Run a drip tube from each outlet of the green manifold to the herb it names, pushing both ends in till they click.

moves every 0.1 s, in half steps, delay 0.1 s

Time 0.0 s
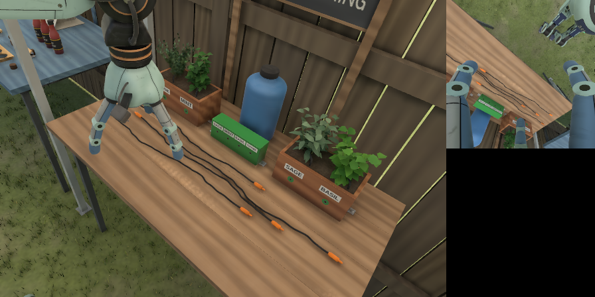C545 R472595348500600499413500549142t500418647i571541647m429541647e392538317

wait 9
Rt500501500i499500500m501500500
R498504499500504500500t500512500i490494500m510494500
R496508501500510500500
R491514501500518500500t500510499i491495499m509495499
R487522500500526500500t500507499i491495499m509495499
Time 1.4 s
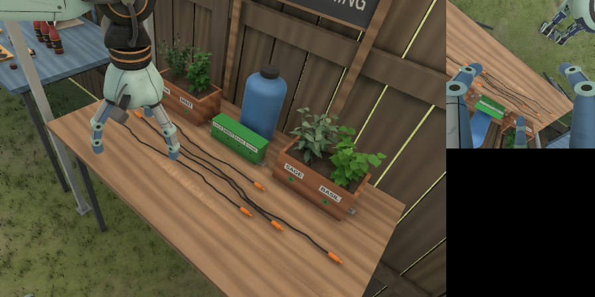C545 R472596348500600499416500554126t500429647i561535647m439535647e391538316

R484526499500530500500t500506500i490495500m510495500
R484526499500532500500t500505500i490494500m510494500
R483528501500534500500t500506500i489494500m511494500
R483528501502534501500t500507500i490494500m510494500
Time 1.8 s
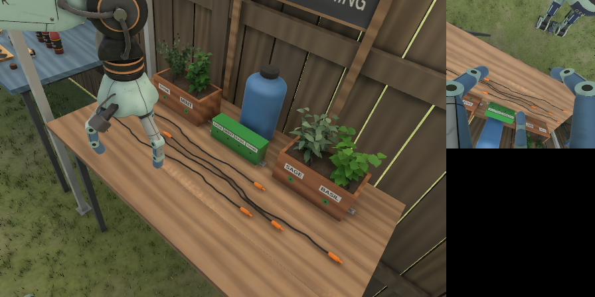C545 R468602348500600499430501572104t500437647i550529647m450529647e388537315

R483528501502534501500t500508500i490494500m510494500
R484528499500534500500t500509500i490494496m510494496
R484526499500532500500t500509500i490494492m510494492
R485522500500528500500t500509500i488493487m512493487
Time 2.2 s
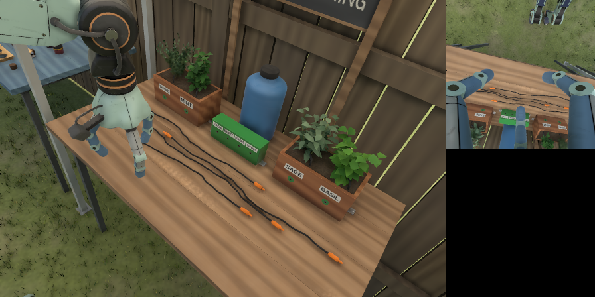C545 R465608348500600500451500587077t500447646i537522644m463522644e385536314

R489518501500520500500t500511496i490494490m510494490
R494512500500512500500t500512492i490494494m510494494
R497504501500506500500t500512489i491495498m509495498
R500500500t500513490i495497499m505497499
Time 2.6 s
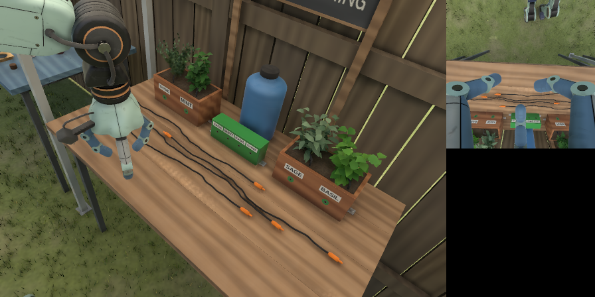C545 R463611348500600500464500593044t500463639i523513633m477513633e384536314

R500500500t500510494i495497500m505497500
Rt500507497m504498500
Rt500505499i497498500
Rt500504500
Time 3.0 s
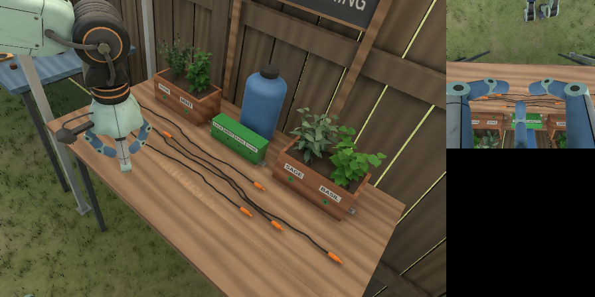C545 R463611348500600500464500593030t500473633i518511633m482511633e384536314

Rt500504500
Rt500504499i497498498m503498498
R500508500t500504500i500500499m499500500e500508500
R500522500t500504498i495497497m505497497e500522500
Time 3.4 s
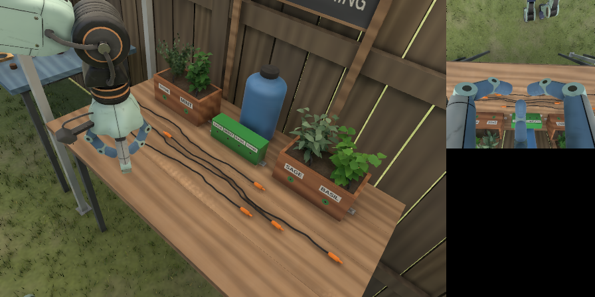C545 R463612349500600500464500593023t500479632i516509632m484509632e384536314

R499536497t500501500i501501501m499501501e500538500
R499546497e499544502
R500552500t500499501e501544503
R501546503e501540503
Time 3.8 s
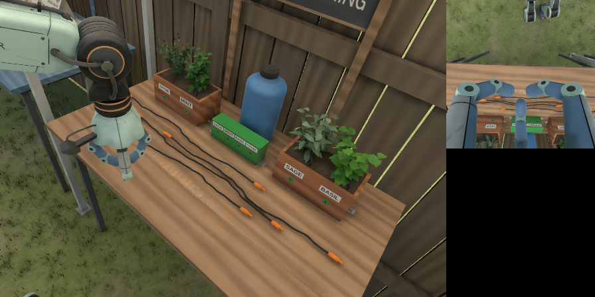C545 R462620348500600500463500593022t500480632i516509632m484510632e384545314

R501540503e499540502
R500538500e499540502
R500542500e499540502
R500542500e499540502
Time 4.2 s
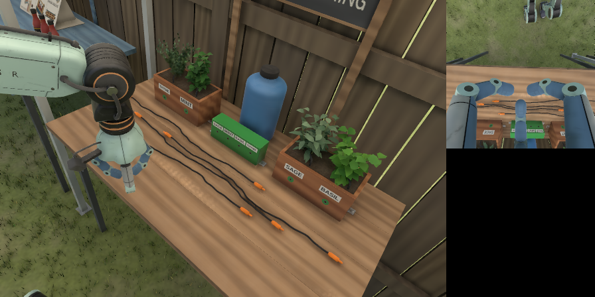C545 R463630348500600500463500593023t500480632i517510632m483510633e384554315

R500538500e499540502
R500538500e499540504
R500530500e497538503
R500518500e495530503
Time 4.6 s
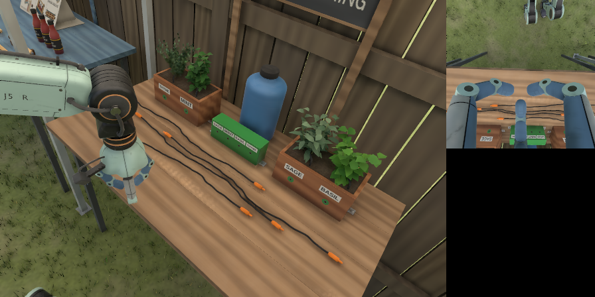C545 R463639349500600500463500593023t500480632i517510632m483510633e384563316

hold
hold
hold
hold
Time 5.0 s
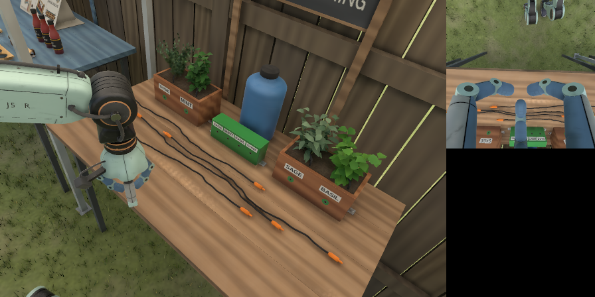C545 R463640349500600500464500593023t500480632i517510632m483510633e383564316

hold
B502499499
B510498497
B520495494
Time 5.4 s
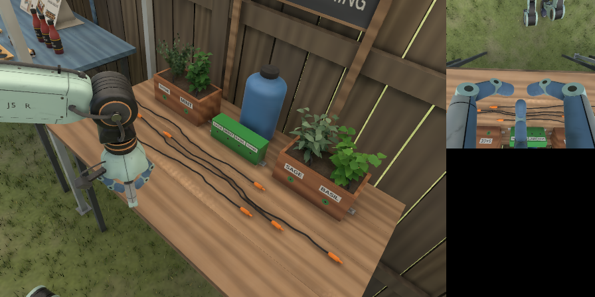C545 R464640349500600500464500593023t500480632i517510632m483510633e385564317

B531492491
B540489488
B547487485
B554485483
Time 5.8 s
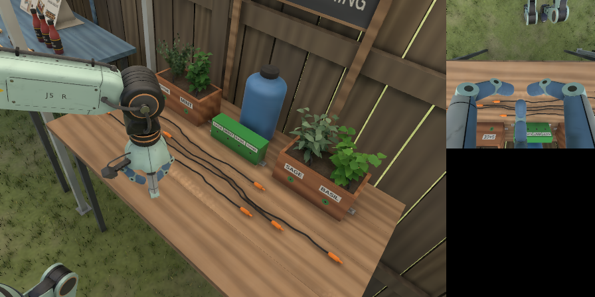C545 R477640358500600500467500594023t500480632i517510632m483510633e397564328

B559484481
B562483480
B565482479
B565482480
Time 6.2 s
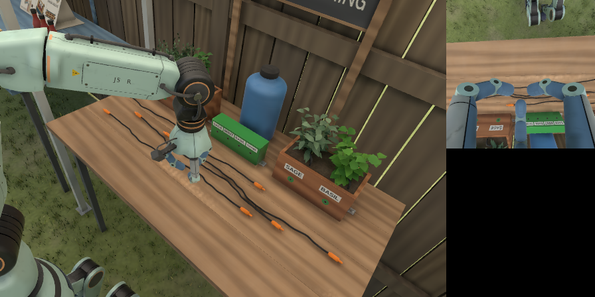C545 R500640371500600500473500596023t500480632i517510632m483510633e418564346

B563483481
B558484482
B552485483
B546487485
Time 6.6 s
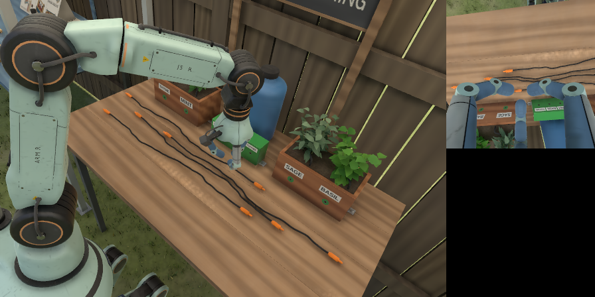C545 R523640383500600500478500598023t500480632i517510632m483510633e440564362

B539490488
B529492491
B518495494
B508498497
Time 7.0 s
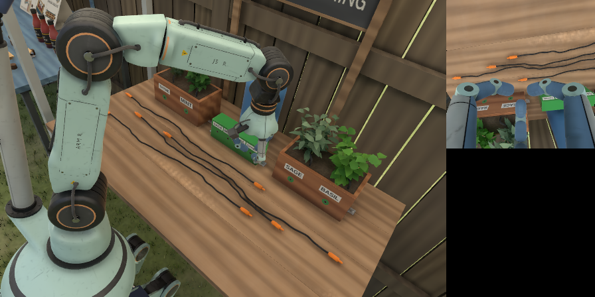C545 R536640388500600500481500598023t500480632i517510632m483510633e452564370

hold
hold
hold
hold
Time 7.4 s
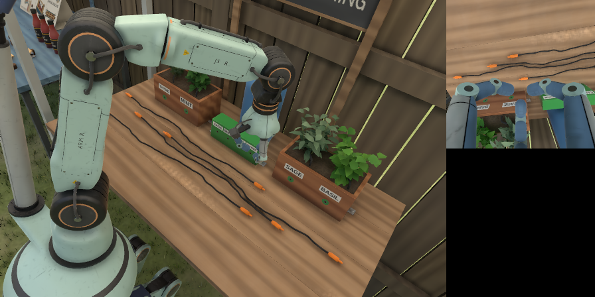C545 R536640388500600500481500598023t500480632i517510632m483510633e452564370

R500500500
hold
hold
hold
R497512501500506500500
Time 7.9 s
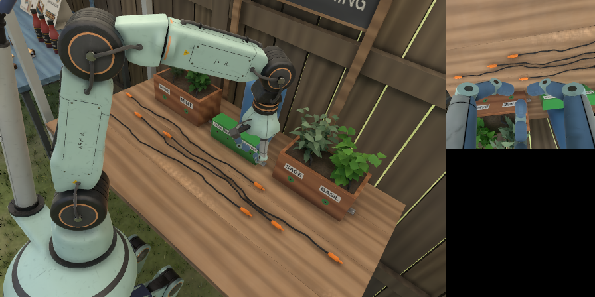C545 R536640388500600500482500598023t500480632i517510632m483510633e452564370

R496526501500512500500
R493546502500522500500
R491564503500530500500
R488576505500536500500
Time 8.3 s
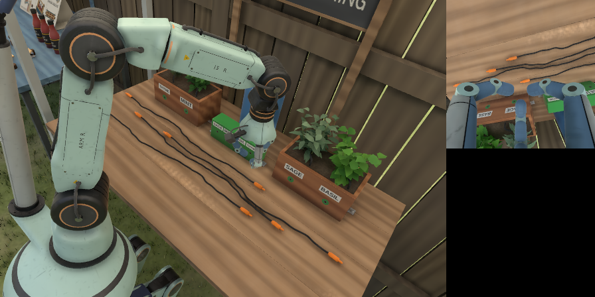C545 R534649388500600500497500600023t500480632i517510632m483510633e452564371

R488578505500536500500
R488578505500536500500
R488578505500538500500
R488582505500538500500
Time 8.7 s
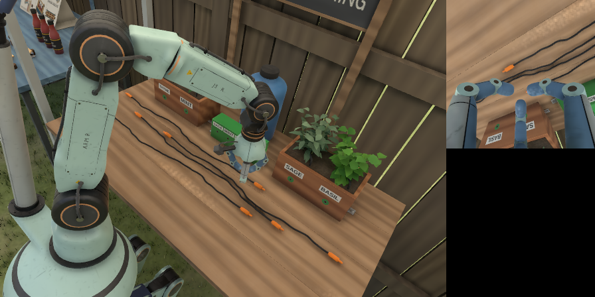C545 R531669390500600499528501596023t500480632i517510632m483510633e456566372

R488580505500538500500
R486576504500536500500
R484572505501532498500
R484566505503528499500
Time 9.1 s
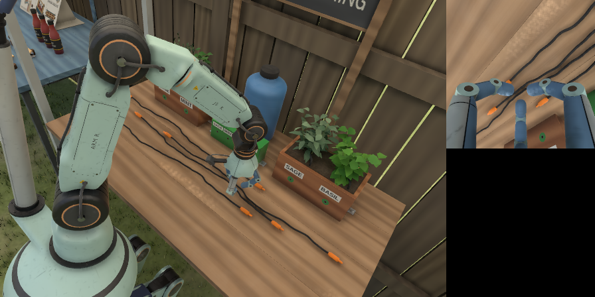C545 R529684391500600499550501587023t500480632i517510632m483510633e462568374

R484560505502522501500
R488544505500516500500
R491528503500510500500
hold
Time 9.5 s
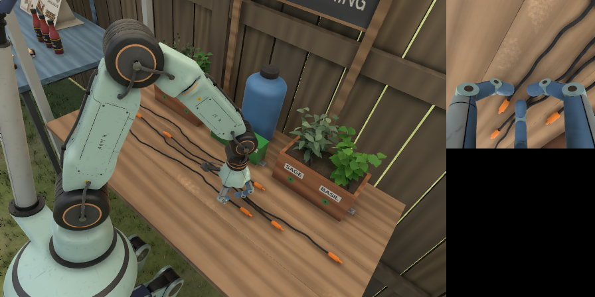C545 R526694392500600500561500579023t500480632i517510633m483510633e466570376

hold
R500500500
hold
R503502499
R513504494500502500500
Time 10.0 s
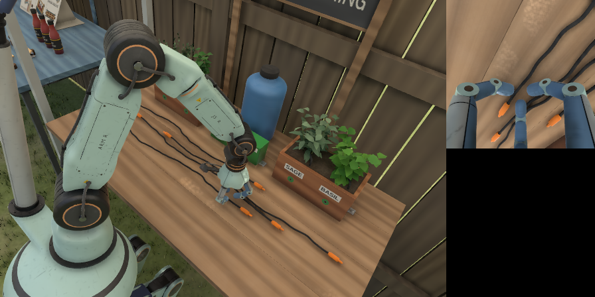C545 R526695391500600500561500579023t500480632i517510633m483510633e467570376

R523510486
R536516480500504500500
R541520475
R531520481500502500500
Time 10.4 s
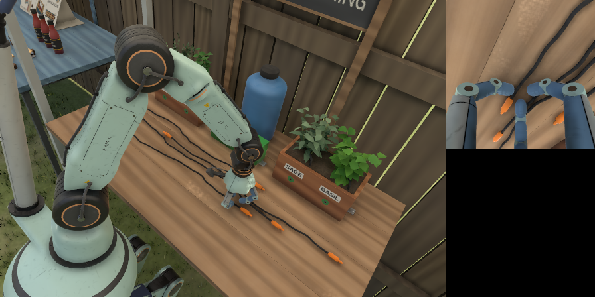C545 R534698387499600500563500578023t500480632i517510633m483510633e473573376

R516520490
R507518498499502497500
R503518499
R500516500500500500500
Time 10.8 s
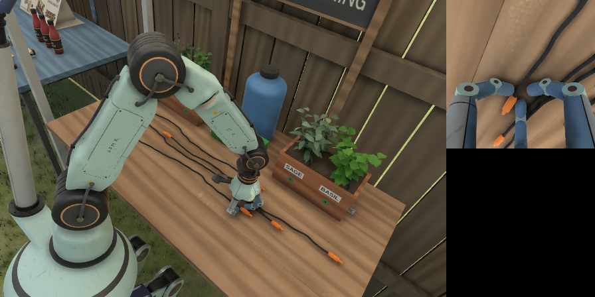C545 R535701386500600500564500577023t500480632i517510632m484510632e476575377

R498518499m499500501
hold
Rt500500502
Rt500501501i499499500m501499500
Rt500503499i496497498m504497498
Rt500505498i493495496m508495496
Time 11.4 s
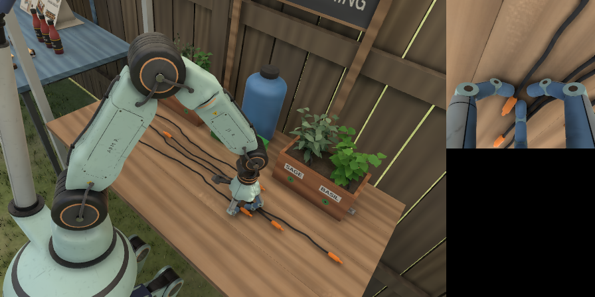C545 R535701386500600500563500577022t500481630i516510631m484510631e477575377

R500506500
R500496500t500503501i496498499
R501494503t500503501i497499500m503498500
Ri498499501m501499501
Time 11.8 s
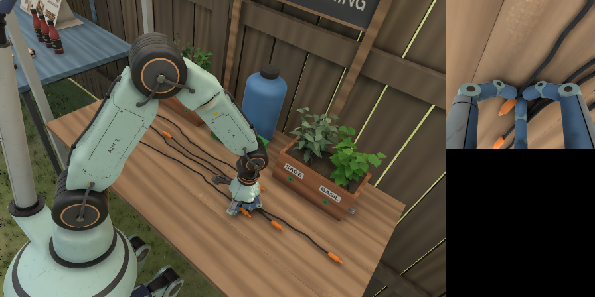C545 R535701386500600500563500577009t500485629i510506628m491506628e477575377

Rt500501501i500500502m499500502
Rt500501501i501500502m499500502
Rt500502500i500500501m499499501
Rm500499501
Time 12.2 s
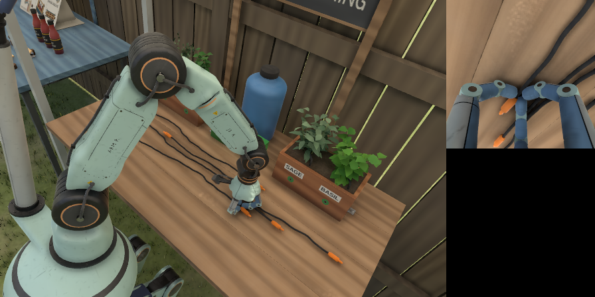C545 R535701386500600500563500577009t500486631i510506630m491507630e477575377

R500498500i499499500
R500496500
R500492500t500502500m501498500
R500486500
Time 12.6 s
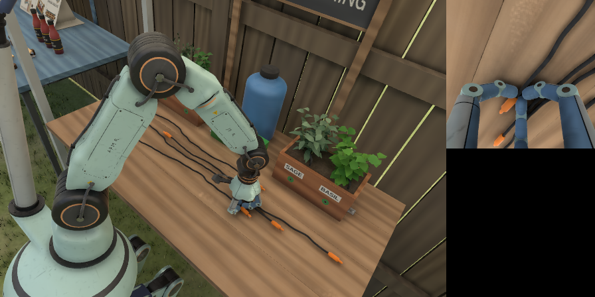C545 R535700386500600500563500577008t500486631i509506630m491506630e476575376

R500478500t500503499
R498472499
R500472500i498498500
R500476500t500503499
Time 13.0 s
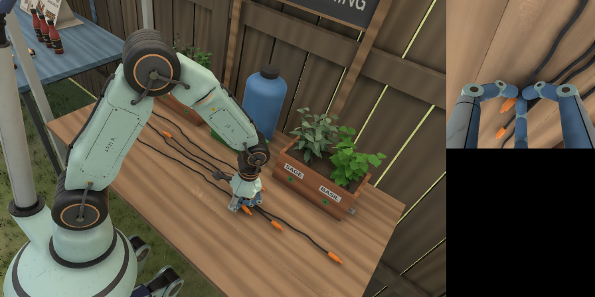C545 R535695386500600500563500577007t500487632i509506631m491506631e472573376

R500488500m501498499
hold
Rt500504498m502498499
hold
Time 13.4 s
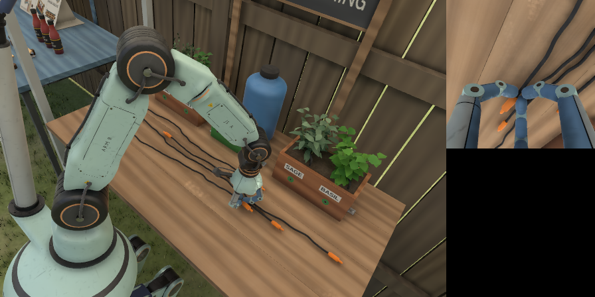C545 R535693386500600500563500577007t500487633i509506632m492506631e472572375

Ri498498498
R499496502500494500500
R497488503501488498500i497498498
R492478506501480498500
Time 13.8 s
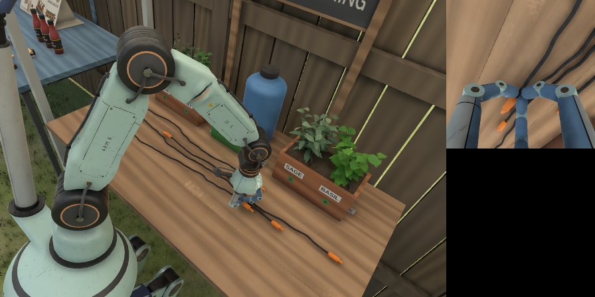C545 R535692387500600500560500580006t500488633i509506631m493506630e470572375

R489472507503472499500
R489468509503466497500
R489466509503464497500
R489464509501464496500
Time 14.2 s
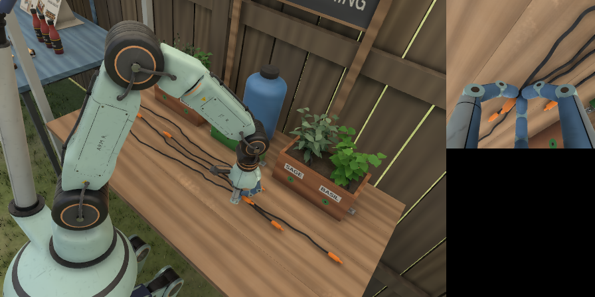C545 R532685388502600502539497592006t500488633i509506631m493506630e464569374

R489464509501464496500
R488466513501464496500
R487470515501464496500
R485478527501464496500
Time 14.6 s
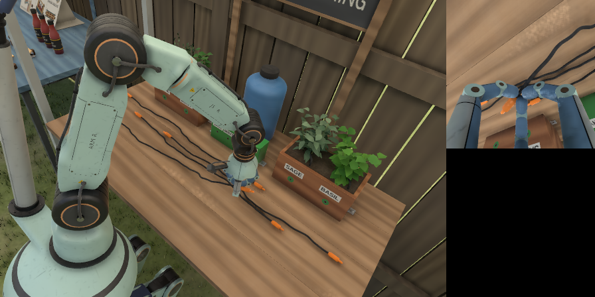C545 R530678391504600504513495599006t500488633i509506631m493506630e457566372

R481488540501464496500
R477500552501464496500
R474506561501464496500
R473510565501464496500
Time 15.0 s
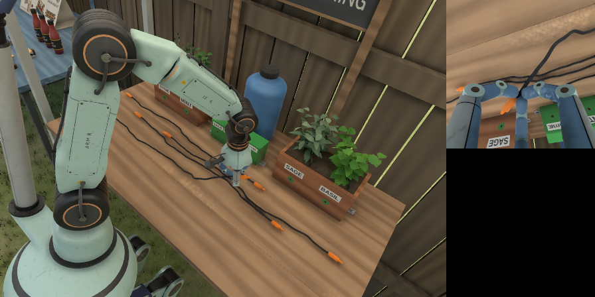C545 R526677400506600506488495599006t500488633i509506631m493506630e454565373

R473510565501464496500
R474510563502464494500
R474510563502464494500
R476510564502466494500
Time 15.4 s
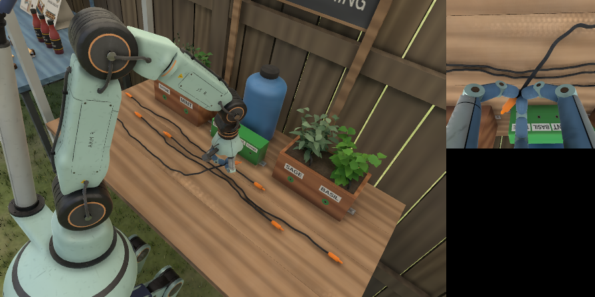C545 R519679416508599508459496591005t500488633i509506631m493506630e454566375

R475510565502466494500
R476512562501466496500
R479514554499468496500t500504498m501497499
R484520545499472496500m501498500
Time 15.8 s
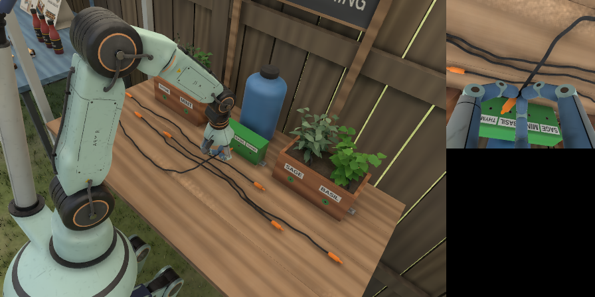C545 R514682429509599510437498577005t500488633i509506631m493506630e455567379

R488526538501478496500
R492530533501480496500
R492530531501482496500m501497499
R493528529501482496500
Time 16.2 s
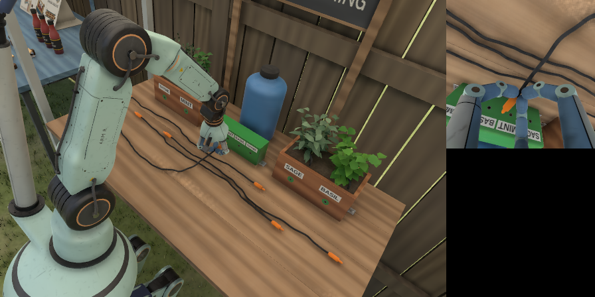C545 R512687436510599512426500567005t500488633i509506631m493506631e459569383

R494526525501484496500
R496520520501488498500
R498512514501492498500
R498506506
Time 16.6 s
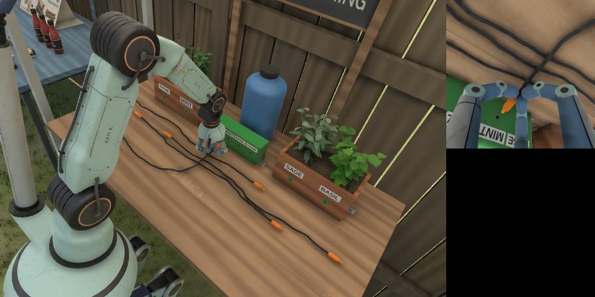C545 R511692441511598513419501559005t500488633i509506631m494506631e461571387

hold
R500500500500500500500
R500500500
hold
R505498504
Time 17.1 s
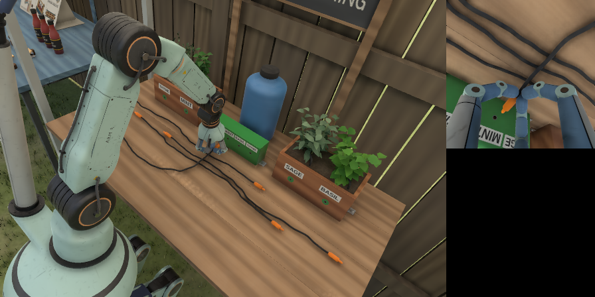C545 R511693442511598513419501558005t500488633i509506631m494506631e461571387

R513496506
R516494509
R516494509
R513498511
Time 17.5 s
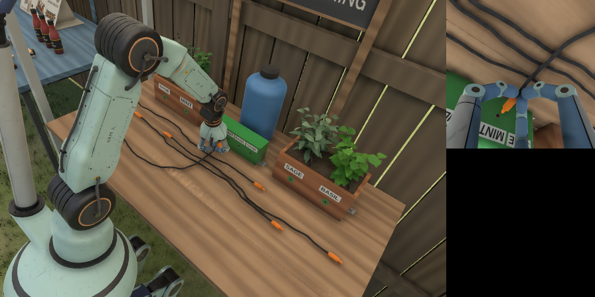C545 R513692443511598513419501558005t500488633i509506631m494506631e462572388

R510502509
R506504508
R504504508
R504502508
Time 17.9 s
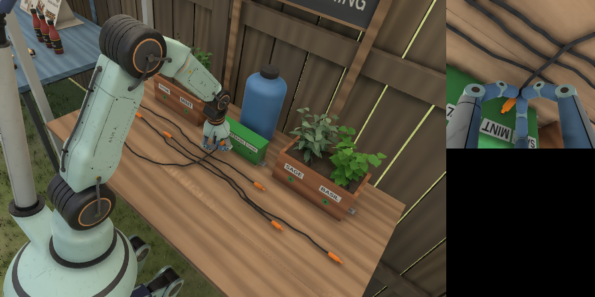C545 R515692445511598513419501558005t500488633i509506631m494506631e464573390

R505500506
R503500503
hold
hold
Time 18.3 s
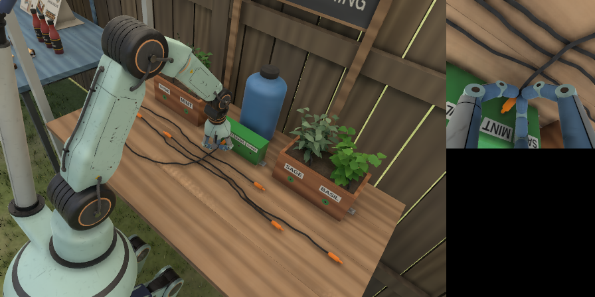C545 R516692446511598513419501558005t500488633i509506631m494506631e464574390

R503498505506502495500t500505497i496497497m502497498
R506494508509504490500t500509494i491494493m507494494
R507494511511502491500t500513491i486491489m511491490
R512494514511502491500t500515489i482489485m513489487
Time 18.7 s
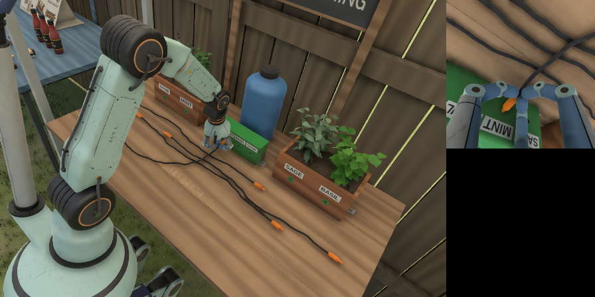C545 R516692447515597517420502560003t500489633i509505631m496506629e463573389

R519496519511500491500t500518486i479488481m515488484
R522496524512500489500t500520484i477487478m518486480
R525496527509500490500t500522481i475486474m519484476
R526494529509500492500t500524478i472485470m521481472
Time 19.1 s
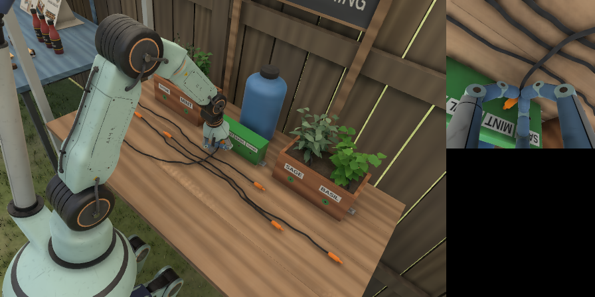C545 R517693448521595524420502560003t500490633i509504631m498508629e462573388

Rt500525476i471484468m521480470
R524488524506498495500
R524488524504498495500m520480471
Rt500526475
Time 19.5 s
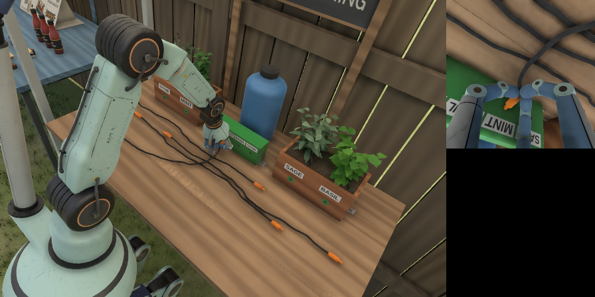C545 R518693448522594526421502561003t500490634i510502630m501508629e462573388

Ri469486468
Rm519480470
hold
R516494522
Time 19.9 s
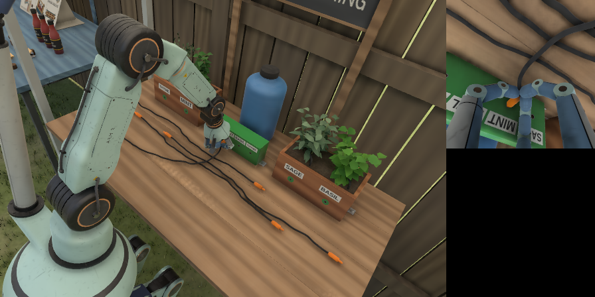C545 R518692449523594526421502561003t500490633i510502630m502508629e462572388

hold
R520496523
R523498526
hold
Ri469486469
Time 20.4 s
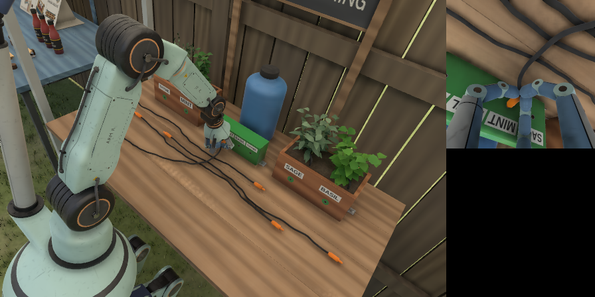C545 R519693449523594526421502561003t500490633i510502630m502508629e463573389

hold
hold
R525496527
R526498529
hold
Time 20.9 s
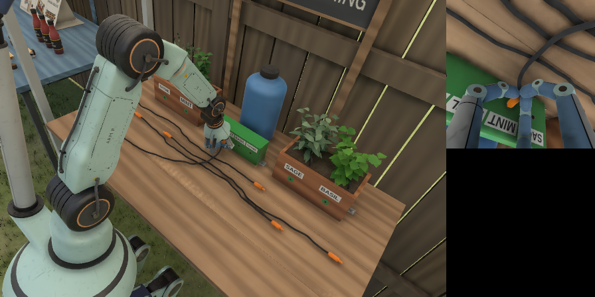C545 R519693449523594526421502561003t500490633i510502630m502508629e463573389

R526496529
hold
hold
hold
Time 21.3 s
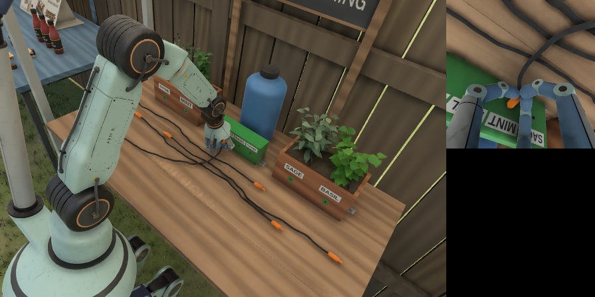C545 R519693449523594526421502561003t500490633i510502630m502508629e463573389

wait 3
R524496529
R517496520
R509496511
R501496503
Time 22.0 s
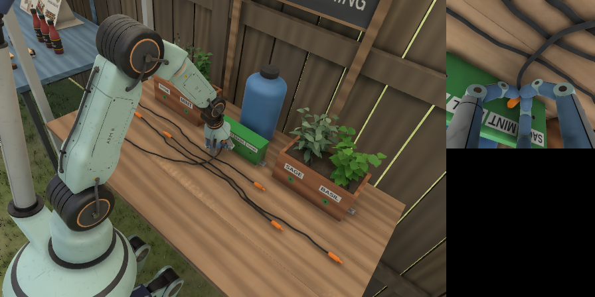C545 R519693449523593527421502561003t500490633i510502630m502508629e462572388

R495498496
R497500497
R498500499m519480470
hold
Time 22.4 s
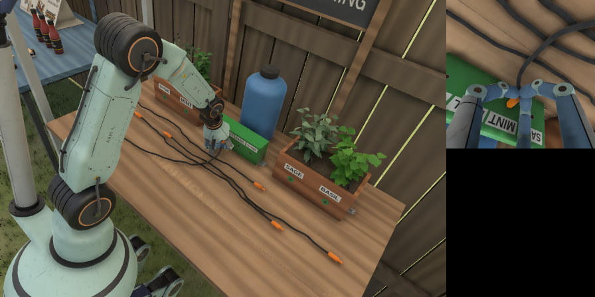C545 R518692448524593527420502561002t500490633i510501630m502508629e461572387

hold
R499498502
hold
R501498504
R503498509
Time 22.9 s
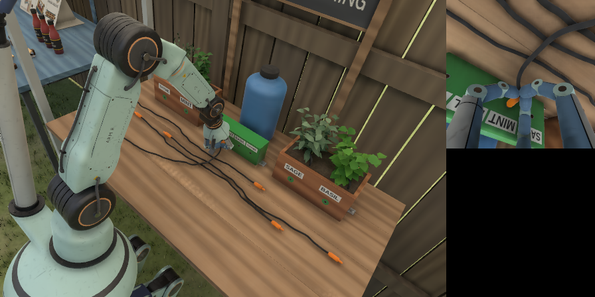C545 R518692448523593527420502561002t500490633i510501630m502508629e461572387

R506498513
R508498513
hold
R509498511
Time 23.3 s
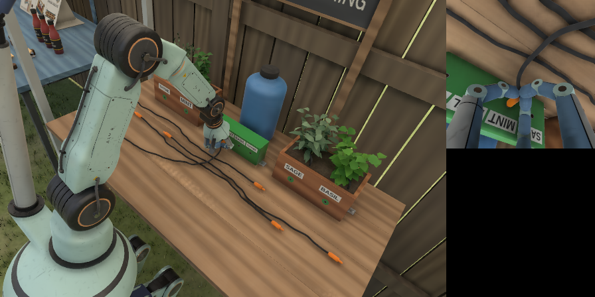C545 R518692449523594527421502561002t500490633i510501630m502508629e462572388

hold
hold
R510498514
R512498516
R515498519
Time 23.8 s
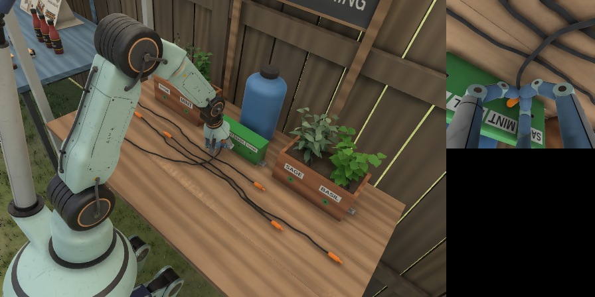C545 R518692449523594527421502561002t500491633i510501630m502508629e462572388

R516498522
hold
hold
R512498516
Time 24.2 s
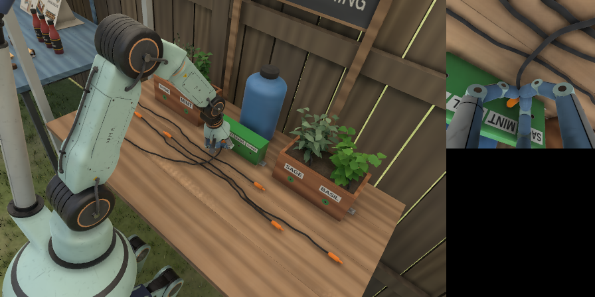C545 R518692449523594527421502561002t500491633i510501630m502507629e462572388

R507500511
R503502505
R499504502
hold
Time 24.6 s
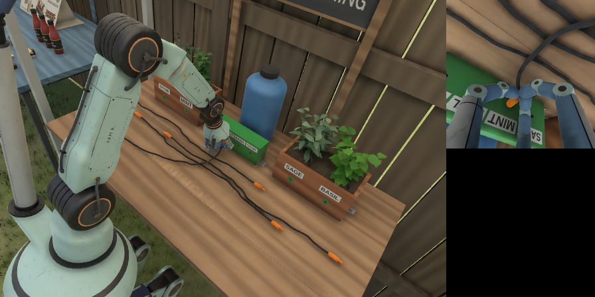C545 R518692449524593527421502561002t500491633i510501630m502507629e462572388

R504504508
R507502511
R512502516
R515502519
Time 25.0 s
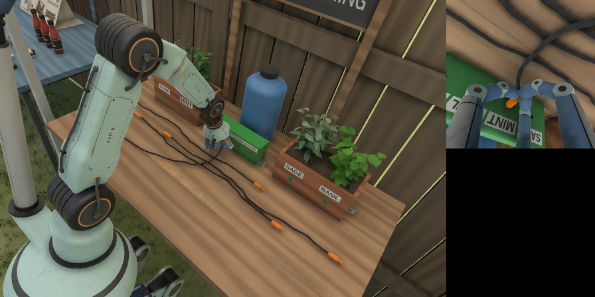C545 R518693449523593527421502561002t500491633i510501630m502507629e462572388

R516502522
hold
hold
R510498514
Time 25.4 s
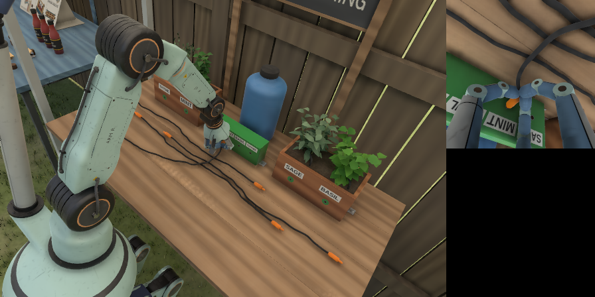C545 R518693449523593527421502561002t500491633i510501630m502507629e462573388

R506496508
R503494503
R504490501
R505492504
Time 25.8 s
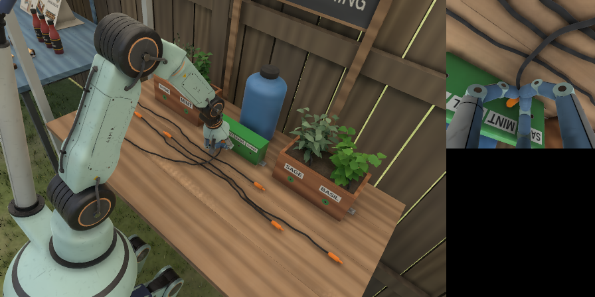C545 R518692449523593527421502561002t500491633i510501630m502507629e461572387

R506494506
R511496512
R514496517
R514496521
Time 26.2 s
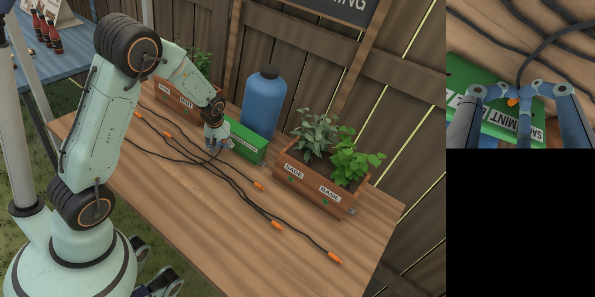C545 R519691449523594527421502561002t500490633i510501630m502507629e462572387

R516496522
R516496522
R512500516
hold
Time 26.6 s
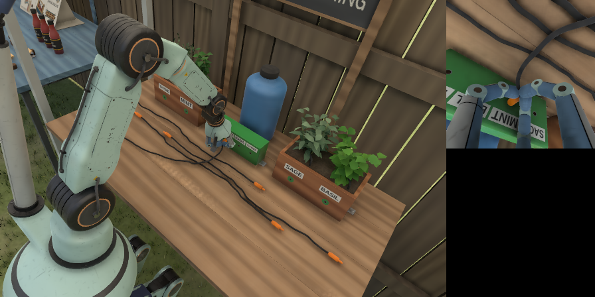C545 R520691450523594527421502561002t500490633i510501630m502507629e462572388

hold
R503498505
R495498496
R495500494
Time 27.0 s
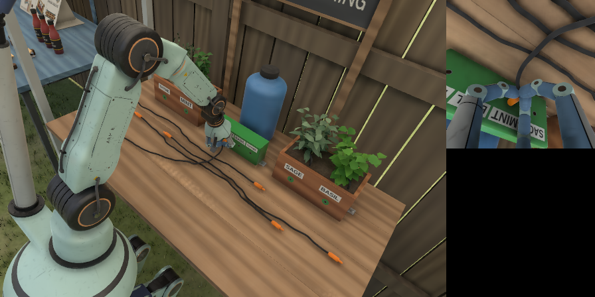C545 R519691449524593527421502561000t500492633i509500629m501506629e461572387

Rt500525476i470488469m521482470
R500498500
hold
Ri470487469
R498500499t500517483i477491480m514486480
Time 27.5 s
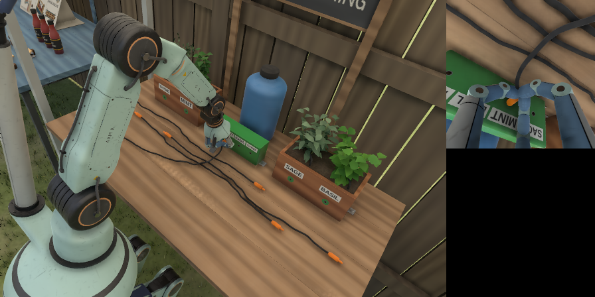C545 R519691449524593527421502561000t500492633i509500630m501506629e461572387

R497498497t500502493i494500495m498496495
R494492492499504502500t500490499i508508502m484504502
R490484486500510506500t500488499i510509503m483505503
R482470477501520509500t500489499i511510504m486505504
R480460471503528511500t500495500i505506502
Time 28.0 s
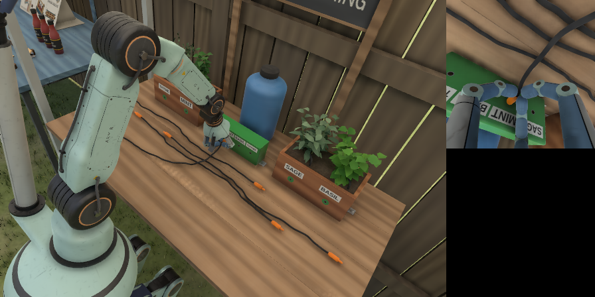C545 R517689447522594526424500565017t500482632i515506631m487509631e458569384

R488464467502532513500t500499500i501503501
R499472462501534515500t500501500i499500500
R516484455501534515500
R531496449500534515500t500501500
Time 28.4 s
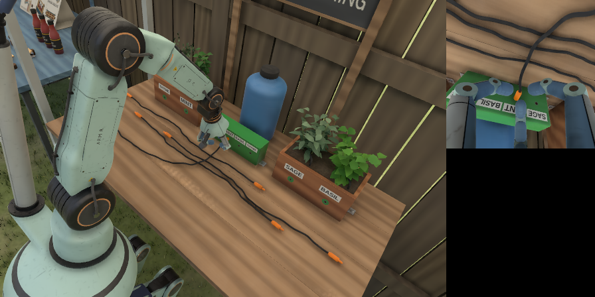C545 R516681439519596522443492582025t500479632i518510633m483510632e454567378

R537500449498536512500
R538502447498536512500
R537502444500536513500
R538502447499536510500
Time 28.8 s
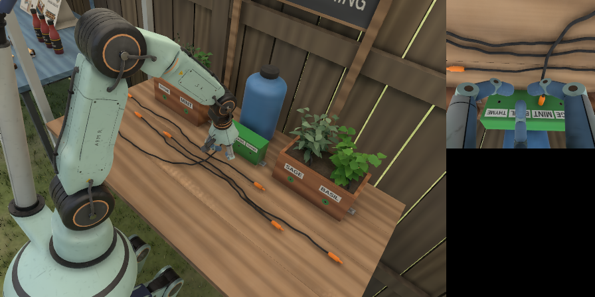C545 R524681426514597517471487595024t500480632i518510633m483510632e457567378

R538502447497536510500
R538502447499536510500
R536502446499536510500
R536500446497534510500
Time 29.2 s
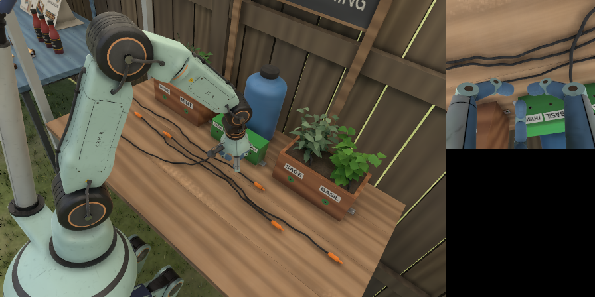C545 R531682415511598514496487599024t500480632i518510633m483510632e462568377

R538502445495536509500
R538502447495536509500
R538502447495536509500
R538502447496536507500
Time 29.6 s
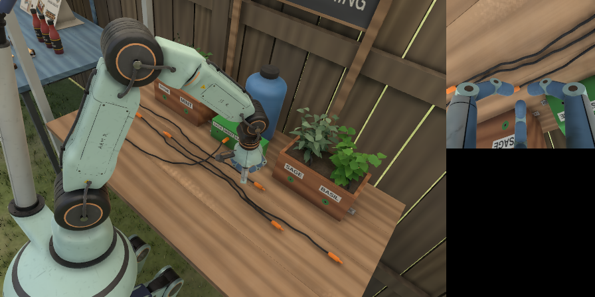C545 R539682403507599508523490597024t500480632i518510633m483510632e468571377

R535504448496536507500
R535508448496536507500
R530522453496532505500
R527534456494530505500
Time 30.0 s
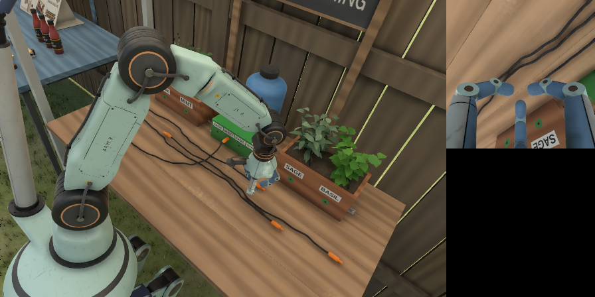C545 R547683392503600504549495587024t500480632i518510633m483510632e475574375

R523542459494528505500
R519544466497524503500
R513536473497518501500
R507522483497510501500
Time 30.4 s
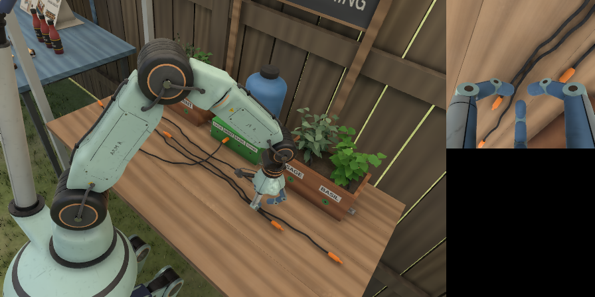C545 R552692383500600501565499576024t500480632i518510633m483510632e483578375

R502510492
hold
hold
hold
R509502492
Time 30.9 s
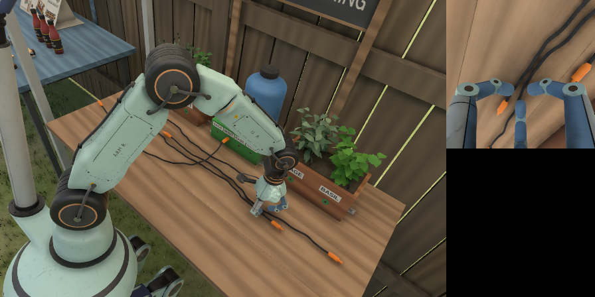C545 R552694382500600500567500574024t500480632i518510633m483510632e484579375

R516506482
R523512474
R526518471
R518520476500502500500
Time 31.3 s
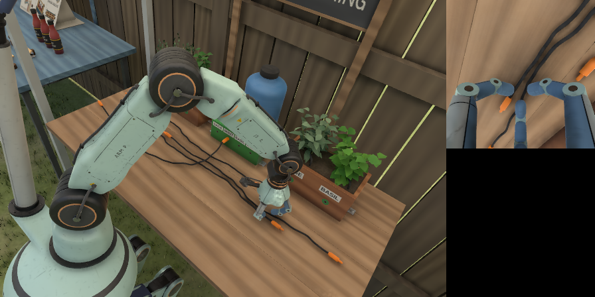C545 R557697377500600500567500574024t500480632i518510633m483510632e488582373

R504518482500504500500
R490512484501506498500
R485504482499510497500
R483500482498510499500
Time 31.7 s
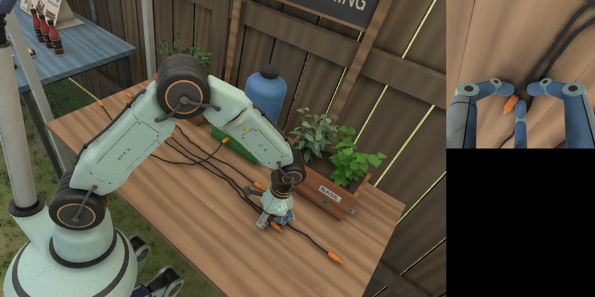C545 R556699373500600500571500571024t500480632i518510633m483510632e489582372

R481502479500510500500
R483500480500510500500
R484496484500510500500
R488488492500508500500
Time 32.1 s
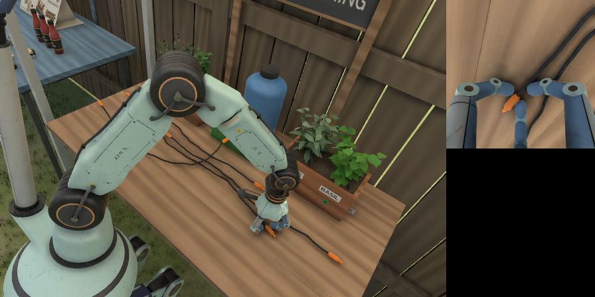C545 R552699369500600500576500565024t500480632i518510633m483510632e486580370

R492480504499506502500
R489478522499508502500
R482484536500510500500
R482490536500508500500
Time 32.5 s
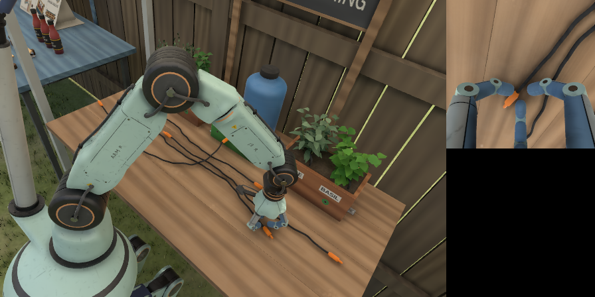C545 R550696372500600500579500561024t500480632i518510633m483510632e482577372

R487492527500506500500
R493496515
R498500506
hold
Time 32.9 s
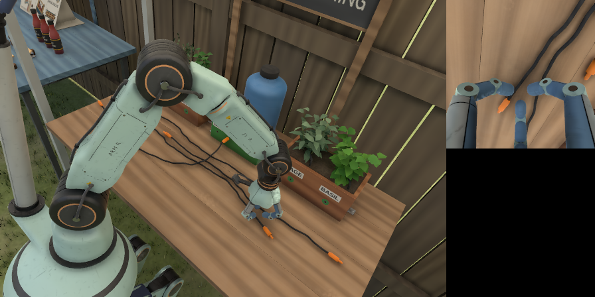C545 R548694377500600499581500558024t500480632i518510633m483510632e481576373

hold
R507504490500502500500
R516508478500506500500
R520514471500508500500
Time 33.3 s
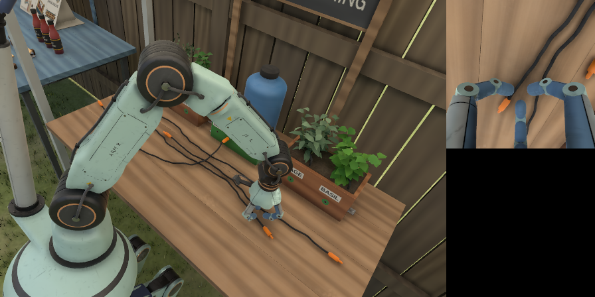C545 R549695375500600500583500556024t500480632i518510633m483510632e482577372

R519518473500508500500
R512522481500506500500
R504524493t500505500i496498500m504498500
R500518500
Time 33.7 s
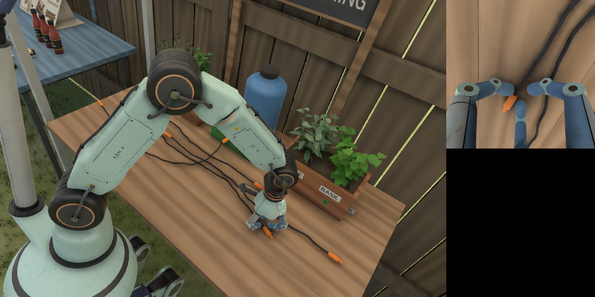C545 R552700371500600500585500553023t500481632i517510633m483510632e487580371

R498512499i496498500m504498500
R500506500t500504500i496498500m504498500
Ri496498500m504497500
Rt500503501i496498501
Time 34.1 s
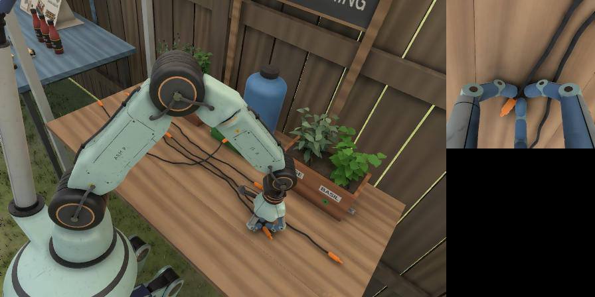C545 R552701371500600500585500553011t500487632i512507632m489507632e487581371

Rt500504501i496498501m504497501
Ri496497500m504497500
R500506500t500502500i495497500m504497500
Rt500500499i499499499m505496499
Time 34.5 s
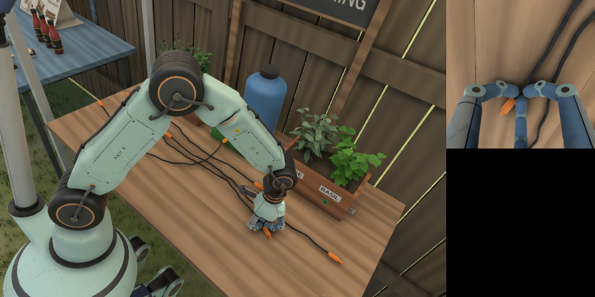C545 R552700371500600500585500553008t500488633i511506634m491506633e487580371

Rm505496499
R500506500m505496499
R498502499m505497500
R498496499t500503498i496498497m503498497
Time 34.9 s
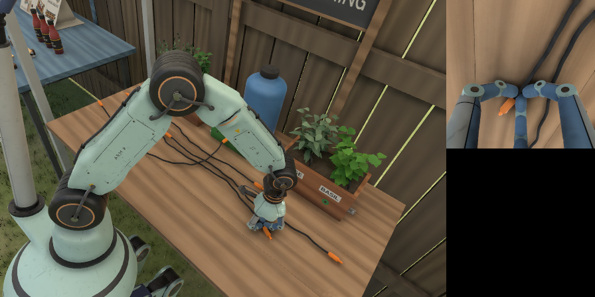C545 R552700371500600500585500553006t500486633i511506633m494504634e487580371

R498490499t500506496i493496495m506496494
R500478500t500508495i491495494m508495492
R500470500t500505498i496497498m505496496
R500472500t500503499m503497498
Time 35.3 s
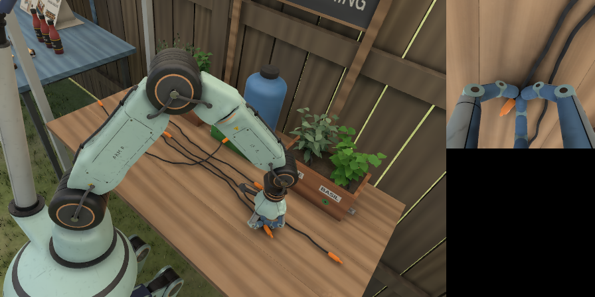C545 R552696371500600500585500553003t500488632i508505631m495505632e485579371

R500478500m503497497
Rt500504498
R500496500
hold
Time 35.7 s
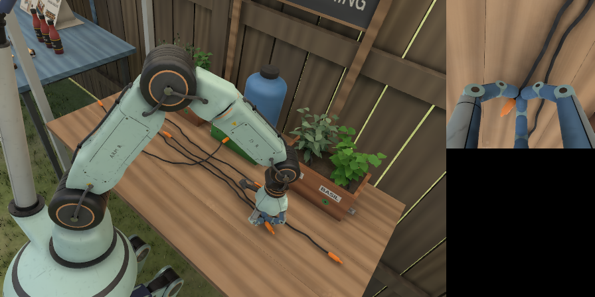C545 R552693371500600500585500553003t500488633i507505632m495505633e483578371

hold
R500496500500496500500
R499492502501488498500
R499484502503478499500
R497476501503472499500
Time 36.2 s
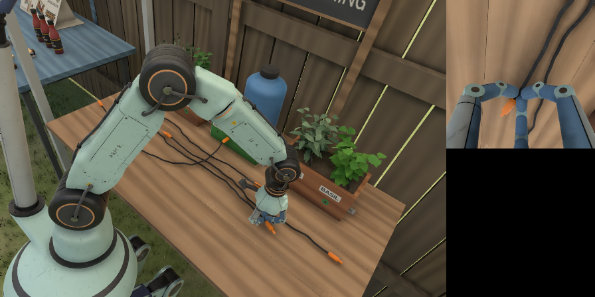C545 R552692371501600501580499560003t500488633i507505632m495505632e482577371

R497472501501468498500
R497472503501464498500
R498474506503464497500
R500478506503464497500
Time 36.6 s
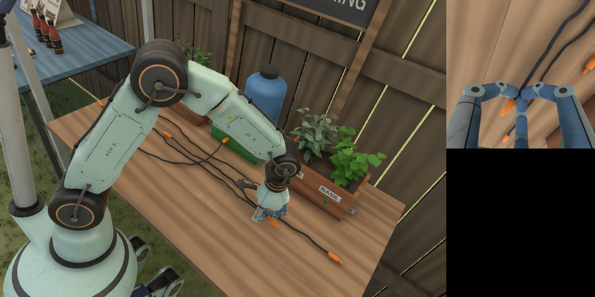C545 R551686372502600502562497579003t500488633i507505632m495505632e478574370

R503484509501464496500
R506492514501464496500
R508498519501464496500
R511500518501466496500
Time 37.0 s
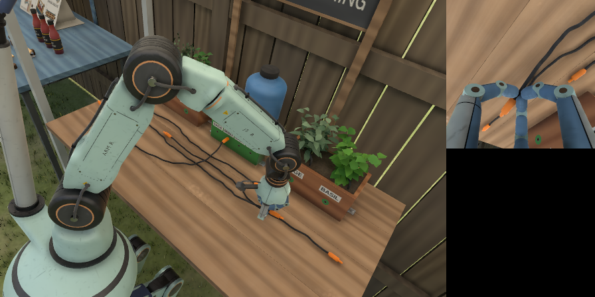C545 R552683374504600504541495591003t500488633i507505632m495505632e477574371

R513500519501464496500
R512500521499464496500
R512500521499464496500
R510500520501464496500
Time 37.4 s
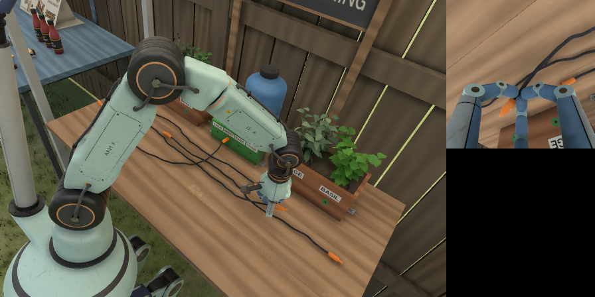C545 R555683378505600505515494599003t500488633i507505632m495505632e478575372

R510502520501464496500
R511502518500466494500
R513500519500466494500
R512500521500464494500
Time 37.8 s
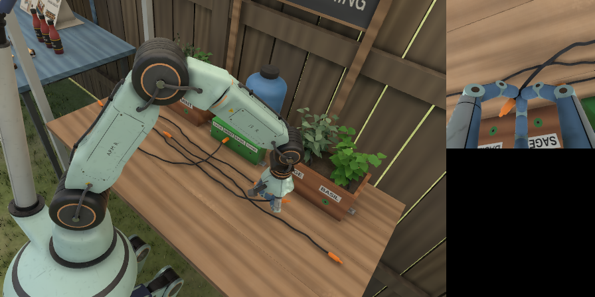C545 R558684383507599508484493599003t500488633i507506632m495505632e480576373

R512500521500464494500
R511500518499466496500
R510500520499464496500
R512502521500464494500
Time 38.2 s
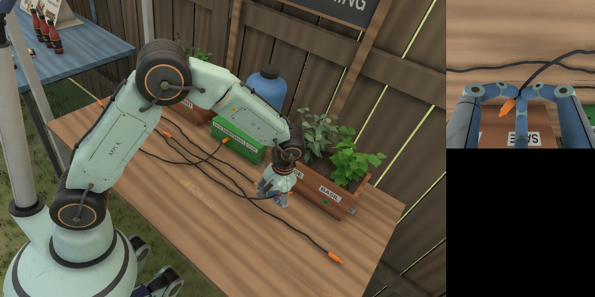C545 R560684387508599509461495592003t500488633i507506632m495505632e481577374

R512508521500466494500
R510514520500468494500
R512522523500470494500
R512528523500470494500
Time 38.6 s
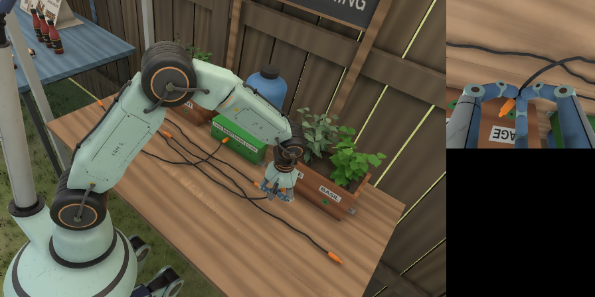C545 R563687393510599512437497577003t500488633i507506632m495505632e483579375

R512530523497472495500
R510528520497476495500
R508522515499482496500
R505514510501488496500
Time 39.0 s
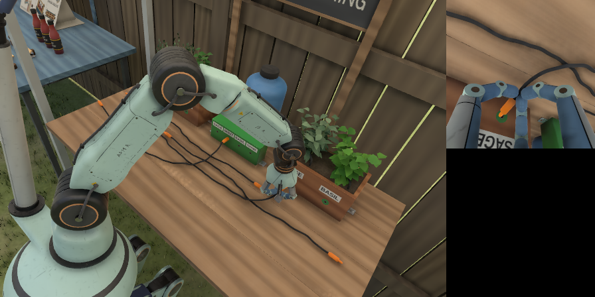C545 R565692397511599513424500565003t500488633i507506632m495505632e487582377

R503506505501494498500
hold
hold
R503502505
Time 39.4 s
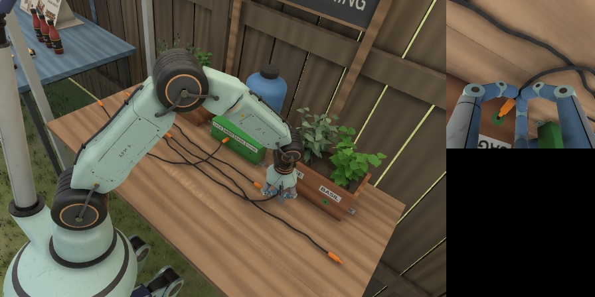C545 R566693398512598513422501562003t500488633i507506632m495505632e488583377

R507502511
R508502513
R507502511
R505502510
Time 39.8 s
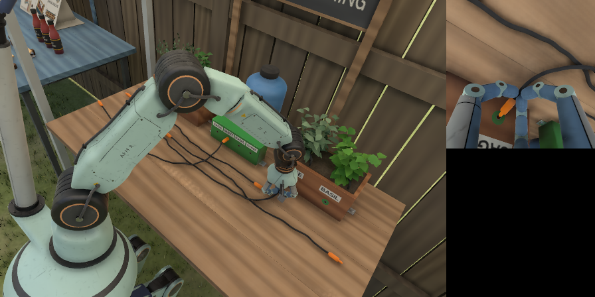C545 R567694400511598513422501562003t500488633i507506632m495505632e489584378

R505504510
R506504508
R505502506
hold
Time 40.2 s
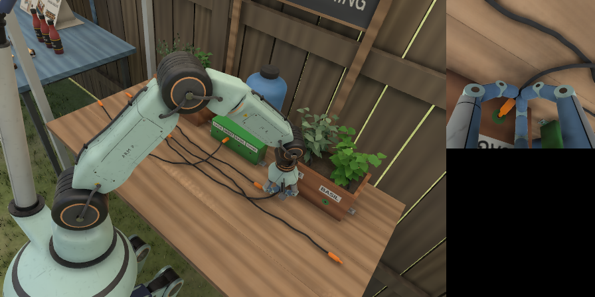C545 R568695402512598513422501562003t500488633i507506632m495505632e490585379

R501500503
hold
Rm504496497
R502498501t500506496i494495495m507494494
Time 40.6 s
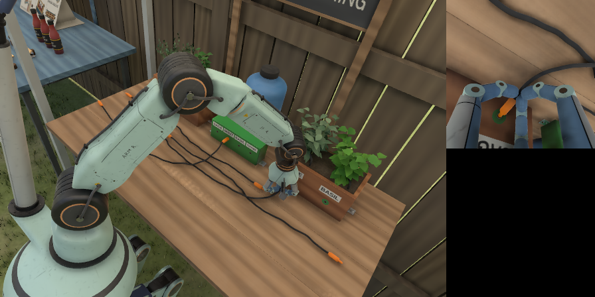C545 R568695402512598513422501562003t500488633i507506632m495505632e490585379

R504494499503496497500t500512491i487491488m514490487
R506490500504492493500t500519485i479487478m521486476
R508486501505490491500t500524479i474484468m526483466
R510486503507490492500t500524478i474483467m527483464
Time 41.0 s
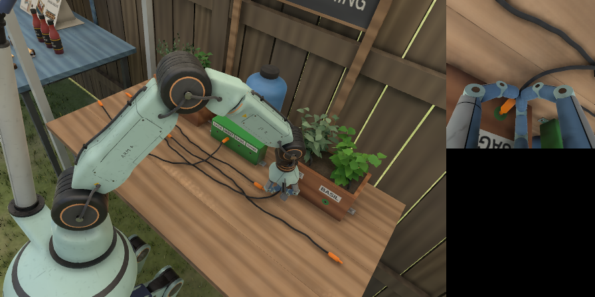C545 R569693402515598517419502559001t500489632i506506631m496504632e489584378

R512490508509494492500
R515496511509498492500t500523479m527483465
R514498515509500492500
R517498518507500490500
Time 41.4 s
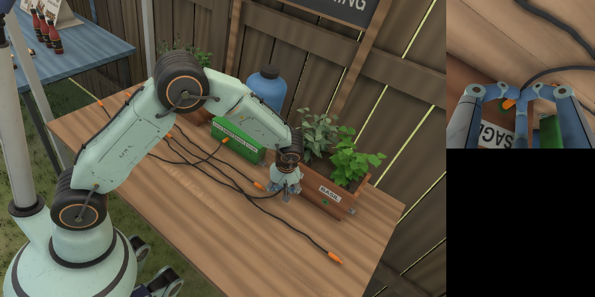C545 R570692403519595523418503557000t500490631i506506631m496504631e488583377

R519498519507500492500m527482465
R517500518506500494500
R516500516i473482468
hold
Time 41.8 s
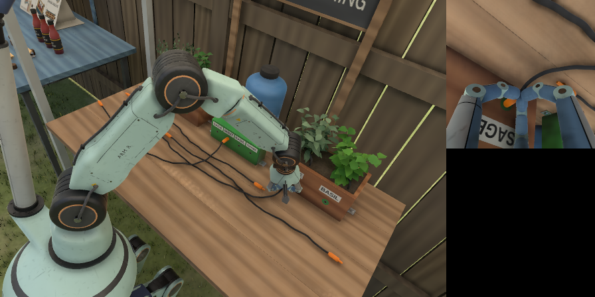C545 R571692404523593527418504557000t500490631i506506631m496505631e488583377

hold
R510500509t500523480
R503500503
R499500497
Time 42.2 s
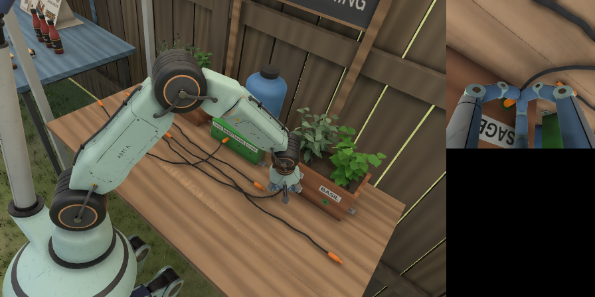C545 R571692404524593527418504557000t500490631i506506631m496504631e487582377

R495500494
R495500494
hold
Rt500522482i475484471m526483469
Rt500524479i473483467m527482464
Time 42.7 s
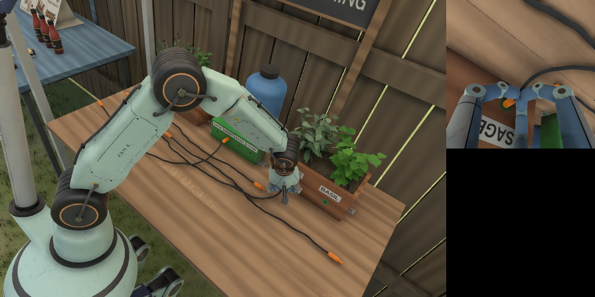C545 R571692403523593527418504557000t500490632i506505631m496504632e487582376

Rt500523479m527482465
R497500497t500517486i480487478m520486476
R495500494t500502496i496496494m503496493
R492494491501504503500t500492500i509503501m489505500
R489486488501510504500t500491501i512505502m486506501
R483472480501520509500t500491501i514506503m486507502
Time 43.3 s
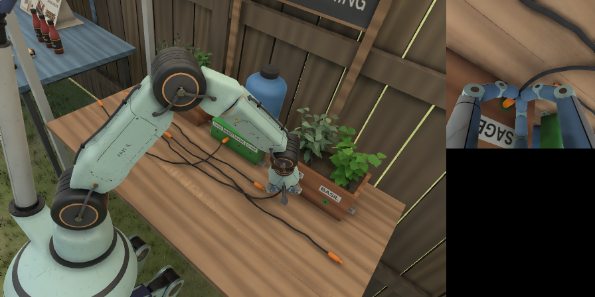C545 R569691402523594527420503560013t500483632i512507631m488507631e486581376

R480464477503528511500t500496501i507503502m493503502
R483464474502532513500i502501500m499501500
R493470470502534513500t500501500i499500500
R506480468502534513500
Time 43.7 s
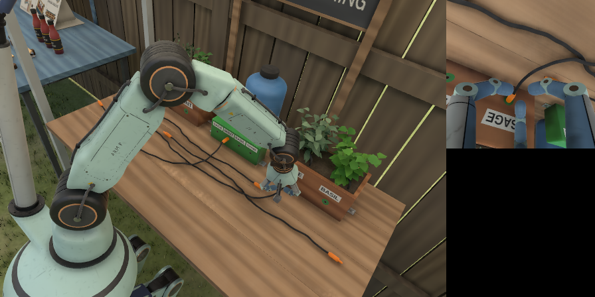C545 R566683396520595523436495577026t500479633i518510633m482510633e481577374

R518492470500534513500
R525498468500534515500
R525500468500534513500
R527500467501534511500
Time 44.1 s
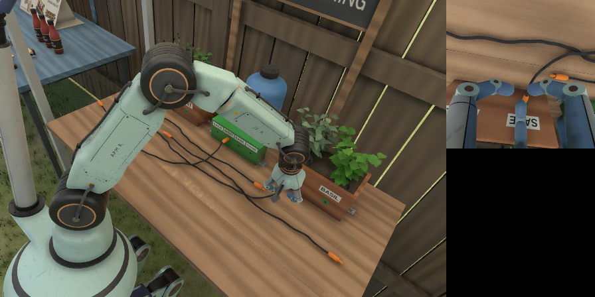C545 R570682388516597518459489591025t500480633i518510633m483510632e485579372

R527500469501534511500
R527500469498534512500
R527500469499534510500
R527500467499536510500
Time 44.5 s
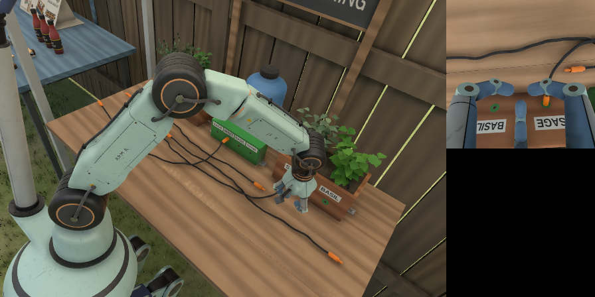C545 R576682382512598515481488597025t500480633i518510633m483510632e490583370

R525500466497536510500
R527502469497536510500
R527502469498534508500
R525500468498534508500
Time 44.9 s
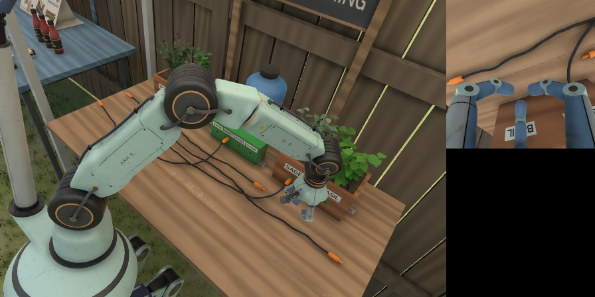C545 R581682375509599510509489599025t500480633i518510633m483510632e496588368

R525502466498536508500
R525506468498536508500
R525514466496536507500
R521526467496536507500
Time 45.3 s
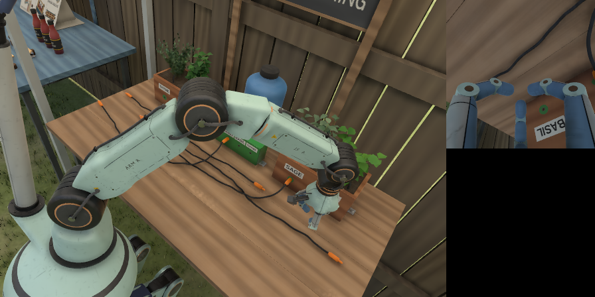C545 R587683367505600506536493593025t500480633i518510633m483510632e502593365

R519536468496536507500
R517540468496534505500
R515540471494530505500
R511530478495522503500
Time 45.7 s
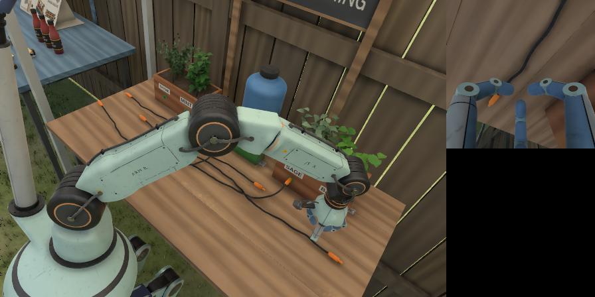C545 R591691360501600502560498580024t500480633i518510633m483510632e509601363

R506520487497514501500
R504508493500508500500
hold
hold
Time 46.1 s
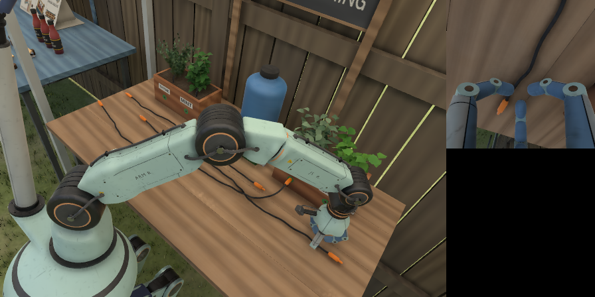C545 R592694357500600500567500574024t500480633i518510633m483510632e510603362

hold
R507504492
R517510480500498500500
R523516474500496500500
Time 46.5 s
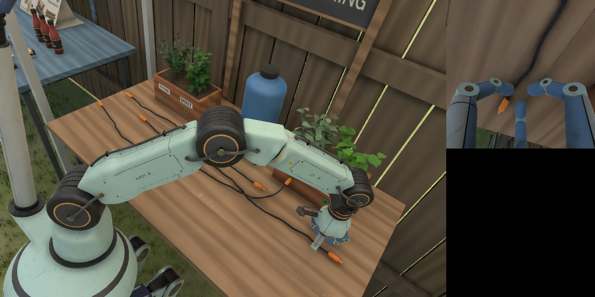C545 R594696355500600500566500575024t500480633i518510633m483510632e512605361

R523520474500496500500
R514522481
R504522493t500505500i496497500m504497500
R500518500
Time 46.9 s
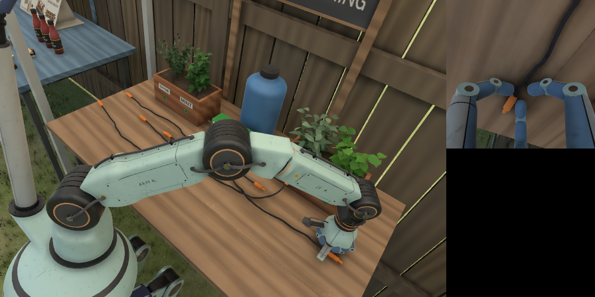C545 R597700352500600500565500576023t500481633i517510633m483510632e515611358

R501512503i496497500m504497500
Rt500504500i496498500m504498500
R500506500i496498500m504498500
Rt500503500i496498500m504498500
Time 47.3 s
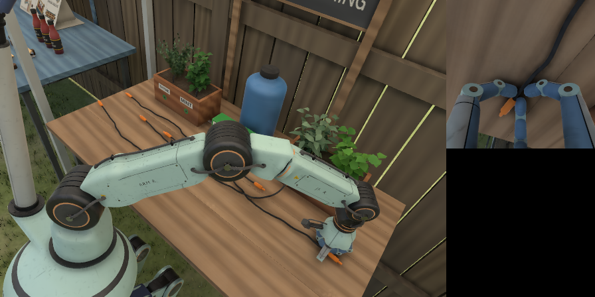C545 R597701352500600500565500576012t500486632i512507632m488507632e515611359

Rt500504500i496498500m504497500
Ri496497500m504497500
Rt500504500i496497500m504497500
Rt500499500i500499500m504497500
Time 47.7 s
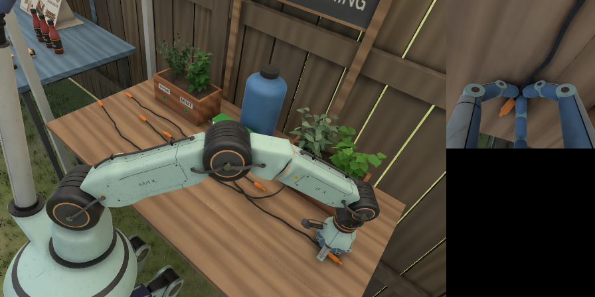C545 R597700352500600500565500576007t500487633i510506633m492506633e515611359

Ri500500499m505496499
Rm505496499
R500504500m505497500
R500498500t500502499i498498499m502498498
R498492499t500505497i494496496m505497495
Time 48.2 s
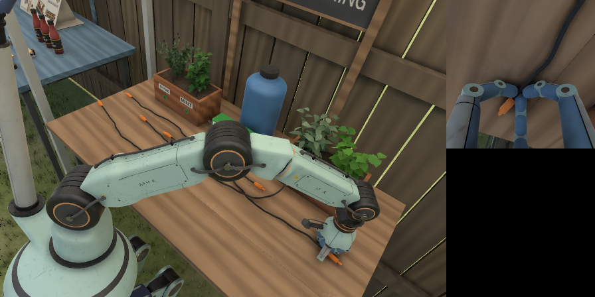C545 R597700352500600500565500576006t500486633i510506633m495504634e515611359

R499480502t500508495i491494494m508495492
R499470502t500508495m509494492
R500470500t500507496
R500476500t500506497i494496496m506495495
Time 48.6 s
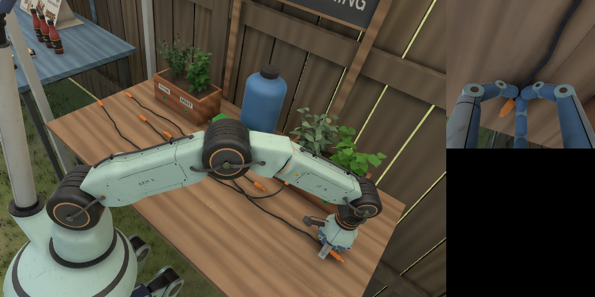C545 R597696352500600500565500576003t500487632i508505631m496504632e514609359

R500488500t500504498i497498498m504497497
Rt500503499m503497498
hold
Rt500504498
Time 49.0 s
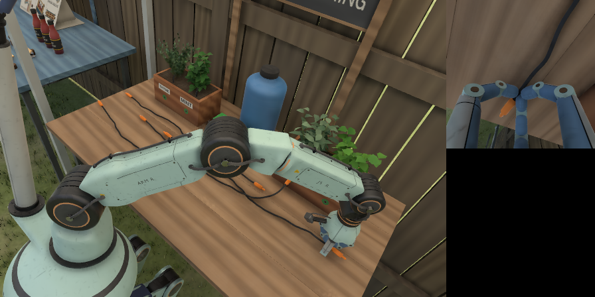C545 R597694352500600500565500576003t500487633i508505632m496504632e513608359

Rm503496497
hold
R500500500500498500500i497497498m504496497
R499496502500494500500
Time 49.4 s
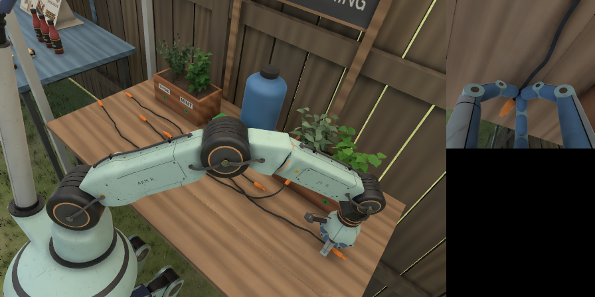C545 R597694352500600500565500576003t500487633i508505632m496504632e513608359

R497490503500488500500i496497497m504496496
R494482505501478498500t500505497
R492476506503468497500
R492474506503464497500m505496496
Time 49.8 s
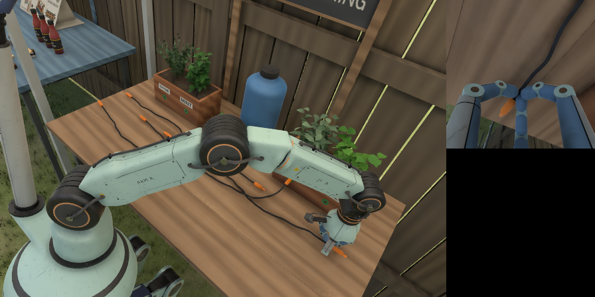C545 R596691353501600501555499583003t500487633i507505632m496504632e512605359

R492472506501464496500
R491474508501464496500i495496497m505495496
R491478510501464496500
R492486512501462496500t500506497i495496496m505495495
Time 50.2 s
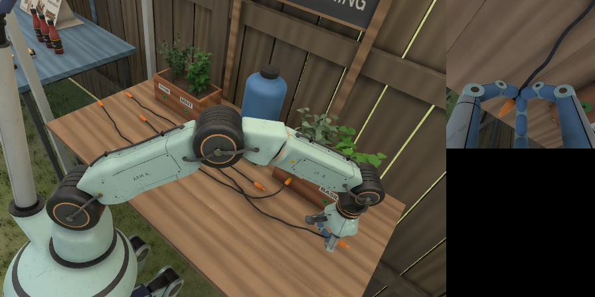C545 R594685354503600503530496595002t500487633i507505632m496504632e508600360

R493490515501462496500m506495495
R493496517501464496500
R493500517501464496500
R493502517501464496500i494496495
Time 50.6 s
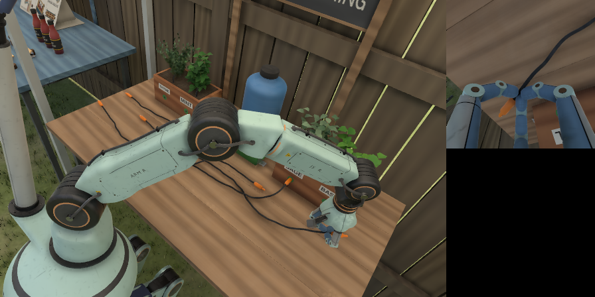C545 R593684358505600506499495600002t500487633i507505632m496504633e506597361

R494500519502462494500t500507496m507495494
R494500519502462494500
R495500517500464494500i494495495m507494494
R493502517500464494500
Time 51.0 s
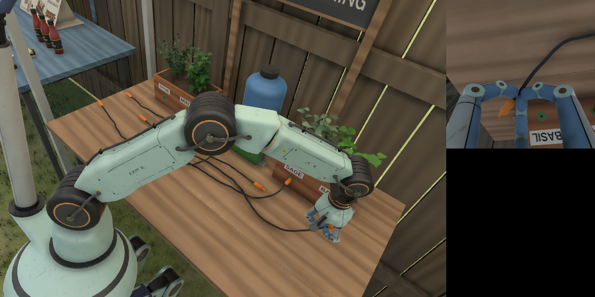C545 R591684362507599508470494595002t500488633i507505632m496504632e504595362

R492500518500464494500i493495495
R492500518500464494500
R495502517500464494500i493495494m508494493
R496508520499466496500t500507495
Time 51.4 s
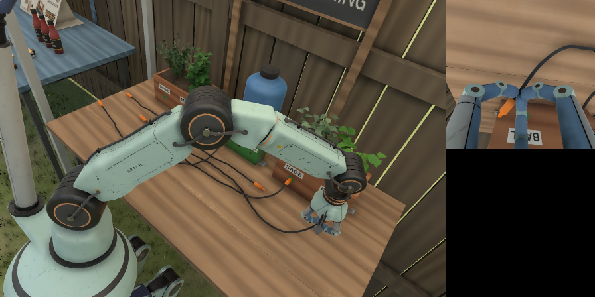C545 R590684366509599510448496585002t500488633i507505632m496504633e502593364

R498516525499470496500
R500524527499472496500t500508495
R502530528499476496500i492494494
R502532528500478494500
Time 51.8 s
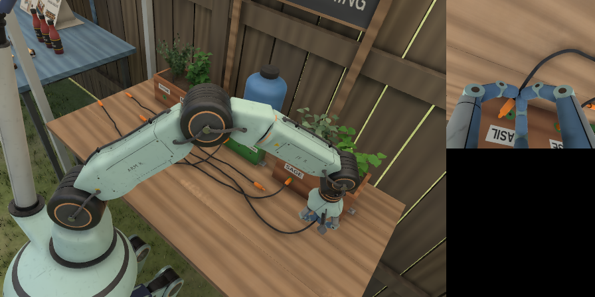C545 R590689372510599512428499570002t500488633i507505632m496504632e503594366

R502528526500480494500
R500520519499486496500
R500514513499492497500
R500506506500496500500
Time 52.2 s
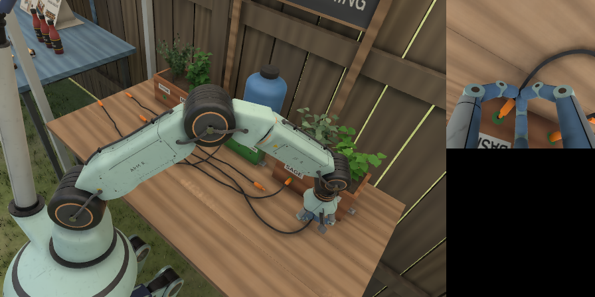C545 R590693376512598513421501561002t500488633i507505632m496504632e504596368

hold
hold
hold
hold
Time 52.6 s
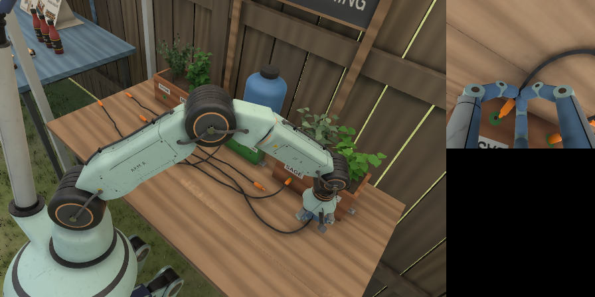C545 R590694377511598513420501560002t500488633i507505632m496504632e504596368

hold
hold
hold
R508500502
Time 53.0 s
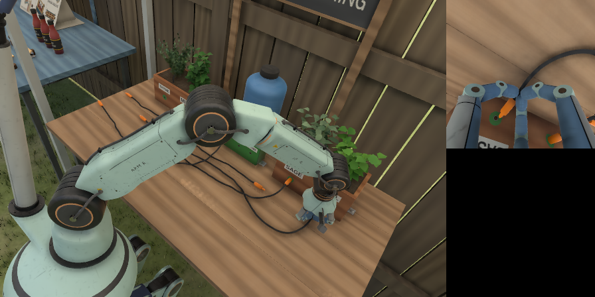C545 R590694377511598513420501560002t500488633i507505632m496504632e504596368

R513502506
R512504508
R510502509
R507502511
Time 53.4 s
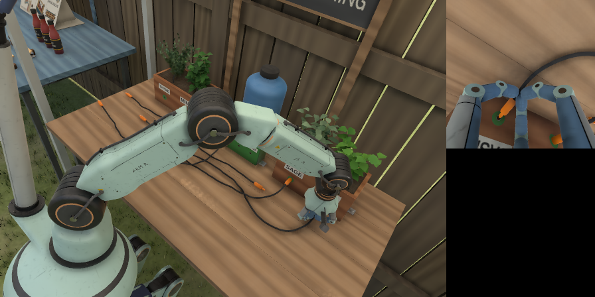C545 R592694378511598513420501560002t500488633i507505632m496504632e506598368

R505504510
R504504508
R505502506
hold
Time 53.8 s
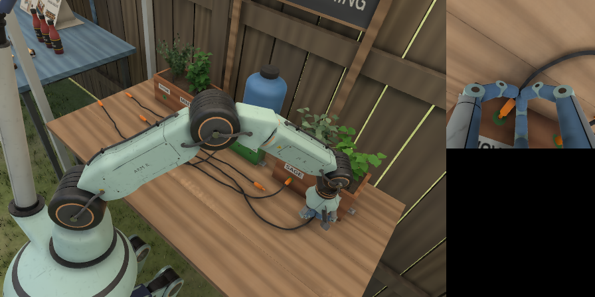C545 R593695380511598513420501561002t500488633i507505632m496504632e506599369

hold
hold
R503494503501498496500t500514490i485490486m516489484
R506488502504496493500t500521482i476485473m524484471
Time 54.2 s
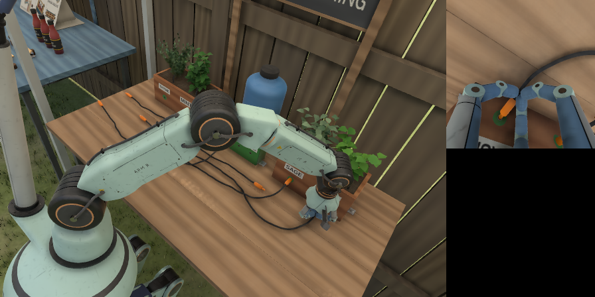C545 R594695380512598514420501560002t500488633i507505632m496504632e506599369

R506484502507494492500t500525478i473483466m527482463
R509484505507494492500i473483466m528482463
R512488510507498492500
R515494513509500492500
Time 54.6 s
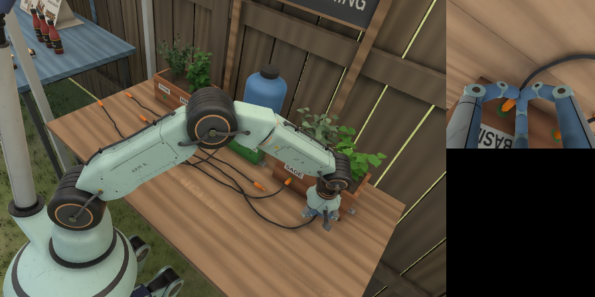C545 R595692380517597519418503558000t500489632i506505631m496504632e505597368

R514498515509500492500
R517498518509500492500
R519498521506500494500
R517500520506500495500
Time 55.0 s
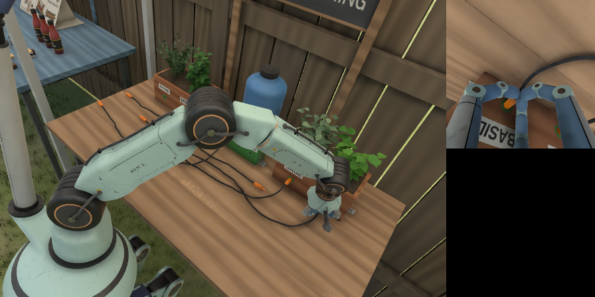C545 R596692382521595525419503558000t500490632i506505631m496505632e504597367

R515500519504498495500
hold
R515500518
hold
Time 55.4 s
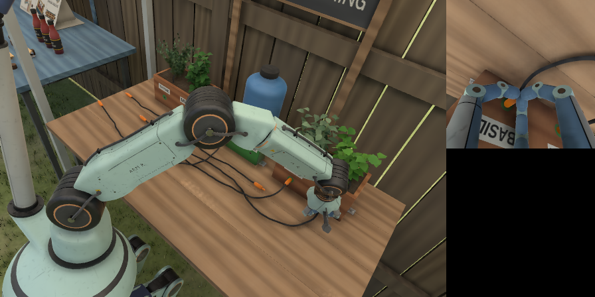C545 R596692382523594527418503558000t500490632i506505631m496505632e504596367

hold
R509502511
R505502506
R500502500
R495502494
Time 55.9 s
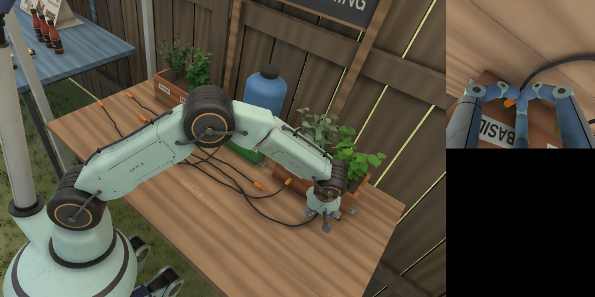C545 R596692381523594527418504558000t500490632i506505631m496504632e503595367

R495500496
hold
Rt500521482i475485472m526483469
Rt500523480i474484469m527482466
Rt500523479i473483467m528482464
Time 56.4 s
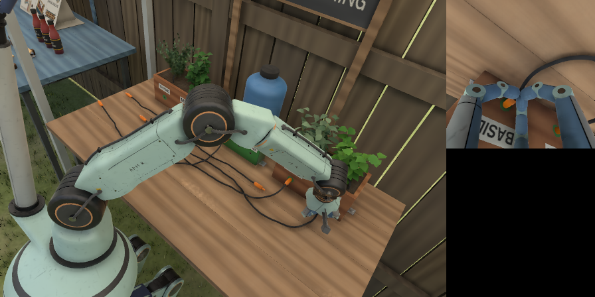C545 R595692381523594526418504557000t500490632i506505631m496504632e503595367

R499500497t500517485i480487477m520486475
R495500494t500503495i496496493m503496492
R492492491t500492500i509504500m488504500
R488482486499500502500t500491501i512505502m486506501
R478466478497498501500t500491502i513506504m486507503
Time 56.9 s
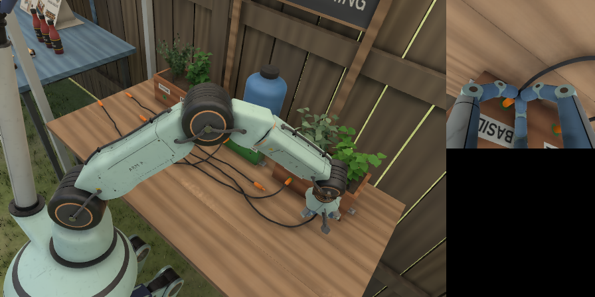C545 R593689379522594526418503557018t500482632i514508631m486508632e502593366

R469456480496496501500t500496501i506503502m494504502
R453462497495496503500
R439476520495496503500t500501500i499500500m501500500
R427486544495496503500t500501500
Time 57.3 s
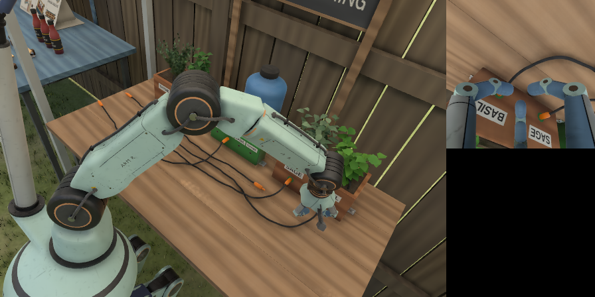C545 R584683379521595524417505555025t500479633i518510633m482510633e493584367

R419494558494494505500
R412500564494494505500
R414500565494494505500
R414500565494494505500
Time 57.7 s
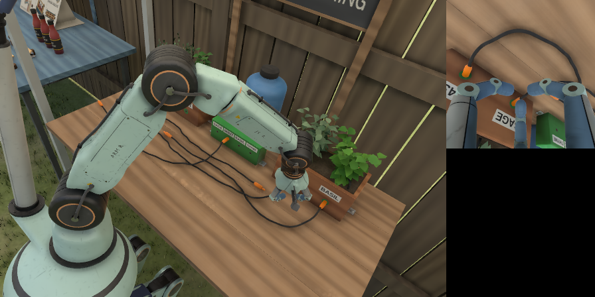C545 R565682392518596520414505551024t500480633i517510633m483510633e480576373

R416500566494494505500
R414500565494494505500
R414500565494494505500
R414500565496494505500
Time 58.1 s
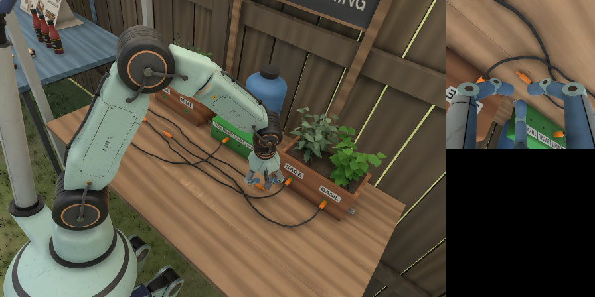C545 R546682406515598516412506547024t500480633i517510633m483510633e469571377

R417500564496494505500
R414500565496494505500
R414500565494494505500
R414500565494494505500
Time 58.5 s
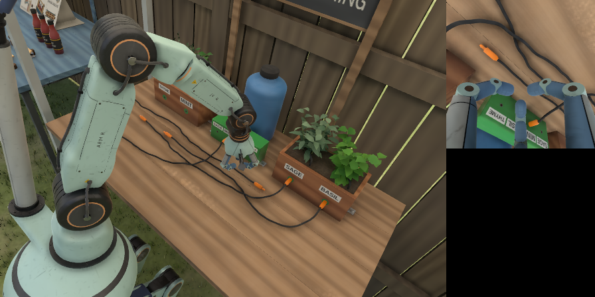C545 R528682420512598513410505543024t500480633i517510633m483510633e460568378

R416500566496494505500
R414500565496494505500
R415502563496494505500
R415502563496494505500
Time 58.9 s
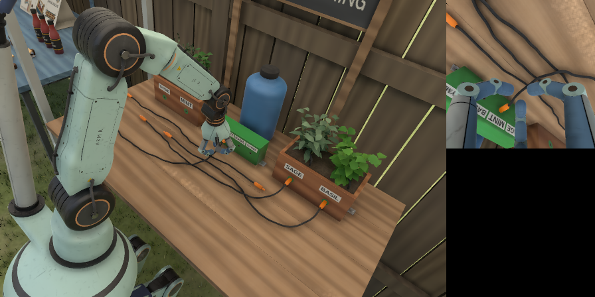C545 R507682435509599509408505539024t500480633i517510633m483510633e454567379

R414500565496494505500
R414500565496494505500
R414500565496494505500
R414500567496494505500
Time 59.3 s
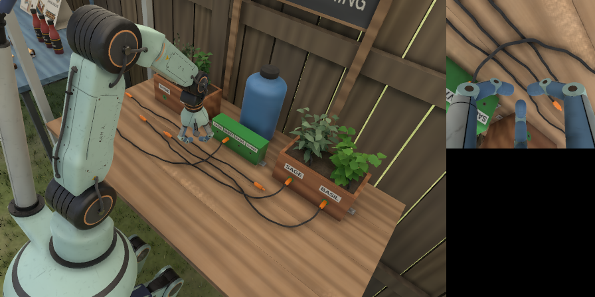C545 R490682448507600506406504535024t500480633i517510633m483510633e452567383

R412502564496494507500
R414500565496494507500
R417502564496494505500
R417504562496494505500
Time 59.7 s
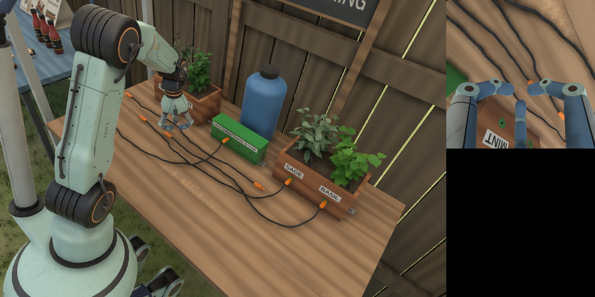C545 R471682462504600503405503531024t500480633i517510633m483510633e451570391

R423508557496496505500
R434520548499496504500
R448534538499498504500
R457542530499498504500
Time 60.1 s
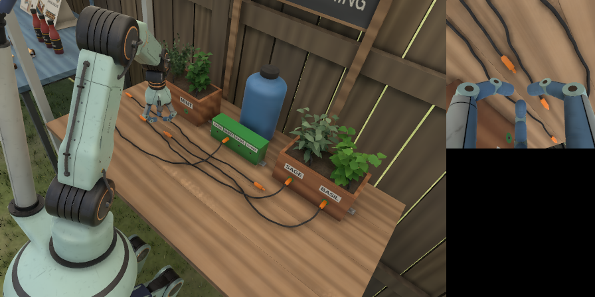C545 R456686472501600500404501528024t500480633i517510633m483510633e448575401

R465544525
R476536516
R484524510
hold
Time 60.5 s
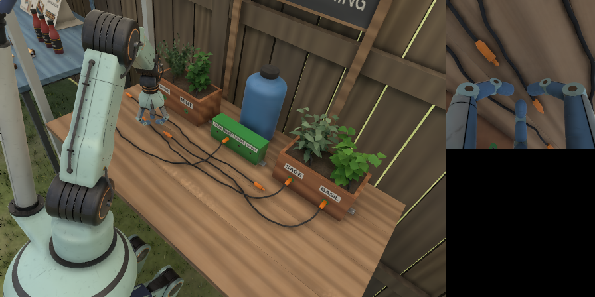C545 R450694476500600500404500528024t500480633i517510633m483510633e447579407

hold
hold
R493504510
R483510520500498500500
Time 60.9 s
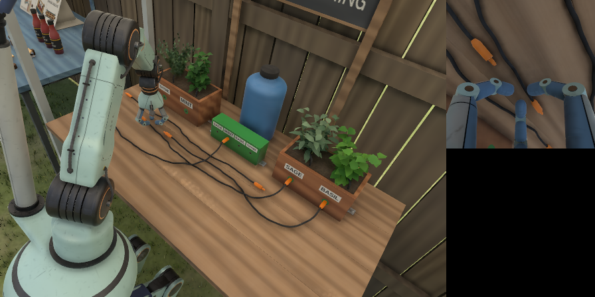C545 R450695477500600500404500528024t500480633i517510633m483510633e447579408

R476516528
R476518528500498500500
R486520519
R494522505t500505500i496497500m504497500
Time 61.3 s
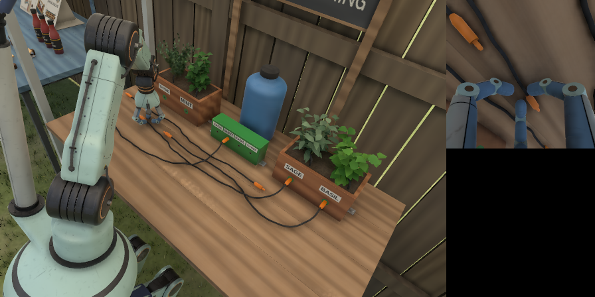C545 R445698482500600500404500526024t500480633i517510633m483510633e446583413

R500518500
R500512500t500505500i496497500m504497500
R500508500t500504500i495498500m505498500
Rt500503500i496498500m504498500
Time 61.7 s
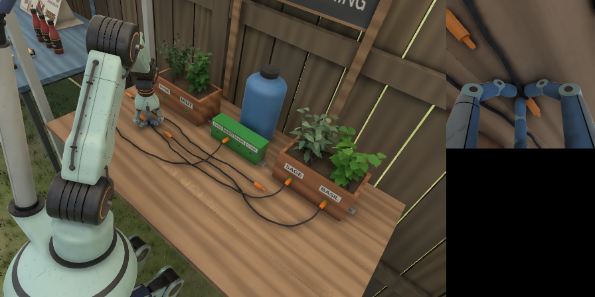C545 R445701482500600500404500526013t500486632i513507632m487507632e446584415

Rt500503500i496498500m504498500
Rt500504500i496498500m504498500
R500506500m504498500
Rt500504500i496498500m504498500
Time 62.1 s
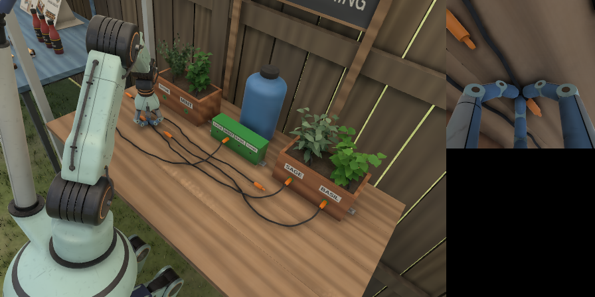C545 R445701482500600500404500526007t500489633i511506633m491505633e446584415

Rt500499500i500499500m505498500
Rm505497500
R500506500i500500499m503499499
R501504498t500504498i495498497m504498497
R501498498t500507497i491496495m506497495
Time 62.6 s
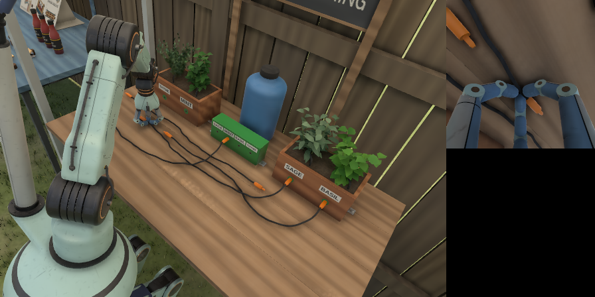C545 R445701483500600500404500526007t500487633i512506633m492504633e446584415

R501490498t500508495i489495493m509495492
R501478498t500506496i491495494m508496494
R500470500t500503498i494497496m505498496
R500472500t500502499i495498497m504499497
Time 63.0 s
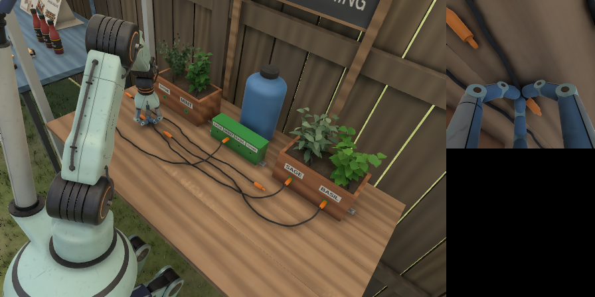C545 R445697482500600500404500526004t500491631i511505632m492503632e445582413

R498478499
R500488500
hold
R500500500
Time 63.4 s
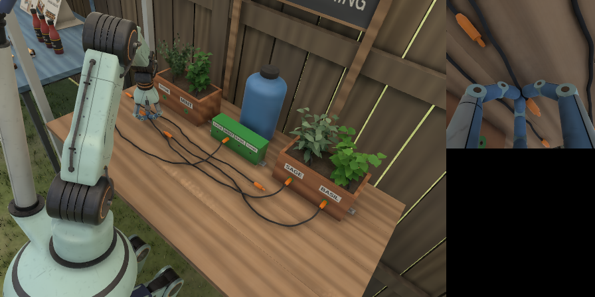C545 R445694482500600500404500526004t500490632i511505632m492503632e445581411

hold
hold
hold
R503494499500506500500
R503488497500512500500
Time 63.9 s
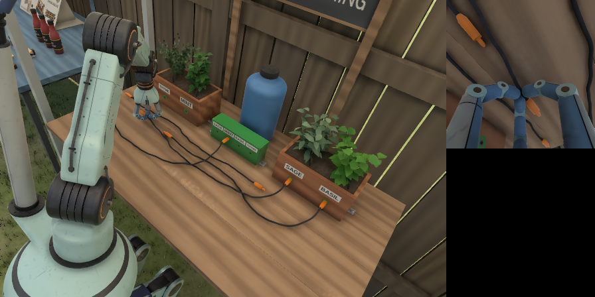C545 R445693482500600500404500528004t500490632i511505632m492503632e445581411

R506476494503522499500
R509466492503530497500
R511460491503536499500
R512460489503538499500
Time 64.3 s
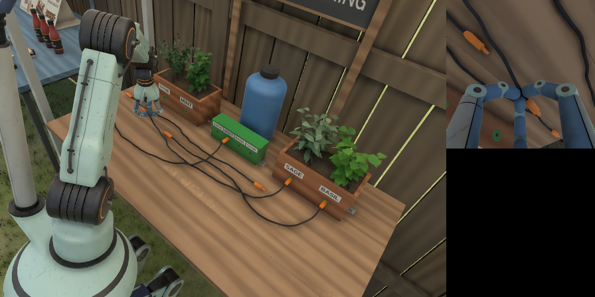C545 R447686481502600502412501548004t500490632i511505632m492503632e445577406

R512460489504536499500
R512460489505536497500
R514462488503538499500
R519464485503538499500
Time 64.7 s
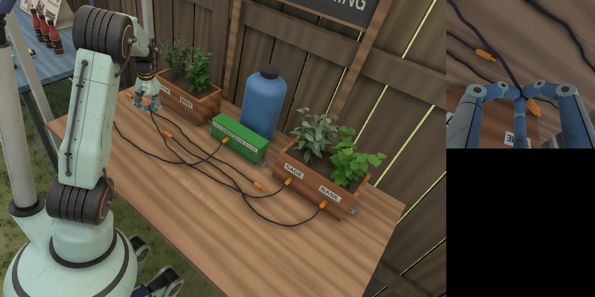C545 R450678478504600504429500570004t500490632i511505632m492503632e446573399

R535478475504538499500
R553494464504538499500
R570504453504538499500
R577512449504536499500
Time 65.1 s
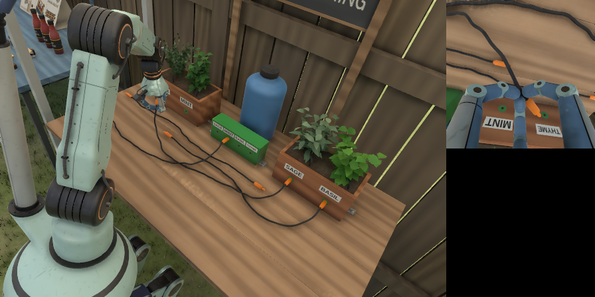C545 R461675471506600507452497588004t500490632i511505632m492503632e448570392

R580514448506536500500
R582516446506538500500
R583516444504538499500
R582516446504536499500i494498497m505498497
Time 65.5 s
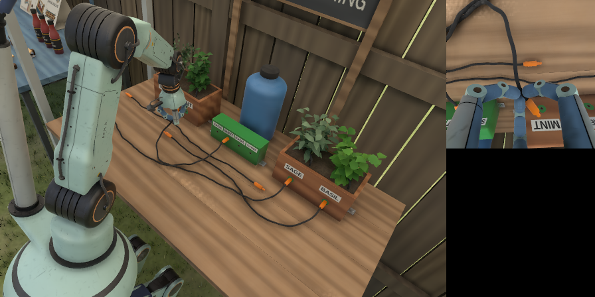C545 R479679459508599509479492597004t500491632i511505632m492503632e450568385

R576516453504534499500m505499497
R567518462504532499500
R552526477504526499500t500503498i493497496m506498496
R542530488504520499500t500502499i495498497m505499497
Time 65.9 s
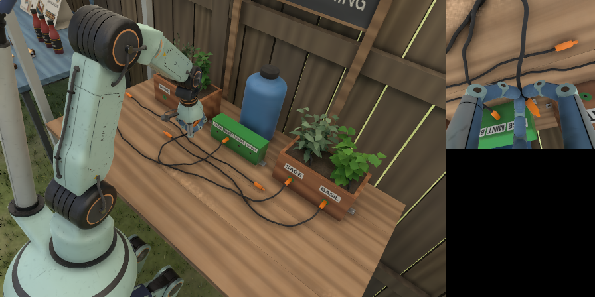C545 R494683451509599511502488599004t500491632i511505632m492503632e453568384

R535532494503518499500
R532532498502518501500
R530532499504516501500
R530530499504514499500
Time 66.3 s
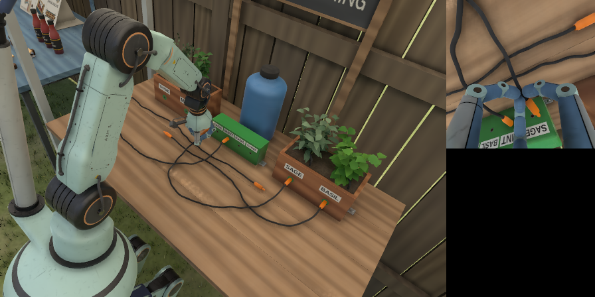C545 R501690450510599512515486598004t500491632i511505632m492503632e458571389

R521522500503510499500
R513514500500508500500
R506506500
hold
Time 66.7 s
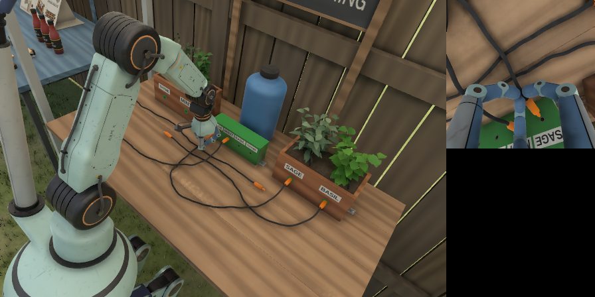C545 R504694450511599513521485597004t500491632i511505632m492503632e460573391

hold
hold
R505498506
R507498511
R509500511
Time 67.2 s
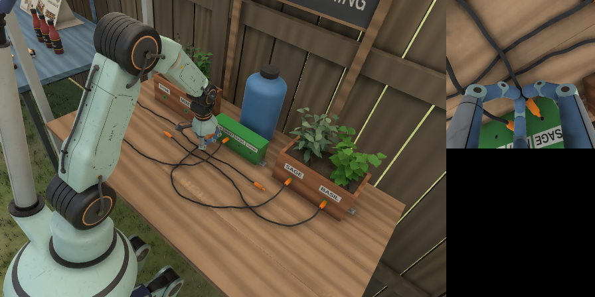C545 R505694451511599512521485597004t500491632i511505632m492503632e461573391

R509500511
R508502509
R506504506
R507504504
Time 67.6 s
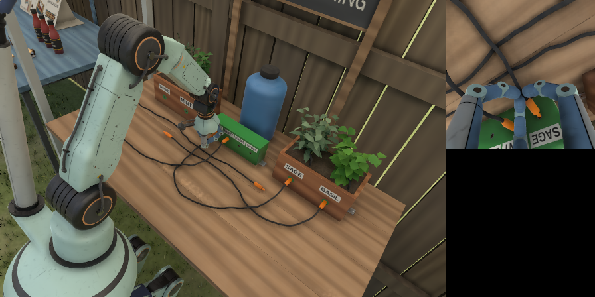C545 R507694454511599512521485597004t500491632i511505632m492503632e462574393

R507502504
R503500503
hold
Rt500503498i493498497m505499497
Rt500504497i492497496m506498496
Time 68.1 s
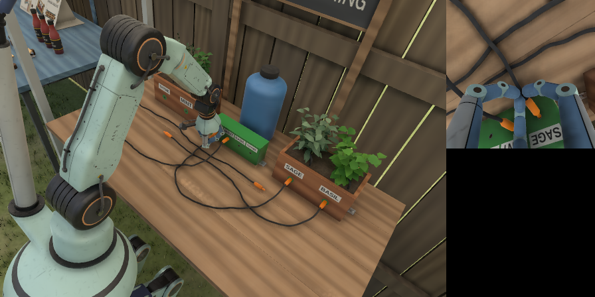C545 R507694454511599512521485597004t500490632i511505632m493503632e462575394

R501498503503500499500t500506495i489495493m509496493
R501496503506500495500t500513490i481491484m517492484
R503492505508500494500t500520483i473486472m526487472
R504488508511500493500t500523479i470485466m528486466
R508490509512500489500
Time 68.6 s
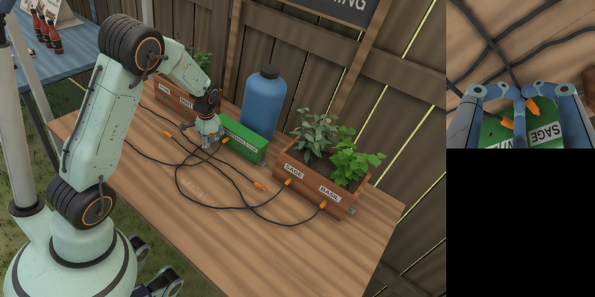C545 R508693455514598517520481596002t500491631i511503631m494501631e461573392

R509492511512500489500i469486468m527487468
R512496516511500491500m527487468
R515498519509502492500
R515500518509502492500
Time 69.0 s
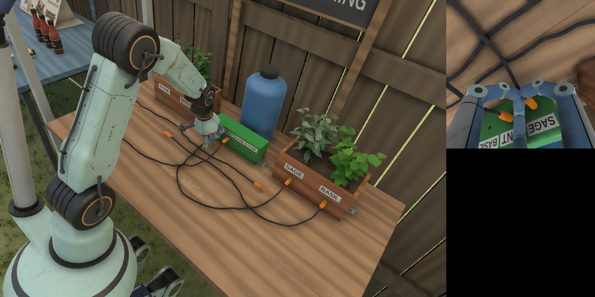C545 R509692456521595524519472594000t500492631i511502630m494500630e460573391

R515498519511500493500
R517496520509500492500
hold
R513498519
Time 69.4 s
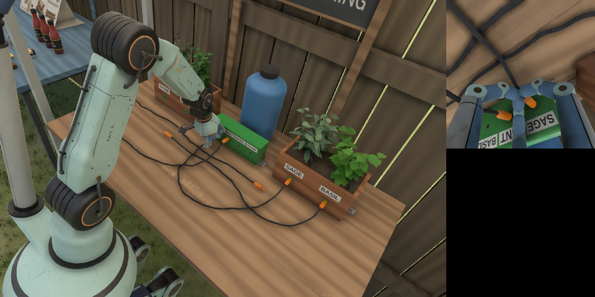C545 R510692457525592529517467593001t500491631i511501630m494499630e460572390

hold
hold
R508494513
R506492508
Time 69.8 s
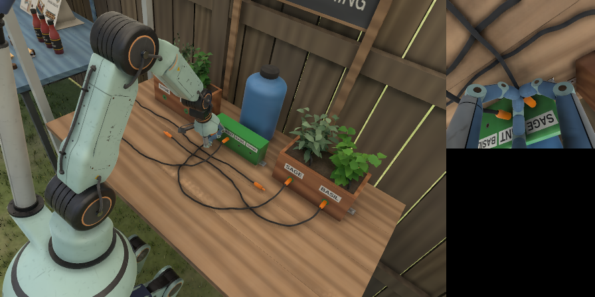C545 R510693457525592529518466593001t500491631i511500630m494499630e459572390

R509494511
R512496514
R515496518
R517496520
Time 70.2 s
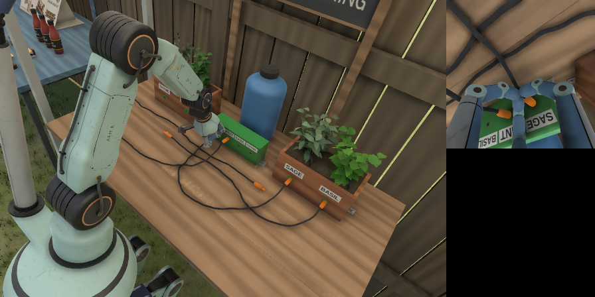C545 R510692457525592529517467593001t500491631i511501630m494499630e459572390

R516496522
hold
hold
hold
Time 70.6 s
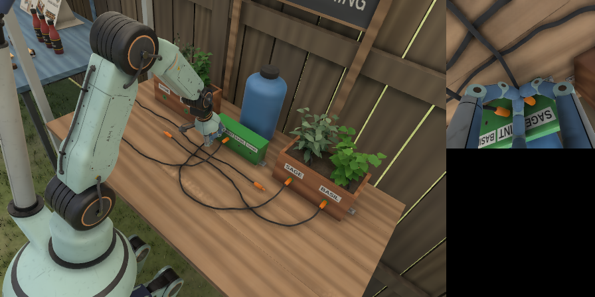C545 R511692458525592529518466593001t500491630i511500630m494499630e460572390

R506498508
R501498503
R497498497
R495498494
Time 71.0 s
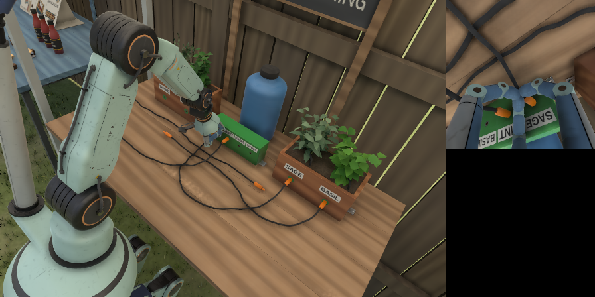C545 R510692457525592529518466592001t500492630i511501630m494500630e459572389

R497498497
Rt500522480m528487467
hold
Rt500520483i471488473m526488472
Rt500518485i473489476m524489475
R499498497t500511490i480493484m517493484
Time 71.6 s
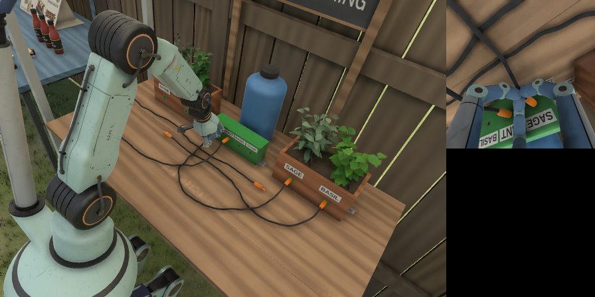C545 R509692457525592529518466592000t500493632i511502632m494501631e459571389

R497498497500498500500t500498497i494501495m502502495
R494492492498494499500t500489501i505507501m490509501
R490484486496490499500t500487501i506508501m488510501
R481470479492482498500t500487503i506507501m488509503
R478462476487472496500t500495501m495504501
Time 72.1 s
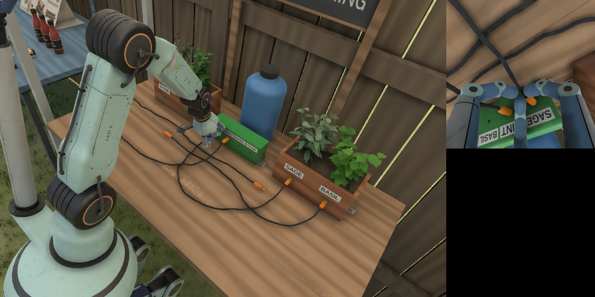C545 R508689455524593529512468594019t500482632i515508632m485508632e456569385

R475462479485468495500t500500501i501501500m499501500
R475470486484466497500t500502500m501499500
R478484497486466498500
R479494506486464498500
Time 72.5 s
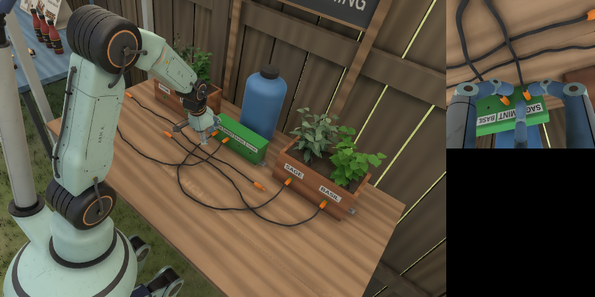C545 R502682450521595524488478597025t500480633i518511633m483510632e452567380

R478500510485464500500
R478502510485466500500
R480502510488466498500
R480502510487464500500
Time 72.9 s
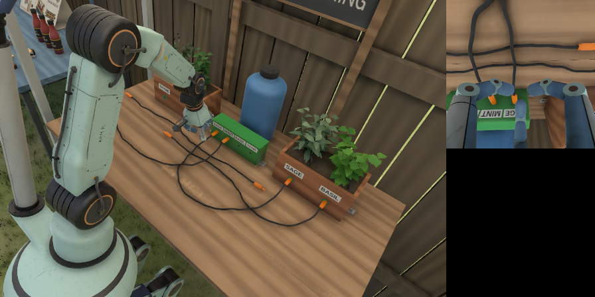C545 R498682452516597519462488592024t500480633i517511632m483510632e452567382

R478502510487464500500
R478502510487466500500
R480500510489466501500
R480502510489464501500
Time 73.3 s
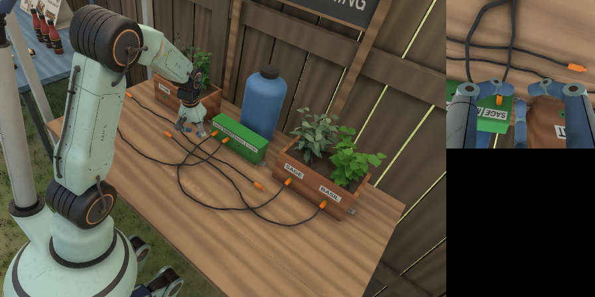C545 R493682454512598513439497579024t500480633i517511632m483510632e453568385

R479508508489464503500
R477512505491466503500
R475520505491464503500
R476526503491462503500
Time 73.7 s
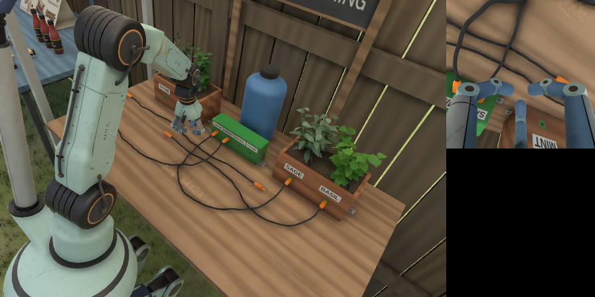C545 R488684456507599508420501560024t500480633i517511632m483510632e454570389

R477530501492464504500
R475530500492464504500
R477530501492466504500
R479526502494468505500
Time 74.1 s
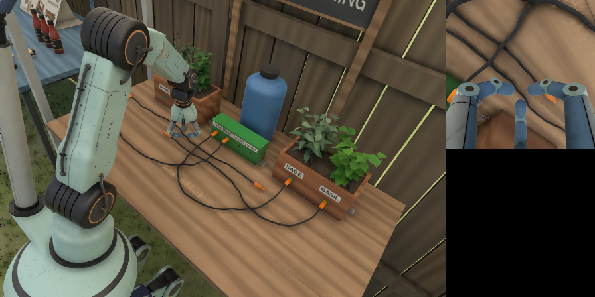C545 R483690456503600503407502536024t500480633i517511632m483510632e455572393

R484520499494476505500
R490512499497486503500
R496506501499492502500
hold
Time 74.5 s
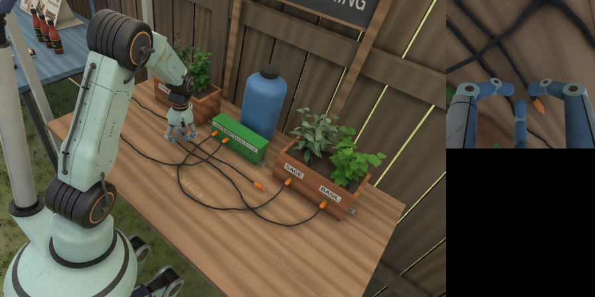C545 R479694456500600500402500520024t500480633i517511632m483510632e456574396

hold
R491504508
R480510517
R474514521500498500500
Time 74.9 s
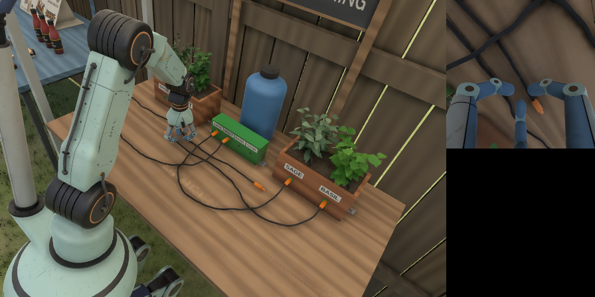C545 R478695457500600500402500520024t500480633i517511632m483510632e455574397

R474518521
R485520514
R494522506t500505500i496497500m504498500
R499518502
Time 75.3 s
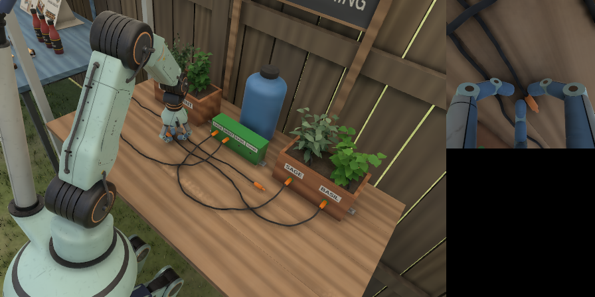C545 R474700461500600500402500519022t500481633i517510632m484509632e455577401

R500514500i496497500m504498500
Rt500504500i496497500m504498500
Ri496498500m504498500
Rt500503501i496498501m504498501
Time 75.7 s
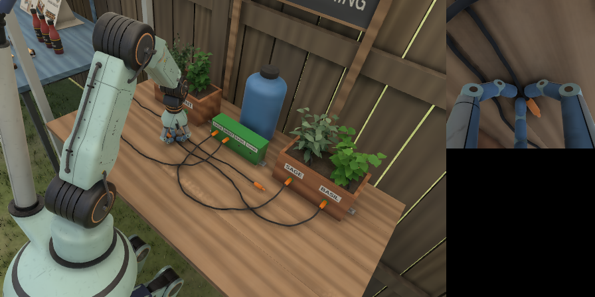C545 R474701461500600500402500519011t500487632i512507632m489507632e456577402

Rt500504500i496498500m504498500
Rm504497500
Rt500505500i495497500m505497500
Rt500499500i499500500
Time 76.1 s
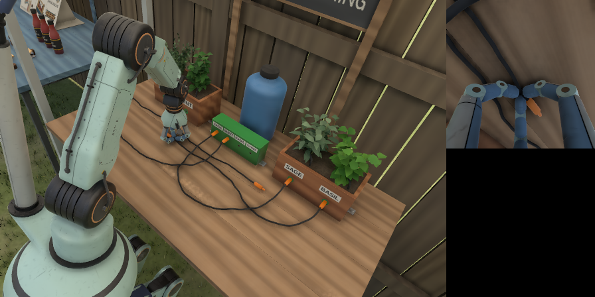C545 R474701461500600500402500519007t500489633i511506633m491505633e456577402

Rt500500499i499499499m501499499
Rt500504497i495497496m505497496
R501504498t500507496i491496494m508496494
R501496498t500509495i489494493m510494493
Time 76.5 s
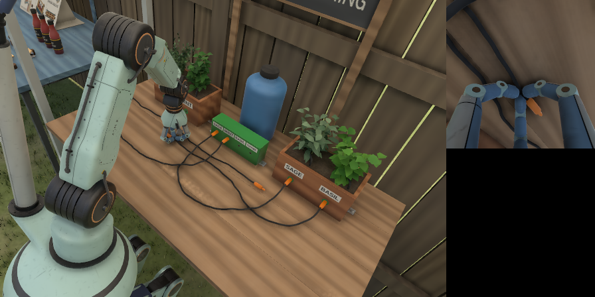C545 R474701461500600500402500519005t500490632i511506632m492505632e456577402

R500488500t500507496
R500478500t500506497i491495495m509495494
R500470500t500503498i494497496m506497496
R500472500t500503498i495498497m505498497
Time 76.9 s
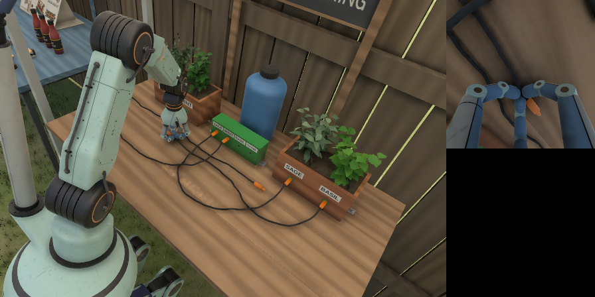C545 R474697461500600500402500519004t500491632i510505633m491504633e455575399

R500478500
R500490500
hold
hold
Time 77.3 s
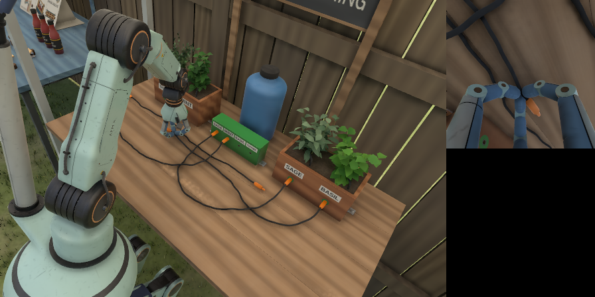C545 R474694461500600500402500519005t500491632i511506633m491504633e454574398

R501494498500506500500
R503486497501512498500
R508476494501522498500
R509468490503530499500
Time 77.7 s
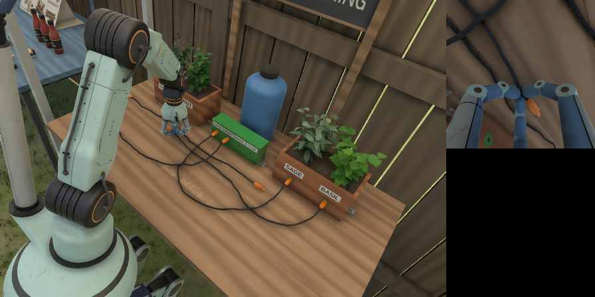C545 R475691460501600501404501528005t500491632i511506633m491504633e454573396

R512462489503536499500
R512460489503538499500
R511460491505540497500
R512462489505538497500
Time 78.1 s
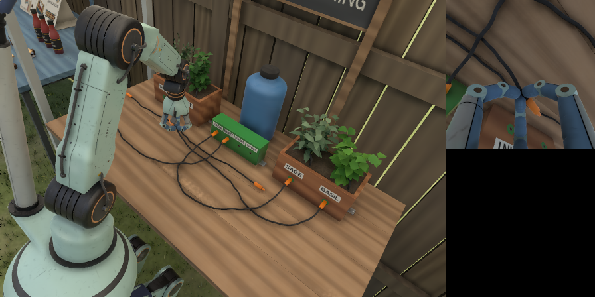C545 R477681457503600504418501557005t500491632i511506633m492504633e452569389

R517466486504538499500
R522470484504538499500
R533484475503538499500
R546496466504538499500
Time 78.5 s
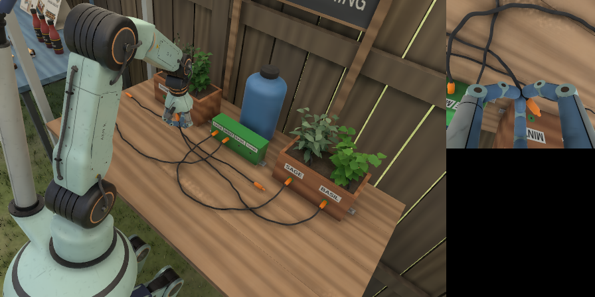C545 R482676454505600506435499576005t500491633i511506633m492504633e450567383

R554506463504538501500
R559508460504538499500
R562512457504538499500
R562512457504536499500
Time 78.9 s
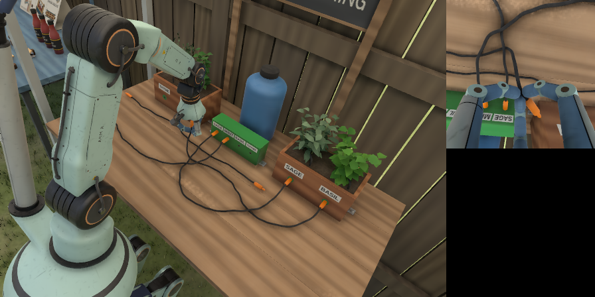C545 R497678444507599508463495593005t500491632i511505633m492504633e452567380

R562512457506538500500
R560512458506538500500
R559514460506536500500
R556516468504532499500t500503498i493497496m506497496
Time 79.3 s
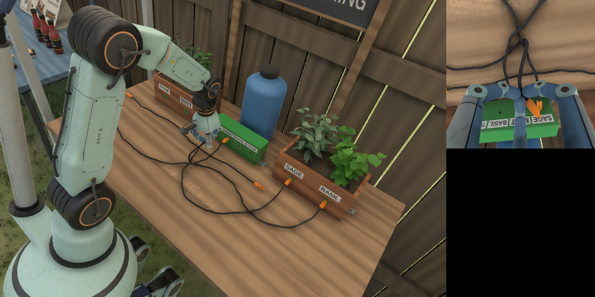C545 R508681436508599511486491599004t500491632i511505633m491504633e454567380

R547522477504528499500i494497497m505498497
R540528486504524501500
R536532493504522501500
R534532498503520499500
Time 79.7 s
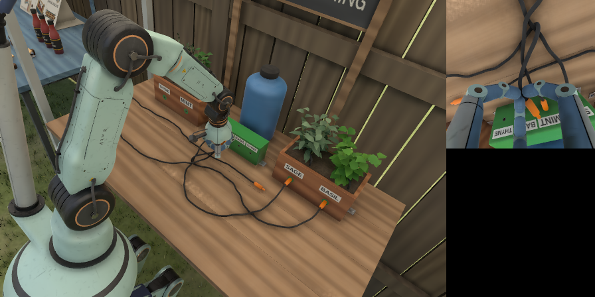C545 R517687433510599512505487599004t500491632i511505633m491503633e460569382

R532532498503518499500
R528528498504516501500
R521522498502512501500
R513514498503506499500
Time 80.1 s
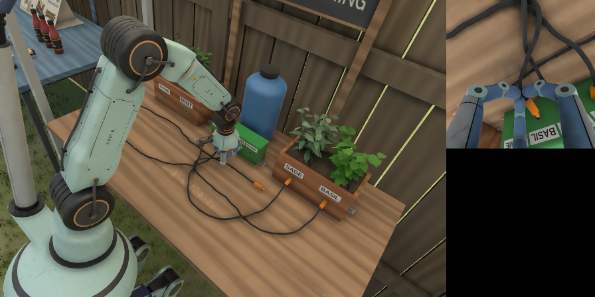C545 R524693433511599513518486597004t500491632i511505633m491503633e465573386

R506508500501504498500
R502502501500502500500
hold
hold
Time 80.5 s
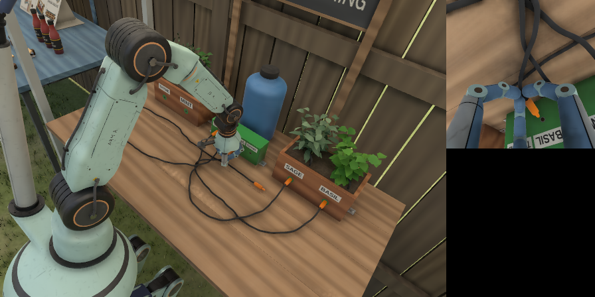C545 R524694433511599513519485597004t500491632i511505633m491503633e466573386

R505498506
R506498513
R508500515
R507502511
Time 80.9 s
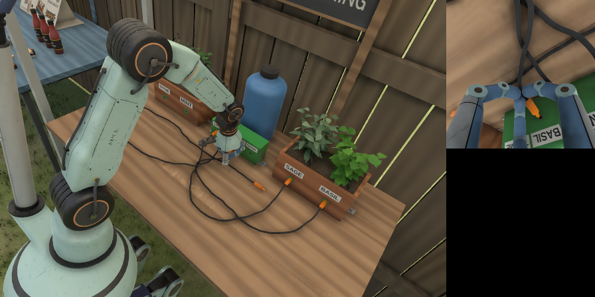C545 R526693435511599513519485597004t500491632i511505633m491503633e467574387

R508504509
R508504507
R508502507
R507502504
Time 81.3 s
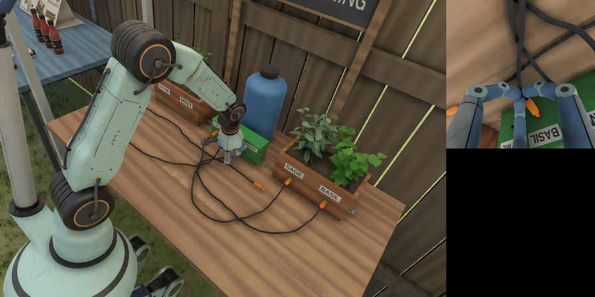C545 R527694436511599513519485597004t500491632i511505633m491503633e469575388

hold
Ri493497496m506498496
R501500503t500504497i492497495m507498495
Ri491497494m508497495
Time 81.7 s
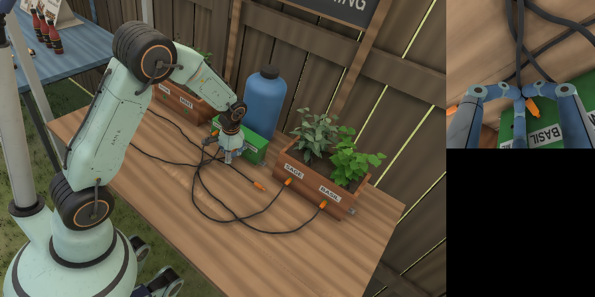C545 R527694437511599513519485597004t500491632i511505633m492503632e469575389

Rt500505497i490496494m509497494
R502498501501500498500t500509494i485493489m514494489
R503494503504498495500t500516487i476488478m522489478
R505490504509498492500t500523478i469484464m529485464
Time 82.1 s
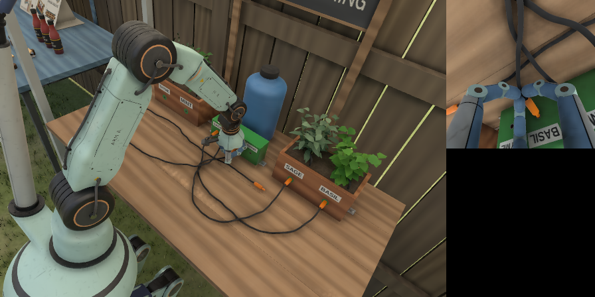C545 R528694437512598514518484597003t500492632i511504632m492502632e468575388

R506488506512498489500
R508488509512498489500t500523479m529485465
R511494512512498489500i470485466
R513498512509500490500
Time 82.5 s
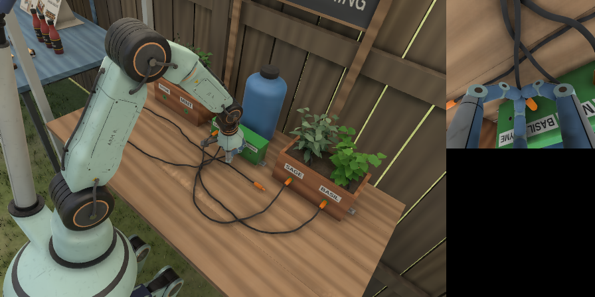C545 R529692438519596522515475595001t500492631i510504632m493502631e466573386

R516498516509500490500
R517498518511500491500
R517498518509500490500m528486466
R514498515507500492500
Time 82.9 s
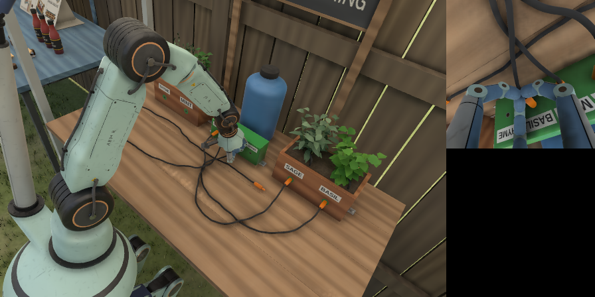C545 R530692440525592529514467593001t500491632i510503632m494501631e466573386

R514498515
Rm527486467
Rt500524478
hold
R509498511
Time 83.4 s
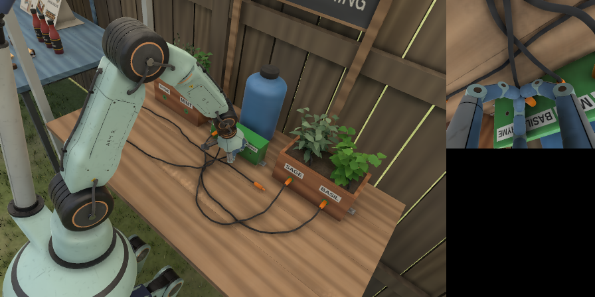C545 R531692440526592530513466593001t500491632i510502632m494501630e466573385

R505498506
R500500500
R497500497
R495500494
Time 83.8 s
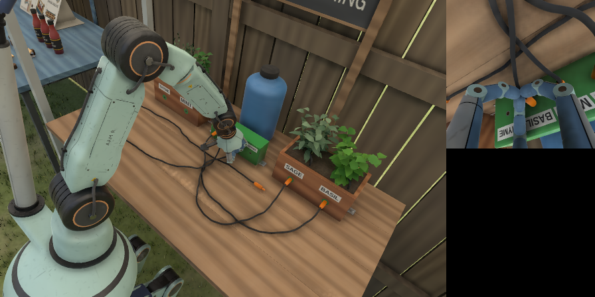C545 R530692439526592530513465593001t500491632i510502632m494501631e465572385

R497500495
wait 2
R497500497i469485465
R495498496t500519482i473487472m524487473
R492490491499502502500t500506492i487495488m509495489
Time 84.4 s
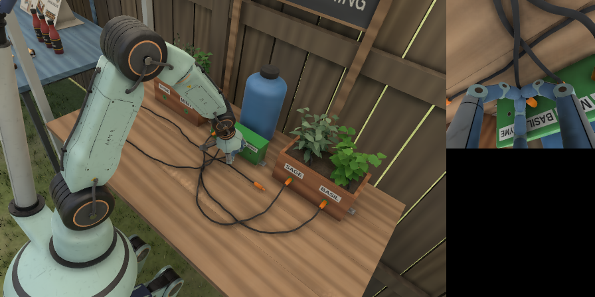C545 R529692439526592530513465593000t500492632i510504632m494502631e464572384

R486478485499504504500t500492500i503504499m493505500
R479464474498508508500t500487502i507506500m489508501
R478452464496512511500t500485504i508505500m488509503
R494462465493518515500t500493501i506504501m493505502
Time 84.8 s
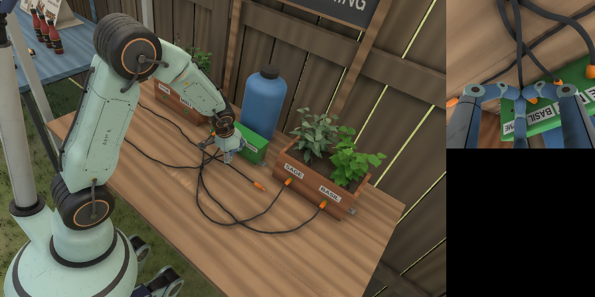C545 R526686435524593528519468593015t500483632i513508631m487507631e459568380

R515478467490522520500t500499500i502501501
R531492468487526521500
R539502468485528520500t500501500
R541516471485526520500
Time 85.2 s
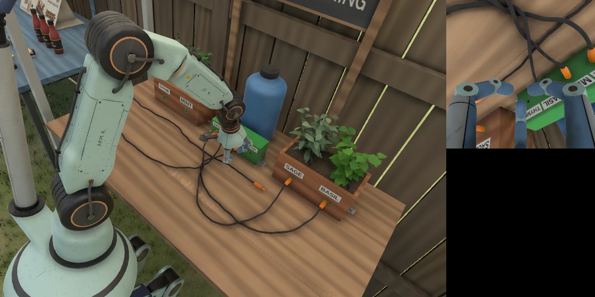C545 R530682427514598517539479590024t500480633i517510633m483510632e463570380

R538530474486526519500
R536544480485524514500
R530550484488520513500
R523542488491514510500
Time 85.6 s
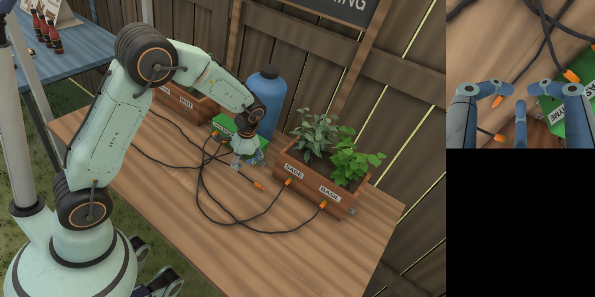C545 R538691421502600503559496581024t500480633i517510633m483510632e475577386

R515528492494510505500
R505512497497504501500
hold
R500500500
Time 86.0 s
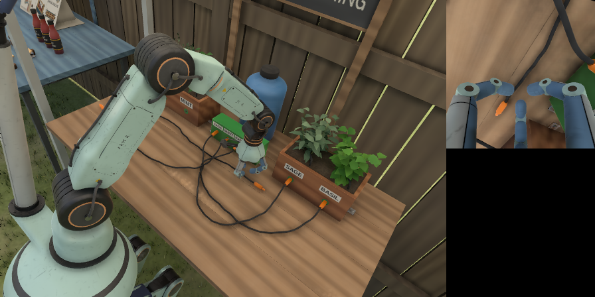C545 R540694420500600500562500578024t500480633i517510633m483510632e478580387

hold
R501502498
R506504494
R514504488500502500500
R524508478500504500500
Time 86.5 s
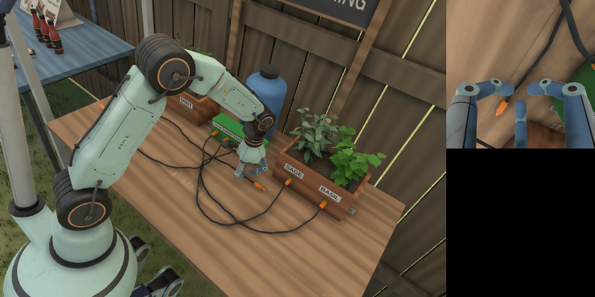C545 R542695418500600500562500578024t500480633i517510633m483510632e480581387

R530512472500506500500
R524514478
R515518486
R506518494498502499500
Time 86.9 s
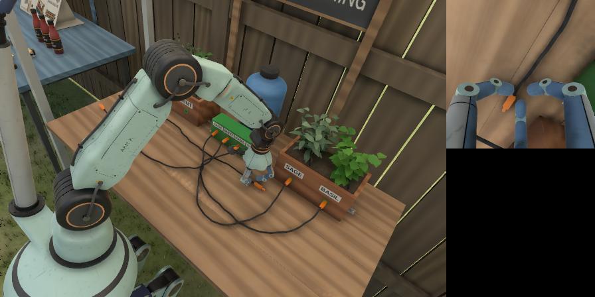C545 R547698413500600500564500576024t500480633i517510633m483510632e483583386

R503518499t500505500i496497500m504497500
R499516502500500500500
R500510500t500505500i495497500m504497500
R500508500t500504500i496498500m504498500
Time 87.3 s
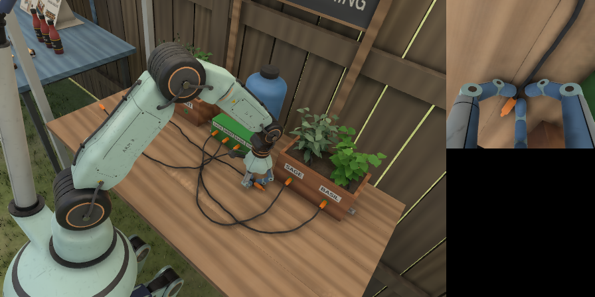C545 R547701413500600500565500576015t500485632i513507632m487508632e485584387

Ri496498500m504498500
Rt500503500i496498500m504498500
Rt500504500i496498500m504497500
Ri496498500
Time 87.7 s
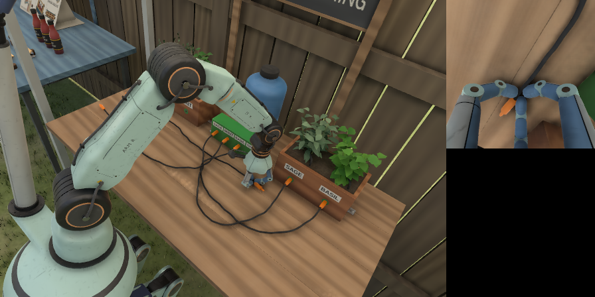C545 R547701413500600500565500576009t500487632i511506632m490507632e485584387

Rt500499500i496497500m504497500
Ri499500500m504497500
Rm504497500
R498506499i500501500m504497500
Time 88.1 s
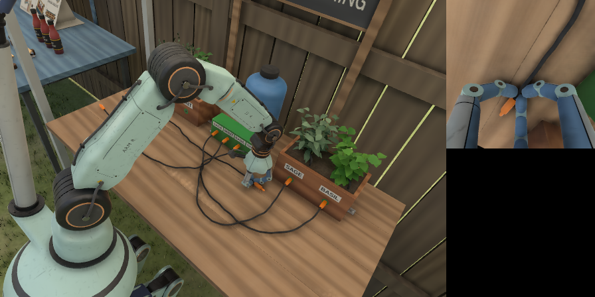C545 R547701414500600500565500576007t500486632i510505632m494505633e485584387

R498502499m504497500
R498498499m504497500
R498490499m504496500
R498480499m503497499
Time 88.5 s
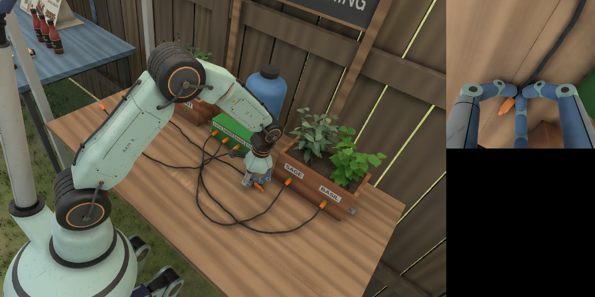C545 R547699413500600500565500576006t500485633i510506633m496503634e484584387

R500470500t500504498i496497498m504497496
R500472500t500507496i492495495m508495493
R500478500t500509495i491494493m510494491
R500488500i492495494
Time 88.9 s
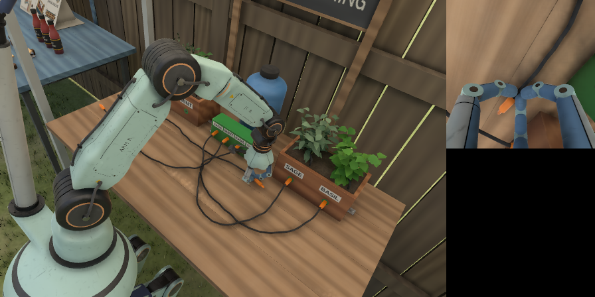C545 R547694413500600500565500576002t500486633i507504631m496503633e482582386

Rt500506497i495497497m507496494
Rt500504498i498498498m505497496
hold
Ri497498498
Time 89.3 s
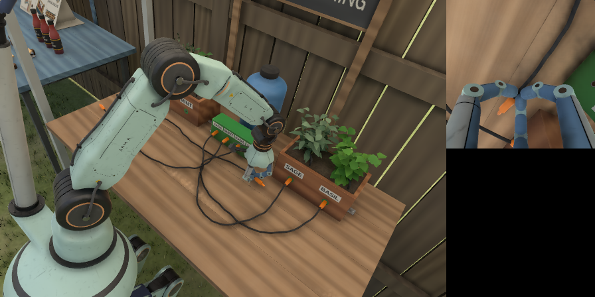C545 R547694413500600500565500576002t500486633i507505632m496503633e482581386

R500498500500498500500
R498496499501494498500
R496492501501486498500
R492484499503476499500
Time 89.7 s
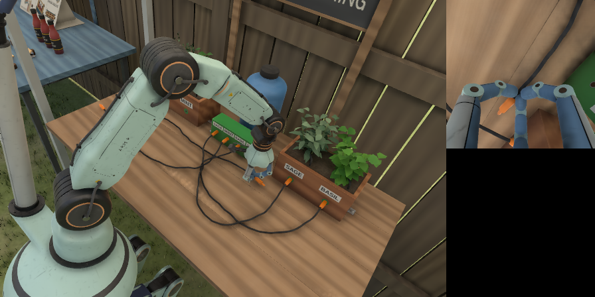C545 R547693413501600500561500580002t500486633i507505632m496503634e481581385

R488478498503470499500
R485476500501466496500
R487476500501464496500
R487476500501464498500
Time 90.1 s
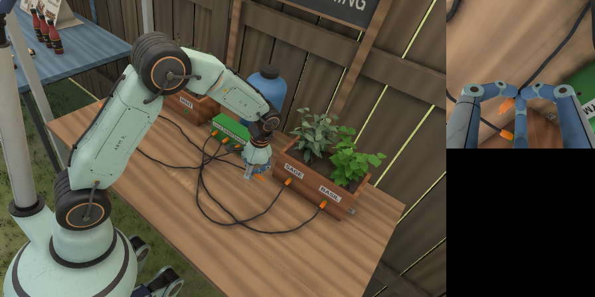C545 R544687413502600502536497593002t500486633i507505632m496503634e476577383

R487478500503466499500
R485482501503464497500
R487488502501464496500
R486494504501464496500
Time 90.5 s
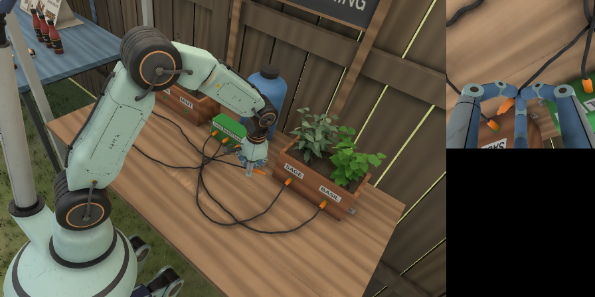C545 R541684413504600504513495599002t500486633i507505632m496503634e472574382

R486498504501464496500
R486500506500464494500
R486500506500466494500
R486500506501466496500
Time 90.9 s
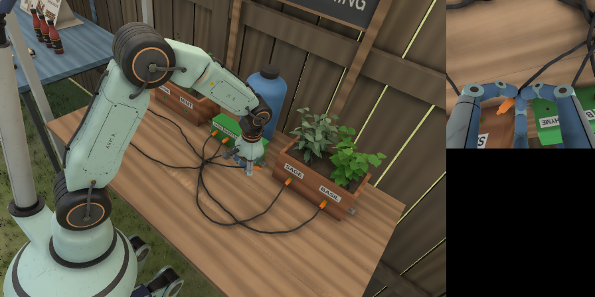C545 R538684415506600506486495599002t500486633i507505632m496503634e469572381

R486500504501464496500
R486502504500464494500
R486502506500464494500
R486500506499464496500
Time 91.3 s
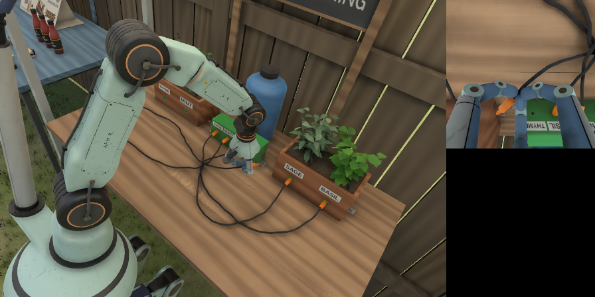C545 R535684416508599509456496590002t500486633i507505632m496503634e466571380

R486500506499464496500
R486502506500466494500
R487506508500468494500
R492510512500468494500
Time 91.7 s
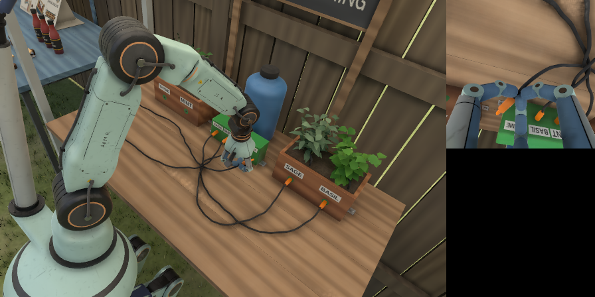C545 R532685417510599511437498578002t500486633i507505632m496503634e464570380

R496518518499470496500
R500526525499474496500
R504530528499478496500
R504530527499478496500m506496495
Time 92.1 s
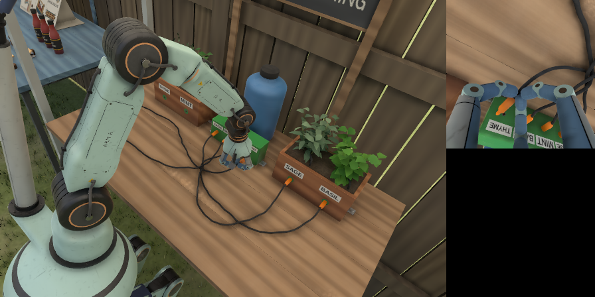C545 R532690423511599512421501561002t500486633i507505632m496503634e467572382

R503524524499480496500t500505497i496497497
R501518517501486496500
R501512511501492498500
hold
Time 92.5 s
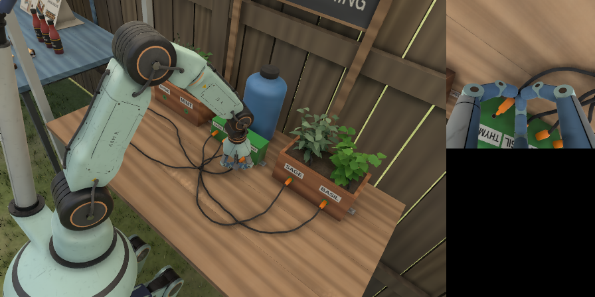C545 R532694426511598513416503554002t500487633i507505632m496503633e470574385

hold
hold
R506498502
R511496506
R512498508
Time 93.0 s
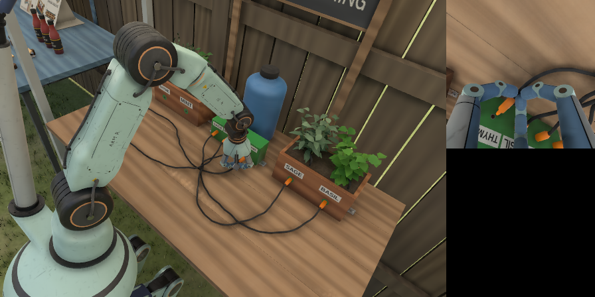C545 R533694427511598513416503554002t500487633i507505632m496503633e470575385

R508502509
R505504510
R505504510
R506502508
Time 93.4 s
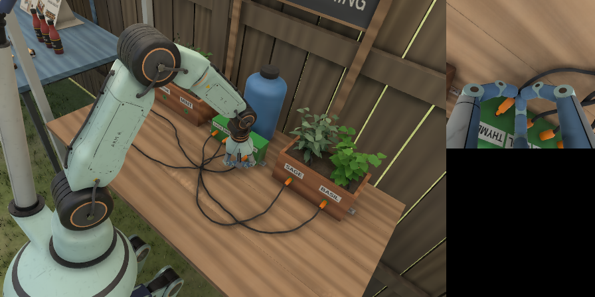C545 R535694429511598513416503554002t500487633i507505632m496503633e472576387

R505500506
hold
R502500501t500504498i497498498m505496496
Rt500505497i496497497m506496495
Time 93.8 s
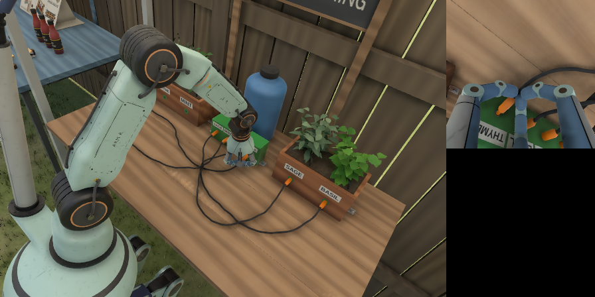C545 R535694430511598513416503554002t500487633i507505632m496503633e472576387

Ri495496496m507495494
Rt500508495i492495494m510493491
R502494501503496497500t500515489i484490485m519489481
R506490502504494493500t500522482i476485472m526484467
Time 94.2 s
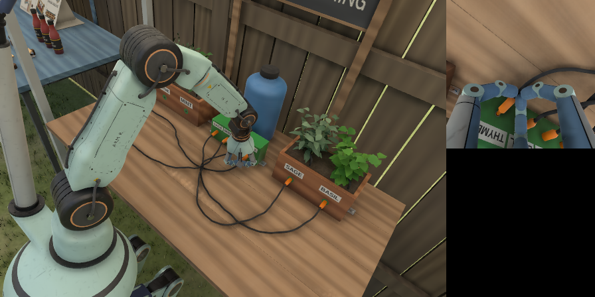C545 R536694430512598514415503553001t500487633i507505632m496503633e472576387

R508486502505494491500t500525478i473483466m529482460
R510486503507492492500
R512492508509494492500
R515496513509498492500
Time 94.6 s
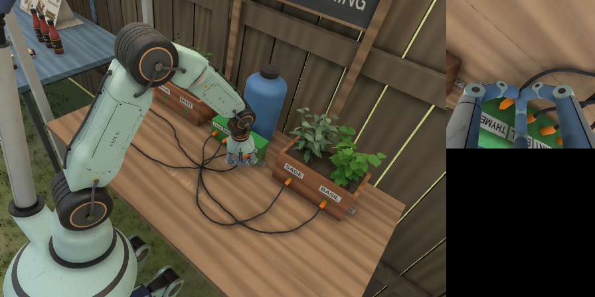C545 R537692430516597519413505549000t500489632i507505631m496503633e470574385

R515500518509500492500m529482461
R519498519507500492500
R521498519507500492500
R522498522507500492500
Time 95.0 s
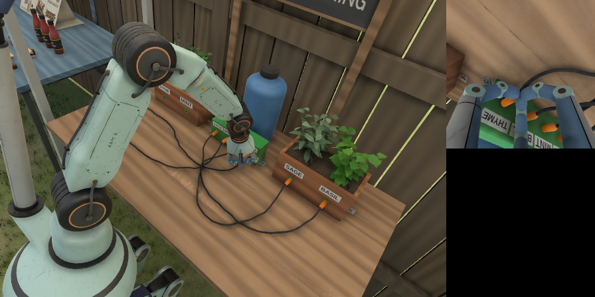C545 R538692432521595524413506550000t500489632i507505631m496503632e470574385

R517500518m529482462
hold
hold
R512500510
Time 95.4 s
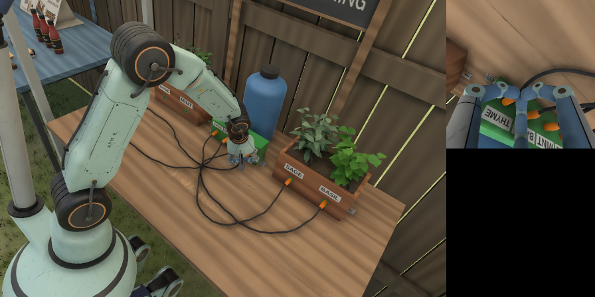C545 R538692432523594526414507550000t500490631i507505631m497504632e469574384

R505500504
R501502498
R496502492i473483467
R495500494
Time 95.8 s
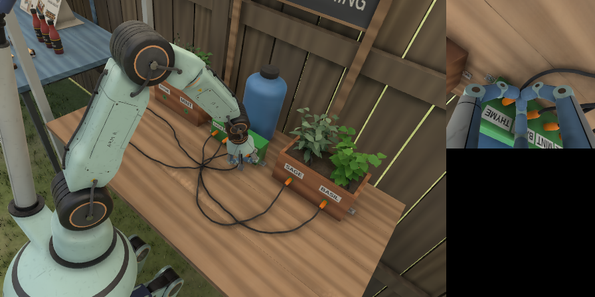C545 R538692431523594527414507550000t500489632i507505631m496503632e468573384

Rt500522480i474483469m529482464
hold
Rt500524479i473483466m530482461
R497502497t500523479i473483467m529482462
R495502496t500517485i479487477m522486474
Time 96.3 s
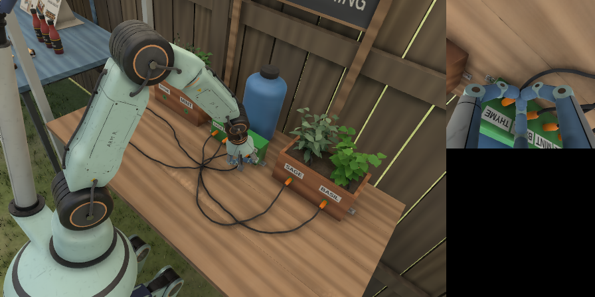C545 R538692431523594526414508550000t500489632i507505631m496503633e468573383

R494498494t500503495i496496493m504497491
R490492491t500493500i509504500m488506499
R486484485499500502500t500491500i512505501m486507499
R476468478497498503500t500492501i513506504m486508502
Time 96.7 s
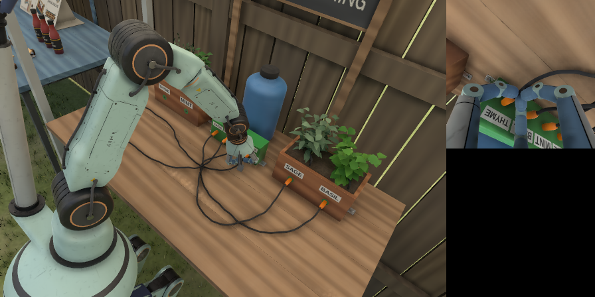C545 R537691430523594526413507550008t500485631i509506630m491505630e466572382

R467458477t500496501i507503502m493504502
R452462491495498503500t500500501i502501501m498501501
R438474510494498505500t500501500i499499500
R423488530494496505500
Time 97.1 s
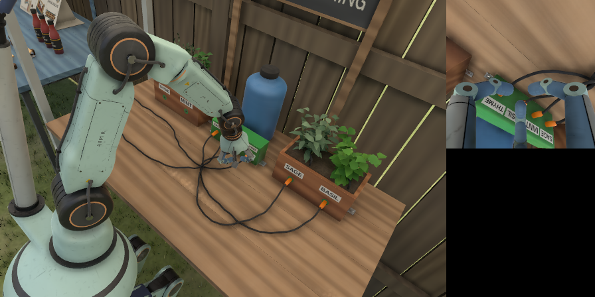C545 R528683427521595524413507548026t500480633i518510633m482510633e457567377

R413496544494496505500
R409500549494496506500
R407500548494498506500
R406500550494498506500
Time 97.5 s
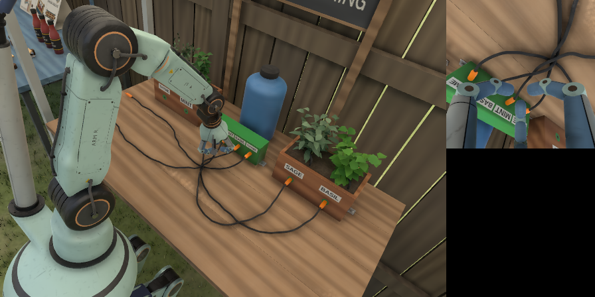C545 R509682435518596520411507546024t500480632i517510633m482510633e451565376

R406502550496496505500
R406502550496496505500
R406500550496496507500
R409500549496498507500
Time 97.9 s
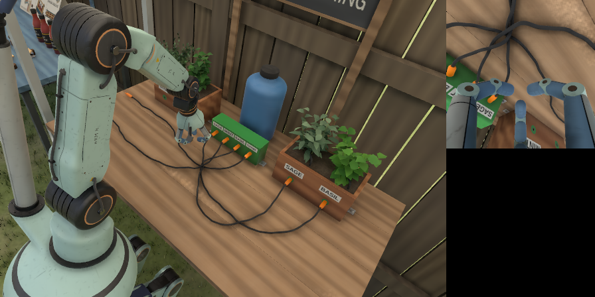C545 R489682446515598516410507543024t500480632i517510633m482510633e448565377

R409502549494498506500
R406502550494496506500
R409502549496496507500
R407500548496496507500
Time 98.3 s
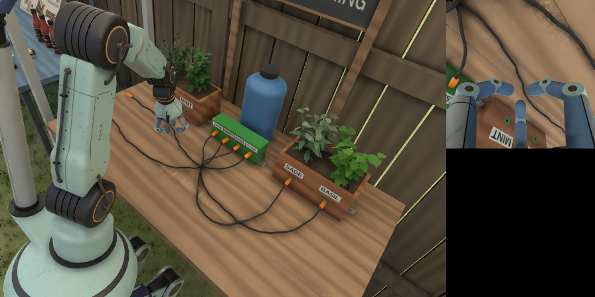C545 R466682458511599512409505541024t500480632i517510633m482510633e447567383

R409500549494496506500
R406502550494498506500
R407502548496498507500
R407502548496496507500
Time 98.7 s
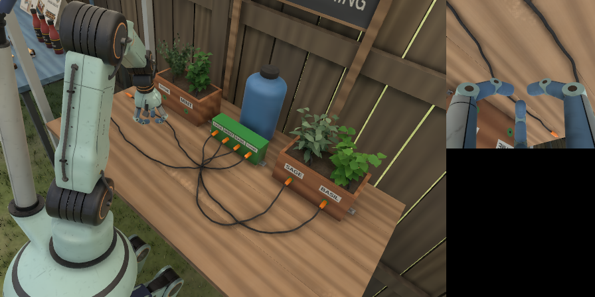C545 R448682467508599508408504539024t500480632i517510633m482510633e444570393

R411500549496496507500
R409500549496496505500
R409502549496498505500
R412506545496498507500
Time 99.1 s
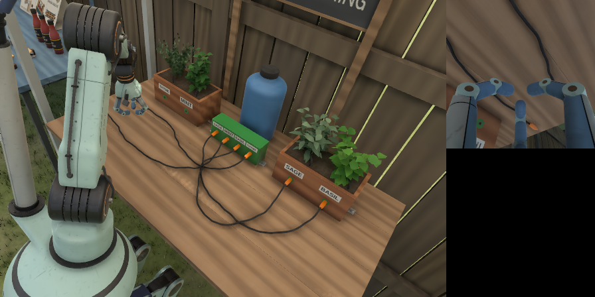C545 R428682477505600504407503537024t500480632i517510633m482510633e438575403

R417510543496496507500
R430522536
R445534529497498503500
R458542520
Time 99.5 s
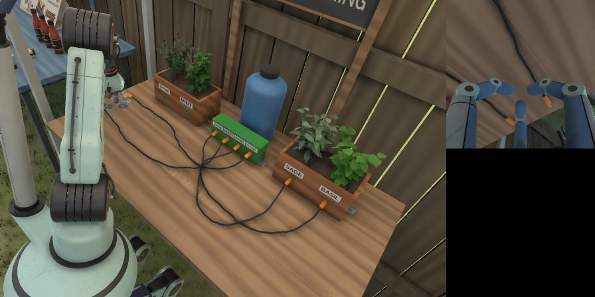C545 R410687486501600500406501535024t500480632i517510633m482510633e431582414

R465542516
R475534511
R486522506
hold
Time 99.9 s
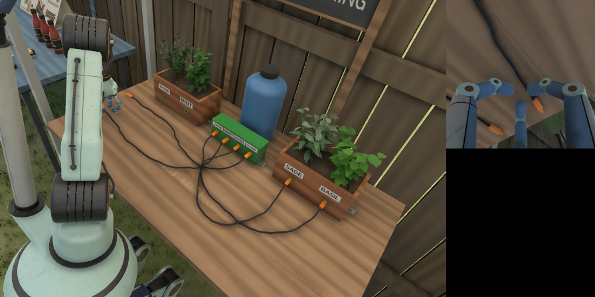C545 R405694489501600500406501535024t500480632i517510633m482510633e428586419

R497502501
R500500500
hold
R499500502
R494504511
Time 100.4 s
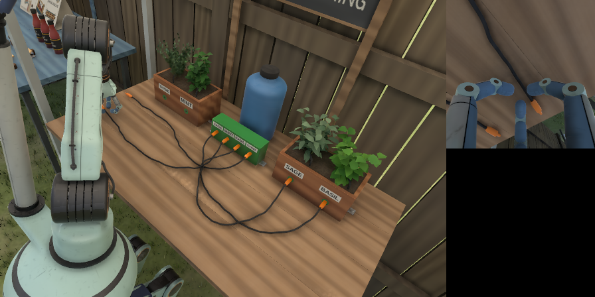C545 R404694489501600500406500535024t500480632i517510633m482510633e428587419

R488508519
R483514526499498502500
R481520527
R488522517500500500500
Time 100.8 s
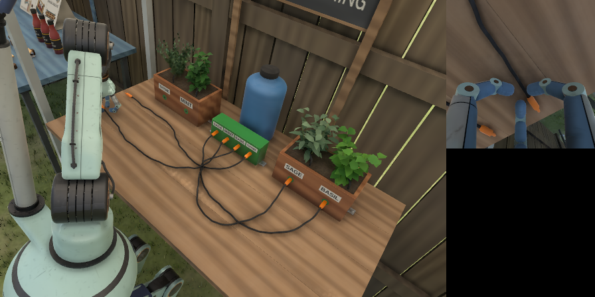C545 R401697494500600500406500534024t500480632i517510633m482510633e426591423

R496522507t500505500i496498500m504498500
R500518500
R502512501i496498500m504498500
R500506500t500504500i496498500m504498500
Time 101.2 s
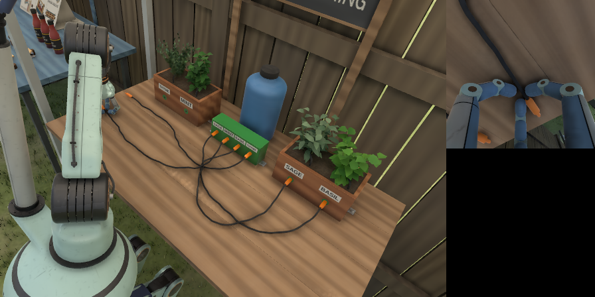C545 R400701495500600500406500534015t500485632i513508632m486508632e425593425

R500506500i496498500m504498500
Rt500503501i496498501m504498501
Rt500503500i496498500m504498500
Rt500504500i496497500m504498500
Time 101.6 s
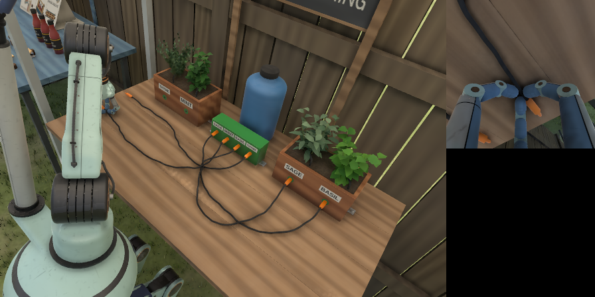C545 R400701495500600500406500534009t500488633i511507633m490506633e425593425

Rt500505500i495497500m505497500
Rt500499500i500499500
Rt500499499m505497499
Rt500501499i499499499m502499499
R501504498t500505498i494497497m504498497
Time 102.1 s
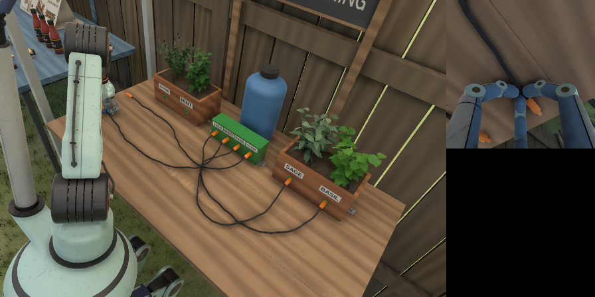C545 R400701496500600500406500534007t500488633i512506633m492504633e425593425

R501498496t500507497i491496495m507496495
R501490498t500508495i489494492m510495492
R500478500t500506496i491495494m508496494
R500470500t500503498i494497496m506498496
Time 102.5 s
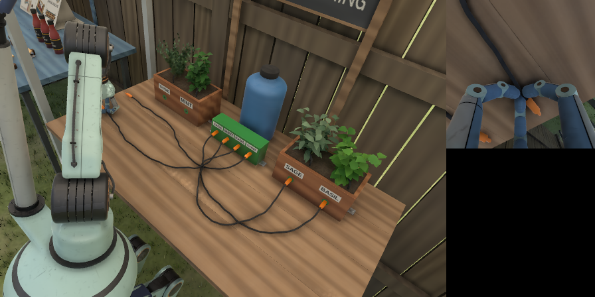C545 R400699495500600500406500534004t500491632i511505633m492504633e425592424

R500472500t500502499i495498497m505498497
R500478500
hold
R500496500
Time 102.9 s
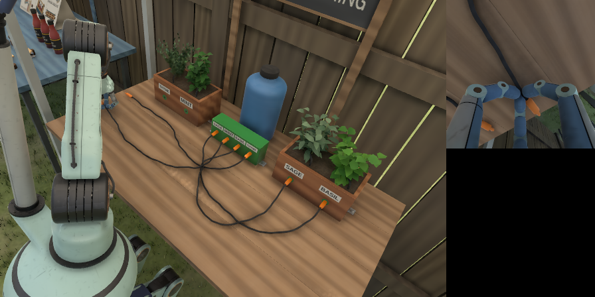C545 R400694495500600500406500534005t500490632i511506633m492504633e426590423

hold
hold
R503494499500504500500
R503486497501512498500
R506476494503522499500
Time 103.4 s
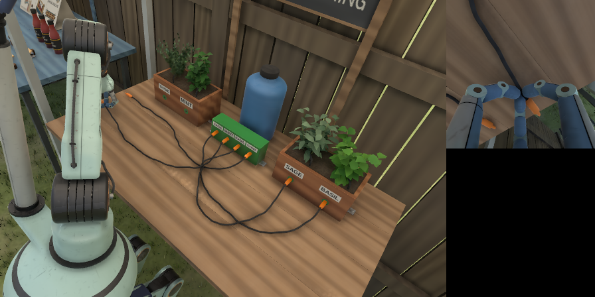C545 R401692495501600500408500538005t500490632i511506633m492504633e426590422

R509466490503530499500
R512458489503534497500
R511458491503536497500
R511458491503536499500
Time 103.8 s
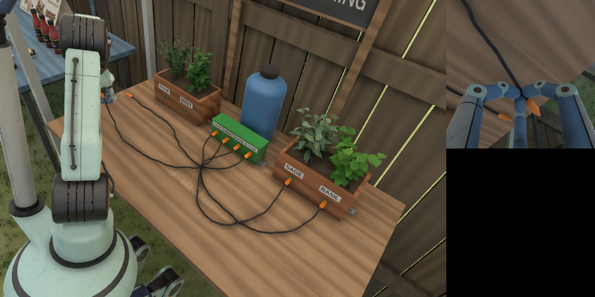C545 R403684493503600503420500560005t500490632i511505633m492504633e427585417

R514458490504536499500
R519462487504538499500
R528468486504536499500
R551482485503536499500
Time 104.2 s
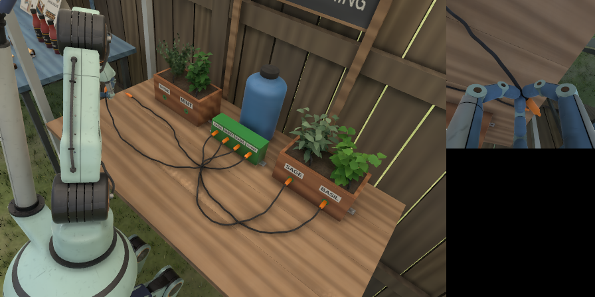C545 R409675490505600506442498581005t500490632i511505633m492504633e430580411

R575496482503536499500
R591508479504534499500
R600512477504534499500
R602512476504534499500
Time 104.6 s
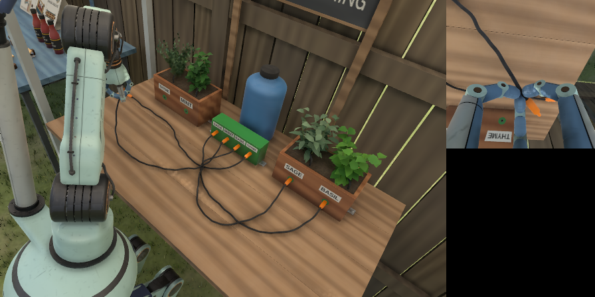C545 R426676486506600507462496593005t500490632i511505633m492504633e437576405

R604514476505534497500
R603514478507534498500t500503498i493497496
R602514478506534500500
R593516479504530499500i494498497
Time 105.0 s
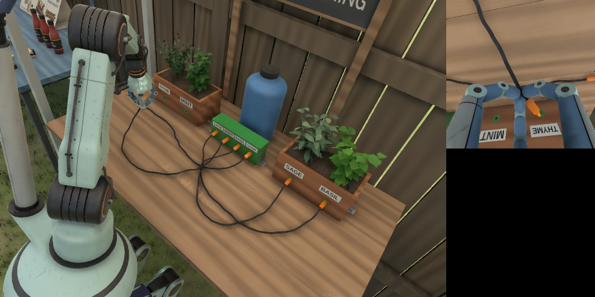C545 R449680481508599510487491599005t500490632i511505633m492504633e444573400

R581520484504528499500i494497497
R562524490504524499500
R546530494504520499500
R537532497504518499500
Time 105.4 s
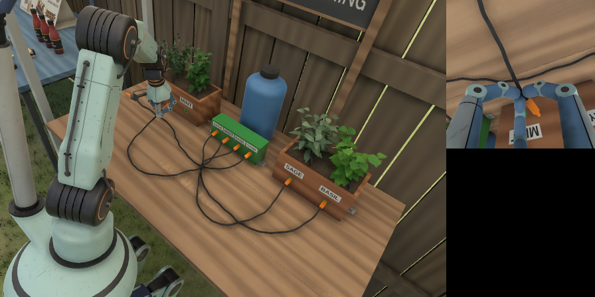C545 R463685479510599512506488599005t500490632i511505633m492503633e449574400

R532532498502516501500
R530532499502514501500
R525528500504514499500
R520522498503512499500
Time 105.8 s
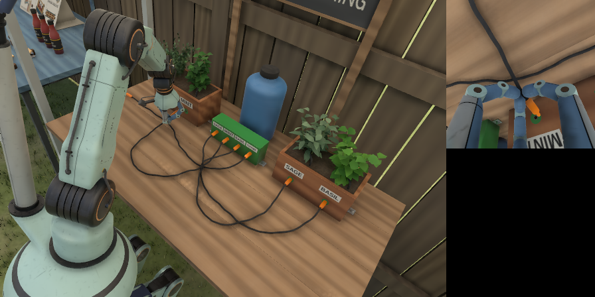C545 R470692478511599513517485597005t500490632i511505633m492503633e451576403

R513514498500506500500
hold
hold
hold
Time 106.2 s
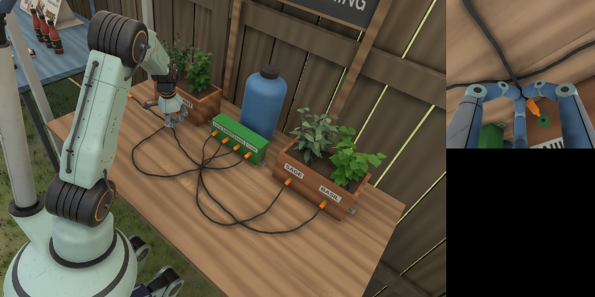C545 R471693478511599512520485597005t500490632i511505633m492503633e452577404

R500500500
R502500501502502501500
R505498506
R506494513500500500500
R508496513
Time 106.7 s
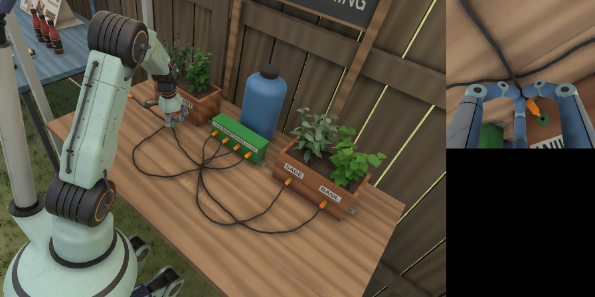C545 R472693479511599513521485597005t500490632i511505633m492503633e452578404

R509500511
R508502509
R506504506
R506504506
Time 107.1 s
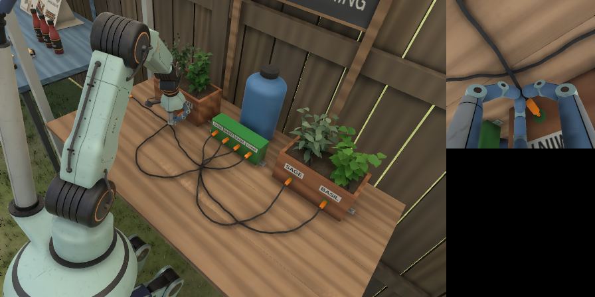C545 R474693482511599513521485597005t500490632i511505633m492503633e453579406

R506502506
hold
hold
Ri493497496m506498496
Ri494498497m505499497
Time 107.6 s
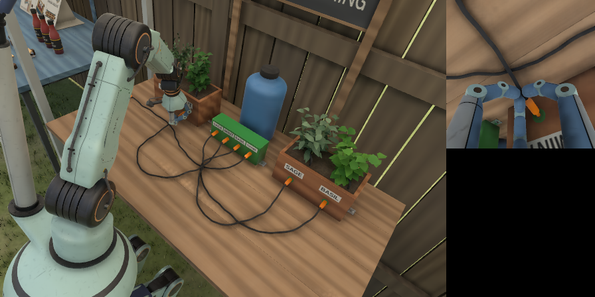C545 R475694482511599513521485597004t500490632i511505633m492503633e453579406

R502498501501500498500t500504498i492497496m506498496
R501496503503500497500t500508495i487494492m511495492
R503492505508500494500t500512491i482491486m516492486
R506490506511500491500t500515488i478489480m521490480
R508490509511502491500t500518485i475488476m523489476
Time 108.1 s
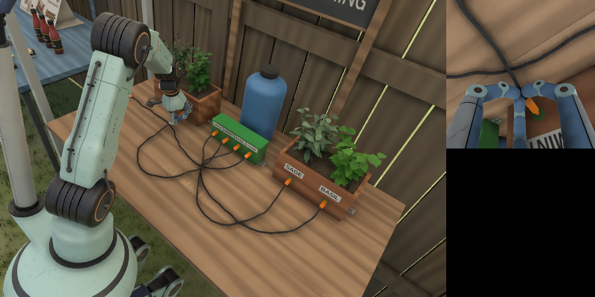C545 R475693483514598517520481596003t500491632i510504632m492502632e452578405

R509494511511502491500t500520483i473487473m525488473
R512496516511500491500t500522481i471486469m527487469
R514500517509500490500t500523478i470485465m529486465
R515498518509500492500
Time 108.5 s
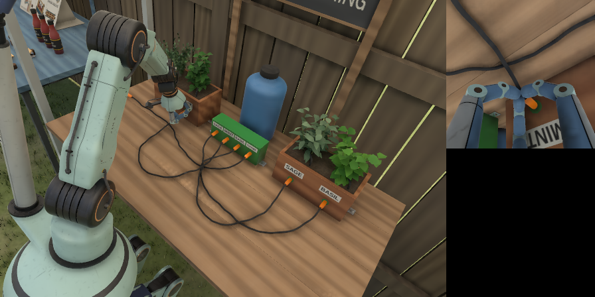C545 R476692484521595524519472594002t500491632i510503632m493501631e452577404

R515500519509500492500i469486466
R513500519508500494500t500523480i469488468m528489468
R510500516505500497500
hold
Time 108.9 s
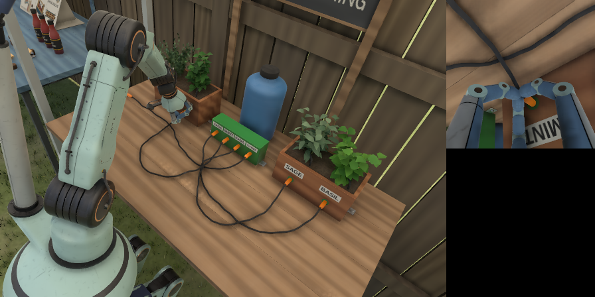C545 R478692486525592529518467593001t500492631i511501630m494499631e451577403

Rm528488467
hold
hold
R499500502
R492500493
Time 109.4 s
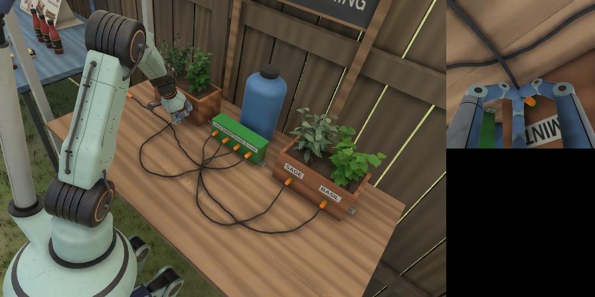C545 R478692486526592529517466592001t500492631i511501631m494499631e451577403

R494500494
hold
Rt500520483i471488473m526488472
Rt500517486i474489478m523490477
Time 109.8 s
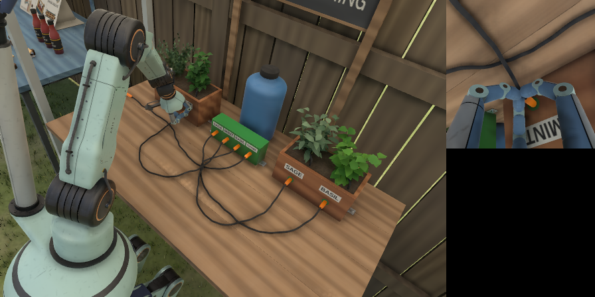C545 R477692485526592529518466592000t500493631i511502631m494500631e451576402

Rt500515488i476490481m521491480
R497500497t500509492i482494487m514495487
R495498494500498500500t500497498i495502496m501503496
R492492491498494499500t500488500i505507500m490509500
R488484486496490499500t500486501i506508501m489510501
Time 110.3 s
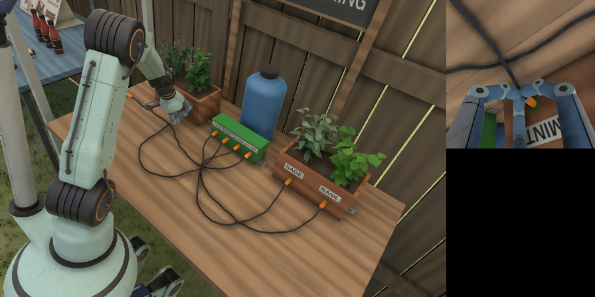C545 R476691484525592529516467593006t500490631i513506632m492504630e451576402

R481470479492480498500t500486502i506506500m490507502
R478460478487472496500t500495501i504503501
R473462485485468495500t500500501i501500500m499501501
R466472500484466497500t500502500
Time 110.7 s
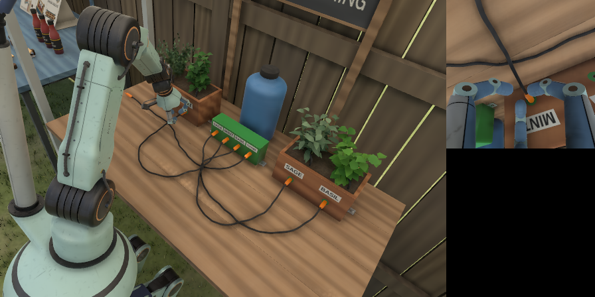C545 R471684480522594526497474597026t500479633i518511632m482510632e449572396

R463486518486466498500
R459496529486464498500
R457500535486464498500
R459500537485466500500
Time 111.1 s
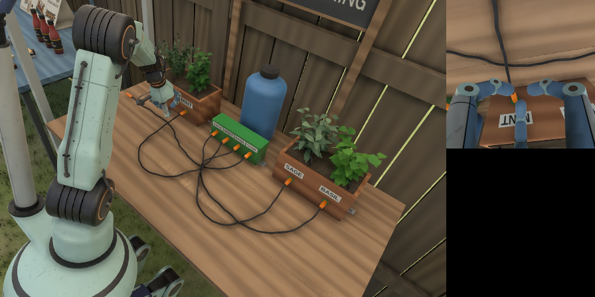C545 R462682485518596521471485594024t500480633i517510632m483510633e447574400

R458502539487464500500
R456502539487464500500
R459502537489464501500
R459500537489464501500
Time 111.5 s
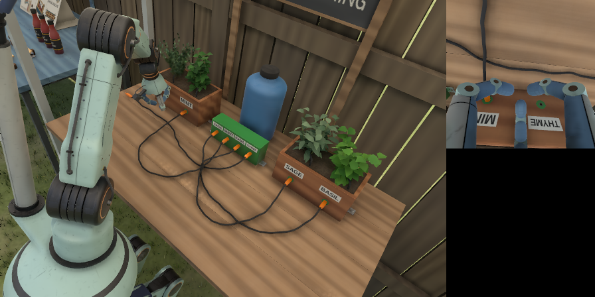C545 R453682493513598515446494584024t500480633i517510632m483510633e445578408

R459500537489464501500
R456502539489464501500
R458502539491464503500
R457502537491464503500
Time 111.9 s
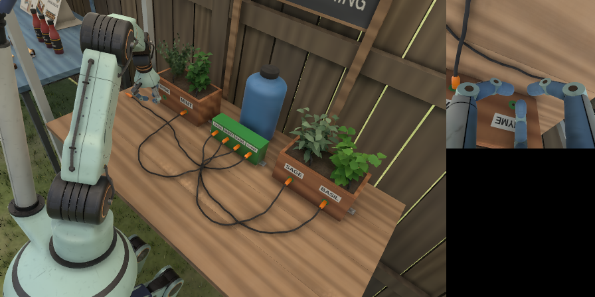C545 R443682501509599509425500566024t500480633i517510632m483510633e442585416

R459504535492464504500
R459508537492464504500
R461520536492464504500
R466534533492466504500
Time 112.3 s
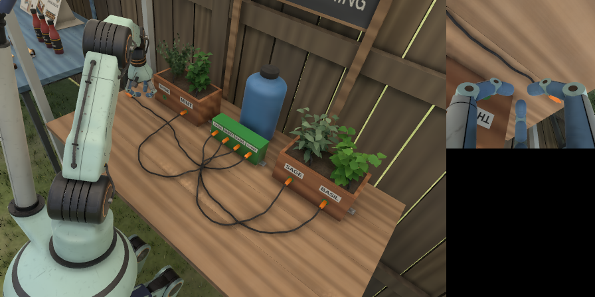C545 R435683508505600505412502547024t500480633i517510632m483510633e438593425

R469544532494468505500
R472544529494472505500
R479536521497480503500
R488524513499486502500
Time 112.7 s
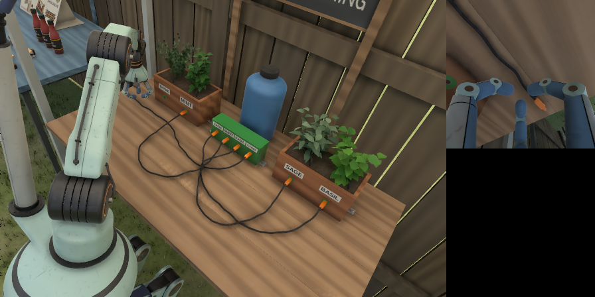C545 R429692514501600500403501525024t500480633i517510632m483510633e435603433

R494510506
hold
hold
hold
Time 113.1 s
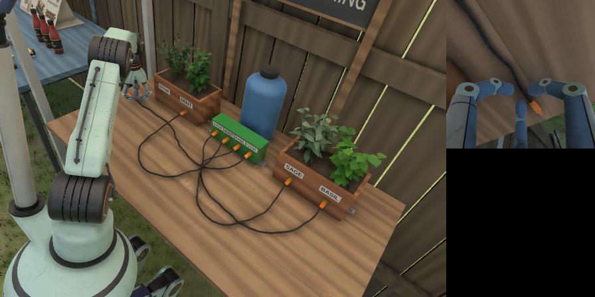C545 R427694516500600500402500521024t500480633i517510632m483510633e435604434

R494504511500496500500
R487508521500492500500
R480514529500488500500
R480518529500488500500
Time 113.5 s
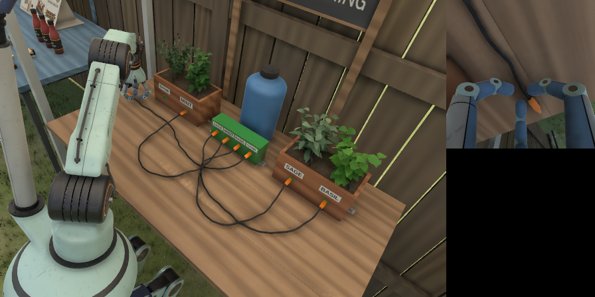C545 R425696520500600500401500516024t500480633i517510632m483510633e433609437

R486522519
R494522506500498500500t500505500i496498500m504497500
R499518502
R500514500i496498500m505497500
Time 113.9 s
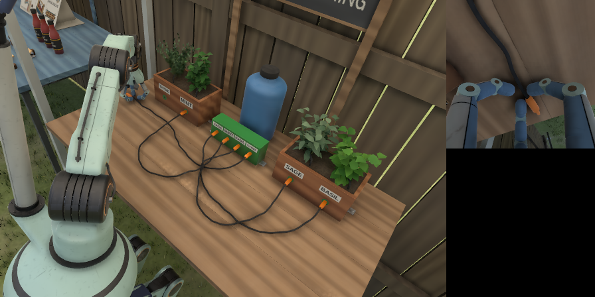C545 R423700522500600500401500513018t500484633i515509632m485509633e432614439

R500508500t500504500i496498500m505497500
Ri496498500
Rt500503500i496498500m504498500
Rt500504500i496498500m504498500
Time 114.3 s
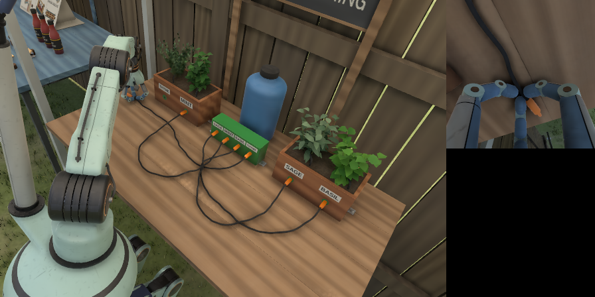C545 R423701522500600500401500513009t500487632i511507632m490506633e432614439

Ri496498500m504498500
Rt500504500i496497500m504497500
Rt500501500i498499500m505497500
Ri499499499m502499499
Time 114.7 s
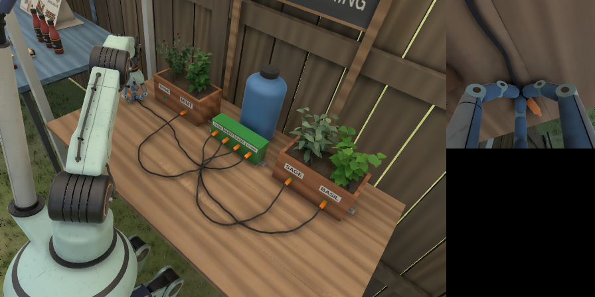C545 R423700522500600500401500513006t500489633i511506633m491505634e432614439

R500506500t500504497i495497496m505497496
R501502498t500507496i491495494m508496494
R500488500t500508495i489494492m510494492
R500472500i490494493
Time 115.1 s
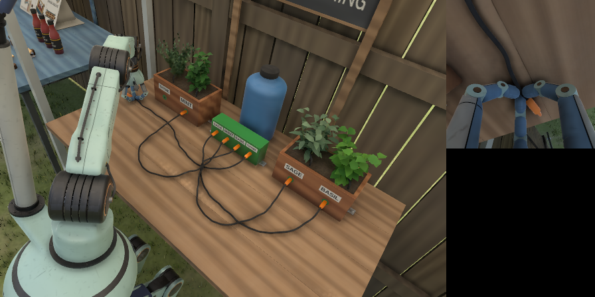C545 R423700522500600500401500513004t500491632i510505633m492504633e432614439

R500466500t500504497i492496495m507497495
R500470500t500502498i495498497m505498497
R500482500
hold
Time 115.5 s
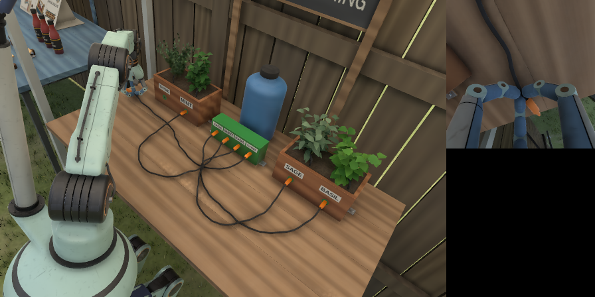C545 R423694522500600500401500513005t500490632i511505633m491504633e432612438

hold
R500492494500504500500
R501480484500512500500
R503464471503522499500
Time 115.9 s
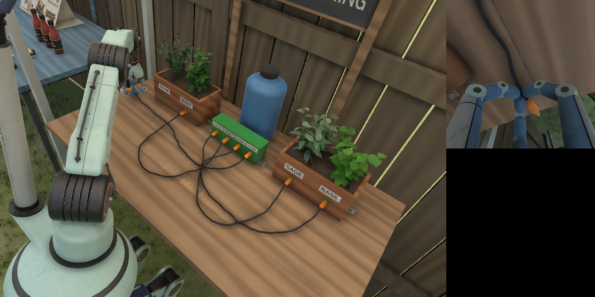C545 R423692520500600500401500517005t500490632i511505633m491504633e432609436

R503452463503532499500
R503454463503536499500
R507466466503538499500i494497497
R510482474503538499500i494498497
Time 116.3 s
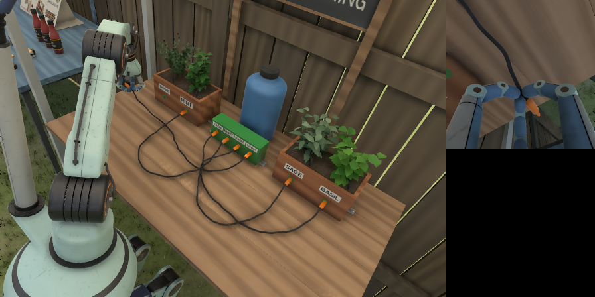C545 R424683513502600503409501542005t500490632i511505633m492504633e434597428

R512494481503538499500
R514502483503538499500
R514502483503538499500
R516502484504538499500
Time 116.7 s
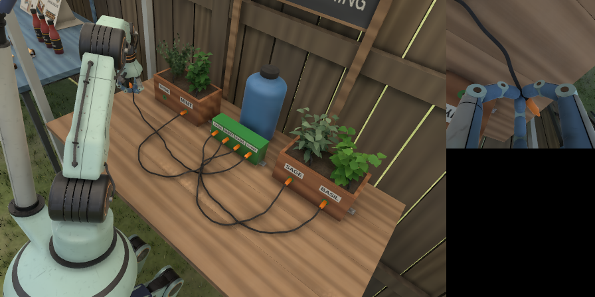C545 R427682509504600505425500566005t500490632i511505633m491504633e435592424

R516502484504538499500
R513502485504538499500
R513502485504538499500
R514502483504536499500
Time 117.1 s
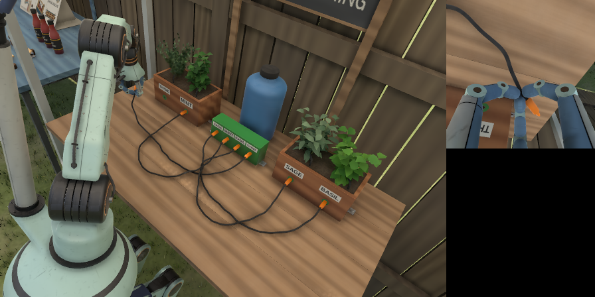C545 R430683506506600507447497585005t500490632i511505633m491504633e437589421

R514502483504538501500
R514502483506538502500
R514502483506536500500
R514502483506536500500
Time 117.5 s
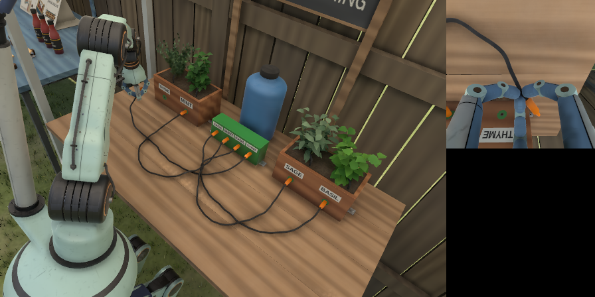C545 R433683502508599509473493596005t500490632i511505633m491504633e438585418

R515506486506538502500
R520510490504534501500
R525516493504528501500
R530524497504526501500
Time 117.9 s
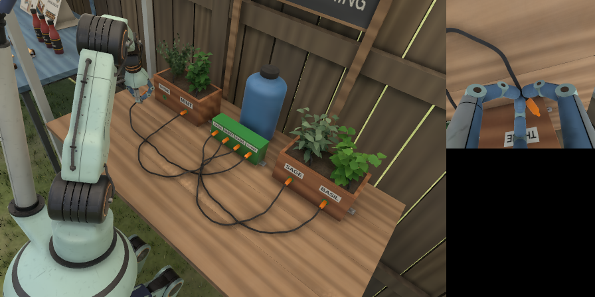C545 R438685500510599511498489599005t500490632i511505633m491504633e440584416

R532530500504522501500
R533532502504520501500
R531528501504520501500
R523520499504514501500
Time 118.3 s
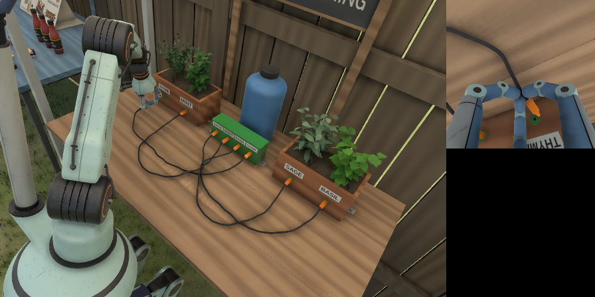C545 R445692500511599512515486598005t500490632i511505633m491504633e442586418

R515514500502508501500
hold
R502502501501502498500
hold
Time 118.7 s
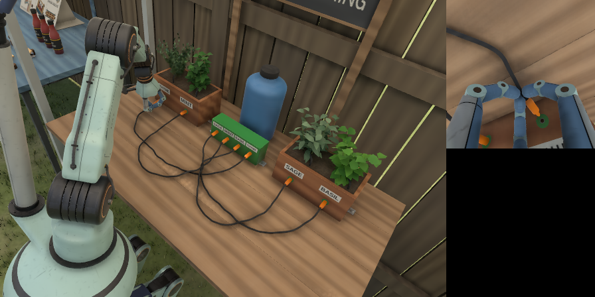C545 R447694500511599513518485597005t500490632i511505633m491504633e443587418

hold
R503494505
R505492510
R507494511
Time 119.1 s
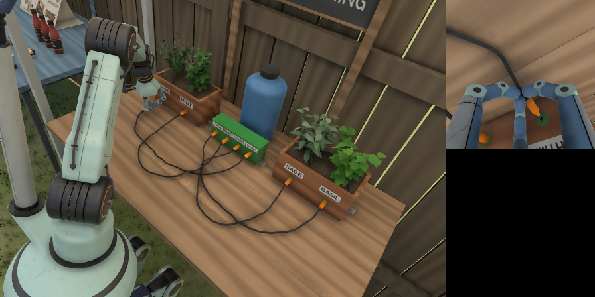C545 R448693501512598513519485597005t500490632i511505633m491504633e443587418

R510498509
R510500507
R508504507
R506504506
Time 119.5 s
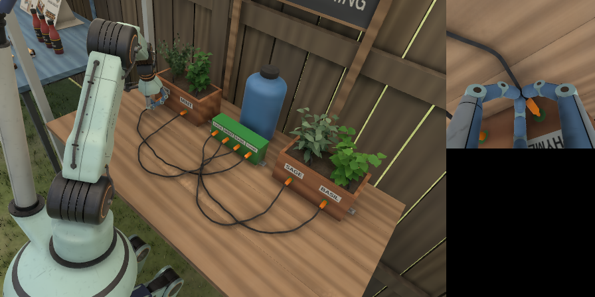C545 R449693503512598513519485597005t500490632i511505633m491504633e444588420

R505502506
hold
hold
R503494503506500495500t500504498i493497496m506498496
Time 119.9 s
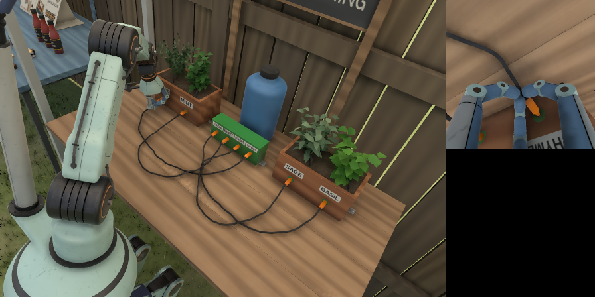C545 R450693504512598513519485597005t500490632i511505633m492504633e444589420

R505490506511500491500t500508495i488494492m511495492
R508490509514500490500t500512491i483492486m516492486
R510494514514500490500t500516488i478490481m521490480
R514498517512500489500t500518486i476489478m523489477
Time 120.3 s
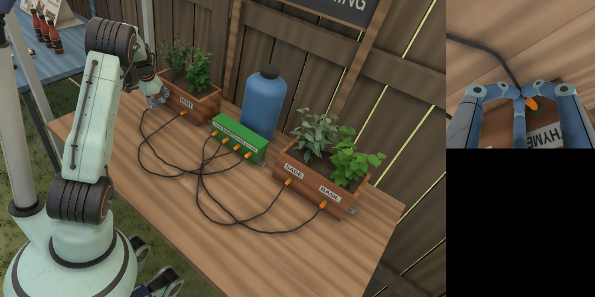C545 R451692505519595522517474595003t500491631i510503632m493502632e443586418

R515500518512500489500t500519484i474487474m525488473
R515500518511500491500t500521482i472487471m526488470
R515500518509500492500t500523479i469488468m527489467
Rt500523480m527489468
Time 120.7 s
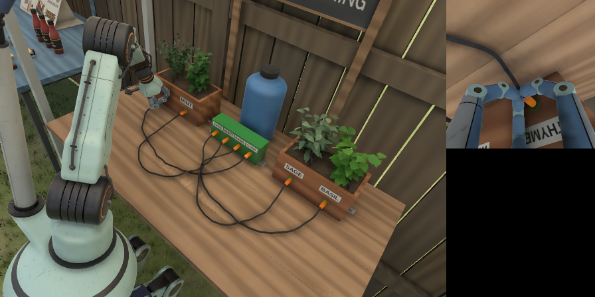C545 R453692507525593528515467593001t500492631i512501630m494499630e442586417

Ri469488469
hold
hold
R500500500
R492500491
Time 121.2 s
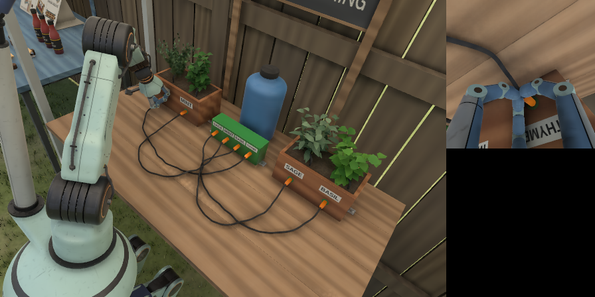C545 R453691507526592529515466593000t500492631i511501630m494499631e442585417

R494500492
Rt500521481i470487470m526488469
Rt500518485i472488476m524489475
Rt500519484i471488474m525488473
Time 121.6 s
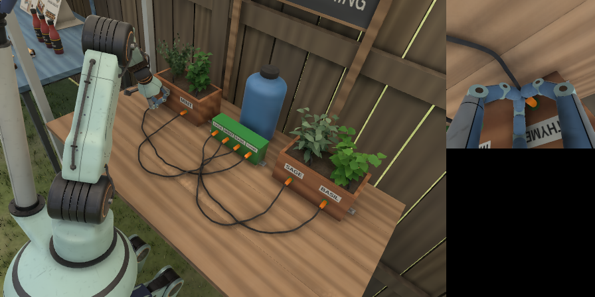C545 R452691506526592529515466593000t500493631i511502631m494501631e442585416

Rt500521481i469486470m527487468
Rt500522479i468486467m528486465
Rt500521480i469486469m527487467
R497500497t500511489i479492483m517493482
R494496494t500497498i495501497m500502496
R491490489499500502500t500481501i512511502m483512501
R485478482497500503500t500478501i513512502m481514501
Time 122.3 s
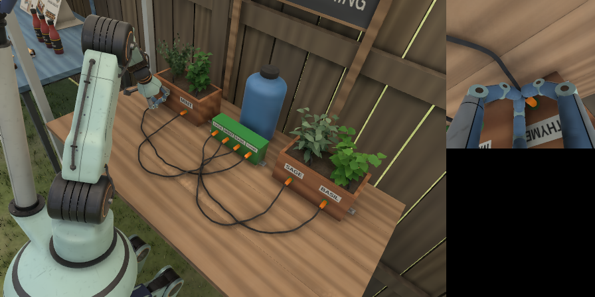C545 R452691506525592529515467593008t500489631i513506632m491504630e442584416

R477462474494498505500t500478502i513510501
R472450468492498506500t500493500i505504500m493504501
R468440462488500511500t500501500i501500500m499500501
R463434459482500515500
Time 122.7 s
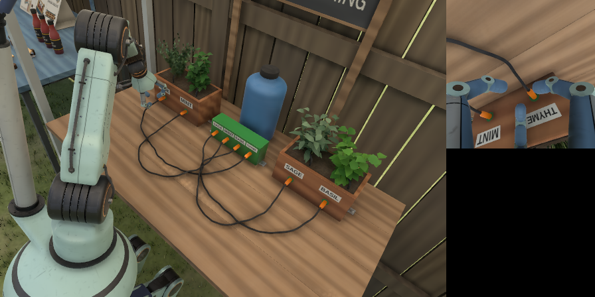C545 R445680498520595523516473595041t500471632i524515633m476514633e441578408

R460430454479500519500i499499500
R459426451477500520500t500501500
R458428453475500519500
R464440461477500518500
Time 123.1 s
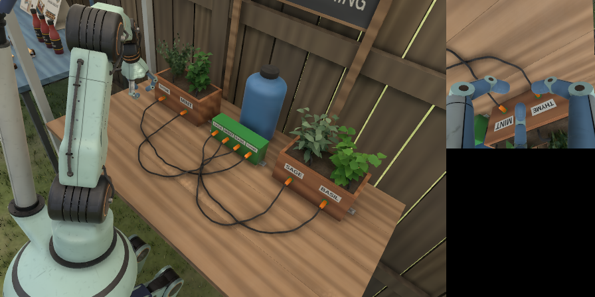C545 R435663486505600506519493598038t500473633i523514632m477513633e441574401

R475458473485500514500
R486476483491500508500
R494490492495500503500
hold
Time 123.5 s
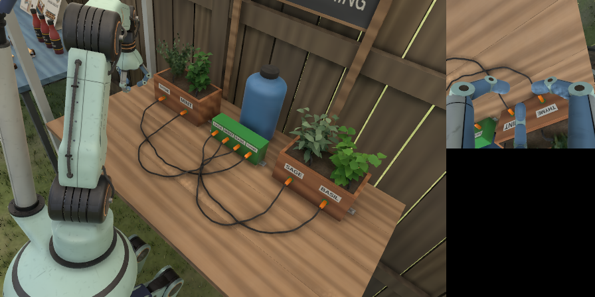C545 R432658483500600500519500598038t500473633i523514632m477513633e441573400

hold
hold
R500500500
hold
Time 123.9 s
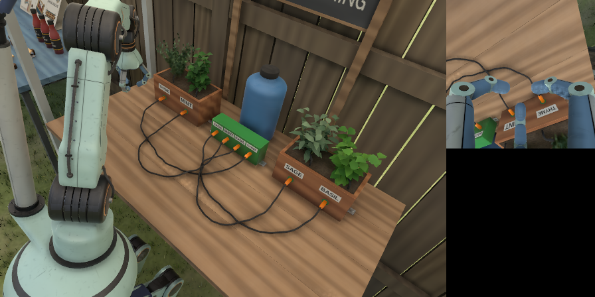C545 R432659483500600500519500598038t500473633i523514632m477513633e441573400

hold
hold
hold
hold
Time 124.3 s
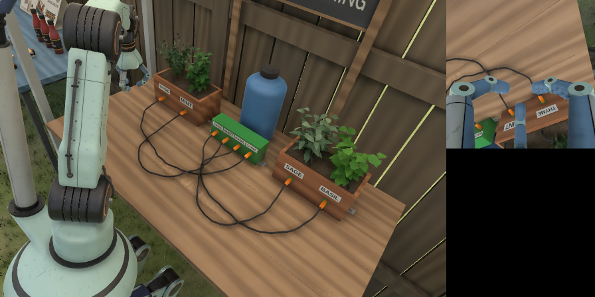C545 R432659483500600500519500598038t500473633i523514632m477513633e441573400

done
